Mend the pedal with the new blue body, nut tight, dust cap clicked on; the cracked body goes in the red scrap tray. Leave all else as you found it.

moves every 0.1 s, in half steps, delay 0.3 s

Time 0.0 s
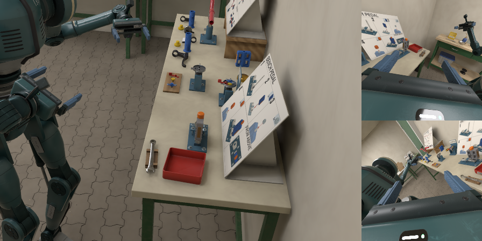C534 R432641491536510593582543463110e358684456 L469662623535511407406500465110e379677655

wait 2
L505502497502500500500
L513506493504498497500
L520510490505496495500
L527514484509496492500
L535516481510496490500
L542520477514494487500
L550520474517492484500
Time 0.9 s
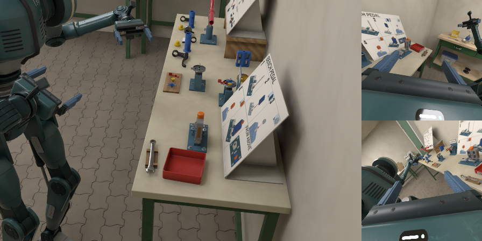C534 R432641491536510593582543463110e358684456 L472663622537513408407504463110e381678655

L557520468519492482500
L562520465522492477500
L566518464526492475500e539504502
L569514460529492470500e542502504
L571508457531492463500e545504499
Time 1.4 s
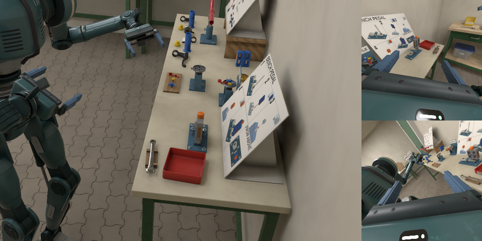C534 R432641491536510593582543463110e358684456 L486669614545520413411523460110e388680655

L575500455536492456500e548504497
L576490452537492450500e550500496
L573478449540492443500e552498496
L569464446541494439500e555496497
L560448441544496432500e558494497
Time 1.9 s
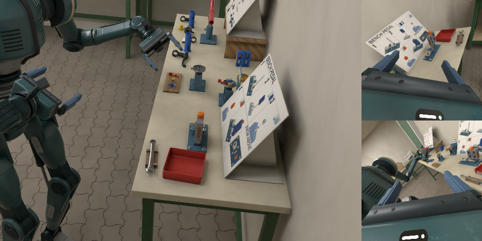C534 R432641491536510593582543463110e358684456 L506671602559527424430564468110e401682654

L550432435544496424500e558490495
L540418433541496420500e556488493
L526402436539496417500e555488489
L510392439534496416500e551490488
L491384436532496414500e548488486
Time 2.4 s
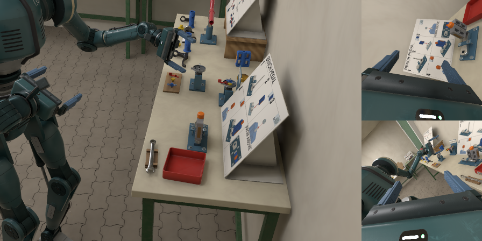C534 R432641491536510593582543463110e358684456 L522657586576510435487599500110e417680653

L472380432529498411500e548486484
L454380432526500407500e546486485
L436386433524498406500e544486483
L420396436522498408500
L405410433522500406500
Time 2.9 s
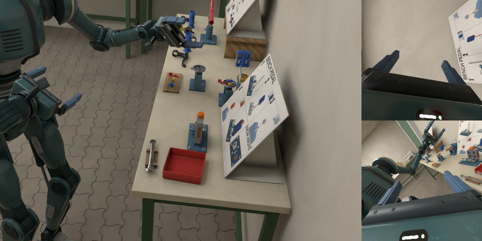C534 R432641491536510593582543463110e358684456 L520626567568467435563572530110e431677650

L393428432522502404500
L384450431524502406500e539480482
L379472432524504406500e539482480
L379498432524506406500e537478480
L388520437526506407500e535474483
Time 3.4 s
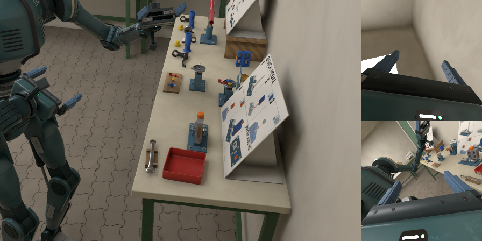C534 R432641491536510593582543463110e358684456 L494602548522439424592487537110e443672644

L397540445527506409500e533474483
L411560450527506411500e532474486
L428574457530506413500e532470486
L448582465530506416500e530470486
L466586474531506420500e528470486
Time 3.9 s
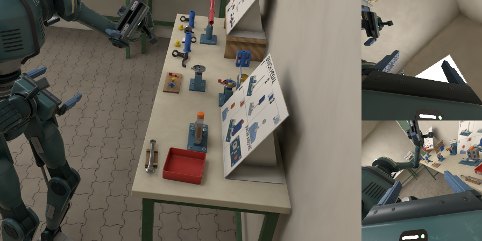C534 R432641491536510593582543463110e358684456 L463607531471464411545413520110e453666639

L484588481531504422500e526468487
L504584487530504427500e526468485
L520580496531502431500e522470489
L531572502530500435500e518472490
L540562508529500439500e517472493
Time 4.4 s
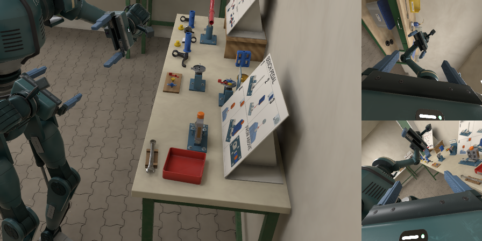C534 R432641491536510593582543463110e358684456 L453631523459522411469405491110e461659635

L547550511528498446500e516472491
L550540515527496450500e515474491
L553532518525496452500e513476493
L553524520524494458500e511478494
L549514519521494463500
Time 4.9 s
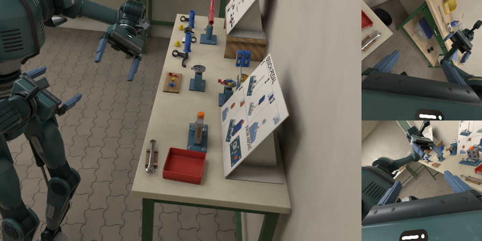C534 R432641491536510593582543463110e358684456 L464648525484563424423444469110e466651632

L542508518518494468500
L540506517517494472500
L536502515514496477500
L527500513511496482500
L520498510509496484500
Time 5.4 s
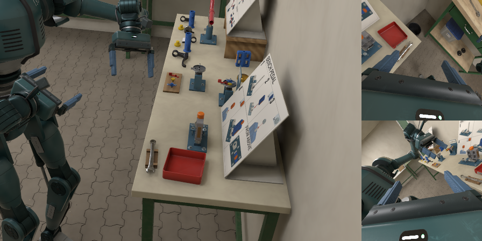C534 R432641491536510593582543463110e358684456 L478653531514578439411482457110e469645631

L514498507506498489500
L509498504503498495500
hold
L500500500500500500500
hold
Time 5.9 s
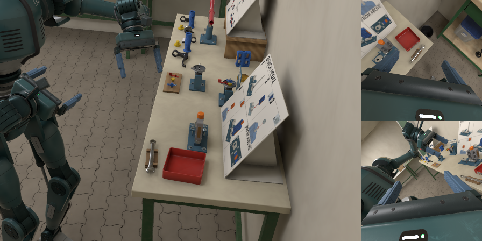C534 R432641491536510593582543463110e358684456 L484653534527580447411499454110e470642630

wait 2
B501502499
B502506498
B504510497
B505514495
B507518494
B508522493
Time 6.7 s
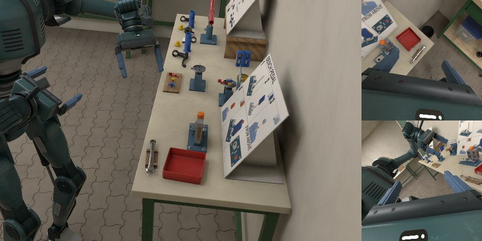C534 R432641491536510593582543463110e358684457 L485653534527580447411500454110e472641631

B509525491
B511528490
B512531490
B512533489
B513534488
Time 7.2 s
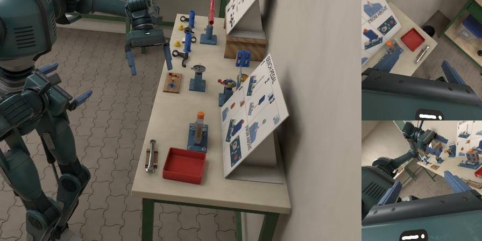C534 R438641498539510592581543461110e364684465 L492653540526580446410500456110e481641636

B514536487
B514537487
B514537488
L500500500 B514537488
B513536488
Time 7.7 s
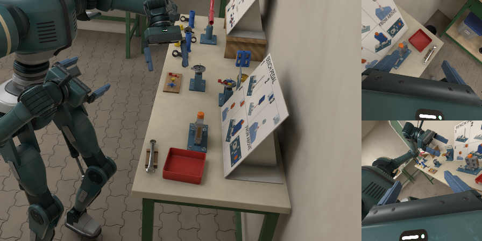C534 R450641508543510590580543457110e374684479 L505653548524580445408500460110e499641644

B513534488
B512532489
B511530490
B510527490
B510525491
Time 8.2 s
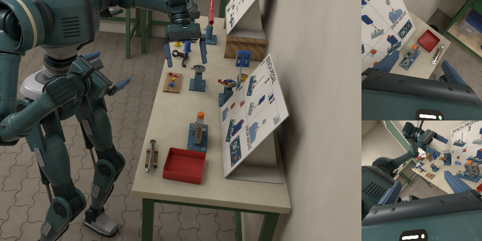C534 R463641520547510588577543454110e386684494 L521653556521580444407500465110e519641653

B508522493
B507518494
B505513495
B503509497
B502506498
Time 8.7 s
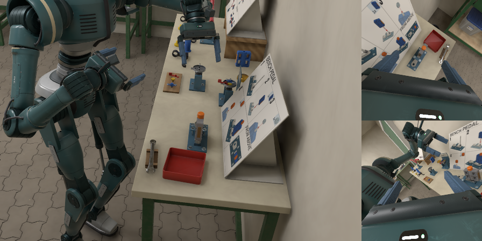C534 R473641527550510586576543451110e395684504 L532653561519580443405500468110e533641659

hold
hold
hold
hold
hold
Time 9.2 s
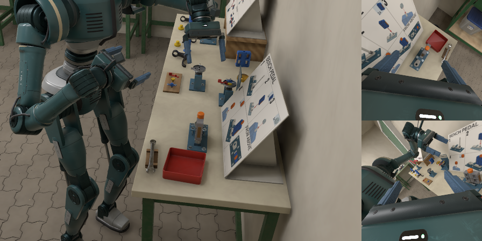C534 R476641530551510585575543450110e398684507 L535653563518580443405500469110e538641660

R505506497500504502460 L500508492500504500460
R511512492499510506460 L500518482500508500460
R520522486498516511460 L501534465500514500460
R527532482499522515460 L502548451500520500460
R533538479500528518460 L502558440500524500460
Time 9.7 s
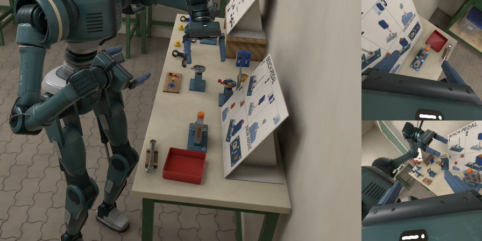C534 R477641529552510585574544449108e397684507 L535653562518580443405500470110e538642660

R534538477498530519460 L502562436500526498460
R534538475498530519462 L502558440500526498467
R534540475500532518500 L504552446498524498500
R532540477500532518500 L502538461498516498500
R531540480498530519500 L500522478500510500500
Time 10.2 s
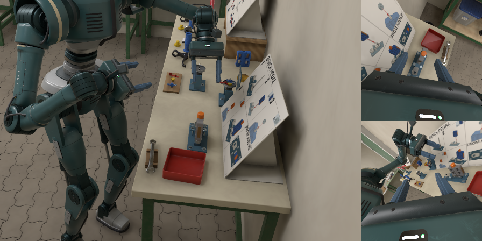C534 R484650524567520571554552434063e393684508 L536667549506580441401500489064e537648651

R529540482498530519500 L500510492
R527538484498530521500e505504503
R526538487498530521500 L500500500
R524536489498530519500
R523536493498530519500
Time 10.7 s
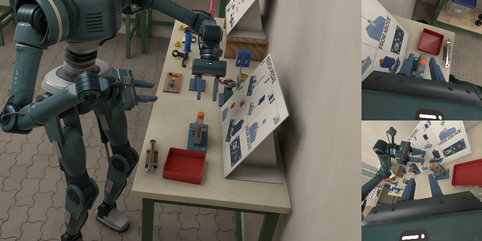C534 R493661518580535549522558422034e390684508 L536676539497580440400500504040e535651644

R522536496498530519500
R520536498498530519500
R518534500500530518500
R515534503500530518500
R513534504498530521500
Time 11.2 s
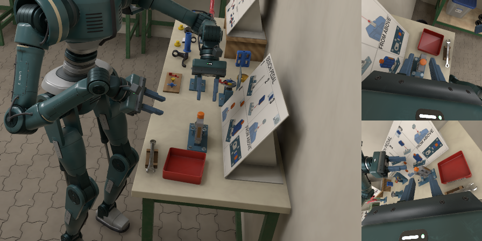C534 R500672516582552525488558419034e394686510 L536676539498580440400500504040e535652644

R511532506498530521500
R511532506498530519500
R507532505498530519500
R503530505498530521500e536500507
R501528506498530521500e534488487
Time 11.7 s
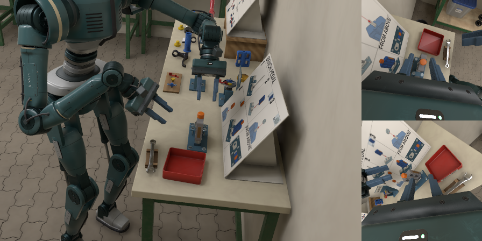C534 R504682517574567501454551427034e403689514 L536676539498580440400500503040e536652644

R499528506500530518500e531470459
R495530505500530518500e529458443
R490530502498530521500e536460454
R489528504500530520500e540470474
R487526505500530520500e538478488
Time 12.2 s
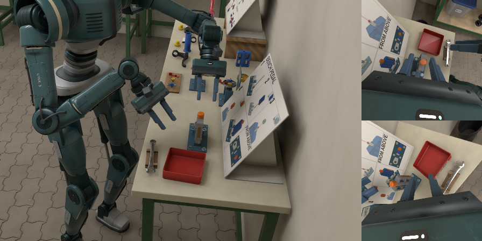C534 R505690519557580480427539444034e413687513 L536676539498580440400500503040e535652644

R485524505500530520500e539484500
R483524505500530518500e538488505
R483524507500530518500e537484501
R483522507500528520500e542464484
R483522507500528518500e544440463
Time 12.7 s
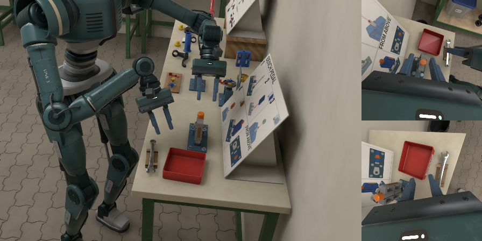C534 R502697520532588465408521468034e424679506 L536676539498580440400500503040e535651644

R482520504499526516500e542434463
R486514501498520513500e531454480
R492508502500512508500e519476492
R496504503e510490498
R500500502502502502500
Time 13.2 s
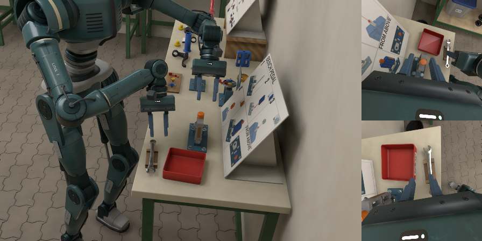C534 R497703522506591458400504494034e435667501 L536676539498580440400500503040e535652644

R500500500
hold
hold
hold
R497504496 L496506499
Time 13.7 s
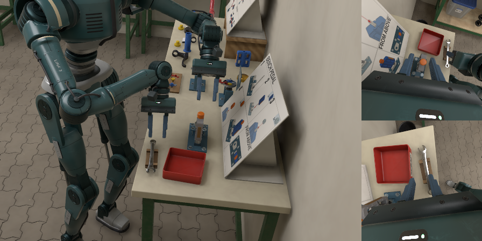C534 R496704522500591458400500500034e437664500 L536676539498580440400500503040e536652644

R494510491e494490489 L492516500
R489518484e488482480 L487532498502500500500
R486526478e483480475 L485544499502500502500
R486540478e485478474 L489550498
R488548482e490478480 L496548499
R492546489e498482488 L500536500
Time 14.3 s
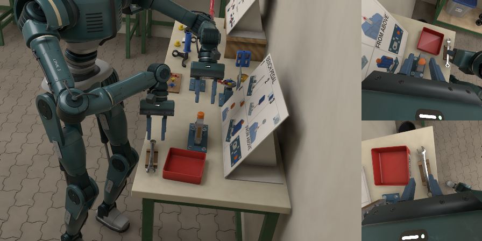C534 R495707520500591458400500500034e435662497 L535680539498580441400500504040e535653644

R497540496e505488495 L500522500
R500528498e504496499
R500518500
L500500500
hold
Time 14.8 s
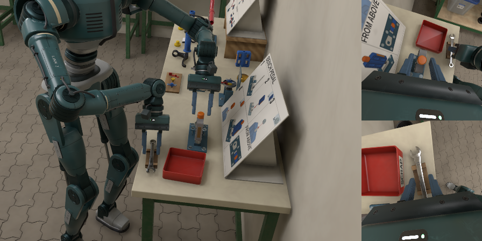C534 R492718516500591458400500500034e434657493 L533691539497581441400499504040e533658645

hold
R500500500500500500466 L500500500500500500460
hold
hold
hold
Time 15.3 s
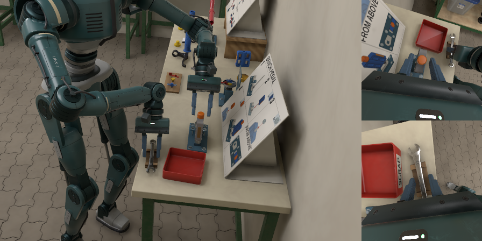C534 R492721516500591458400500500034e434658493 L533691539497581441400499504040e532658645

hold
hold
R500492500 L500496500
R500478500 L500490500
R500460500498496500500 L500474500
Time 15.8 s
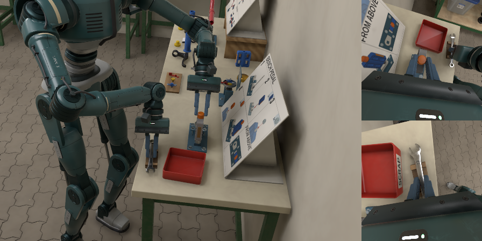C534 R492721516500591458400500500012e434658493 L533691539497581441400499504022e532658645

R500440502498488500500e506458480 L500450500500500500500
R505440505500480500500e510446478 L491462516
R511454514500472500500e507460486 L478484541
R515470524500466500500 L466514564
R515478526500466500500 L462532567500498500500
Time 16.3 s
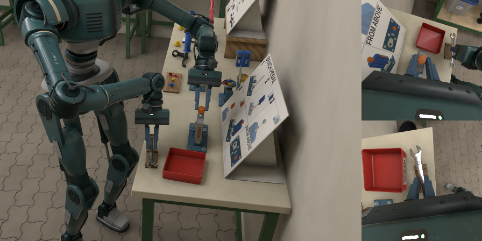C534 R492710516503590457400500493014e435653491 L533684539497581441400499504022e534656644

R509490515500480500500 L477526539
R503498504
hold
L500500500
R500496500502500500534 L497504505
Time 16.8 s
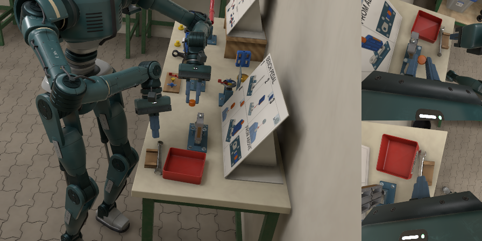C534 R495704521514590460405501469000e436646489 L526688552498581441400500502022e532657657

R499490496505500497500 L494512511
R500482492511502494500 L488526523
R502468487518502490500 L477546539
R501456484524502485500 L470560553
R500448482527504482500 L467568560500498502500
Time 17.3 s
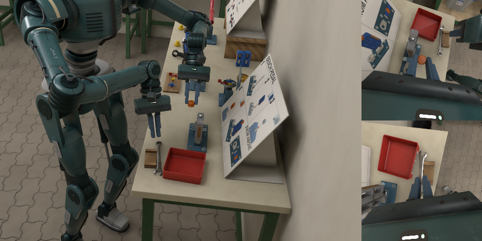C534 R495702521515591463405503470012e435646488 L525690554498581441400499503022e532657659

R502446481529504482500 L463572562
R502446481531504484500 L465572562
R502446479531504484500 L470570553
R502444479529504482500 L480566531
R502444477529504482500 L492556512
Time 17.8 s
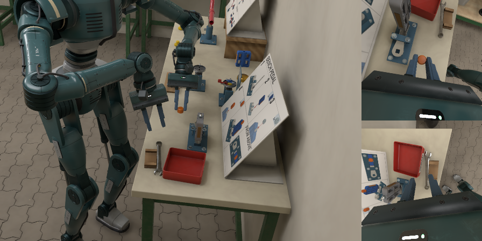C534 R496689516528595485406524476034e421641481 L516707570498581442400499502022e525661674

R502444477531504482500 L499538504
R502442477531504482500 L500522502
R502442479529502484500 L500508500
R502444479529502484500
R502448479527504484500
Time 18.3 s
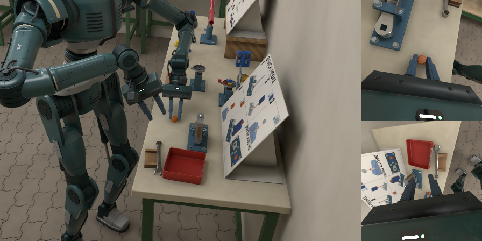C534 R496673509544589511411545490034e404637477 L512722576498581442400499502022e519665681

R503454483524504485500
R502468487516502489500
R501482494509502494500
R501492496
R502498498502500500500
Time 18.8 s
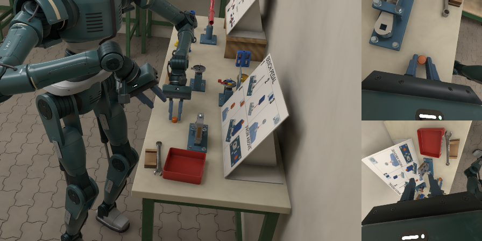C534 R497659504557576530419558506034e394635477 L512722576498581441400499502022e519665681

hold
hold
L500504500500500500519
hold
hold
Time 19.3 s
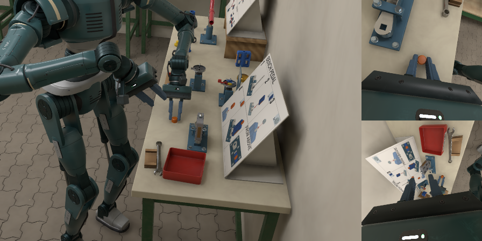C534 R497657504559574533420559508034e392635477 L512722576498581441400499502022e519665681

hold
hold
hold
L500496498
L500484498
L500466498
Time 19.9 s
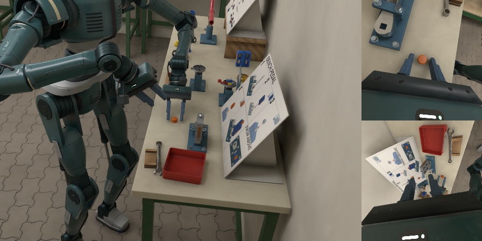C534 R497657504558574533420559508034e392635477 L512722576498581441400499502040e519665681

L500448498502498500500e518480496
Re498490498 L496444482508498500500
L488464451519498502500
L480482422527496501500
L476496411533496500500
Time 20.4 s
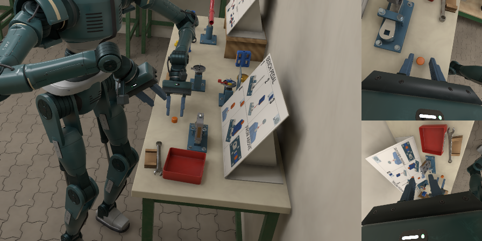C534 R497657504558574532420559508034e392635477 L512715575499581442400499501041e521662681

L475498407535494501500
L476500409535494501500
L476500411533496500500
L475500415531496500500
L477498427526496499500
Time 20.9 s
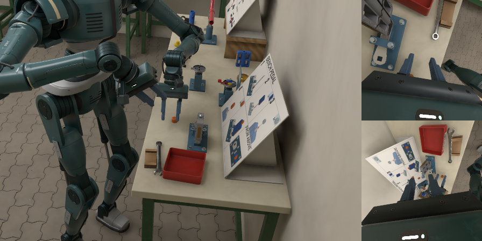C534 R497657504558574532420559508034e392633476 L507710555499593464400498497041e526668646

L486498450518496498500
L493498473510498500500
hold
L500500498
hold
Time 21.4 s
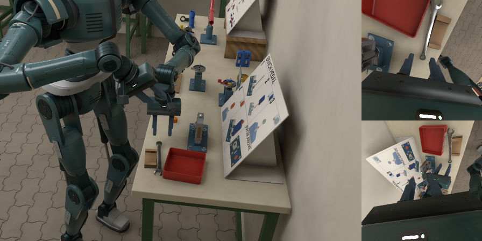C534 R497657503558574532420559508034e392633476 L502710534500600490400499492041e519663612

hold
L500508498500500500494
L498518498
L494532499500498500500
L494544499
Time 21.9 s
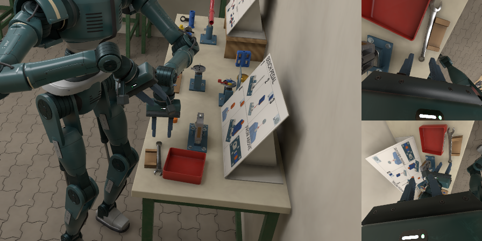C534 R497657504558574533420559508034e392633476 L501710533499600492400499492041e518662610

L496546499
L498540498
L498530500
L500516500
L502506500
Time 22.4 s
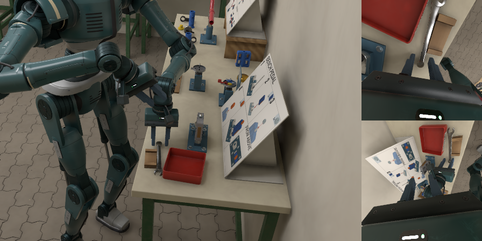C534 R497657504558574533420559508034e392633476 L500720533499600492400499491035e515666610

L500502500
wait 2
L498502500
L496504503
hold
L496504503500500500500
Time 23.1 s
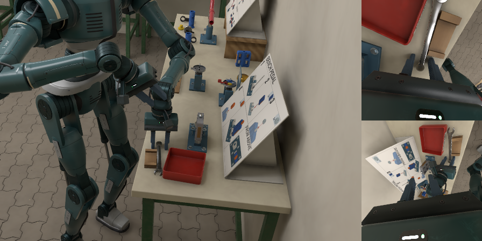C534 R497657504558574533420559508034e392633476 L500724533500600492400499491035e514667610

hold
hold
L498504500500500502465
hold
hold
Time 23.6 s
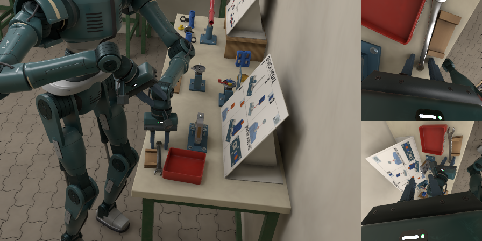C534 R497657504558574533420559508034e392633476 L500724533500600492400500491035e514667610

R500500500
hold
L498504500
hold
L498496500
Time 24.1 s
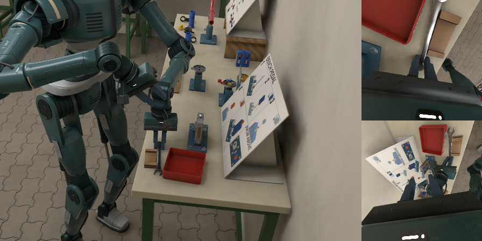C534 R497657504558574532420559508034e392633476 L500724533500600492400499491014e514667610

L498486500
L498472500
L496462501
L492448500500498502500
R500500502 L488440502500496508500
R501500514 L489452506498492519500
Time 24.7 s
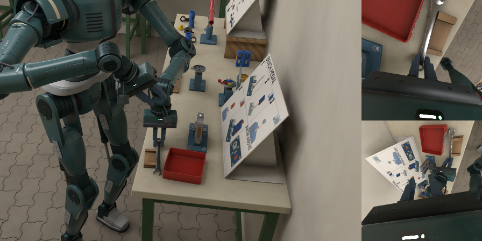C534 R497657504558574533420559508034e392633476 L499720533500600492400499492013e515666610

R502496532 L496468511497488527500
R506492560 L499476515496486533500
R509490584 L499476515494486534500
R511488598 L498476513494486534500e500520531
R514486603 L498474513496486533500
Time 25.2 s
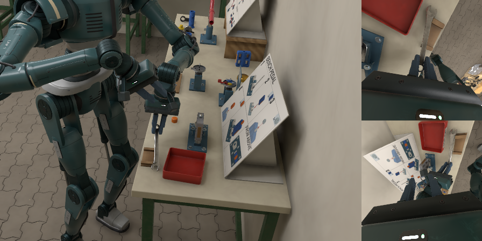C534 R497657509559574532420559508034e393633476 L497707535484598489403483484013e518664612

R510488600 L498474513497486535500
R502490591 L500474512497486535500
R499492567 L500474512496486533500
R500496541 L500474512496484533500
R500498518 L500472512494484534500
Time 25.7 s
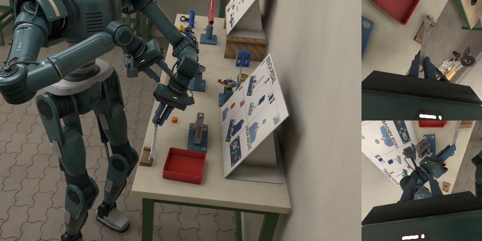C534 R500653536559575532420559508034e407634477 L496700538455587481417451473013e519669620

R499500506 L500472512494486534500
R498500502500498500500 L500470512494486534500
L502472512496486533500
L502472512496486533500
L502472510494486534500
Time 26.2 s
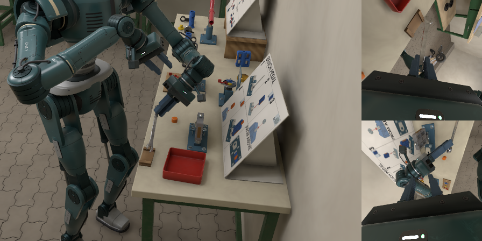C534 R500652544559574532420559508034e415634478 L496692542433568469441427465013e518674628

L504470511494486534500
L505470513497486535500
L504470511497486535500
L504470511494486534500
L504470511494486534500e471526520
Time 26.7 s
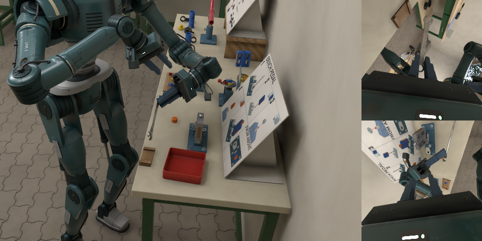C534 R500652544558574532420559508034e415634478 L497684545421542456473411463013e515679636

L507470513494486534500
L506468511495486536500
L509470513496486533500
L509470513496486533500
L509470513494486534500
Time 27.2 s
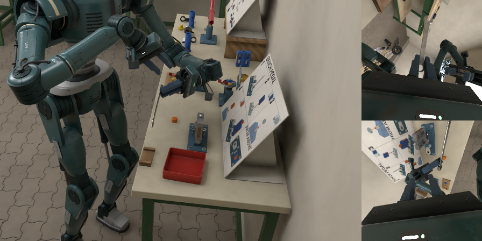C534 R500652544558574532420559508034e415635478 L499676548419513443508406466013e508685642

L509470513494486534500
L509470513495486536500
L511470512494486534500
L511472512494486534500
L511472514494486534500
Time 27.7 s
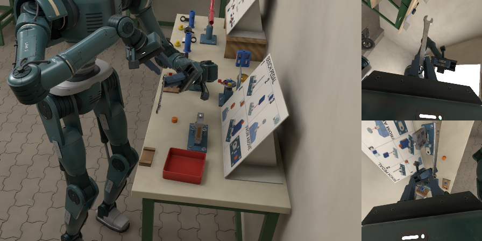C534 R500652544558574532420559508034e415635478 L501667552428486432542414473013e500690648

L511472514494486534500
L511476512496488529500
L510480510497490525500
L508482509496490521500
L505486507497492517500e470508502
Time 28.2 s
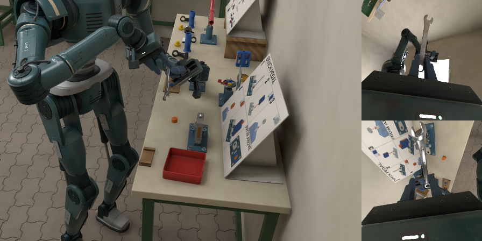C534 R500652544558574532420559508034e415635478 L504659555446462425571431485013e488695653

Le481504498
hold
L500500500
hold
hold
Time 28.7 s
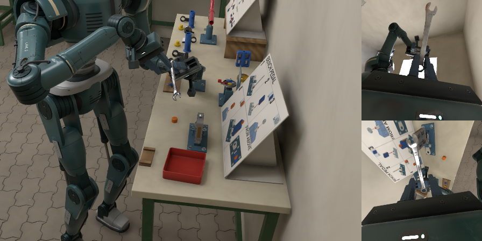C534 R500652544558574532420559508034e415635478 L505656557457453422581442491013e480697655

R502500498498502500500 L500500500
R504502497496504501500
R505506497492508502500
R507508496488512502500
R509510494482516504500
R511512494478518502500
R511512492478520502500
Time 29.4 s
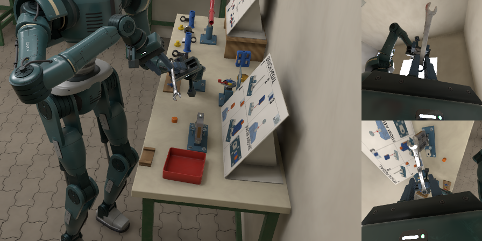C534 R501653543559576528420559509034e417634478 L505656557457453423581442491013e481697655

R511512494480518502500
R516518501486512501500
R522524508492506502500
R518522509
R510514508e511500506
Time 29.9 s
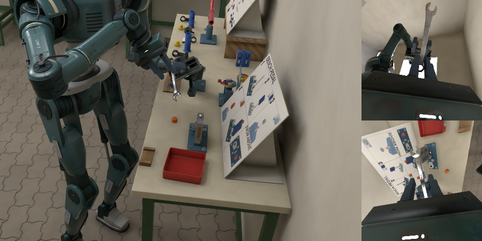C534 R503656541560580503420559511034e428631481 L505656557457453423581442491013e481697655

R503506505
hold
R500500500
R500500500500502500500
hold
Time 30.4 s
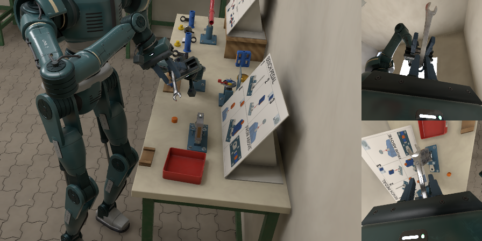C534 R507661543559581499420559511034e433632484 L505656557457453423581442491013e481696655

R500500500
R500500500500500500466
hold
hold
hold
hold
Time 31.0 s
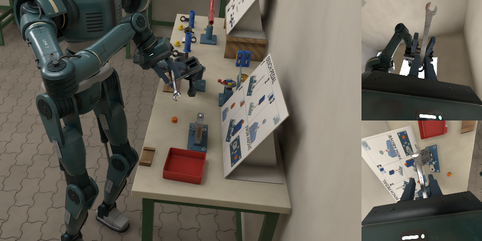C534 R507661543559581498420559512032e433632484 L505656557457453423581442491013e480697655

hold
hold
hold
L500500500500500500512
hold
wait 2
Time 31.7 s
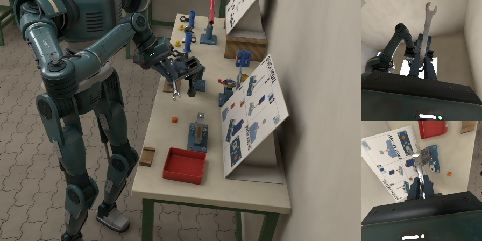C534 R507661543559581498420559512012e433632484 L505656557457453423581442490013e480697655

L503504505
L509510515
L518520531500500498500
L526530548497502495500
R500502500498496500500 L525528544493504487500
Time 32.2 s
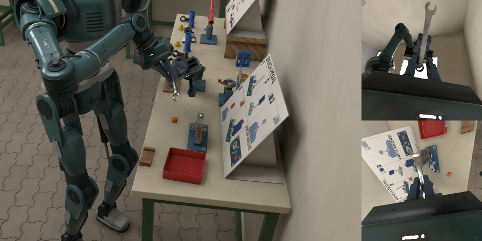C534 R507661543559581498420559512012e433632484 L506656558457453423581442491025e481696655

R500506500496492501500 L513516526489506476500
R500510500493488504500 L504506511487508468500
R500516500487482505500 L501504506487510468500
R502520502483478505500 L501504506487510468500
R502522502481474506500 L501504504487510466500
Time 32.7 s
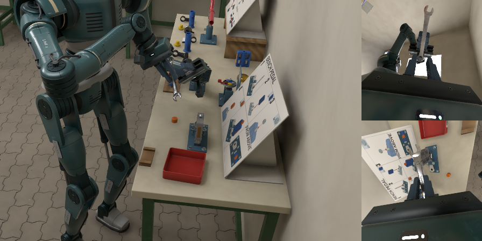C534 R507662544559581499419559508012e433632484 L511662567450455426574433492025e484695659

R500524502481472508500 L501504504487510466500
R500524502481472508500 L501506506487510466500e532490477
R500524502481472508500 L502506508487510466500
R500524500481472508500 L503504505486510468500
R500524500481472506500 L503506505487510468500
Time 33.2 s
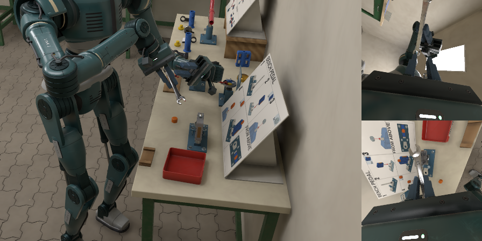C534 R508667544554584498417553481012e434632484 L511663569431465437548412496025e495692654

R500524500481472506500e509490504 L503508505487510466500
R500524502481472508500 L503506505487510466500
R500524502481472508500 L505506505487508466500e542472506
R500524500479472508500 L505508505485510466500e551464519
R500522500479472506500 L505508507487510468500e544466514
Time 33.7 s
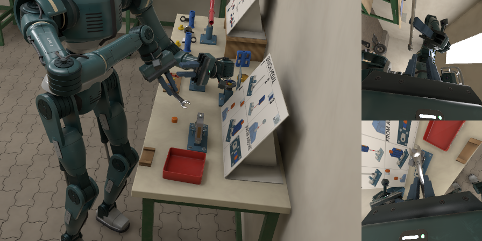C534 R508674544549587497424541450012e437631485 L512665571416482448518402505025e504688648

R500524502481472506500 L505508505487508468500e539468511
R500524500481472508500 L505508505487510466500e536468509
R502522500481472508500 L507508507487510466500e535466509
R502522500481472508500 L509508504485510466500e531468510
R500522500481474506500 L507508505485508466500e531466512
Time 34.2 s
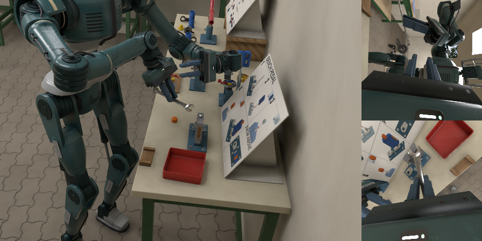C534 R508681545544589493439524424012e440629487 L514667572410504457487402518025e515679651

R500520500483476505500 L507508505487508468500e525472511
R502516502487480505500 L509506504487510466500
R500512500491486504500 L511508504487510466500
R500506500495490503500 L511508504487510466500e519472513
L509508504485510466500e520470517
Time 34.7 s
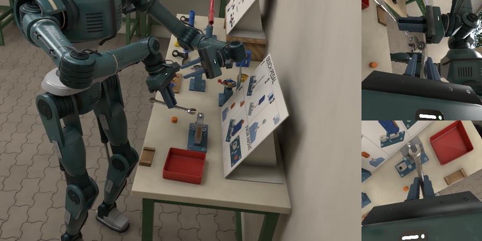C534 R508687545541591488460505408012e444628489 L516669574411528463460414532025e524671654

L511506504486508468500
R500500500 L511506504487508468500
L511506504487510466500
L511506504485510466500
L511506504486508468500
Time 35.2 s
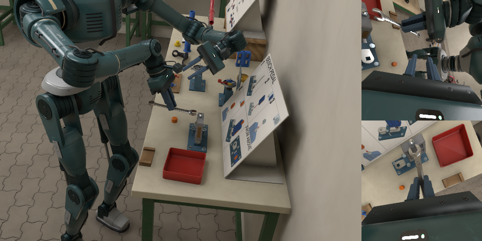C534 R508689545539591487468500405012e445628490 L519671575421551466439436547025e528665656

L513506504487508468500
L513506502487510468500
L513506502487510466500
L513504502485510466500
L511502502486508470500
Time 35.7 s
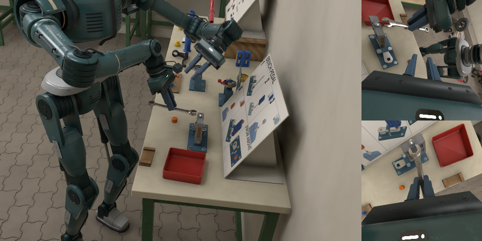C534 R508689545539591487468500405012e445628490 L522673576437569465428465560025e529662659

L511502502489506476500
L506502501495506483500
L502502502498502492500
L502502502500500498500
hold
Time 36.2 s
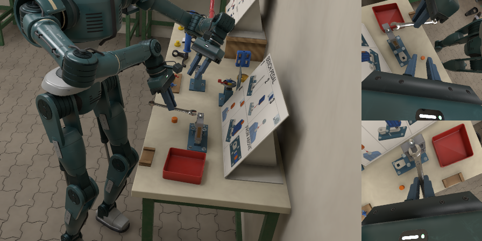C534 R508689545539591487468500405012e445628490 L525674577456581460428494569025e529660663

L500500500
hold
R500502500
R502504500
R505508497
R507510496500500498500
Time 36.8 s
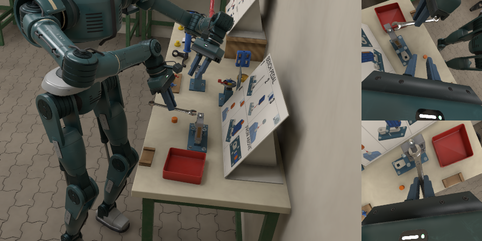C534 R508689545539591487468500405012e445628490 L526675577459582460428498570025e529660664

R508510498
R508506500
R506504501
R506502501
hold
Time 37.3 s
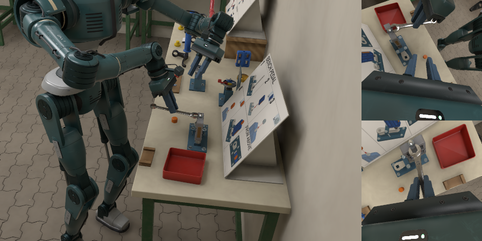C534 R510692544540591486468500405012e445629490 L526675577459582460428498570025e529660664

R504498499
R504498497
R503498495
R505498495
R508500498
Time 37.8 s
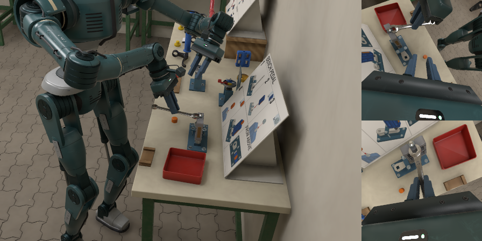C534 R511692544540591486467500406012e446629491 L526675577459582460428498570025e529660664

R504500501
hold
hold
R504500499
R508500498
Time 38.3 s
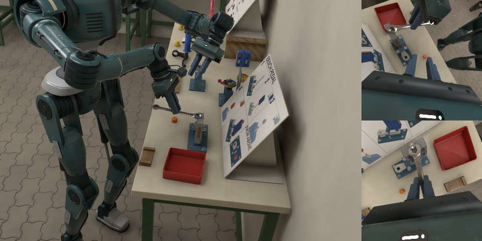C534 R512692544540591486467500405012e446629491 L526675577459582460428498570025e529660664

R508500500
R508500500
R506500499
R504500499
R501498496500496500500
R499498494500490500500
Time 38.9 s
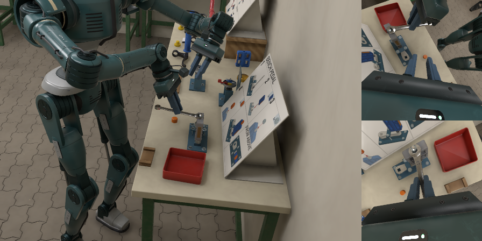C534 R514692544540591487467500405012e447629492 L526675577459582460428498570025e529660664

R498500490500484500500
R498500488498482500500
R497500484498478500500
R498500478498474500500
R497500474498472498500
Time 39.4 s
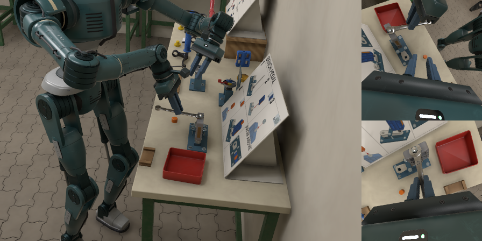C534 R514692543541591490474501403012e445629490 L526675577459582460428498570025e529660664

R499500474496472499500
R499500476496472501500e476484484 L500500498
R501500475498470500500
R501500475498470498500
R504500477498472498500
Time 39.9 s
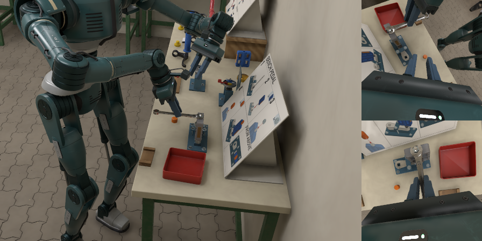C534 R514692539542591499496501400013e439628486 L526675577459582460428498570025e529660664

R504498481498476500500
R505498483498478500500
R505500485498478498500
R504500489500482498500
R504500491500486500500
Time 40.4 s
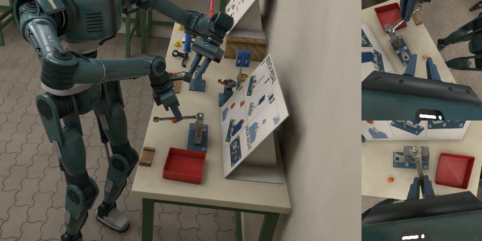C534 R514692534541591510522501402012e434626483 L526675577459582460428498570025e529660664

R503500493500488500500
R501500496
hold
hold
R493498495
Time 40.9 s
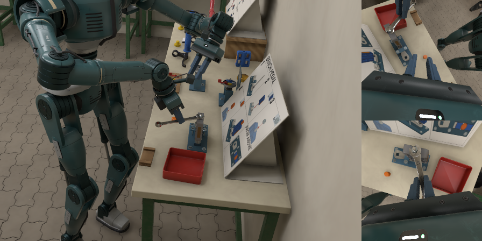C534 R515692531539590517538501408012e432626482 L526675577459582460428498570025e529660664

R486498489
R478492482500498500500
R474486481500502500500
R474486483500512500500
R479490486500524500500
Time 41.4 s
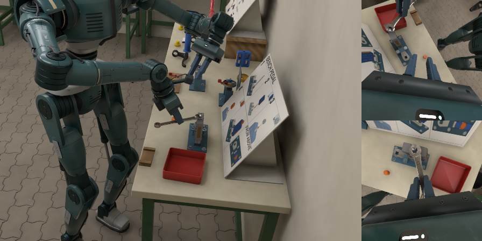C534 R514692530539590517539501408012e430626481 L526675577458582460428498570025e529660664

R482496489500532500500e491490498
R484500491500534500500
R486502493500534500500
R484502493500536502500
R484502493500536502500
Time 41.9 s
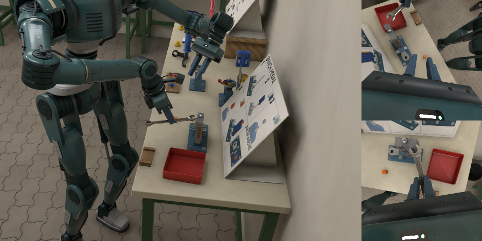C534 R507689525542590510523500403012e423624479 L526675577458582460428497570025e529660664

R484502493500534500500
R484502493500534500500
R484502491500536500500
R484500493500536500500
R482500493500536500500e509498502
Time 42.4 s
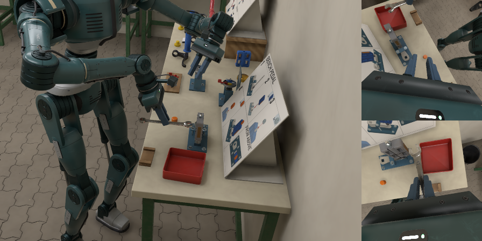C534 R503690523542591496490500401012e423625479 L526675577459582460428498570025e529660664

R482502493500534500500
R482502493500534500500
R484502493500536500500
R484502493500534500500
R483506495500534502500
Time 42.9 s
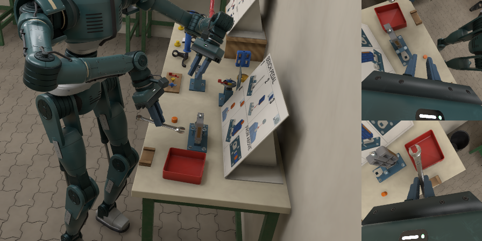C534 R498690521538591482457500410012e424626479 L526675577459582460428497570025e529660664

R485508495500534500500
R489512494500536500500
R489516496500536500500
R491520496500534500500e520508510
R493524495500534500500e523512514
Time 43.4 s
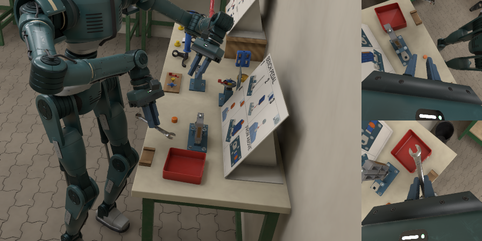C534 R494691519530591470429500430012e427628481 L526675577459582460428498570025e529660664

R496526499500534500500
R496530499500536500500
R498530498500536500500
R498530498500534500500
R496530499500534500500
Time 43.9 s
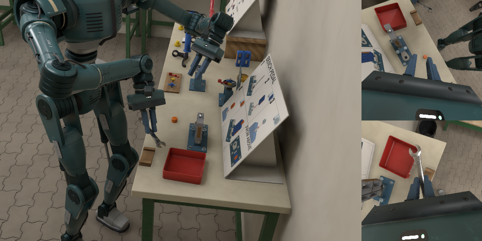C534 R492697518518591462409500458012e433633484 L526675577459582460428498570025e529660664

R496530499500534500500
R498528498500532500500
R498526500500528500500
R496520501500522500500
R498510500500514500500
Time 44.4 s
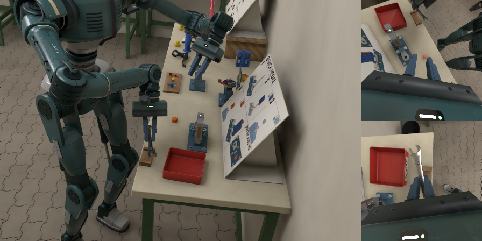C534 R491706518503591458400499491012e437640488 L526675577459582460428498570025e529660664

R500504500
hold
R500500500
hold
R500502500 L500500500500502498500
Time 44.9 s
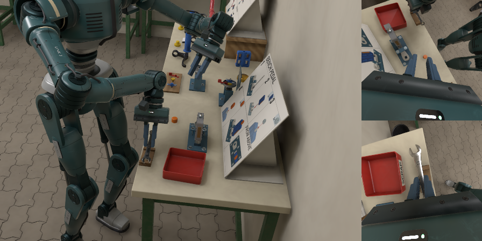C534 R490711518496591458400499509012e439644490 L526675577459582460428498570025e529660664

R500512500 L501502496499506496500
R500524500 L502504487501510494500
R500536500502500498500 L502504479502518491500
R500542500 L503506473502526487500
R498534498 L504510469503528483500
R500518500e503502504 L504510467503530483500
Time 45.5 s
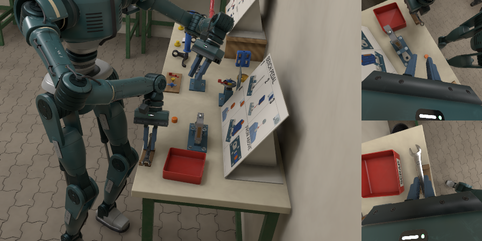C534 R490714518496591458400499508012e439646491 L526675575459583463433500574025e530660662

L503508465502532481500
R500508502 L505510464502534481500e515472450
L508510466503532483500e513470453
L509510465503532483500
L507510464502532481500
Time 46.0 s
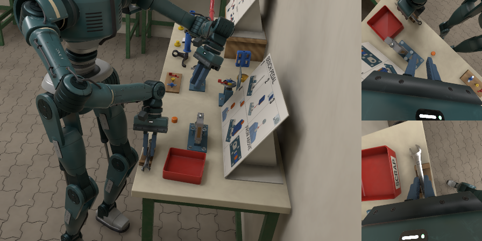C534 R490720518497591458400500509012e439648492 L527678566463590477458506590025e533657647

L507508464502532481500e508466456
L507508464503532483500e508460456
L509508464503532483500e499474453
L509510464502532481500
L507510464502532481500
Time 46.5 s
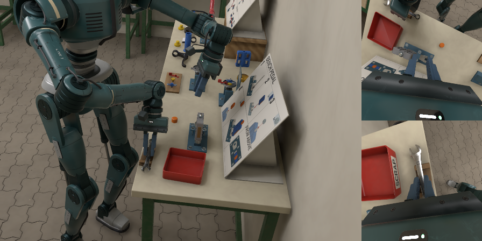C534 R490720518496591458400500509012e439648492 L529680556473596490490508599025e535649634

L509508464503532483500
L509508464503532483500
L508506466503530483500
L508506468501528484500
L507506476500520488500
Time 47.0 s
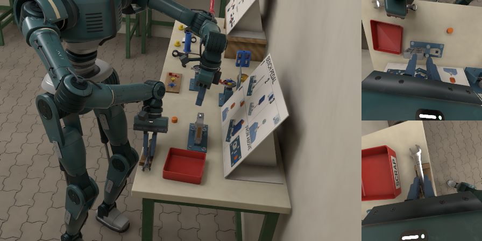C534 R490720518497591458400500509012e439648492 L532683546487599499522504597025e534643620

L505504485501512494500
L502502491501506496500
hold
hold
L500500500
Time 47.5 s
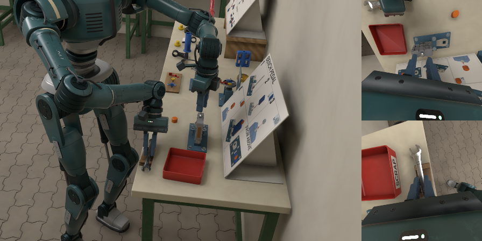C534 R490720518497591458400500509012e439648492 L533684539498600502541499591025e531639612

R498508500500500502522
hold
hold
R498508500502498500500
hold
R500504500500500500500
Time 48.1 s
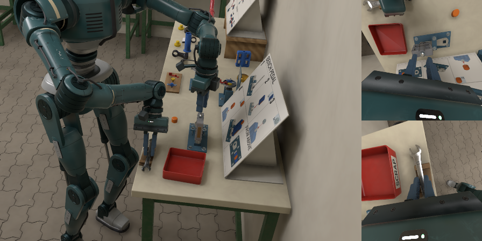C534 R490720518496591458400500509012e439648492 L533684539499600502542499591025e531639612

hold
hold
R500500500
L500508500
R500498500 L500516502
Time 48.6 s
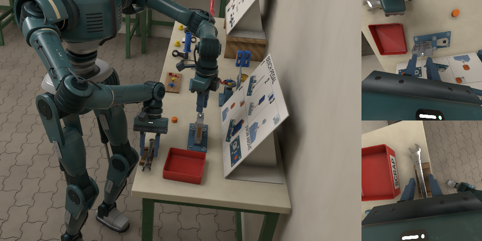C534 R490721518496591458400500508034e439649492 L533684539499600502541499591025e531639612

R500486500 L500528502
R500470498500498500500 L500532502498500498500
R500456488498492500500 L500528502
R498444472498484498500 L500518502500500500500
R498450458496474499500 L500508500
R498458447494468499500 L500502498
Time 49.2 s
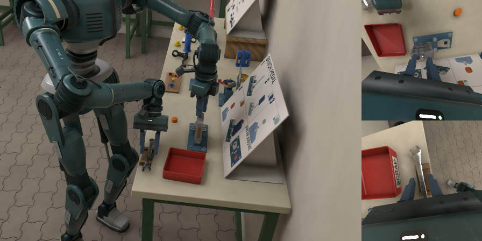C534 R490717518497591458400500508034e439647491 L533689540499600501542499591025e531641613

R499460441493464497500
R499462441493464497500
R497462444491464498500e446458474
R497462444494464499500 L500500500
R499460443494464499500
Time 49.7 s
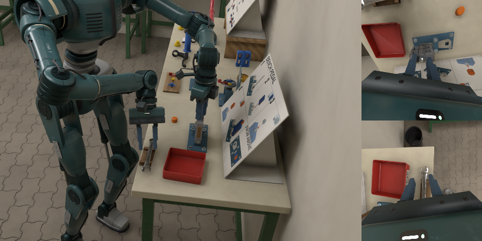C534 R490704505510589455402502482034e429637482 L533692540499600501542499591025e530642613

R499464445493464497500
R498464447493466497500
R497466452493470497500
R499474464496476499500
R500484478498486498500
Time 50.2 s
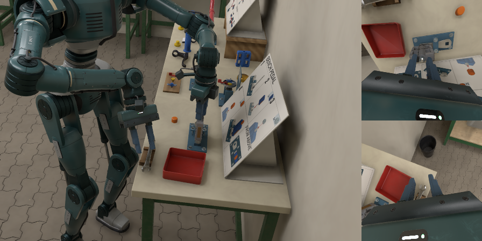C534 R489694489527586456414501449034e411627476 L533692540499600501542499591025e530642613

R502492489498494498500
R502498498
hold
hold
L500500500500500500475
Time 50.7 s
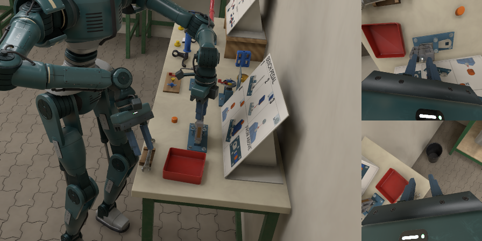C534 R489687481537583459425501433034e401624475 L533692540499600501542499591025e530642613

hold
hold
hold
hold
hold
L500500500500476500500
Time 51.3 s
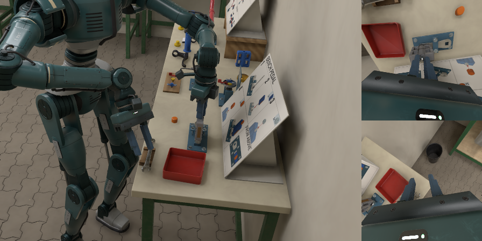C534 R489688481537583459425500434034e401624475 L533692540499600501541499591013e530642613

L500500498500436500500
L500500498500408500500e494516499
L500500498498400500500
L500500498498400500500
L500500498500398500500
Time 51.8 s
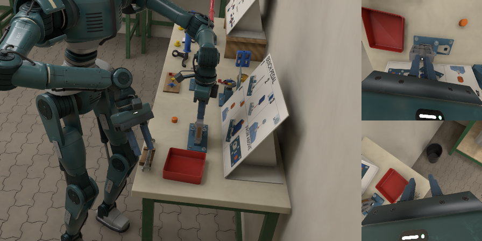C534 R489688481537583459425500434034e401624475 L533692540499600502510498599012e530643613

L500500498500398500500
L500500498498400500500e491520498
L500500498498398498500
L500500498500398500500
L500500498500398500500
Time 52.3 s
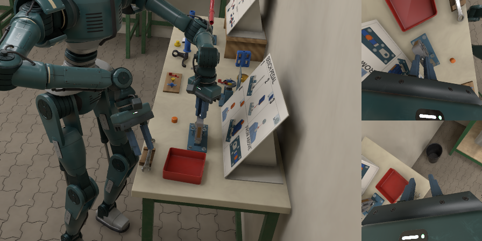C534 R489688481537583459425500434034e401624475 L533692540499600502423499564012e529647612

L500500498498398498500e487522496
L500500498498398500500e493510497
L500500498500400500500
L500500498500400500500e500500498
L500500498500398500500e502496502
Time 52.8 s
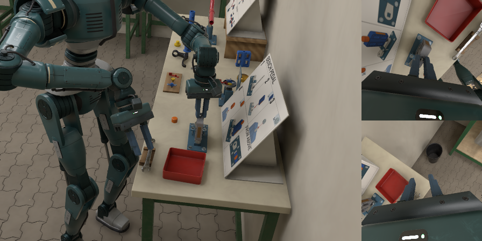C534 R489687481537583459425500434034e401624475 L533692540500600501404501472012e526652612

L500500498500398500500
L500500498500398498500e500498500
L500500498500400498500
L500500500498400500500e504494501
L500500500498398500500
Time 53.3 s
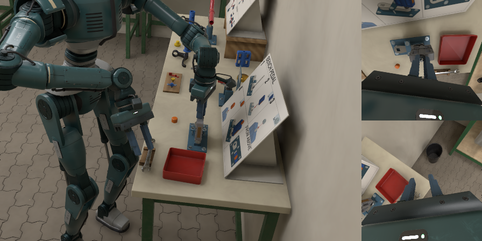C534 R489688481537583459425500434034e401624475 L533692540500600502470502405012e525652611

L500500500500398500500e498502498
L500500498500398500500e500498498
L500498498500398500500
L500500500500422500500
L500500500500462500500
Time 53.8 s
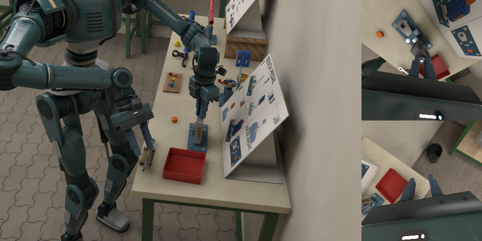C534 R489688481537583459425500434034e401624475 L533692540500600502562502422012e525652611

hold
R500500500
hold
L500500500500500500510
hold
hold
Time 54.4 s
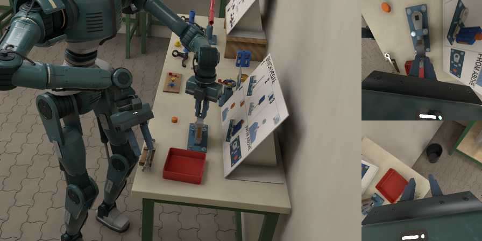C534 R489688481537583459425500434034e401624475 L533692540500600502590501457012e525652611

hold
L500500500500524500500
L500500500500568500500
L500498500500596500500
L500500500500602500500
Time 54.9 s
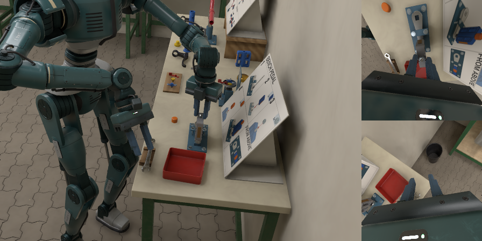C534 R489688481537583459425500434034e401624475 L533692540500600502589502455022e525652611

L500500500500604500500
L500500500500606500500
L502500500500604500500
L500500500500604500500
L500500500500604500500
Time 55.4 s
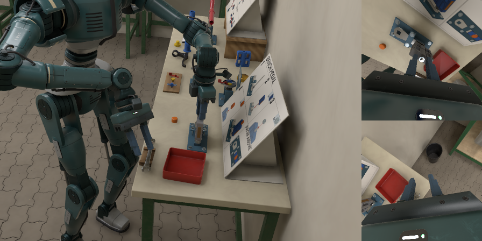C534 R489688481537583459425500434034e401624475 L533692540500600502518502402022e527648612

L500500500500604500500
L500500500500604500500e504492501
L500500500500604500500
L500500500500604500500
L502500500500604500500
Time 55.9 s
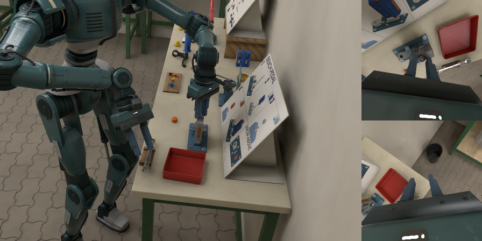C534 R489688481537583459425500434034e401624475 L533692540500600502427501432022e530644613

L500500500500604500500
L500500500500604500500
L500500500500604500500
L500500500500604500500
L500500500500604500500
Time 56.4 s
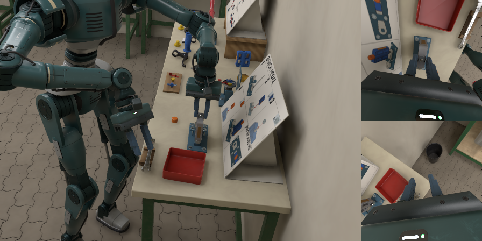C534 R489688481537583459425500434034e401624475 L533692540500600501403500526022e531640613

L500500500500604500500e502494500
L500498500500606500500
L500500500502604500500
L500500500500604500500
L498500500500604500500
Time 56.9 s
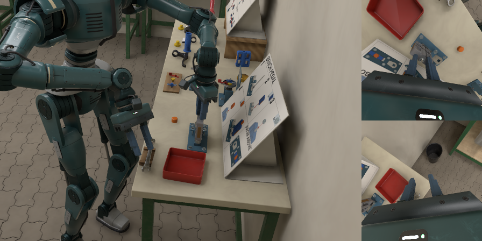C534 R489688481537583459425500434034e401624475 L533692540499600501469499595022e532638614

L500500500500604500500
L500500500500606500500
L500500500500582500500
L500500500500538500500
hold
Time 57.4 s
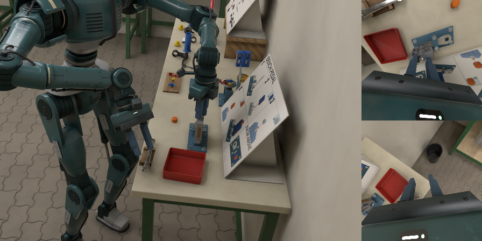C534 R489688481537583459425500434034e401624475 L533691540499600501564500577022e532635613

hold
L500500500500500500478
hold
hold
hold
L500500500500492500500
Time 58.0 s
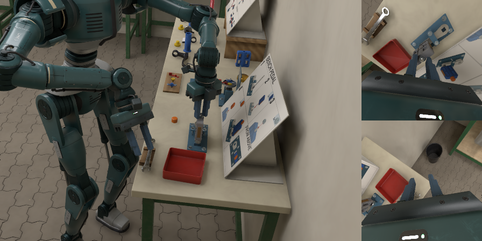C534 R489688481537583459425500434034e401624475 L533692540499600502583500556021e533634613

L500500500500454500500
L500500500500416500500e498512500
L500500500500400500500
L500500500500396500500
L500500500500396500500
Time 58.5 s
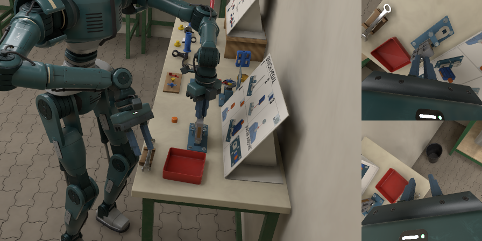C534 R489688481537583459425500434034e401624475 L533692540499600501573500568012e533634613

L500500500500396500500
L500500498500396500500
L500500498500398500500
L500500498500396500500
L500498498498396500500
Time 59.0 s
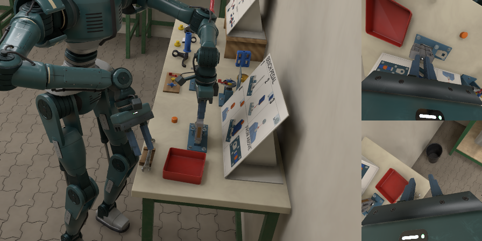C534 R489688481537583459425500434034e401624475 L533691540499600501483499599012e532637613

L500498498498396498500e496516501
L500498498500396500500
L500498498500396500500
L500498498498396498500
L500498498498396498500
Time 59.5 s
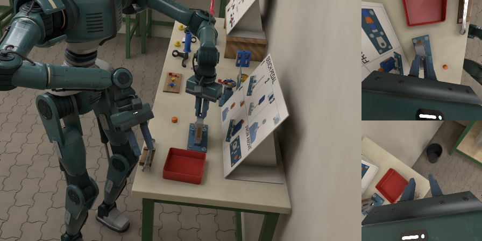C534 R489688481537583459425500434034e401624475 L533691540500600501408500539012e531640613

L500498498498396500500
L500498498500396500500
L500498498500396500500
L500498498498398500500
L500498498500398498500e491518498
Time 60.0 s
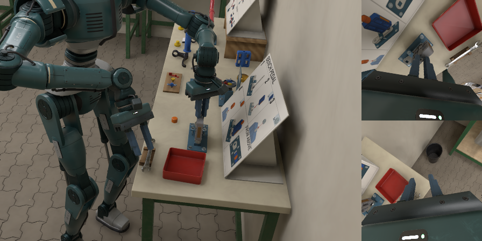C534 R489688481537583459425500434034e401624475 L533691540500600502418501443012e530643613

L500498500500396500500
L500498500500396500500
L500498500500396500500
L500498500500396500500
L500498498500396500500
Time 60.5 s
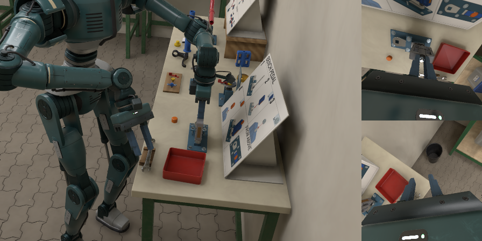C534 R489688481537583459425500434034e401624475 L533691540500600502503502400012e528647612

L500498500500402500500
L500498500500440500500
L500498500500480500500
hold
hold
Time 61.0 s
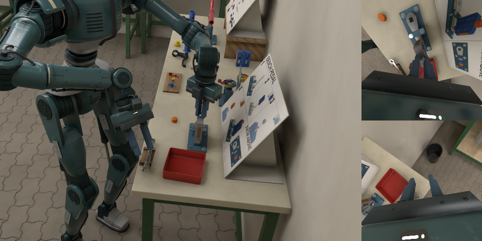C534 R489688481537583459425500434034e401624475 L533691540499600502585502447012e526651611

L500498500500500500510
hold
hold
hold
L500502500500508500500
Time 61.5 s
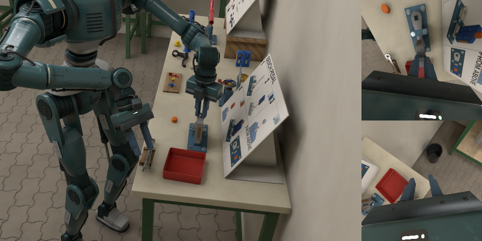C534 R489688481537583459425500434034e401624475 L533691540499600502589501455018e526651611

L500502500500546500500
L500500500500584500500
L500498500500600500500e507488503
L500500500500604500500
L500500500500604500500
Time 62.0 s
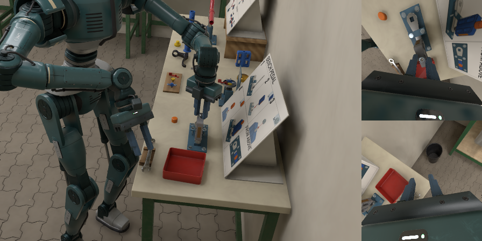C534 R489688481537583459425500434034e401624475 L533691540500600502576502435022e526650611

L500500500500606500500
L500500500500606500500
L502500500500604500500
L500500500500604500500
L500500500500604500500
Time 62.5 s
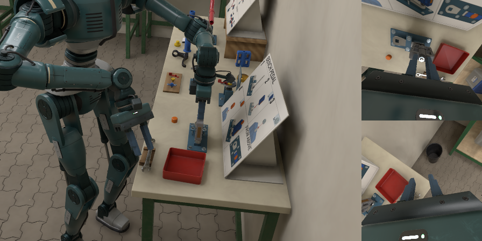C534 R489688481537583459425500434034e401624475 L533691540500600502485502401022e528646612

L500500500500604500500
L500500500500604500500
L500500500500604500500e502494502
L500500500500604500500
L500500500500604500500
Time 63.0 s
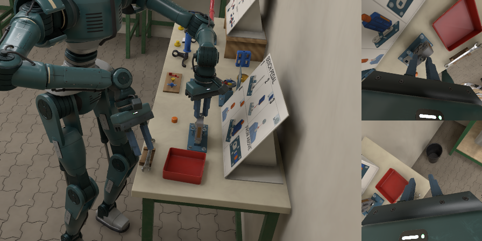C534 R489688481537583459425500434034e401624475 L533691540500600502409501459022e530642613

L500500500500606500500
L500500500500604500500
L500500500500604500500
L500500500500604500500
L500498500500604500500
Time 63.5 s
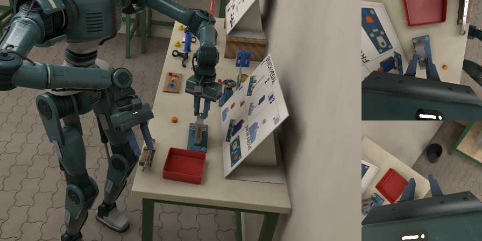C534 R489688481537583459425500434034e401624475 L533691540500600501417499556022e531639613

L500500500502604500500
L500500500500604500500
L500500500500604500500
L500500500500604500500e500500498
L500500500502604500500
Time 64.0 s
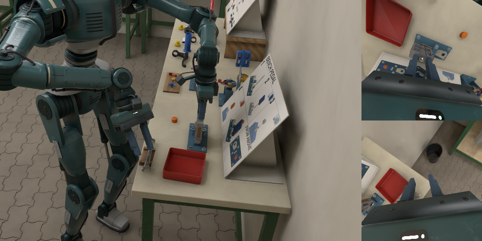C534 R489688481537583459425500434034e401624475 L533691540500600501502499600022e532636613

L500500500502598500500
L500498500500560500500
L500500500500520500500
hold
hold
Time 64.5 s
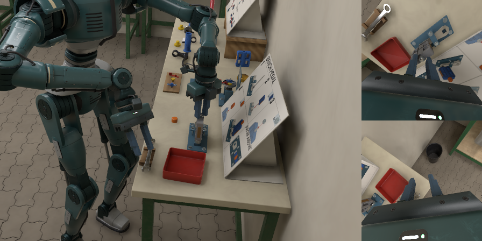C534 R489688481537583459425500434034e401624475 L533691540499600502582500557022e532635613

L498500500500500500478
hold
hold
hold
L500500500500492500500
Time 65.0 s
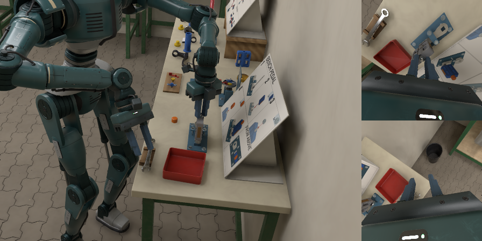C534 R489688481537583459425500434034e401624475 L533691540499600502584499554013e532634613

L500500500500456500500
L500500500500416500500
L500500500500398500500
L500500500498394500500
L500500500498396500500
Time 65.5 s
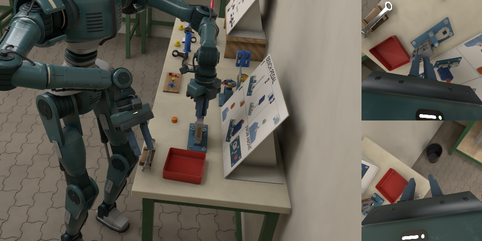C534 R489688481537583459425500434034e401624475 L533691540499600502569499572012e532635613

L500500498500396500500
L500500498500396500500
L500500498498396500500
L500500498498396500500
L500500498500394500500e496514499
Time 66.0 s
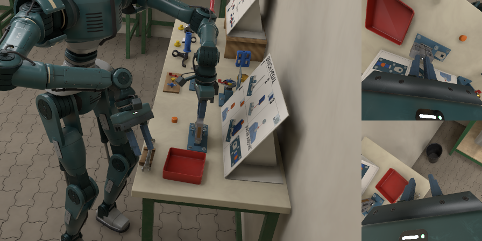C534 R489688481537583459425500434034e401624475 L533691540499600502475498597012e532636613

L500500498500396500500
L500500498498396498500
L500500498498396498500
L500500498498394500500
L500500498500396500500
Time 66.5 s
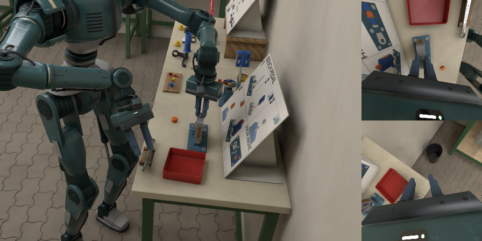C534 R489688481537583459425500434034e401624475 L533691540500600502405499531012e531639613

L500500498500396500500
L500500498498396500500e494518499
L500500498498394500500
L500500498500394500500
L500500498500396500500
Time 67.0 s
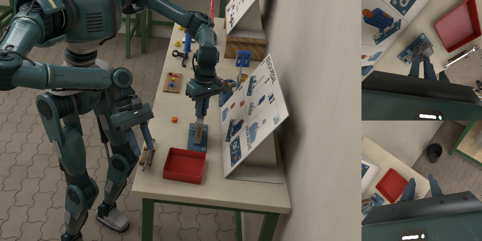C534 R489688481537583459425500434034e401624475 L533691540500600502423501437012e530642613

L500500500500396500500
L500500500500396500500
L500500500500394500500
L500500500500396500500e489520494
L500500500500398500500
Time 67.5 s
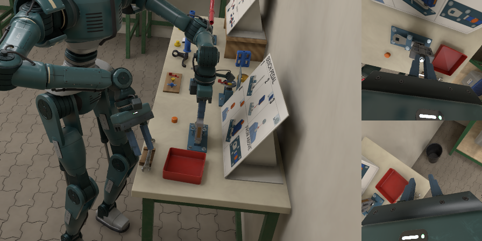C534 R489688481537583459425500434034e401624475 L533691540500600502512502401012e529646612

L500500500500404500500
L500500500500438500500
hold
hold
L500500500500500500500
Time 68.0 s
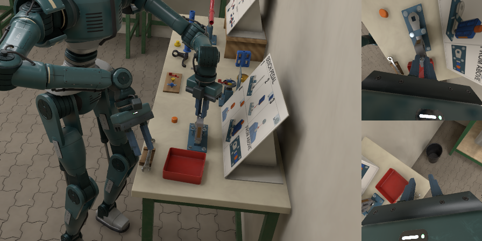C534 R489688481537583459425500434034e401624475 L533691540499600502587502451012e526651611

hold
L500500500500500500510
hold
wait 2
L500500500500508500500
L500500500500546500500
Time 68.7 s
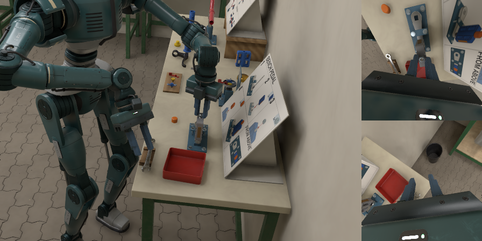C534 R489688481537583459425500434034e401624475 L533691540499600502589502455022e526651611

L500500500500584500500
L502500500500600500500
L500500500500604500500
L500500500500604500500
L500500500500606500500
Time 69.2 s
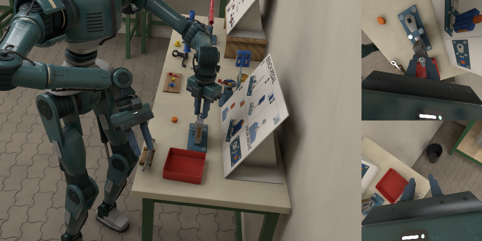C534 R489688481537583459425500434034e401624475 L533691540500600502569502428022e527649611

L500500500500604500500
L500500500500604500500e505492503
L500500500500606500500
L500500498500606500500
L500500500500604500500
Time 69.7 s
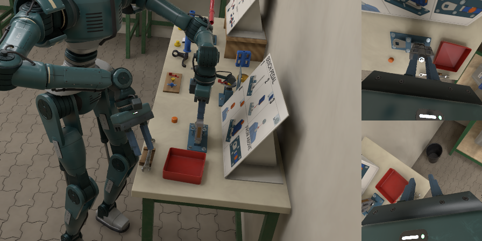C534 R489688481537583459425500434034e401624475 L533691540500600502476502403022e529644612

L500500500500604500500
L502500500500604500500
L500500500500604500500
L500500500500604500500
L500500500500606500500
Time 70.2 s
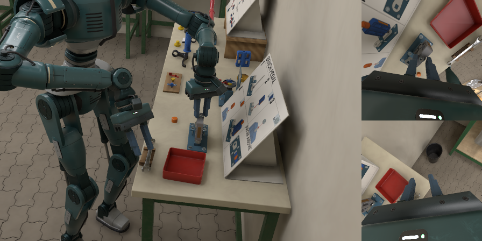C534 R489688481537583459425500434034e401624475 L533691540500600501405501469022e531641613

L500500500500604500500
L500500500500604500500
L500500500500604500500e500500502
L500500500500604500500
L498500500502606500500
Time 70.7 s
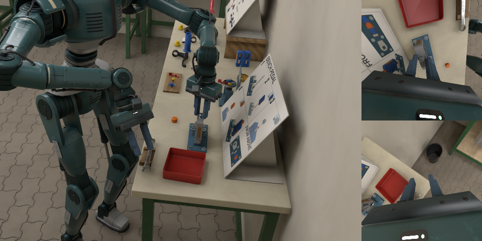C534 R489688481537583459425500434034e401624475 L533691540500600501423499563022e532638614

L500500500502604500500
L500502500500604500500
L500500500500604500500
L500500500500604500500
L500500500500596500500
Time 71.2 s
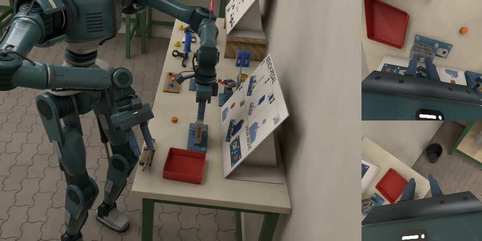C534 R489688481537583459425500434034e401624475 L533691540500600501513499599022e532636613

L500500500502560500500
L500500500502520500500
hold
hold
L500500500500500500478
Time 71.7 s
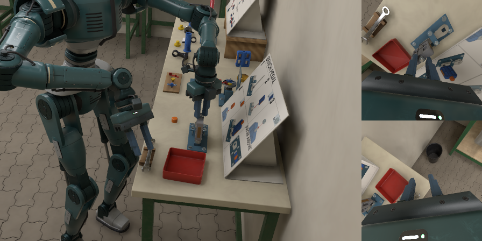C534 R489688481537583459425500434034e401624475 L533691540499600502583500556022e532634613

hold
hold
hold
L500500500498492500500
L500500500498456500500
L500500500500416500500
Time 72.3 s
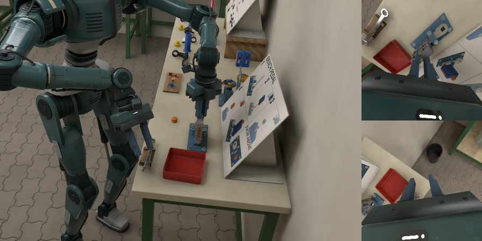C534 R489688481537583459425500434034e401624475 L533691540499600502584499554012e532634613

L500500500500398500500
L500500500500396500500
L500498500498396500500
L500498500498396500500e498514502
L500498498500396500500
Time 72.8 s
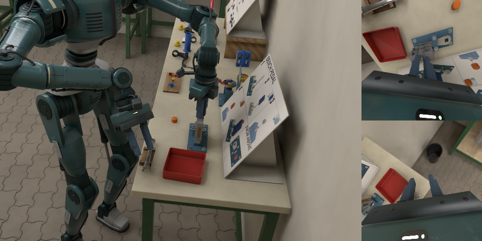C534 R489688481537583459425500434034e401624475 L533691540499600502544499590012e532635613

L500498498500396500500
L500498498498394500500
L500498498498396500500
L500498498500396500500
L500498498500396498500
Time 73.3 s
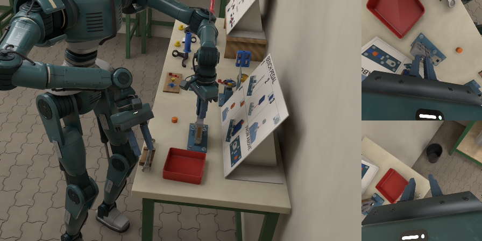C534 R489688481537583459425500434034e401624475 L533691540500600502448498585012e532638613

L500498498498396498500
L500498498498396500500
L500498498500396500500
L500498498500396498500e493518497
L500498498500396498500
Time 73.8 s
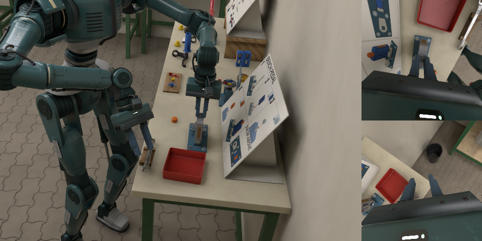C534 R489688481537583459425500434034e401624475 L533691540500600501400500501012e531640613

L500498498498396500500
L500498500498394500500
L500498500500396500500
L500498500500396500500
L500498500500394500500
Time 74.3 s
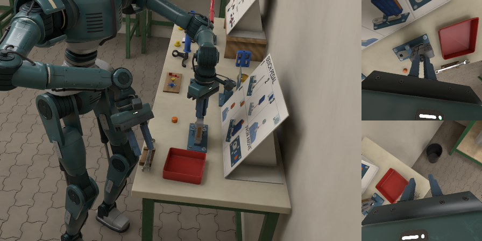C534 R489688481537583459425500434034e401624475 L533691540500600502445501416012e530644613

L500498500500396500500
L500498500500396500500
L500498500500396500500
L500498500500404500500
L500498500500440500500
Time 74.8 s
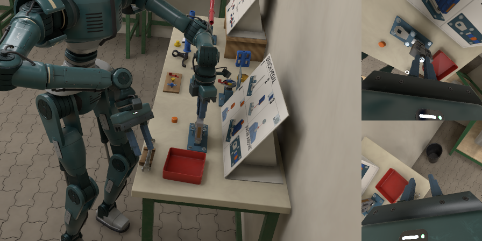C534 R489688481537583459425500434034e401624475 L533691540500600502542502409012e528648612

hold
hold
hold
hold
Le495506497
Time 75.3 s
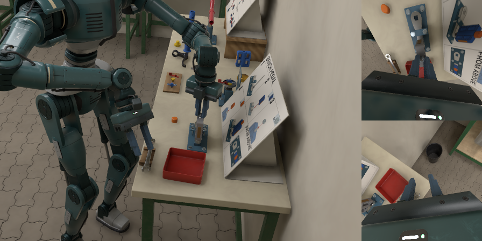C534 R489688481537583459425500434034e401624475 L533691540500600502589501454012e526650611

L500496500
hold
hold
L500496500500500500510
hold
hold
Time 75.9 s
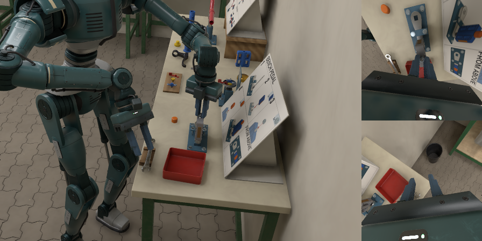C534 R489688481537583459425500434034e401624475 L533691540500600502589501454012e526651611

hold
L500502500500524500500
L500502500500566500500
L500500500500594500500
L500500500500604500500
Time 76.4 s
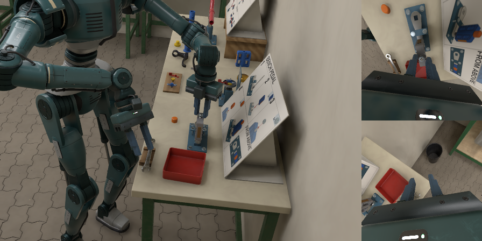C534 R489688481537583459425500434034e401624475 L533690540500600502589501454022e526651611

L500500500500606500500
L500498500500604500500
L500500500502604500500
L500500500500604500500
L500500500500604500500
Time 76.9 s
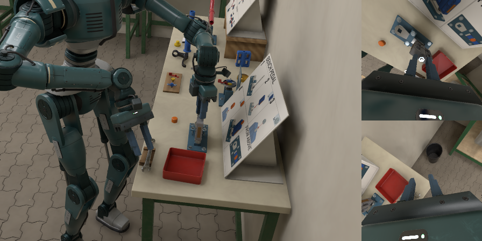C534 R489688481537583459425500434034e401624475 L533691540500600502525502403022e528647612

L500500500500606500500
L500500500500606500500
L502500500500604500500e503494504
L500500500500604500500
L500500500500604500500
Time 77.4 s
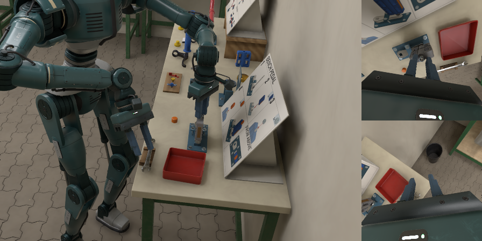C534 R489688481537583459425500434034e401624475 L533691540500600502432502427022e530642613

L500500500500604500500
L500500500500604500500
L500500500500606500500
L500500500500606500500
L500500500500604500500
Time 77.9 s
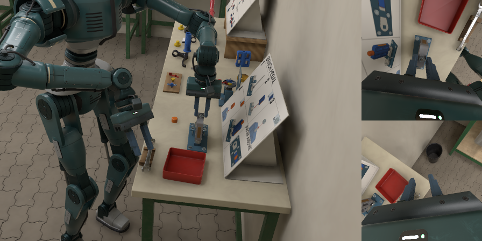C534 R489688481537583459425500434034e401624475 L533691540500600501402500518022e531639613

L500498500500604500500
L500500500502604500500
L500500500502604500500
L500500500500604500500e500500502
L500500500500604500500
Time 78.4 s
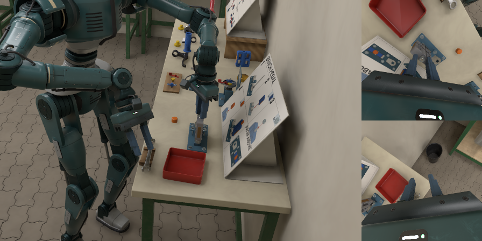C534 R489688481537583459425500434034e401624475 L533691540499600501463499593022e532636614

L500500500500604500500
L500500500500602500500
L500500500502580500500
L500500500502538500500
hold
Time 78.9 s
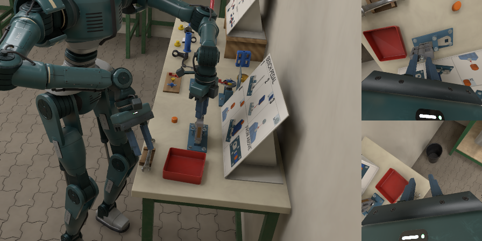C534 R489688481537583459425500434034e401624475 L533691540499600501559499581022e532635613

hold
L500500500500500500478
hold
hold
hold
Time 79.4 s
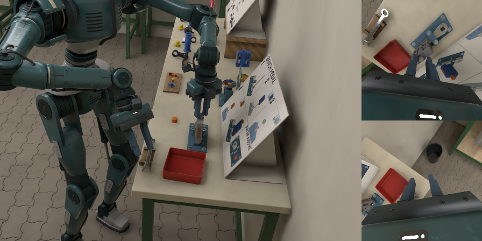C534 R489688481537583459425500434034e401624475 L533691540499600502584499554022e532634613

L500500500500492500500
L500500500498456500500
L500500500498420500500
L500500500500404500500
L500500500500400500500
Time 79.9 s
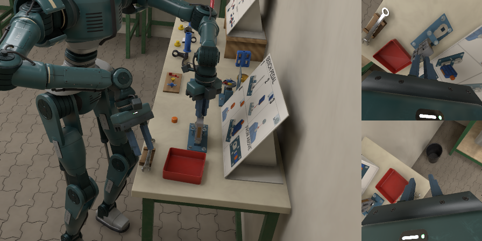C534 R489688481537583459425500434034e401624475 L533691540499600502580499560012e532634613

L500500500498398500500
L500500500498400500500
L500500500500400500500
L500500498500400500500
L500500498498400500500
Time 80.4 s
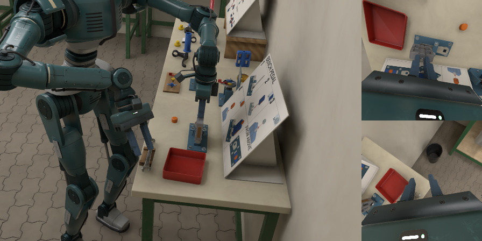C534 R489688481537583459425500434034e401624475 L533691540499600501500499600012e532635613

L500500498498400500500e496518503
L500500498500400500500
L500498498500400500500
L500498498498400500500
L500498498498400498500
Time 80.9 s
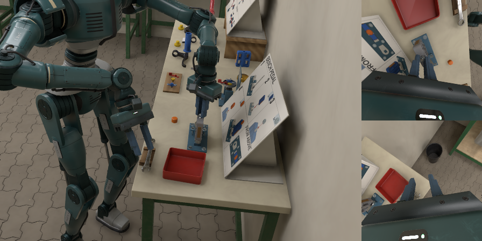C534 R489688481537583459425500434034e401624475 L533691540500600501418499557012e532638613

L500498498500402498500
L500498498500402500500
L500498498498400500500
L500498498498400500500
L500498498500400500500
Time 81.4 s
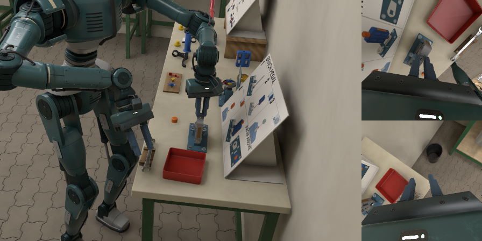C534 R489688481537583459425500434034e401624475 L533691540500600502406501465012e531641613

L500498498500402500500
L500498500500400498500
L500498500500400498500e491520498
L500498500500400500500
L500500500500408500500
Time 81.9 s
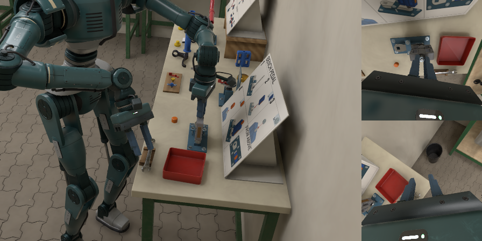C534 R489688481537583459425500434034e401624475 L533691540500600502474502403012e530644613

L502498500500442500500
L500496500
L500496500
hold
L500500500500500500500
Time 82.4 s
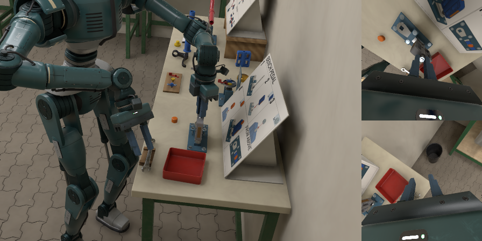C534 R489688481537583459425500434034e401624475 L533690540500600502546502411012e528647612

hold
R500500500500500500540 L500498500
R500500500500500500540 L500490500
R500500502500500500540 L500480500
R508500511500496500536 L500468502500504500500e510474500
R517500523500490500500 L499464504500510500500e515464503
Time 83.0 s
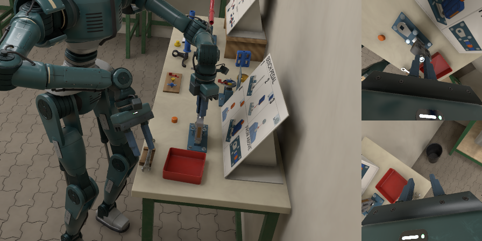C534 R489688481537583459425500434045e401624475 L533689540500600502546502411012e528647612

R531498543500484500500 L498480519500520500500
R543496561500478498500e541496502 L493504536500530502500
R553494573500472498500e554494506 L493520548500534502500
R559494580498468498500e561496508 L492530553500536500500
R557496582498468498500 L490534553500536500500
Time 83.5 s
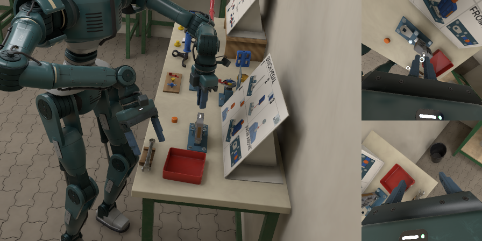C534 R494687488541583463432501427085e405624475 L533683543500600502536502407012e531642613

R557494582500468498500 L490534553500536502500
R557494582500468498500 L490534553500536502500
R557494582499468496500e562500522 L491536555502536500500
R557494582499468496500e562498526 L492536555500536500500
R555496581500468498500e561500529 L492534555500534500500
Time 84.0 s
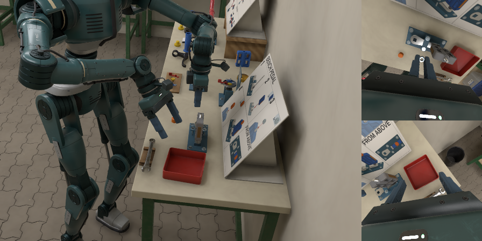C534 R510686511552582476457501410085e422624478 L530691557500600502502502400012e535648628

R552496577500470498500e557500529 L491536555500534500500
R546494566500474498500e546498526 L490534553500536500500
R532496549500482498500e533502520 L491536555500536500500
R520496529500490498500e521500514 L492534555500534500500
R509498513 L490534553500534502500
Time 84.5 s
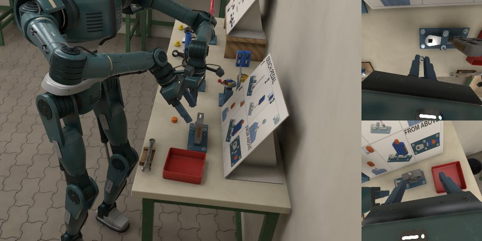C534 R525685533558581492485501401085e439624486 L527701573500600502467502405012e536651644

R503500504500498500500 L491536555500536502500
R500500500 L491536555500536500500e488506553
L491538549500532500500e485508548
L494546534500522500500
L497552517500510500500
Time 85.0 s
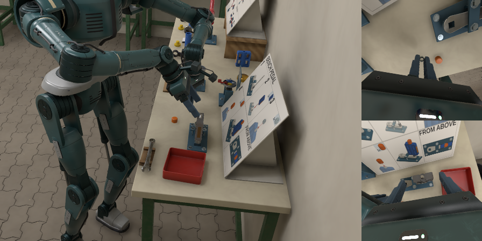C534 R529684539559581496492500400085e444624489 L525711588500600502437501422012e534652659

L499542504500504500500
L500524500
L500510500
hold
hold
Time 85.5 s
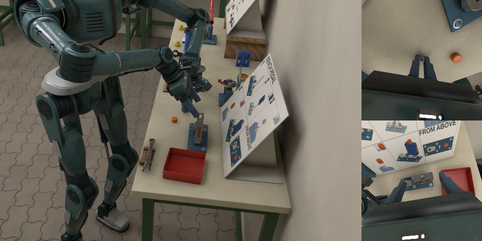C534 R529684539559580496492500400085e444624489 L523723594500600502426501432012e531655667

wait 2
R504504499
R510510498
R518522498
R526532497502498500500
R524544497
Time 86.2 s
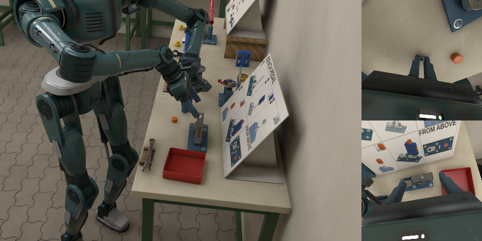C534 R530685539559580496492500400085e444624489 L523723594500600501426501432012e531655666

R518552498
R510550500
R502544500
R500530500e503510504
R502518500
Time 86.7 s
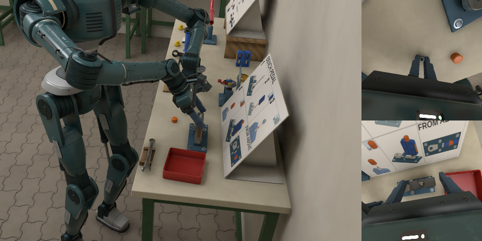C534 R535696538559581497493501400085e447630492 L523723594500600501426501432012e531655666

R502508500
hold
hold
R500500500500500500460
R500500500500500500460
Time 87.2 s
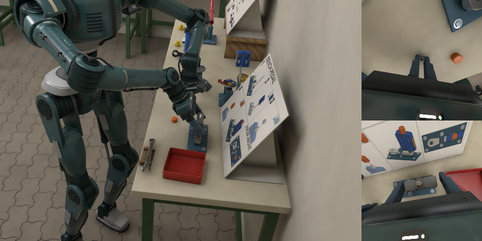C534 R535702538559580497493501400085e448634493 L523723594500600501426501432012e531656667

R500500500500500500460
R500500500500500500460
R502500498500500500490
R502500498500500500490
R502494498500500500490
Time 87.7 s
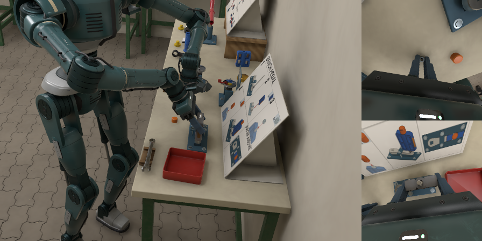C534 R535702538560580497493501400065e448634493 L523723594500600501426501432012e531656667

R500484498
R500462498
R502440498
R500424498
R502418498
R502414500e497448495
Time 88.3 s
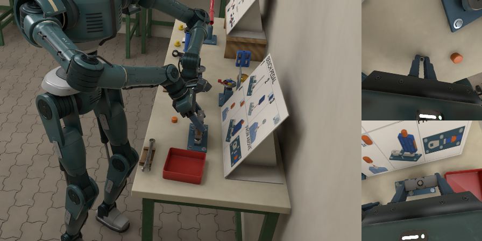C534 R535698538560580497493501400065e448632493 L523723594500600501426501432012e531656667

R500412500e495442497
R492436479e481464487
R482484442e458492472
R475522415
R472542410
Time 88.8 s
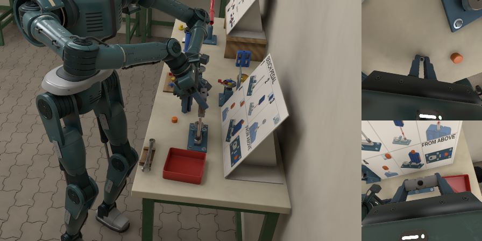C534 R535675538560580497493501400065e446618491 L523723594500600502426501432012e531656666

R472554412
R473560416
R479570433e465528487
R488580458e483532495
R494572479e496532501
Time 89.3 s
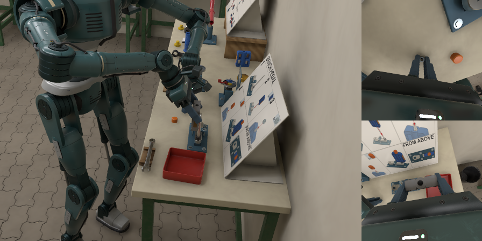C534 R528680517560580497494502400065e431621482 L523723594500600501426501432012e531656667

R498552492
R500530500
hold
R500502500
hold
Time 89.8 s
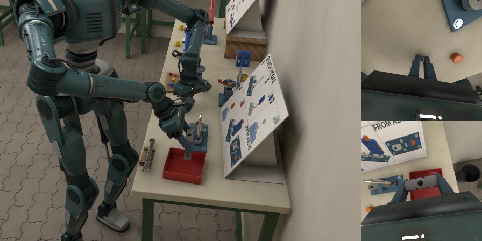C534 R525698506560580497494501400065e426630480 L523723594500600501426501432012e531656667

hold
R498508498
R493518495
R493532495498502500500
R495544497
R498546498
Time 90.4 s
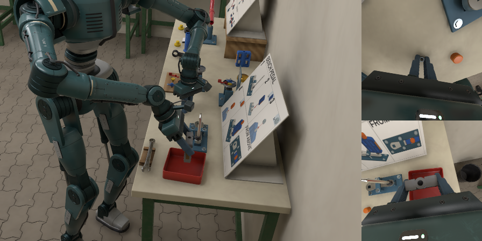C534 R525701506560580497494501400065e426631481 L523723594500600501426501432012e531656667

R500536500
R500524500
R500516502e505504503
R502508500e504496501
R500506500500500500500
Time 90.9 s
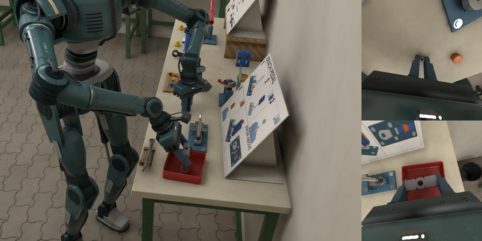C534 R523711506559580496493500400065e427637482 L523723594500600501426501432012e531656667

hold
hold
R500506500500500500521 L502506500500500500540
L502506500500500500540
L500504500500500500540
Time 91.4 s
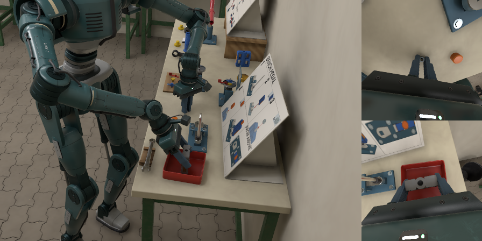C534 R524712506560580496493501400065e427637482 L523723594500600501426501432012e531656666

L502500502500498500540
L502500502500498500540
L500500500500500500540
L500500500500500500535
hold
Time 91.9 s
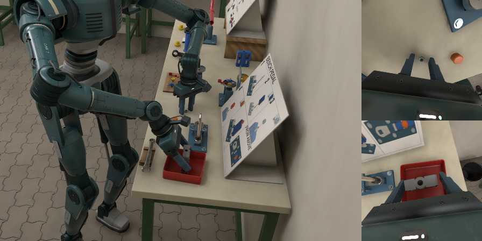C534 R524713506560580496493501400086e427638482 L523723594500600501426501432041e531656667

hold
hold
hold
hold
hold
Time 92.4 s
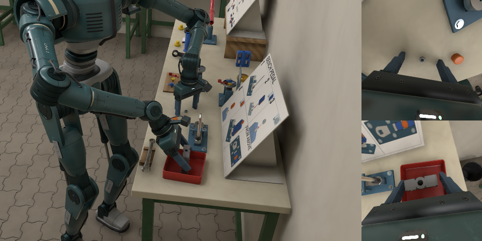C534 R524713506560580496493501400086e427638482 L524723595500600501427501432085e531656667

hold
R500492500 L500492500
R500480500 L500480500
R500462500 L500458500502496498500
R500444500500502500500 L500432500501490496500
R498438500502510502500 L502414502503482493500
R494446501503522504500 L505406505504472491500
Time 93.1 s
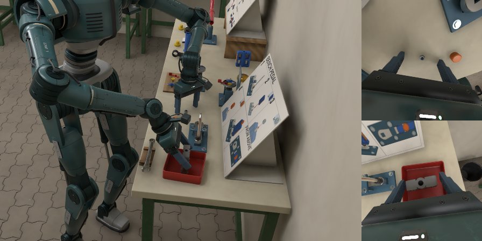C534 R524710506560580496493501400086e427637482 L524720595500600502427501432085e531655667

R489464504503532504500e504486499 L511414514506468491500
R484486509505536503500e509496502 L520436527506466489500
R478500514505536503500e513504506 L528458537506466489500
R475508517503536504500 L534476546506466489500
R473510518503536504500 L539488553504466489500
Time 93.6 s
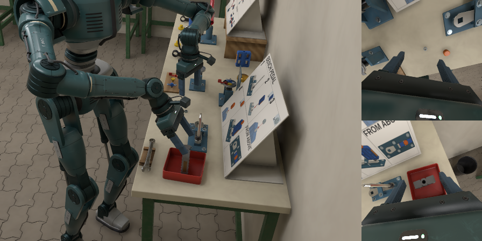C534 R521697506557581487474503404086e426631480 L526697597508600506445509417085e535648666

R473510518505536503500 L543496561504466489500
R471512518505536505500 L543502563506466489500
R471512518505536505500 L543502563506466489500
R471510518505536503500 L545502562506468489500
R471510518503536504500 L545502564506468489500
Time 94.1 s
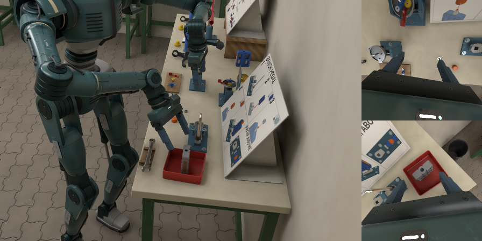C534 R514699511546584472442505419086e429634482 L536692611516598514477518404085e533643676

R471512518503536505500e523512514 L543504565506466487500e483476538
R471510520505536503500e521510514 L541504563506466487500
R471510518505536503500 L543502563504466489500
R471510520505536505500 L543502563504466489500
R471510520505536505500 L543502565506466487500
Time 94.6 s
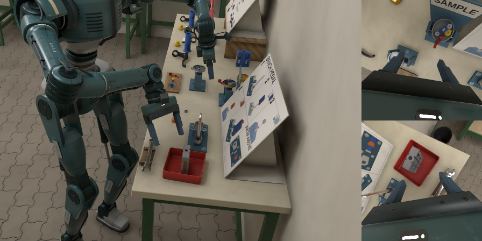C534 R506701516531587461417504444086e435638486 L547692629521594526511524403085e528637688

R469512520503536504500 L541502563506468489500
R469510520503536504500 L541502563506466489500
R469510520505536503500 L541502563504466487500
R471510520505534503500 L541502563504468487500
R473510520503532504500 L541500563506466489500
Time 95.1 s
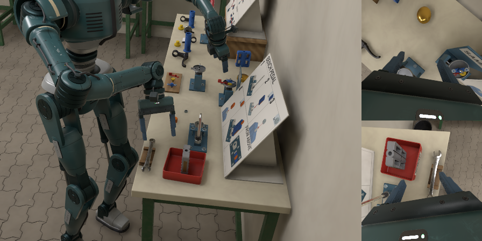C534 R497704522513589457403503476086e439643490 L559693647521590537544525414085e524633696

R479508516503526504500e510510510 L541502561506466489500
R486506511503518504500e509498504 L541502563506466487500
R493502505502512502500e506492501 L541502563506466487500
R496500503e502496500 L541500563504468489500
R498500500500500500500 L541502563504468489500
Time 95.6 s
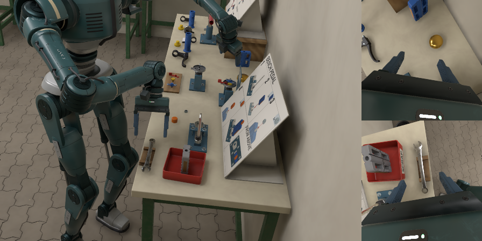C534 R490707527498591458400500505086e442649494 L570693665518586548572522434085e521631699

L539502562506466487500
L538502560506466487500
L539502562506466489500
L539502562506468489500
L539502562506468487500
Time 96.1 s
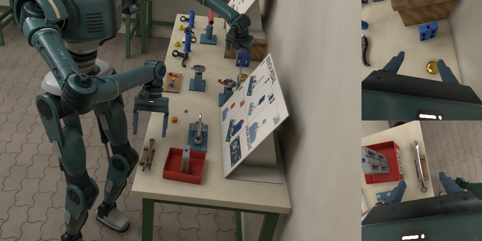C534 R489707527496591459400500508086e442648494 L581694682510582556592514462085e521632699

L538506556504468487500
L532512551504470489500
L523516536504476491500
L511522516503484493500
L503520504501492496500
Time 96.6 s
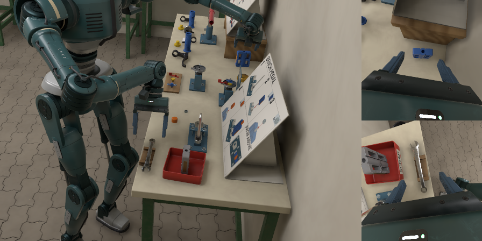C534 R489707527496591459400500508086e442648494 L591695699500579562600505494085e524635695

L500510500502498498500
hold
hold
hold
hold
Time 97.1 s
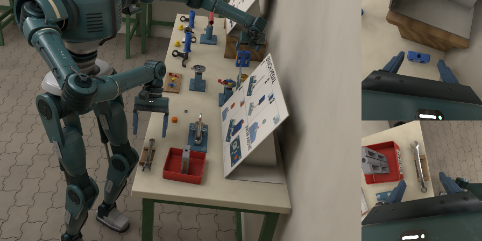C534 R489707527496591459400500508086e442648494 L593699703497577563600500505085e527638690

hold
L500502500
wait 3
R500500500500500500460
R500500500500500500460
R500500500500500500460
R500500500500500500460
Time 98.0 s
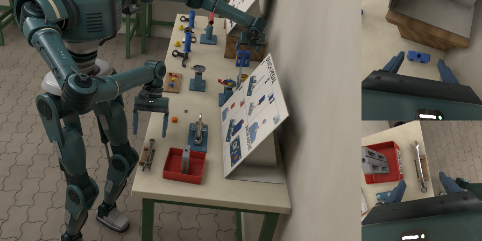C534 R489707527496591459400500508086e442648494 L593699703497577563600500505085e527638690

hold
hold
hold
hold
R502502498 L498504502
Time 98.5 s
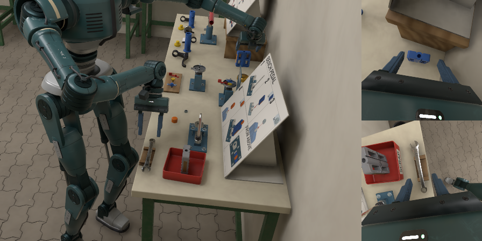C534 R489707527496591459400500508047e442648494 L593699703497577563600500505085e527638690

R500504492 L498508509
R501510484 L493516518500498500500
R501516473 L489528527
R501524465 L491540524498498500500
R503534463 L494548513
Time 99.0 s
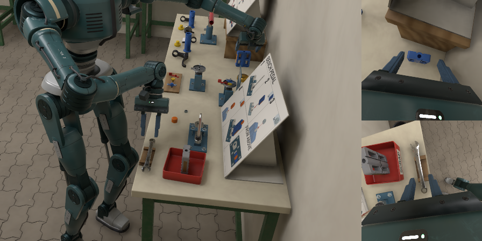C534 R490707527496591459400500508034e442648493 L593700703497577563600500505085e526638690

R502540471 L497544505e504510489
R501540485 L500528500
R499532496 L500514500
R500522502
R500510502
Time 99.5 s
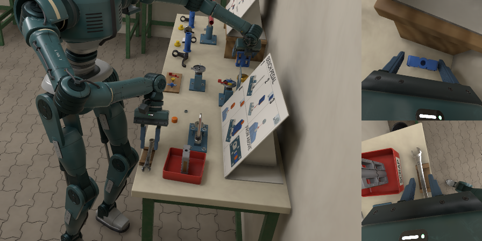C534 R490715518496591459400499509034e438649491 L591711708496578563600501506085e526641690

R500504500
hold
hold
hold
R500500500500500500466 L500500500500500500460
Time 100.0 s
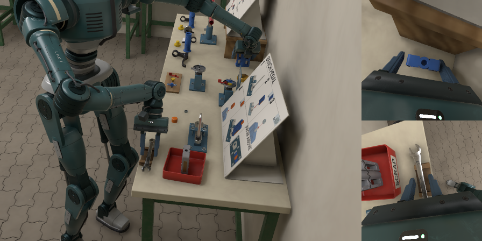C534 R490720518496591459400500509034e437652492 L591713708496578563600500506085e526642689

L500500500500500500460
L500500500500500500460
L500500500500500500460
L500500500500500500460
L500500500500500500490
R500492500 L500492500500500500490
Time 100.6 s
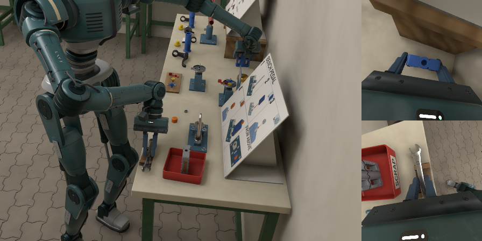C534 R490720518496591459400500509013e437652492 L591713708496578563600500506066e526642689

R500480500 L500480500500500500490
R501464496500498500500 L502456502
R504450487500492500500 L502430502500504500500
R507448474500484500500 L502410498500510500500
R512456459500474500500 L499400494500516500500
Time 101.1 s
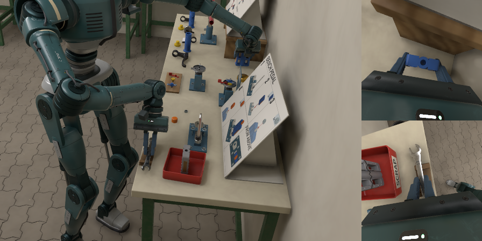C534 R490718518496591459400500508012e437651492 L591711708496578563600500506065e526641690

R517466450500468500500 L491408477500520500500
R518468446498466500500 L482424449502524500500
R518468446498466500500 L473448424502526502500
R516468448500466498500 L464472409500526502500
R516468448500466498500 L461488404498526500500
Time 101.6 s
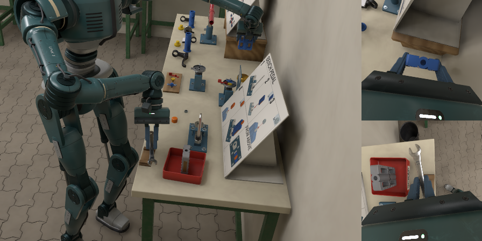C534 R493706509504591459401500489012e432642486 L591687706503578562600500494065e521630699

R516466448500466500500 L460496402498524500500
R518466447500466500500 L460498400500524502500
R517468450498466500500 L460500400500524502500
R515468450498466500500 L460500400498524502500
R513470455500470498500 L460498402498524502500
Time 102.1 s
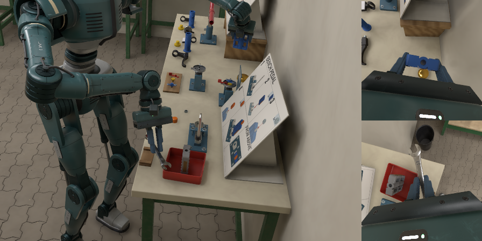C534 R498697494518591463410500457012e422634480 L581679682519578560595500469065e519628702

R513476463500476498500 L460498400500526500500e529516460
R507486476500484500500 L462498400500524500500e532512455
R503492485500490500500 L462496401500524500500e535504448
R501496496 L460496402500524500500e538484444
R500498500 L458496400500524502500e540476433
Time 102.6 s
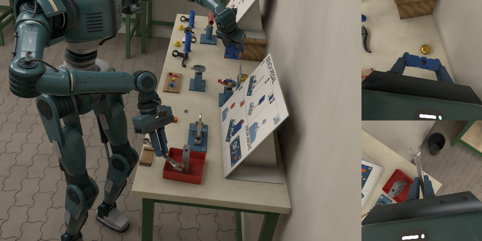C534 R502689481529591469426501433012e415629477 L570678654532578554585501447065e525633694

L458498402500524502500e536480426
L460498402498526500500e531480420
L460496402498526500500e526482417
L458496400498524502500e523480412
Re502492500 L458498400500524502500e518468407
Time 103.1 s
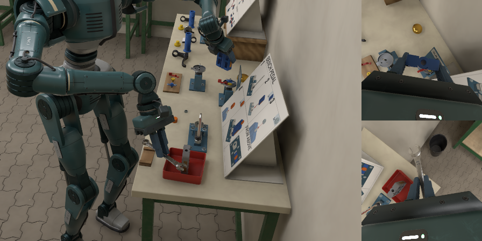C534 R502688480530591471429501430012e414629477 L560678626544578545570502429065e536630676

L458496402500526500500e512456404
Re502494500 L458496402500526500500e503446402
L458498402500524502500e492440398
L458496400498524502500e482438400
L458496400498526500500e475454405
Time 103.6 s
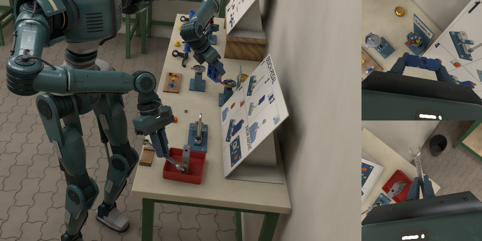C534 R503688480530591471429501430012e414627477 L549677598553578533551502414065e542622650

L458496402500526500500e472480412
L458496402500526500500
L458496400498524500500
L458498400498524500500
L456496401498526500500
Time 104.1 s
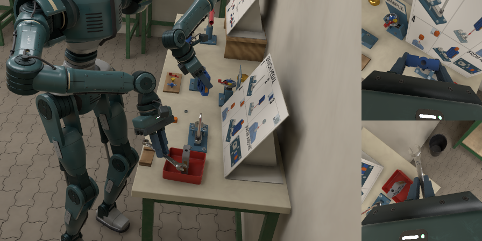C534 R502688480530591471429501430012e414627477 L537676570559578520529502404065e537609623

L459496406498524500500
L463498418500522500500
L470498432500518500500
L477496447498514500500
L485498464498510500500
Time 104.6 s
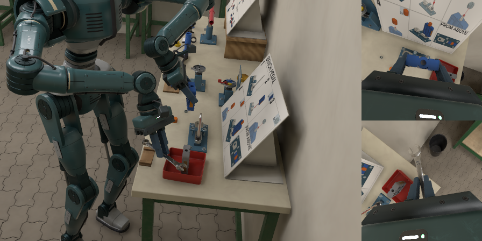C534 R502688480530591471429501430012e414627477 L526675543561579505506502400065e527611603

hold
L500500498
hold
hold
L512500508
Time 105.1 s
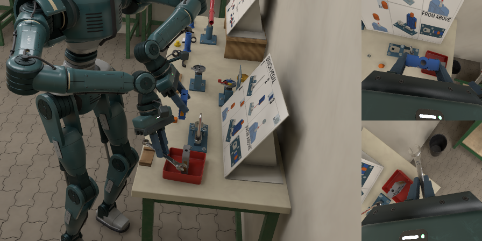C534 R502688480530591471429501430012e414627477 L521675530561579498495502400065e521612595

L528502517
L548502527
L560504535500500498500e531488541
L558508533
L544512526
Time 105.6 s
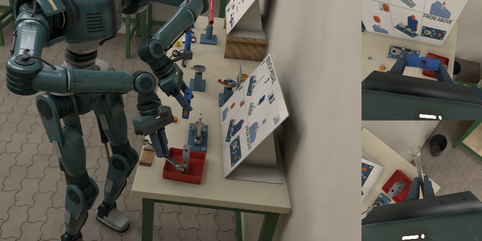C534 R502688480530591471429501430012e414627477 L525675533561579498495501400065e522612597

L525518513
L507522503
L500528500
L500536500
L500544500
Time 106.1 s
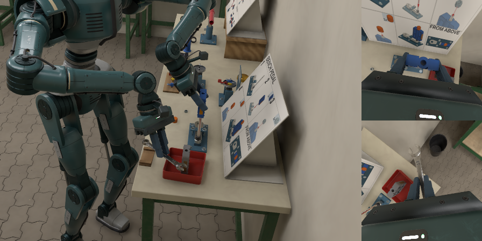C534 R503688480530591471429501430012e414627477 L537679540562579498495501400065e529611606

L498554500
L498558500
L498556500
L498546500
L498536500
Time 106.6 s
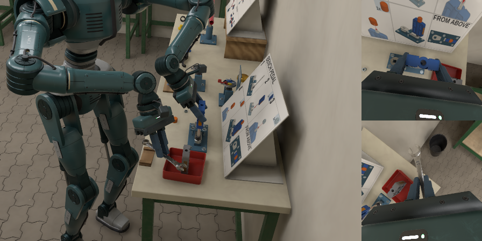C534 R502688480530591471429501430012e414627477 L537691540562578498495501400065e529618604

L498528500
L498518500
L498508500
hold
hold
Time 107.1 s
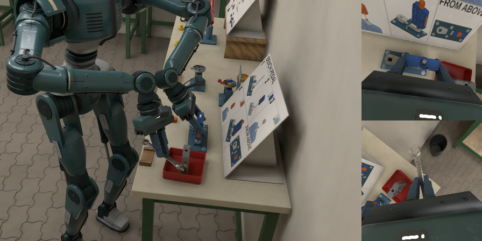C534 R503688480530591471429501430012e414627477 L537702540562578498495501400065e527625603

L498506500500500500521
hold
L500504500
hold
hold
hold
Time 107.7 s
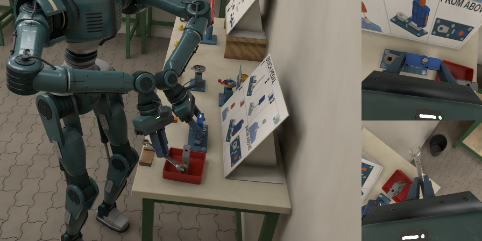C534 R502689480530591471429501430012e414627477 L536703540562578498495501400080e527626603

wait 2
L500492500
L500478500
L498460500
L492444502500502502500
L472442503503506505500e503458505
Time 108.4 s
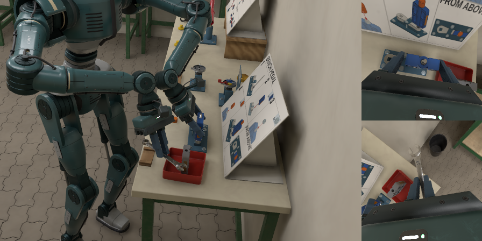C534 R502688480530591471429501430012e414627477 L537702540562578498495501400086e527626603

L438454508506512511500
L427474521507520517500
L443500542510524520500
L469522559513526522500
L488536572513528524500
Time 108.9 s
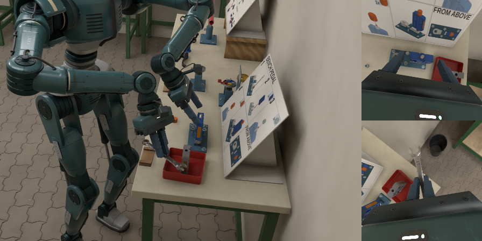C534 R503688480530591471429501430012e414628477 L529689540558581496489503401086e528617604

L499542578511528524500
L504542581511526522500
L506542580511526522500e524508581
L508544582513528522500
L509542584513528522500
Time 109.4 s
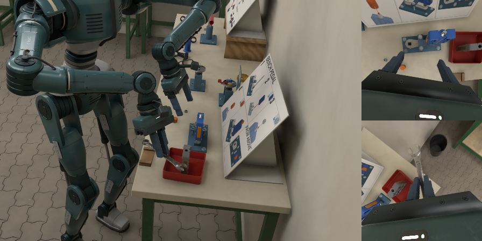C534 R503688480530591471429501430012e414628477 L521694557538592492463507407086e537618620

L509542584511526522500
L508540580511526522500
L505538576512524520500
L504532562509520516500
L504520542506514511500
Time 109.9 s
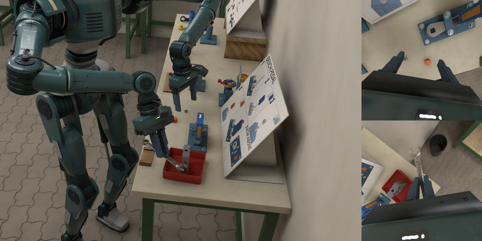C534 R502689480530591471429501430012e414627477 L523706580515599495439505421086e542621644

L505510524503508505500
hold
L500502502
hold
hold
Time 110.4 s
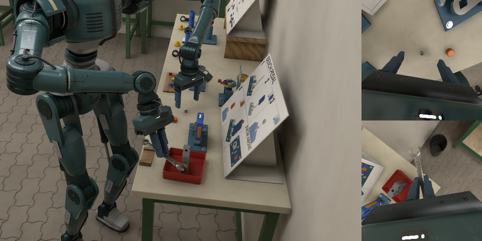C534 R502688480530591471429501430012e414627477 L523713594501600500426501432086e541623657

L500504498500500502460
L500510498500500502460
L500520498500500500460e501502485
L500528498500500500460e501508484
L499530496500500500463
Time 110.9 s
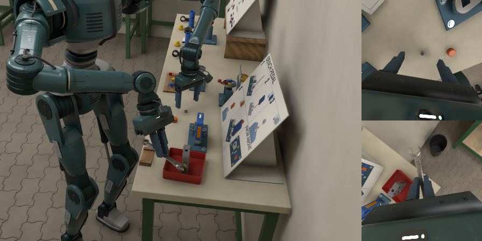C534 R502688480530591471429501430012e414627477 L523714594500600501426501432079e541624657

L500528498
L500520500
L500512500
hold
hold
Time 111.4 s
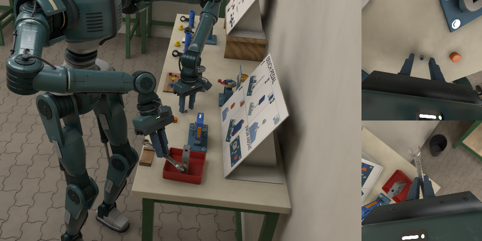C534 R502688480530591471429501430012e414627477 L523722594500600501426501432034e541627654

hold
L500500500500500500471
hold
hold
hold
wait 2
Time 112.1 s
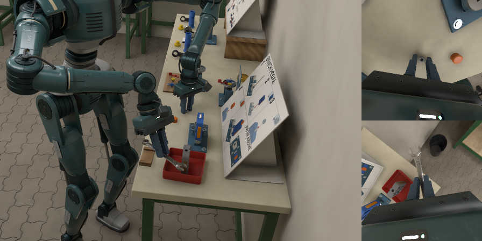C534 R502688480530591471429501430012e414627477 L523723594500600501426501432019e541628654

L500492500
L500480500
L500458500500494500500
L500434500500486500500
L504426487500476500500
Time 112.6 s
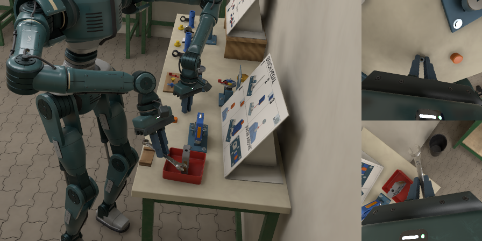C534 R502688480530591471429501430012e414627477 L523722594500600501426501432012e541627654

L506438468502468500500
L507452454502464502500e503474465
L509462445500464502500
L511468441498464500500
L510470439498464498500
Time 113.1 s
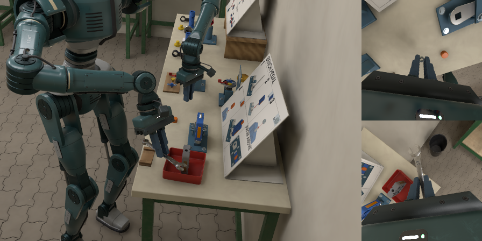C534 R502688480530591471429501430012e414627477 L524706591500600501439501421012e541620655

L510470439500466498500
L510470439500464500500
L510472439500464500500
L510472439498464500500
L510470439498464500500
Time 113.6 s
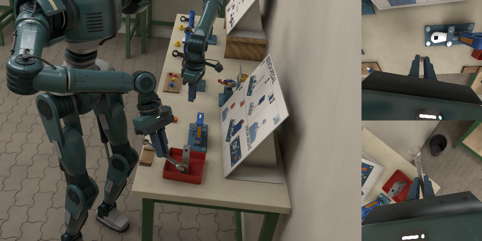C534 R502688480530591471429501430012e414627477 L527697574500600501470501405012e541617642

L510470439500466500500
L510472439500466500500
L512470438498464498500
L511470441500464498500
L509474445500468500500
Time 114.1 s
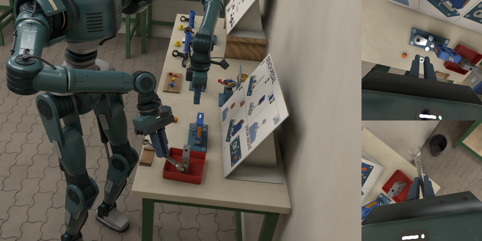C534 R502688480530591471429501430012e414627477 L530689557499600501504501400012e539615628

L508478456500474500500
L504486471498482500500
L503492483498490498500
hold
hold
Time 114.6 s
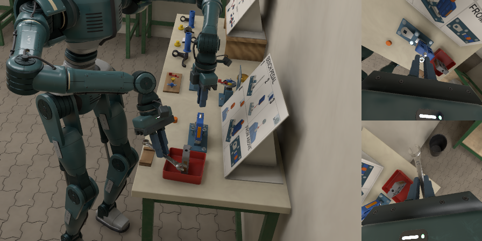C534 R502688480530591471429501430012e414627477 L533681542499600501535501406012e534613615

hold
L500506500
L500512502502500502500
L500522502
L500528500502502502500
L500528500
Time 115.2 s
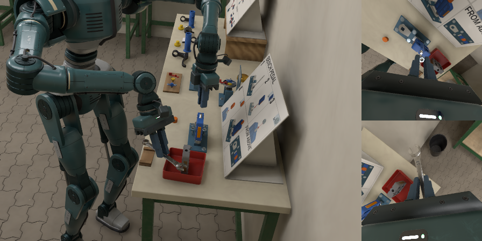C534 R502688480530591471429501430012e414627477 L533681540500600500539500408012e533613613

L500524500
L500516500
L500510500
L500508500
L500506500
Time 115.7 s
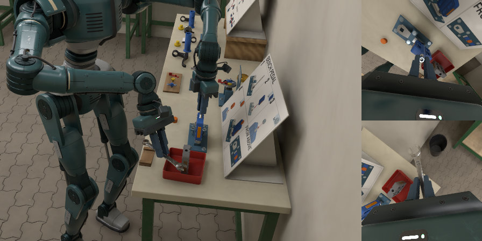C534 R502688480530591471429501430012e414627477 L533687540499600502539502408012e533617612

hold
hold
hold
L500504500
L500508500
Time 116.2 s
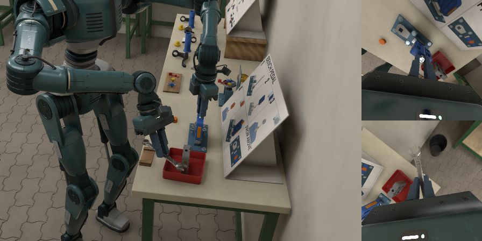C534 R502688480530591471429501430012e414627477 L533689540499600502539502408012e533618611

L502508500
L502506500
L502506500
L502506500500506500500
L502506500500544500500
L502506500500584500500
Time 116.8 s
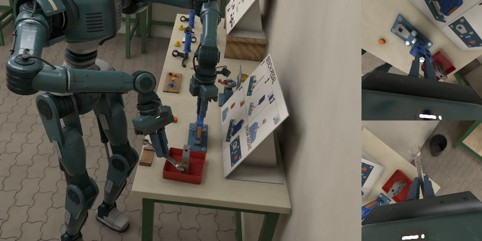C534 R502688480530591471429501430012e414627477 L533690540499600502539502408012e533618611

L502506500500600500500e500502500
L502506500500602500500
L502506500500604498500
L502506500500602498500
L502506502500602500500
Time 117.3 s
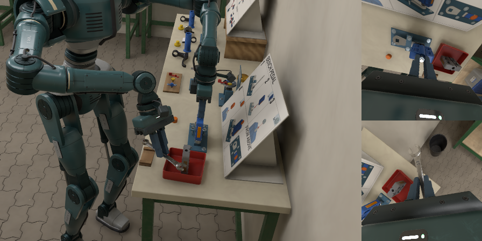C534 R502688480530591471429501430012e414627477 L533690540499600502488502401012e533619611

L502506502500604500500
L502506500500604500500
L504506499500604498500
L504506499500604498500
L504506499500604498500
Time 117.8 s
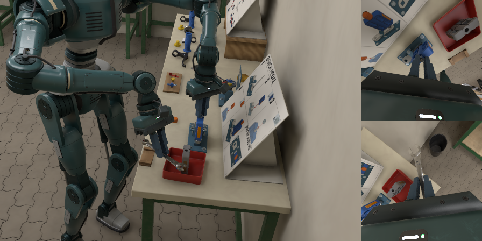C534 R502688480530591471429501430012e414627477 L533690540500600501410500456012e533620612

L504506499500604498500
L504506499500604498500
L504504499500604498500
L504504499500604498500
L504504499500604498500
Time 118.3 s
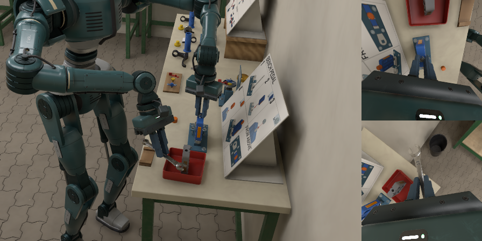C534 R502688480530591471429501430012e414627477 L533691540500600500414499551012e533621612

L504504499500604498500
L504504499500602498500
L504504499500602498500
L504504499500604498500
L504504499500604500500
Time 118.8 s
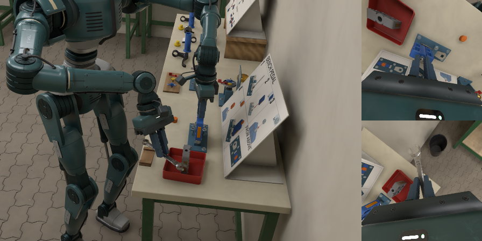C534 R502688480530591471429501430012e414627477 L533691540499600500495500600012e533622613

L504504499500604500500
L504504499498596498500
L504504499498560498500
hold
hold
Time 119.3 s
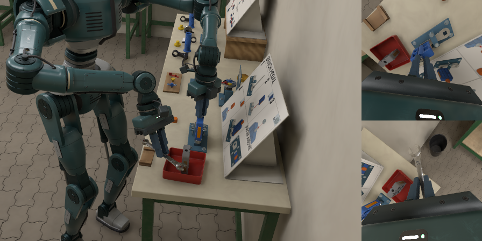C534 R502688480530591471429501430012e414627477 L533691540498600501580501559012e533623613

hold
L504504499500502500510
hold
hold
hold
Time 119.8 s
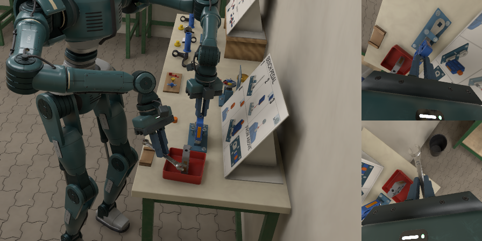C534 R502688480530591471429501430012e414627477 L533691540498600501593501536012e533623613

L498500500500476498500
L498500498500432500500
L500498498500404500500e500492498
L500500500500396500500
L500500500500396500500
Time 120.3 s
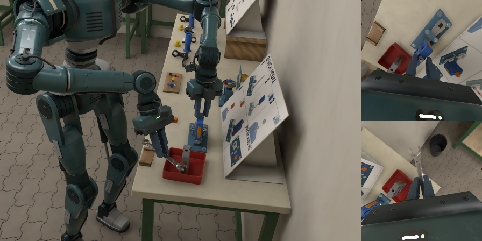C534 R502688480530591471429501430012e414627477 L533691540499600501587501549022e533624613

L500498500500394502500
L500500500498394502500
L500500500500396500500
L500500502500396500500
L500500500500396500500e500490498
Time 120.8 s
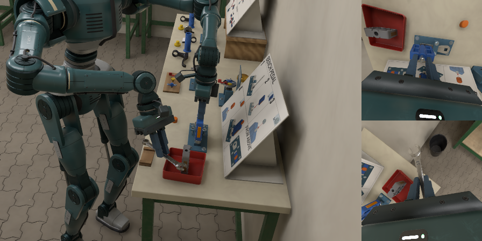C534 R503688480530591471429501430012e414627477 L533691540499600500506500600022e533623612

L502500500500396500500
L500498500500396500500
L500500500500394500500
L500500500500394500500
L500500500498396500500
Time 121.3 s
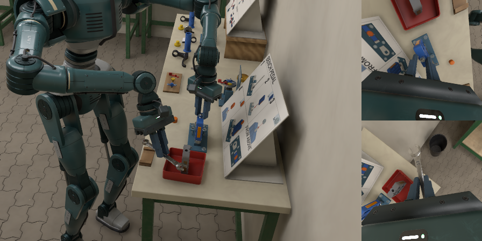C534 R502688480530591471429501430012e414627477 L534691540500600501419500559022e533621612

L500500500498396500500
L500500502500394502500
L500500500500396502500e497490496
L500500500500396500500
L500498500500396500500
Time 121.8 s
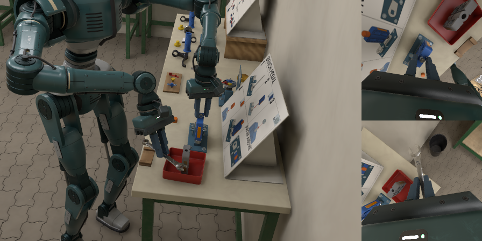C534 R502688480530591471429501430012e414627477 L533691540500600501407500463022e533621612

L500498500500396500500
L500500500500396500500
L500500500500396502500
L500500500500396502500
L500500500500394500500
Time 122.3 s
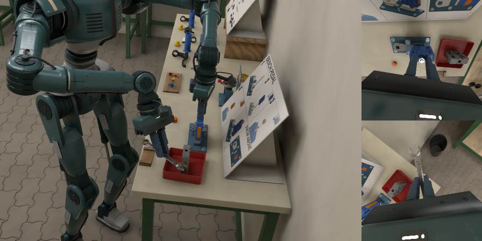C534 R503688480530591471429501430012e414627477 L534691540500600502482501402022e533619611

L498500500500396500500
L498500500500420500500
L500500500500462500500
hold
hold
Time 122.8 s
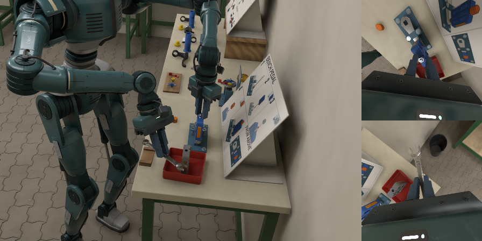C534 R502688480530591471429501430012e414627477 L533691540499600501572502430022e533618611

hold
L500500502500500500478
hold
L500500500
hold
L502500498500524500500
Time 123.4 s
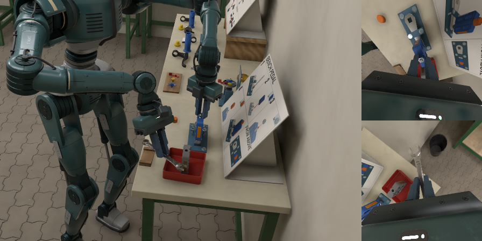C534 R502688480530591471429501430012e414627477 L533691540499600501578502437014e533617611

L502500498500566500500
L502500500500596500500
L502500500500604500500
L502500500500604498500
L502500500500604498500
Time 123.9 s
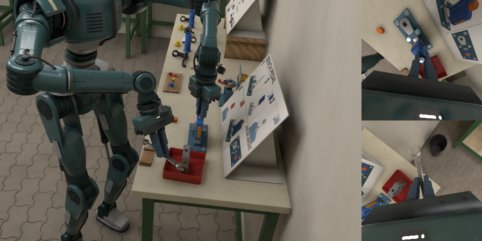C534 R502688480530591471429501430012e414627477 L533691540499600502553502415012e533618611

L500500500500604500500
L500500500500606500500
L500500502500606498500e501494504
L502500502500604498500
L502500502500602500500
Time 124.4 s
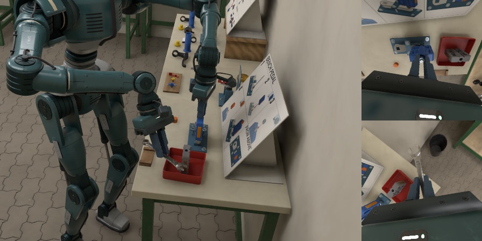C534 R502688480530591471429501430012e414627477 L533691540499600502457501410012e533620611

L502500502500604500500
L502500502500604498500
L502500502500604498500
L502500502500604498500
L504500501500604498500
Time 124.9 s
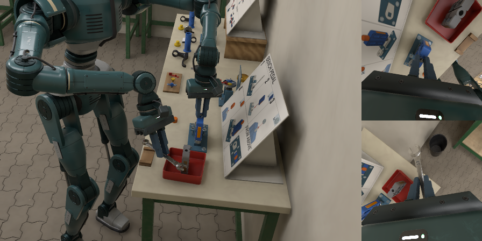C534 R502688480530591471429501430012e414628477 L533691539499600501401500489012e533620612

L504500501500604498500
L504500501500604498500
L504500501500604498500
L504500501500604498500
L506500501500604498500
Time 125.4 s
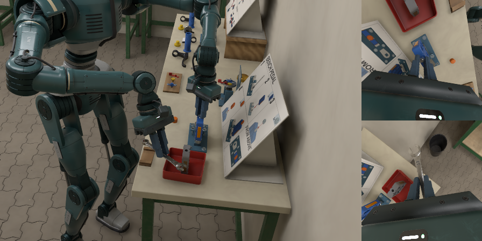C534 R502688480530591471429501430012e414628477 L533691540499600500437499578012e533622612

L506500499500604498500e499494496
L506500499500604498500
L506500499500604498500
L506500499498604498500
L504500497498602498500
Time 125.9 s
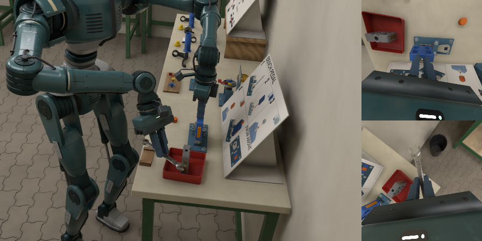C534 R502688480530591471429501430012e414628477 L533691540498600501532500595012e533622613

L504500497500580498500
L504500497500538498500
hold
hold
L504500497498498498510
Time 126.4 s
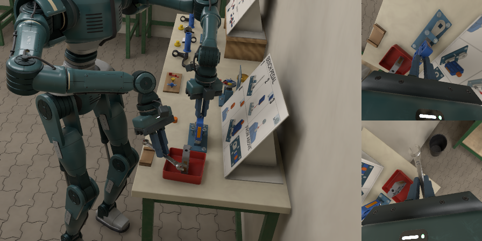C534 R502688480530591471429501430012e414628477 L533691540498600502593501537012e533623612

hold
L500500498500500500500
hold
L500500500500492500500
L500500500500454500500
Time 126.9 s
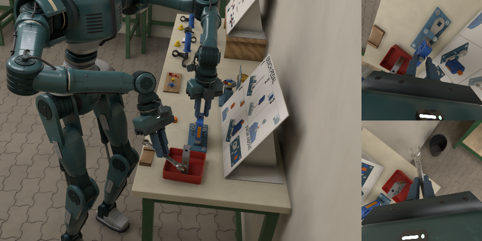C534 R503688480530591471429501430012e414628477 L534691540499600501593501536022e533623613

L500500500500416500500
L500500500500400500500
L500500500498396500500
L500500500498394500500
L500500500500396502500
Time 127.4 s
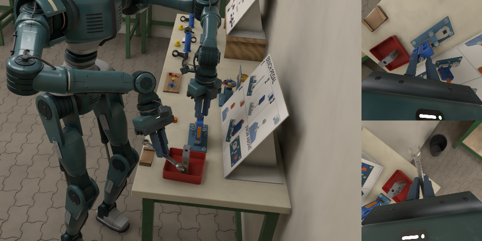C534 R502688480530591471429501430012e414627477 L533691540499600501569500572022e533623612

L500500500500396502500
L500500500500396500500e500490498
L500500500500394500500
L500500500500396502500
L500500500500396502500
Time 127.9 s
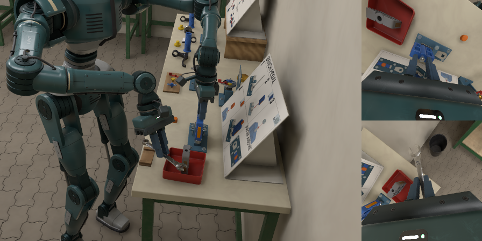C534 R502688480530591471429501430012e414628477 L533691540499600500476500597022e533623613

L500500500500396500500
L500500500500396500500
L500500500500396500500
L500500500500396500500
L500500500500396500500
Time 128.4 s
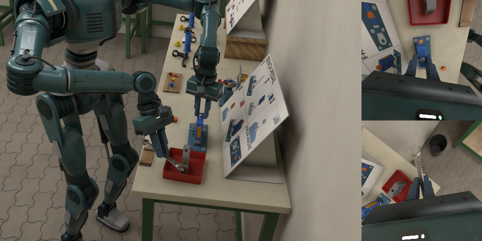C534 R502688480530591471429501430012e414627477 L534691540500600501405499531022e533621612

L500500500500396500500
L500500500500396500500e498488498
L500500500500394500500
L500498502500396500500
L500500500500396500500
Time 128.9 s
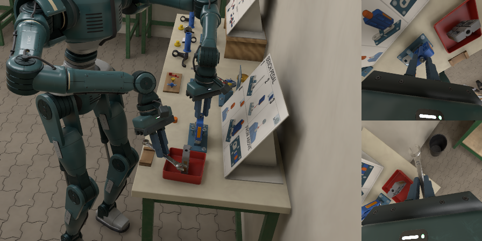C534 R502688480530591471429501430012e414627477 L533691540500600501423501437022e533621612

L500500500500396502500
L500500500500394502500
L500500502500396500500
L500500500500396500500
L500500500500404500500
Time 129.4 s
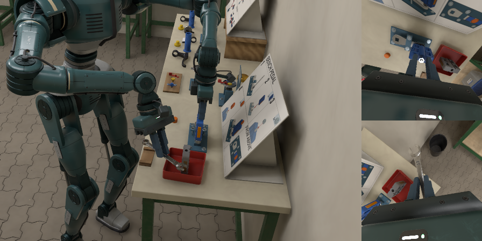C534 R503688480530591471429501430012e414627477 L533691540499600502513502401022e533619611

L498500500500440500500
L498500500500480500500
hold
L502500500500500500500
L500500500500500500478
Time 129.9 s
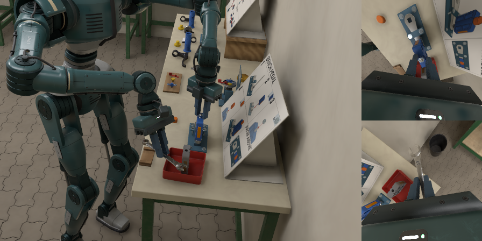C534 R502688480530591471429501430012e414628477 L533691540499600501578502437022e533618611

hold
hold
hold
L502500500500508500500
L502500500500544500500
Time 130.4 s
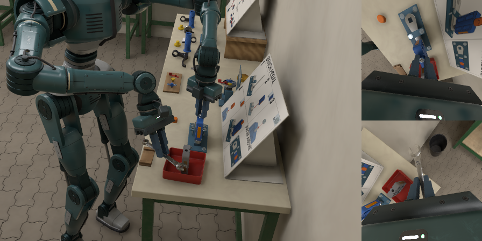C534 R502688480530591471429501430012e414628477 L533691540499600501578502437013e533618611

L502500500500584500500
L502500500500602500500
L502500500500604498500
L502500500500604498500
L502500500500604500500
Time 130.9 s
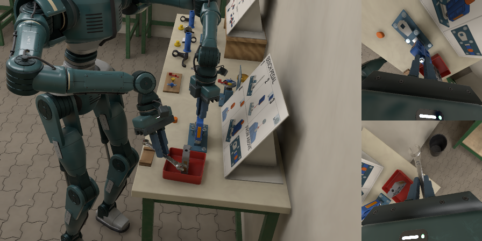C534 R502688480530591471429501430012e414628477 L533691540498600502544502410012e533619611

L502500500500604500500
L502500500500604498500e500498502
L502500502500606498500
L502500502500606498500
L502500502500604498500
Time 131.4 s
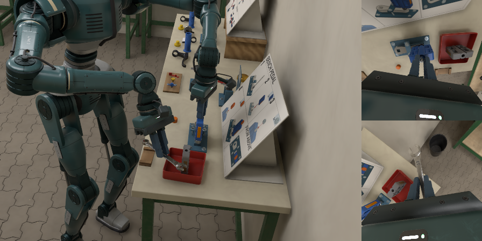C534 R502688480530591471429501430012e414628477 L533691540499600502448501415012e533620611

L502500502500604500500
L502500502500602500500
L502500502500604498500
L504500501500604498500
L504500501500604498500
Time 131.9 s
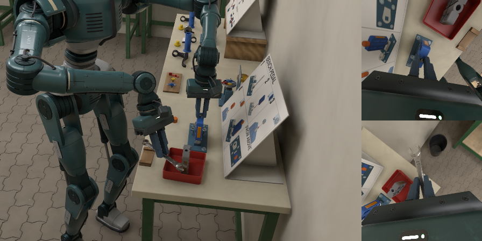C534 R502688480530591471429501430012e414627477 L533691540499600501400499498012e533621612

L504500501500604498500
L504500501500604498500
L504500501500604498500
L504500499500604498500
L504500499500604498500
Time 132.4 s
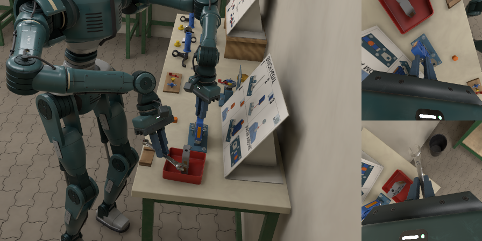C534 R502688480530591471429501430012e414627477 L533691540499600500445499584012e533622613

L504500499500604498500
L504500499500604498500
L504500499500604498500e500492498
L504500499498606498500
L504500499498596498500
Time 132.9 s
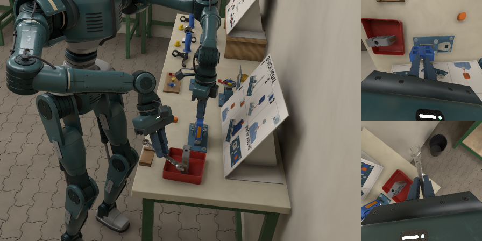C534 R502688480530591471429501430012e414627477 L533691540498600501541500591012e533623613

L504500497500560498500
hold
hold
hold
L504500497498500500510
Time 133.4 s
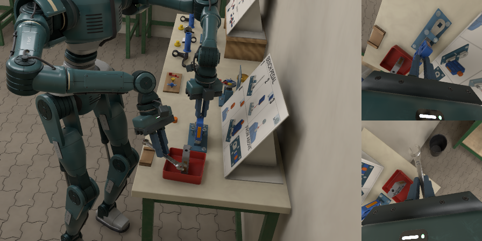C534 R502688480530591471429501430012e414628477 L533691540498600501593501536012e533623612

hold
hold
hold
L498500500500476498500
L498500500500432500500
L500500500500404502500
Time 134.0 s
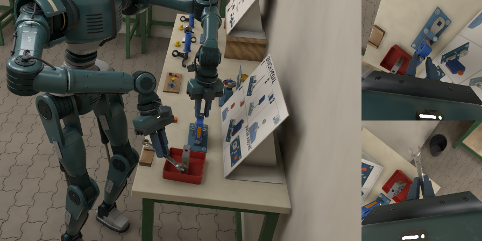C534 R503688480530591471429501430012e414628477 L534691540498600501593502536022e533623612

L500500500500396500500
L500500500500396500500
L500500500500396500500
L500500500500396502500
L500500500500394502500
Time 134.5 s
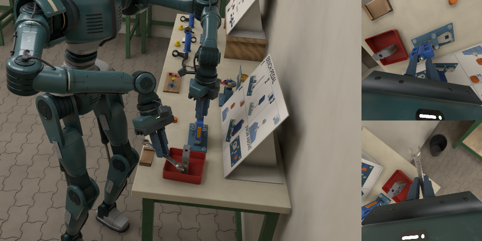C534 R503688480530591471429501430012e414628477 L533692540499600500553500585022e533623613

L500500500500396500500
L500500500500396500500
L500500500500396500500
L500500500500396500500e500490498
L500500500500394500500
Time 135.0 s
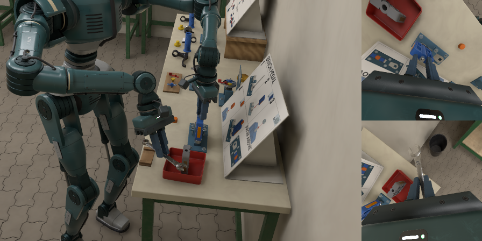C534 R502688480530591471429501430012e414628477 L534692540500600501457499590022e533622612

L500500500500394500500
L500500502500396500500
L500500500500396500500
L500500500500396500500
L500500500500396500500
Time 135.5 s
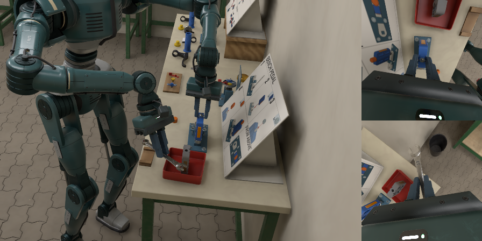C534 R502688480530591471429501430012e414627477 L533692540500600501401500511022e533621612

L500498500498396500500
L500500500498396500500
Re500498500 L500500502500394500500e497490496
L500500500500396502500
L500500500500396502500
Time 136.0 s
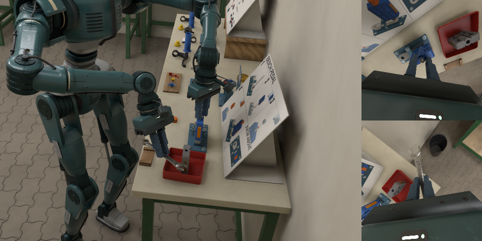C534 R502688480530591471429501430012e414627477 L533692540500600501437501423022e533621612

L500500500500396500500
L500500500500396500500
L500500500500396502500
L500500500500420502500
L500500500500462500500
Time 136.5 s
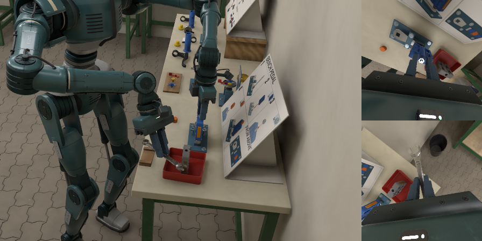C534 R503688480530591471429501430012e414627477 L534692540499600501532502405022e533619611

hold
hold
L500500500500500500478
hold
hold
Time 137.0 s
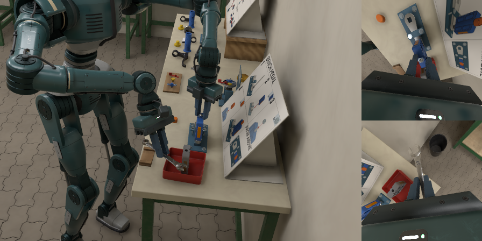C534 R502688480530591471429501430012e414627477 L534692540499600501578502438022e533618611

hold
L502500500500508500500
L502500500500546500500
L502500500500584498500
L502500500500600498500
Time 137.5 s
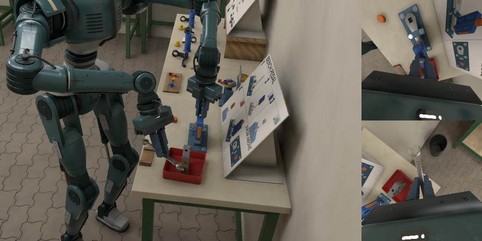C534 R502688480530591471429501430012e414627477 L533692540498600501578502437012e533618611

L502500500500604500500
L502500500500606500500
L502500500500606498500
L502500500500604498500
L502500500500604498500e500496502
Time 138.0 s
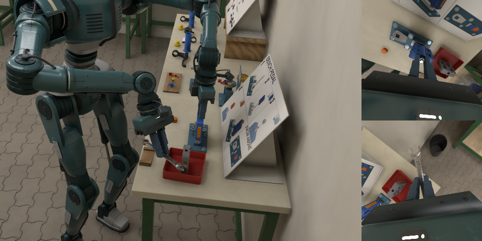C534 R502688480530591471429501430012e414627477 L533692540499600502506502400012e533620611

Re498506500 L502500502500604500500
L502500502500604500500
L502500502500604498500
L502500502500606498500
L502500502500604498500
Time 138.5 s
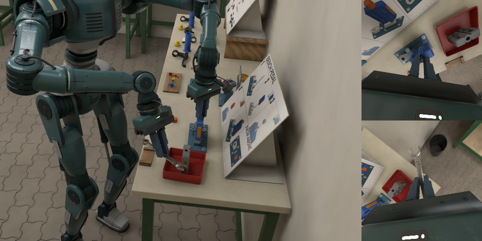C534 R502689480530591471429501430012e414627477 L533692539499600502419500442012e533620611

L502500502500604498500
L504500501500604498500
L504500501500604498500
L504500501500604498500
L504500501500606498500
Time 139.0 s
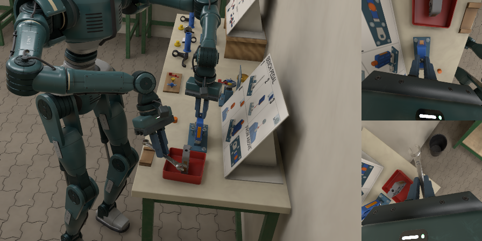C534 R502688480530591471429501430012e414628477 L533692539500600500407500538012e533622612

L504500501500604498500
L504500501500604498500
L506500499500604498500
L506500499500602498500
L506500499500604498500
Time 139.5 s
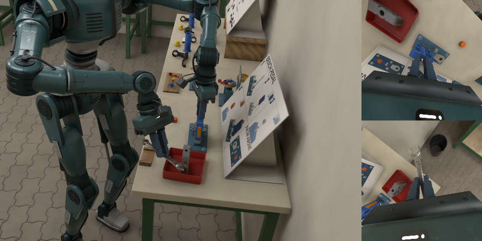C534 R502688480530591471429501430012e414628477 L533692540499600500483500599012e533623613

L506500499500604498500
L504500499498604498500
L504500497498596498500
L504500497500558498500
L504500497500520498500
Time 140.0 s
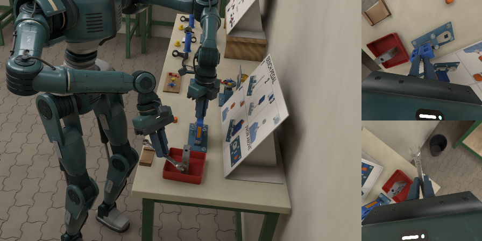C534 R502688480530591471429501430012e414628477 L533692540498600501574501567012e533624613

hold
hold
L504500497498500498510
hold
hold
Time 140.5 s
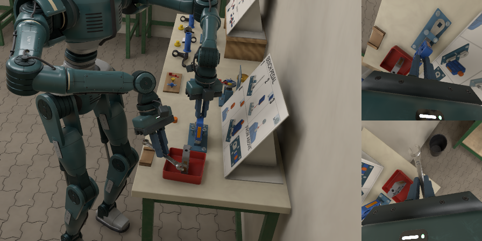C534 R502688480530591471429501430012e414628477 L533692540498600501593501536012e533624612

hold
L498500500500476500500e500492498
L500500500500432502500
L500500500500404502500
L500500500500398500500
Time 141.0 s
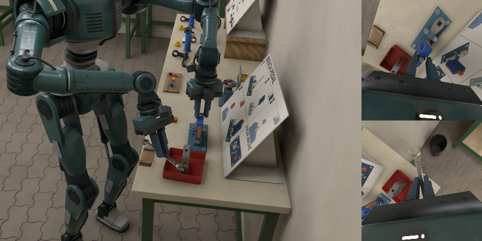C534 R502688480530591471429501430012e414628477 L534692540499600501592501538022e533624613

L500500500500396500500
L500498500500394500500
L500498500500394500500
L500500500500396500500
L500500500500396500500
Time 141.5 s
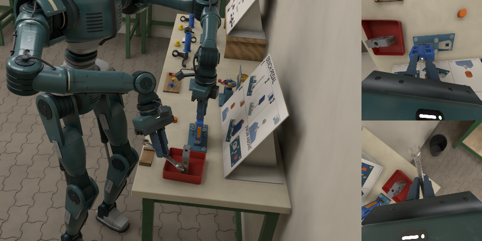C534 R502688480530591471429501430012e414628477 L533692540499600500526500597022e533623613

Re500500500 L500500500498394500500e500490498
L500500500498396500500
L500500500500396502500
L500500500500396502500
L500500500500394500500
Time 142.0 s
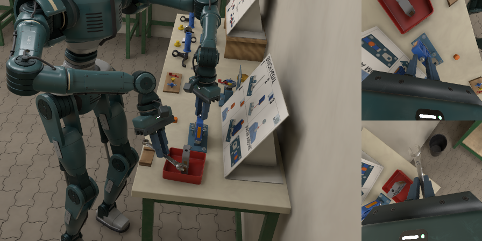C534 R502688480530591471429501430012e414628477 L534692540500600500432500573022e533622612

L500500500500396500500
L500500500500396500500
L500500500500394500500
L500498500500396500500
L500498500500396500500
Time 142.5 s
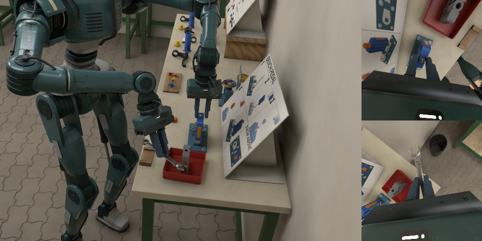C534 R502688480530591471429501430012e414628477 L534692540500600501402500482022e533621612

L500500502498396500500e500488498
L500500500498396500500
L500500500500394502500
L498500500500394502500
L500500500500396500500
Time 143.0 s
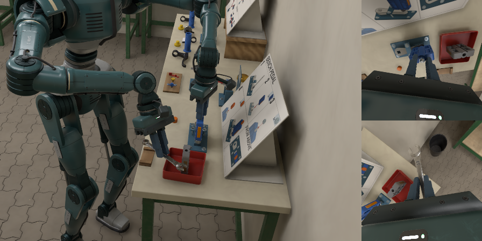C534 R502688480530591471429501430012e414628477 L534692540500600501463501407022e533620611

L500500500500396500500
L500500500500396502500
L500500500500420500500
L500498500500462500500
hold
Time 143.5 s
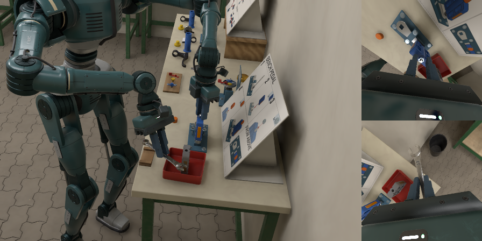C534 R502688480530591471429501430012e414628477 L533692540499600501559502419022e533619611

hold
hold
L500500502500500500478
hold
L500500500
hold
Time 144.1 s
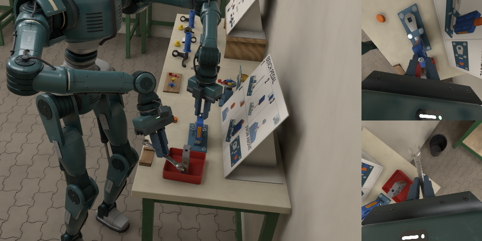C534 R502688480530591471429501430012e414628477 L533691540499600501578502438022e533618611

hold
hold
L502500498500524500500
L502500498500564500500
L502500498500590498500
L502500498500598498500
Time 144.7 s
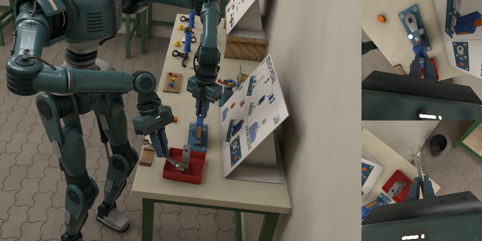C534 R502688480530591471429501430012e414628477 L533691540498600501577502436012e533618611

L502500500500600498500
L500500500500600500500
L500500500500598500500
L500500500500598500500
L500500500500598498500
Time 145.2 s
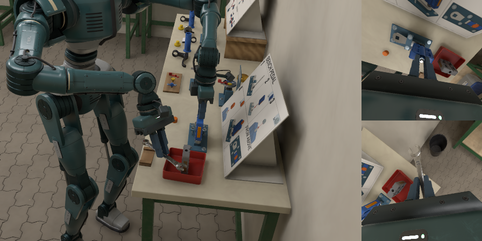C534 R502688480530591471429501430012e414628477 L533691540499600502500502400012e533619611

L500500502500598498500
L502500502500598500500
L502500502500600500500
L502500502500598498500
L502500502500600498500
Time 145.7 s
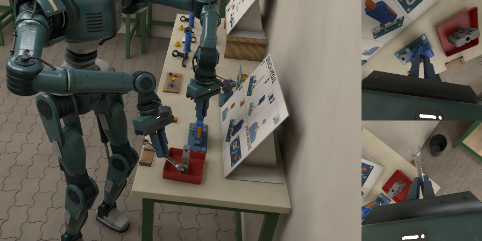C534 R502688479530591471429501430012e414628477 L533692539500600501419501441012e533621612

L502500502500600500500
L502502502500598500500
L504502501500598498500
L504502501500598498500e502494502
L504502501500598498500
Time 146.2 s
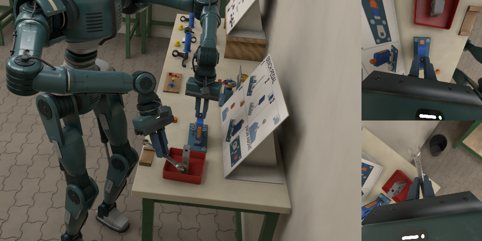C534 R502688480530591471429501430012e414628477 L533692539499600501406499533012e533622612

L504502501500598498500
L506502501500598498500
L506502501500598498500
L506502499500574498500
L506500499500536498500
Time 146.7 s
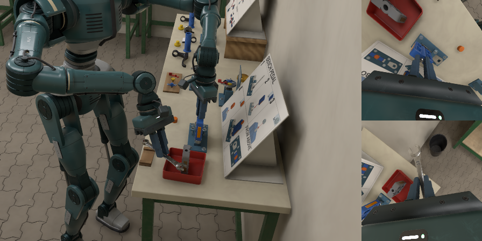C534 R502688480530591471429501430012e414628477 L533692540499600500472500596012e533622612

hold
hold
R503500505500496500500 L506500499500498498528
R504500511500490500500
R508498521500480500500
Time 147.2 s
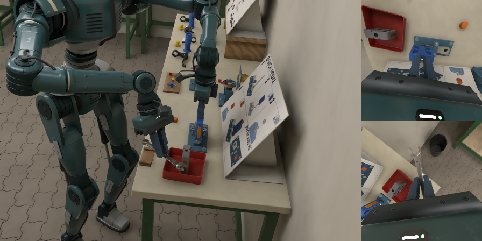C534 R502688480530591471429501430012e414628477 L533692540499600500516500599012e533623613

R510496529500472500500
R509496535500468500500 L498488500
R510496539500466500500 L498472500
R512496538500466500500 L498456502498492502500
R512496540500466500500 L497448505495482507500
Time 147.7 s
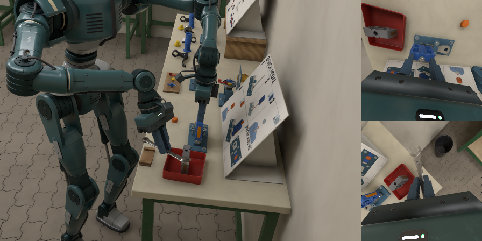C534 R504688485535591477442501418012e414628477 L533691540499600500515500599040e533623613

R512496540500466500500 L493466514493474507500
R510496541500464500500e506492501 L485492525494468509500
R510496539500464500500 L483508530492466510500
R510496539500466500500 L482514532492466510500
R510496539500466500500 L482518532494468509500
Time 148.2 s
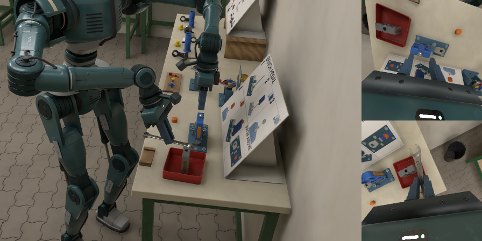C534 R507687496540591489473501404012e414628477 L532682542496600496500504600040e535618617

R510496539500466498500 L480518533492468512500
R509496537500466500500 L480518534492466512500
R508496539500464500500 L482516534494466509500
R510496539500464500500 L482516534494468509500
R510498539500466500500 L482518534492468510500
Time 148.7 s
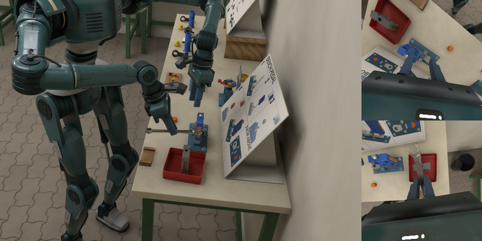C534 R510686507542591503506501400012e417627477 L527686551489598486467510594040e540621630

R507498537500466500500 L484518534492466510500
R507502535500466500500 L484518534492466510500e501506549
R505510527500466500500 L482516534494466509500
R502518520500470500500 L482516534494466511500
R500520510500480500500 L482518534492468512500
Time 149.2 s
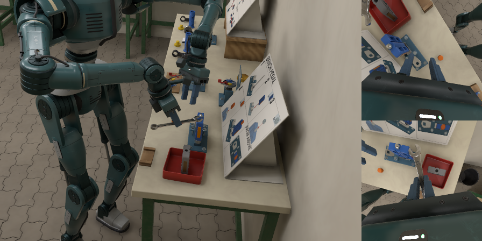C534 R512685518539591517540501408012e421628479 L522691560488596475438512577040e542624645

R501516504500488500500 L484516534492468510500
R500508500500494500500 L484516534494466509500
L484518534494466509500
L484518532492468510500
L484518532492468510500
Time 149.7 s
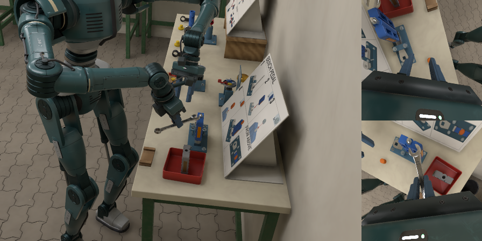C534 R513689521534591525558501418012e425630480 L517695570489593464415510552040e541627658

L485524529492466510500
L489530525494466509500
L493538516494470509500e489520518
L497542507494472509500e492522510
L500536502495480507500e491526508
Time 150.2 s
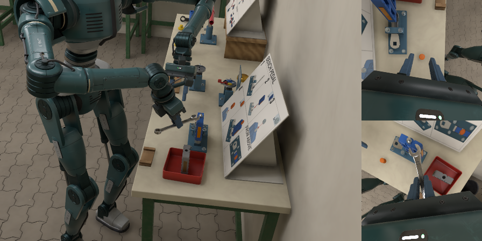C534 R513690521534591525558501419012e425631480 L513701578495589455402505521040e537633671

L500524500497488505500e495518503
L500512500498494502500
L500504500500498500500
hold
hold
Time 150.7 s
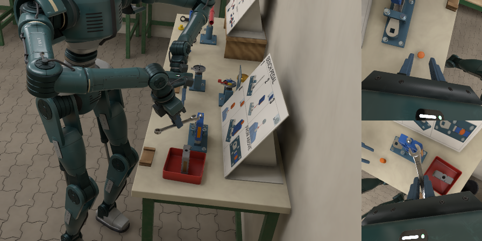C534 R513690521534591525558501419012e425630480 L512710580499587450400499501040e535639674

R503502504 L499504496
R504506507 L500510490
R506508511500498500500 L501522484
R509510515 L500534480
R509510513 L499540486
R505506507 L499538494
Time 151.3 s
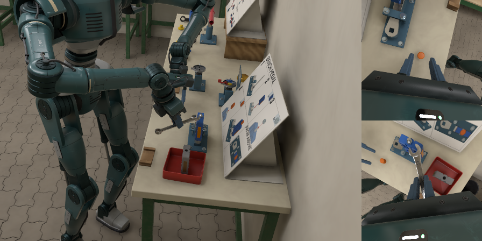C534 R513690522534591525558501419012e425631480 L513711579499587450400500501040e535640673

R503502505 L498528498
R503500505 L500518502
L500508502
R505498503
hold
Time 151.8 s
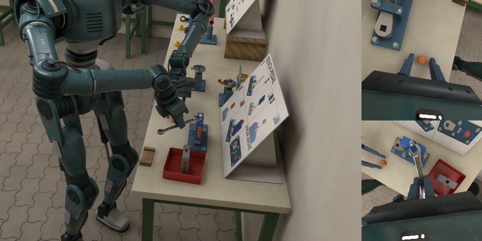C534 R515692525534591525558501419012e428632481 L513721576499587450400500501040e535646669

R505498503
R502500502
R501500504
R501500504
hold
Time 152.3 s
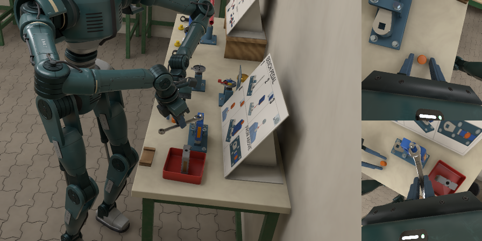C534 R516692525534591526559501419012e429632482 L513722576499587450400500501040e534646669

hold
L500500500500502500460
hold
hold
hold
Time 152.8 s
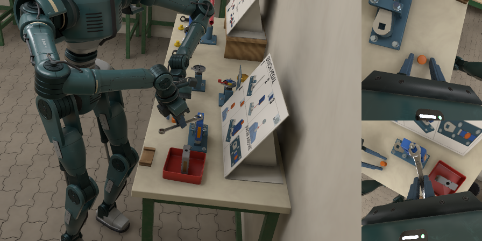C534 R516692526534591525558501419012e429632482 L513722576499587450400500501040e534646669

hold
hold
R502500502500498500500 L500496500
R504498499500494500500 L500486500
R504498499500492500500 L500472500
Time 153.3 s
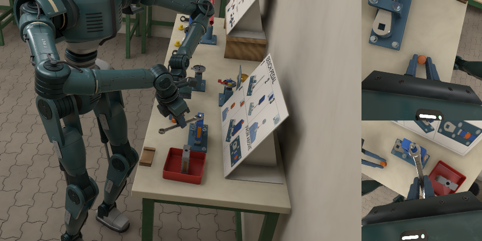C534 R516692526534591525558501419012e429632482 L513722576499587450400500502022e534646669

R505500503 L500456500
R503500505 L500454502e507472505
R503500505e504496501 L500466502
R503500505e504494501 L500482500
R503500505e504496501
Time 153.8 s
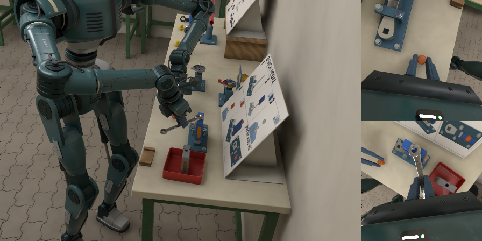C534 R517692526533591527561501421012e430632482 L513716576499587450400500502022e535643670

hold
hold
L500498500
hold
hold
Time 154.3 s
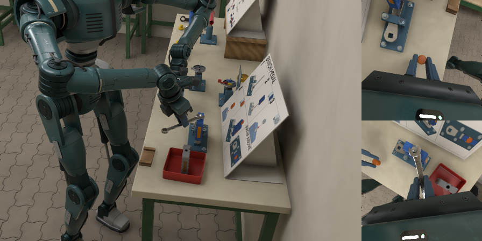C534 R518692527533591527561501421012e431631483 L513711576499587450400500502022e536640670

R499500504500504500500
R498500509502510500500
R496500511502514500500
R496500511500516500500
R494500513500520500500
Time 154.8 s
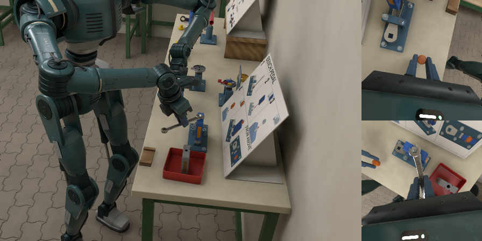C534 R518692527534591525559501419012e431631483 L512710576499587450400500502022e536640670

R495500515502522500500
R495500515502522500500
R495500517502524500500
R496500519502526500500
R496500519502526500500
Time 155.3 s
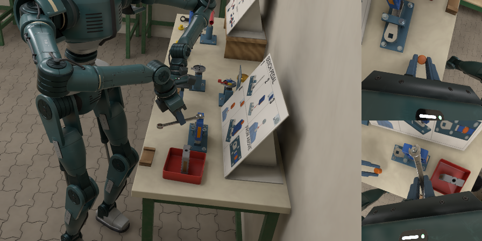C534 R516692530538591518543500410012e431631482 L512711576499587450400500502022e536640670

R498500521502526500500
R498500521502526500500
R498500521502526500500e518498509
R500502520504524499500
R500502520504522499500
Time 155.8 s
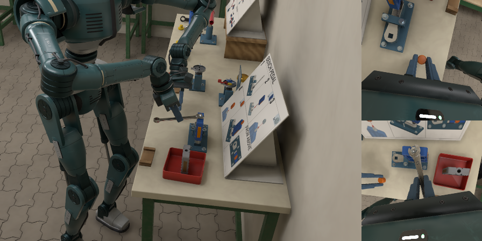C534 R514692534541591508520500402012e433631483 L512711576499587450400500502022e536640670

R502502520504522499500
R502502518504518499500
R503502516502514502500
R503502514504510501500
hold
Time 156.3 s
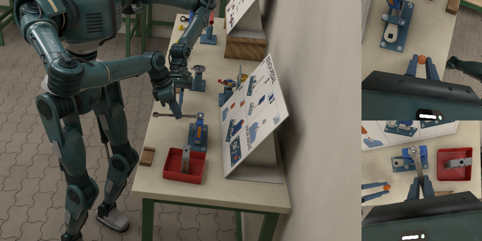C534 R514692537542591500500500400013e437632485 L512711576499587450400500502022e536640670

hold
R502502512502506500500
R503502514502510500500
R503502516504512499500
R503502516504510499500
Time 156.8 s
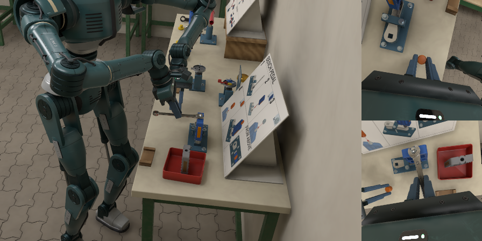C534 R514692538542591498496500400013e438632486 L512711576499587450400500502022e536640670

R503502516504508499500
hold
hold
R503502514504498499500 L500488502
R502502510504492499500 L502472500
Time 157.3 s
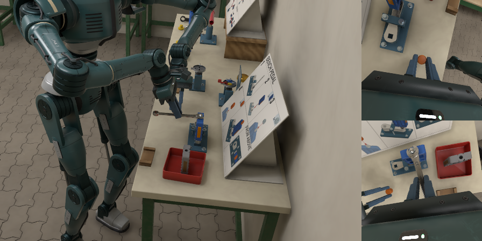C534 R514692538541591495490499401014e440633487 L512711575499587450400500502022e536640670

R501500506506488499500 L512452487
R502500500504486499500 L523438473
R497500496504486499500 L535438452
R491500496502490500500 L544446436
R478496494500494500500 L549450429500502500500e515472442
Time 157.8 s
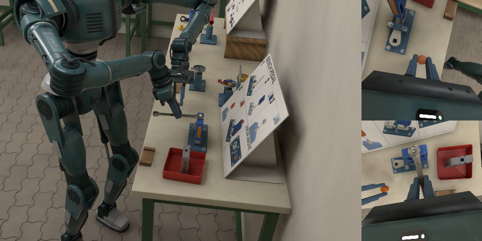C534 R514692538542591499498500400013e438632486 L514702573499587450400500502022e537638670

R470492492500498500500 L551452429e513472440
R467490488500508500500 L548456431e509478443
R470490482500518502500 L543462440500500498500
R476494480500528502500 L532472457
R482502481500536500500 L519482472
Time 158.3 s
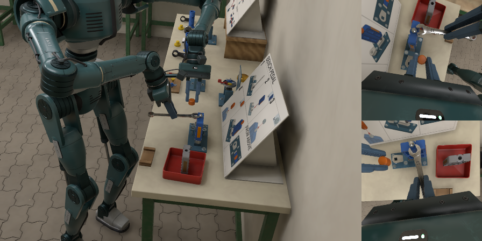C534 R509691536542591502503501400012e433631483 L527688556497587450400499503022e541630657

R486506480500538500500 L510492488
R486506480500536500500 L504498497500500500500
R484506481500536500500
R484506481500538500500e504502501
R484506481500536500500
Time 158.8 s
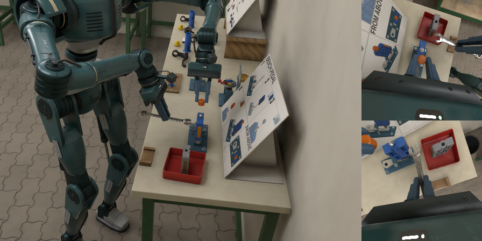C534 R503691530540591489473501404012e429632482 L533683547498587450400500503022e541627648

R484506483500536500500
R482506483500538502500
R482506481498536502500
R484506481498536500500
R484506483500538500500
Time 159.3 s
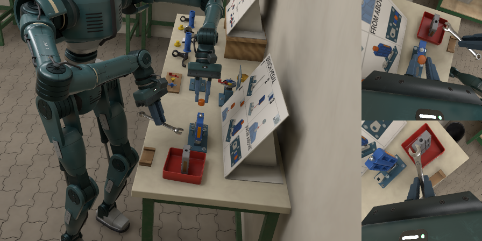C534 R498693525534591476441501420012e430634482 L533683547498587450400499503022e541627648

R484508483500538500500
R485512485500536500500
R487516486500536500500
R488518490500536500500e512508508
R490522492500536500500e514512511
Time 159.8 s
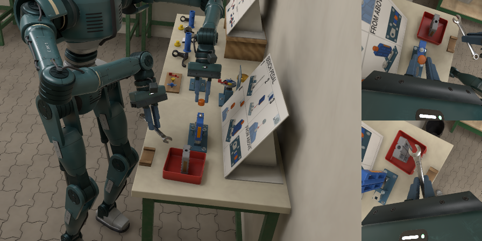C534 R494695520522591465416500446012e431637484 L533683547498587450400499503022e541627648

R493528493500536500500
R493534497500536500500
R496534499500536500500
R498534498500534500500
R496532499500532500500
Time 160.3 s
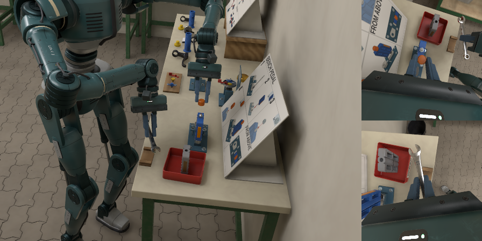C534 R491701518508591460402500479012e433642486 L533683547498587450400499503022e541627648

R498524500500524500500
R498516500500514500500
hold
hold
hold
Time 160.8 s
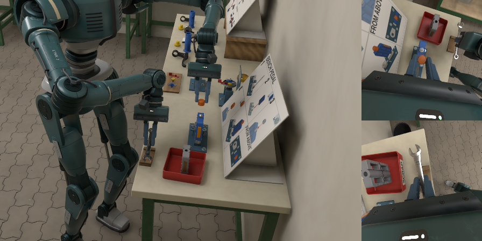C534 R490710517496591459400499507012e436649490 L533683547498587450400499503022e541627648

R500512500 L500504488
R502526500 L501508473
R502538500500502500500 L501516465
R502542500 L501520465
R500532500 L500522480500500500500
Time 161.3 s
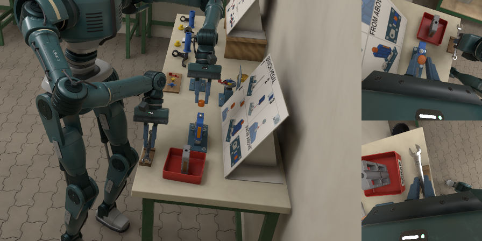C534 R490712518496591459400499508012e436650491 L533683545498587450400499504022e541628647

R500518500 L501520494
R500508500 L500518500
L500516500
L500514500
L500512502
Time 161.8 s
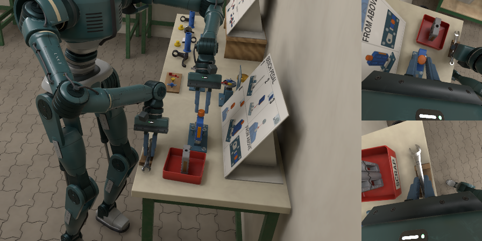C534 R490720517495591459400499509012e436654493 L534689539498587451400499504022e541631640

L500512502
L500516502
L500516502502500502500
hold
hold
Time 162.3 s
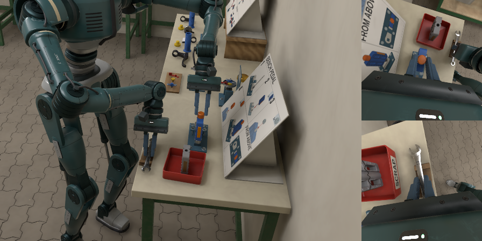C534 R490720518496591459400499509012e436654493 L533690539498586450400500504022e541632640

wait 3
R502502500
hold
hold
R502502498500500500522 L502510500
L502504500
L502500500
R500498500 L502494500
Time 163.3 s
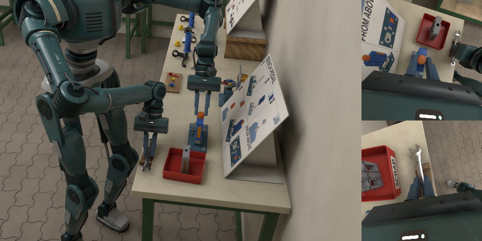C534 R490720517495591458400499509012e436654493 L533691539497586450400499504022e540632640

R500490502
R500478500
R496460501
R491444504
R479434508e495468483
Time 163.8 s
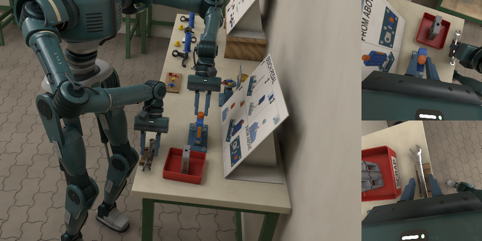C534 R490719517495591459400499509034e436654493 L533691539497587451400499504022e541632640

R468428513e496454478
R465432511e500442478
R469442510500500502500e502438481 Le502490500
R479458508e504452489
R487474505e501472494
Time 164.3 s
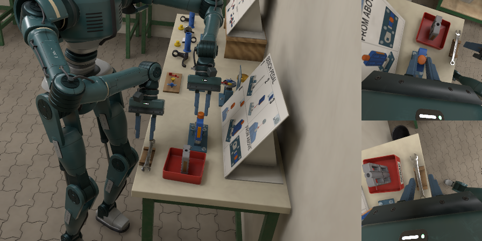C534 R485702519496591458400500509034e435646488 L533691539497587451400499504022e540632639

R492488502e499486496
Re502496502
hold
hold
hold
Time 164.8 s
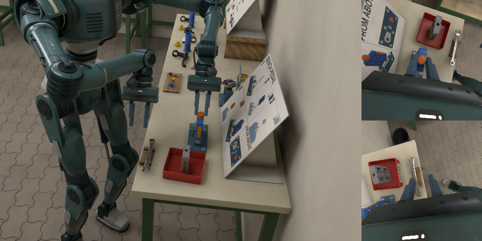C534 R481693521496591459400499509034e436635485 L533691539497587451400499504022e541631639

hold
hold
R498500502
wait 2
L502494500
hold
L502494500500500498519
hold
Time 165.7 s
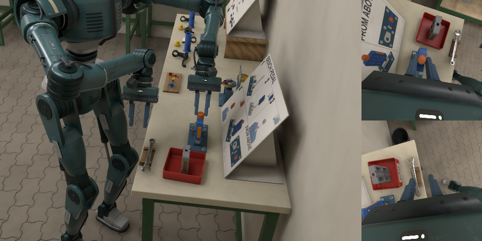C534 R481693521495591459400499509034e436635486 L533691539496587451400498504022e541631639

hold
hold
hold
hold
hold
hold
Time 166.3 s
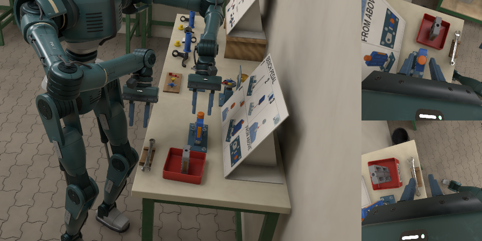C534 R481693521495591459400499509034e436635486 L534690539497587451400499504041e541630639

L500492500
L500480500
L501462514
L501446536
L503440556
L501444569
L502456563
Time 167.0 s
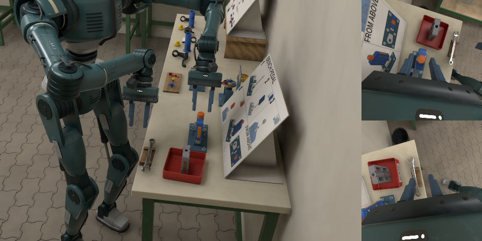C534 R481693521495591459400499509034e436635486 L534685540497587451400499504041e541628641

L503472544
L500484522
L500494508
hold
hold
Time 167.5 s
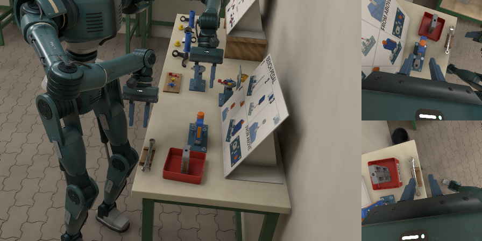C534 R481693521495591459400499509034e436635486 L534672556497587450400499504041e541622657

hold
hold
hold
hold
hold
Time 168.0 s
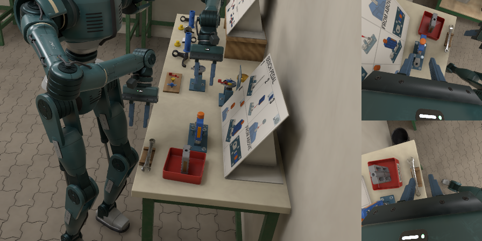C534 R481693521495591459400499509034e436635486 L534671557497587451400499504041e541622658

hold
hold
hold
hold
hold
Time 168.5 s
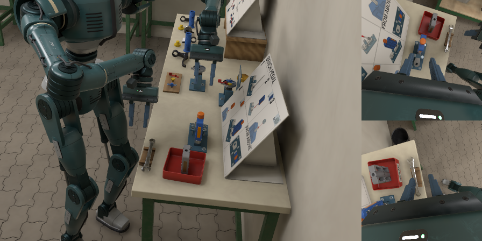C534 R481693521495591459400499509034e436635486 L534671557497587451400499504041e541622658

done
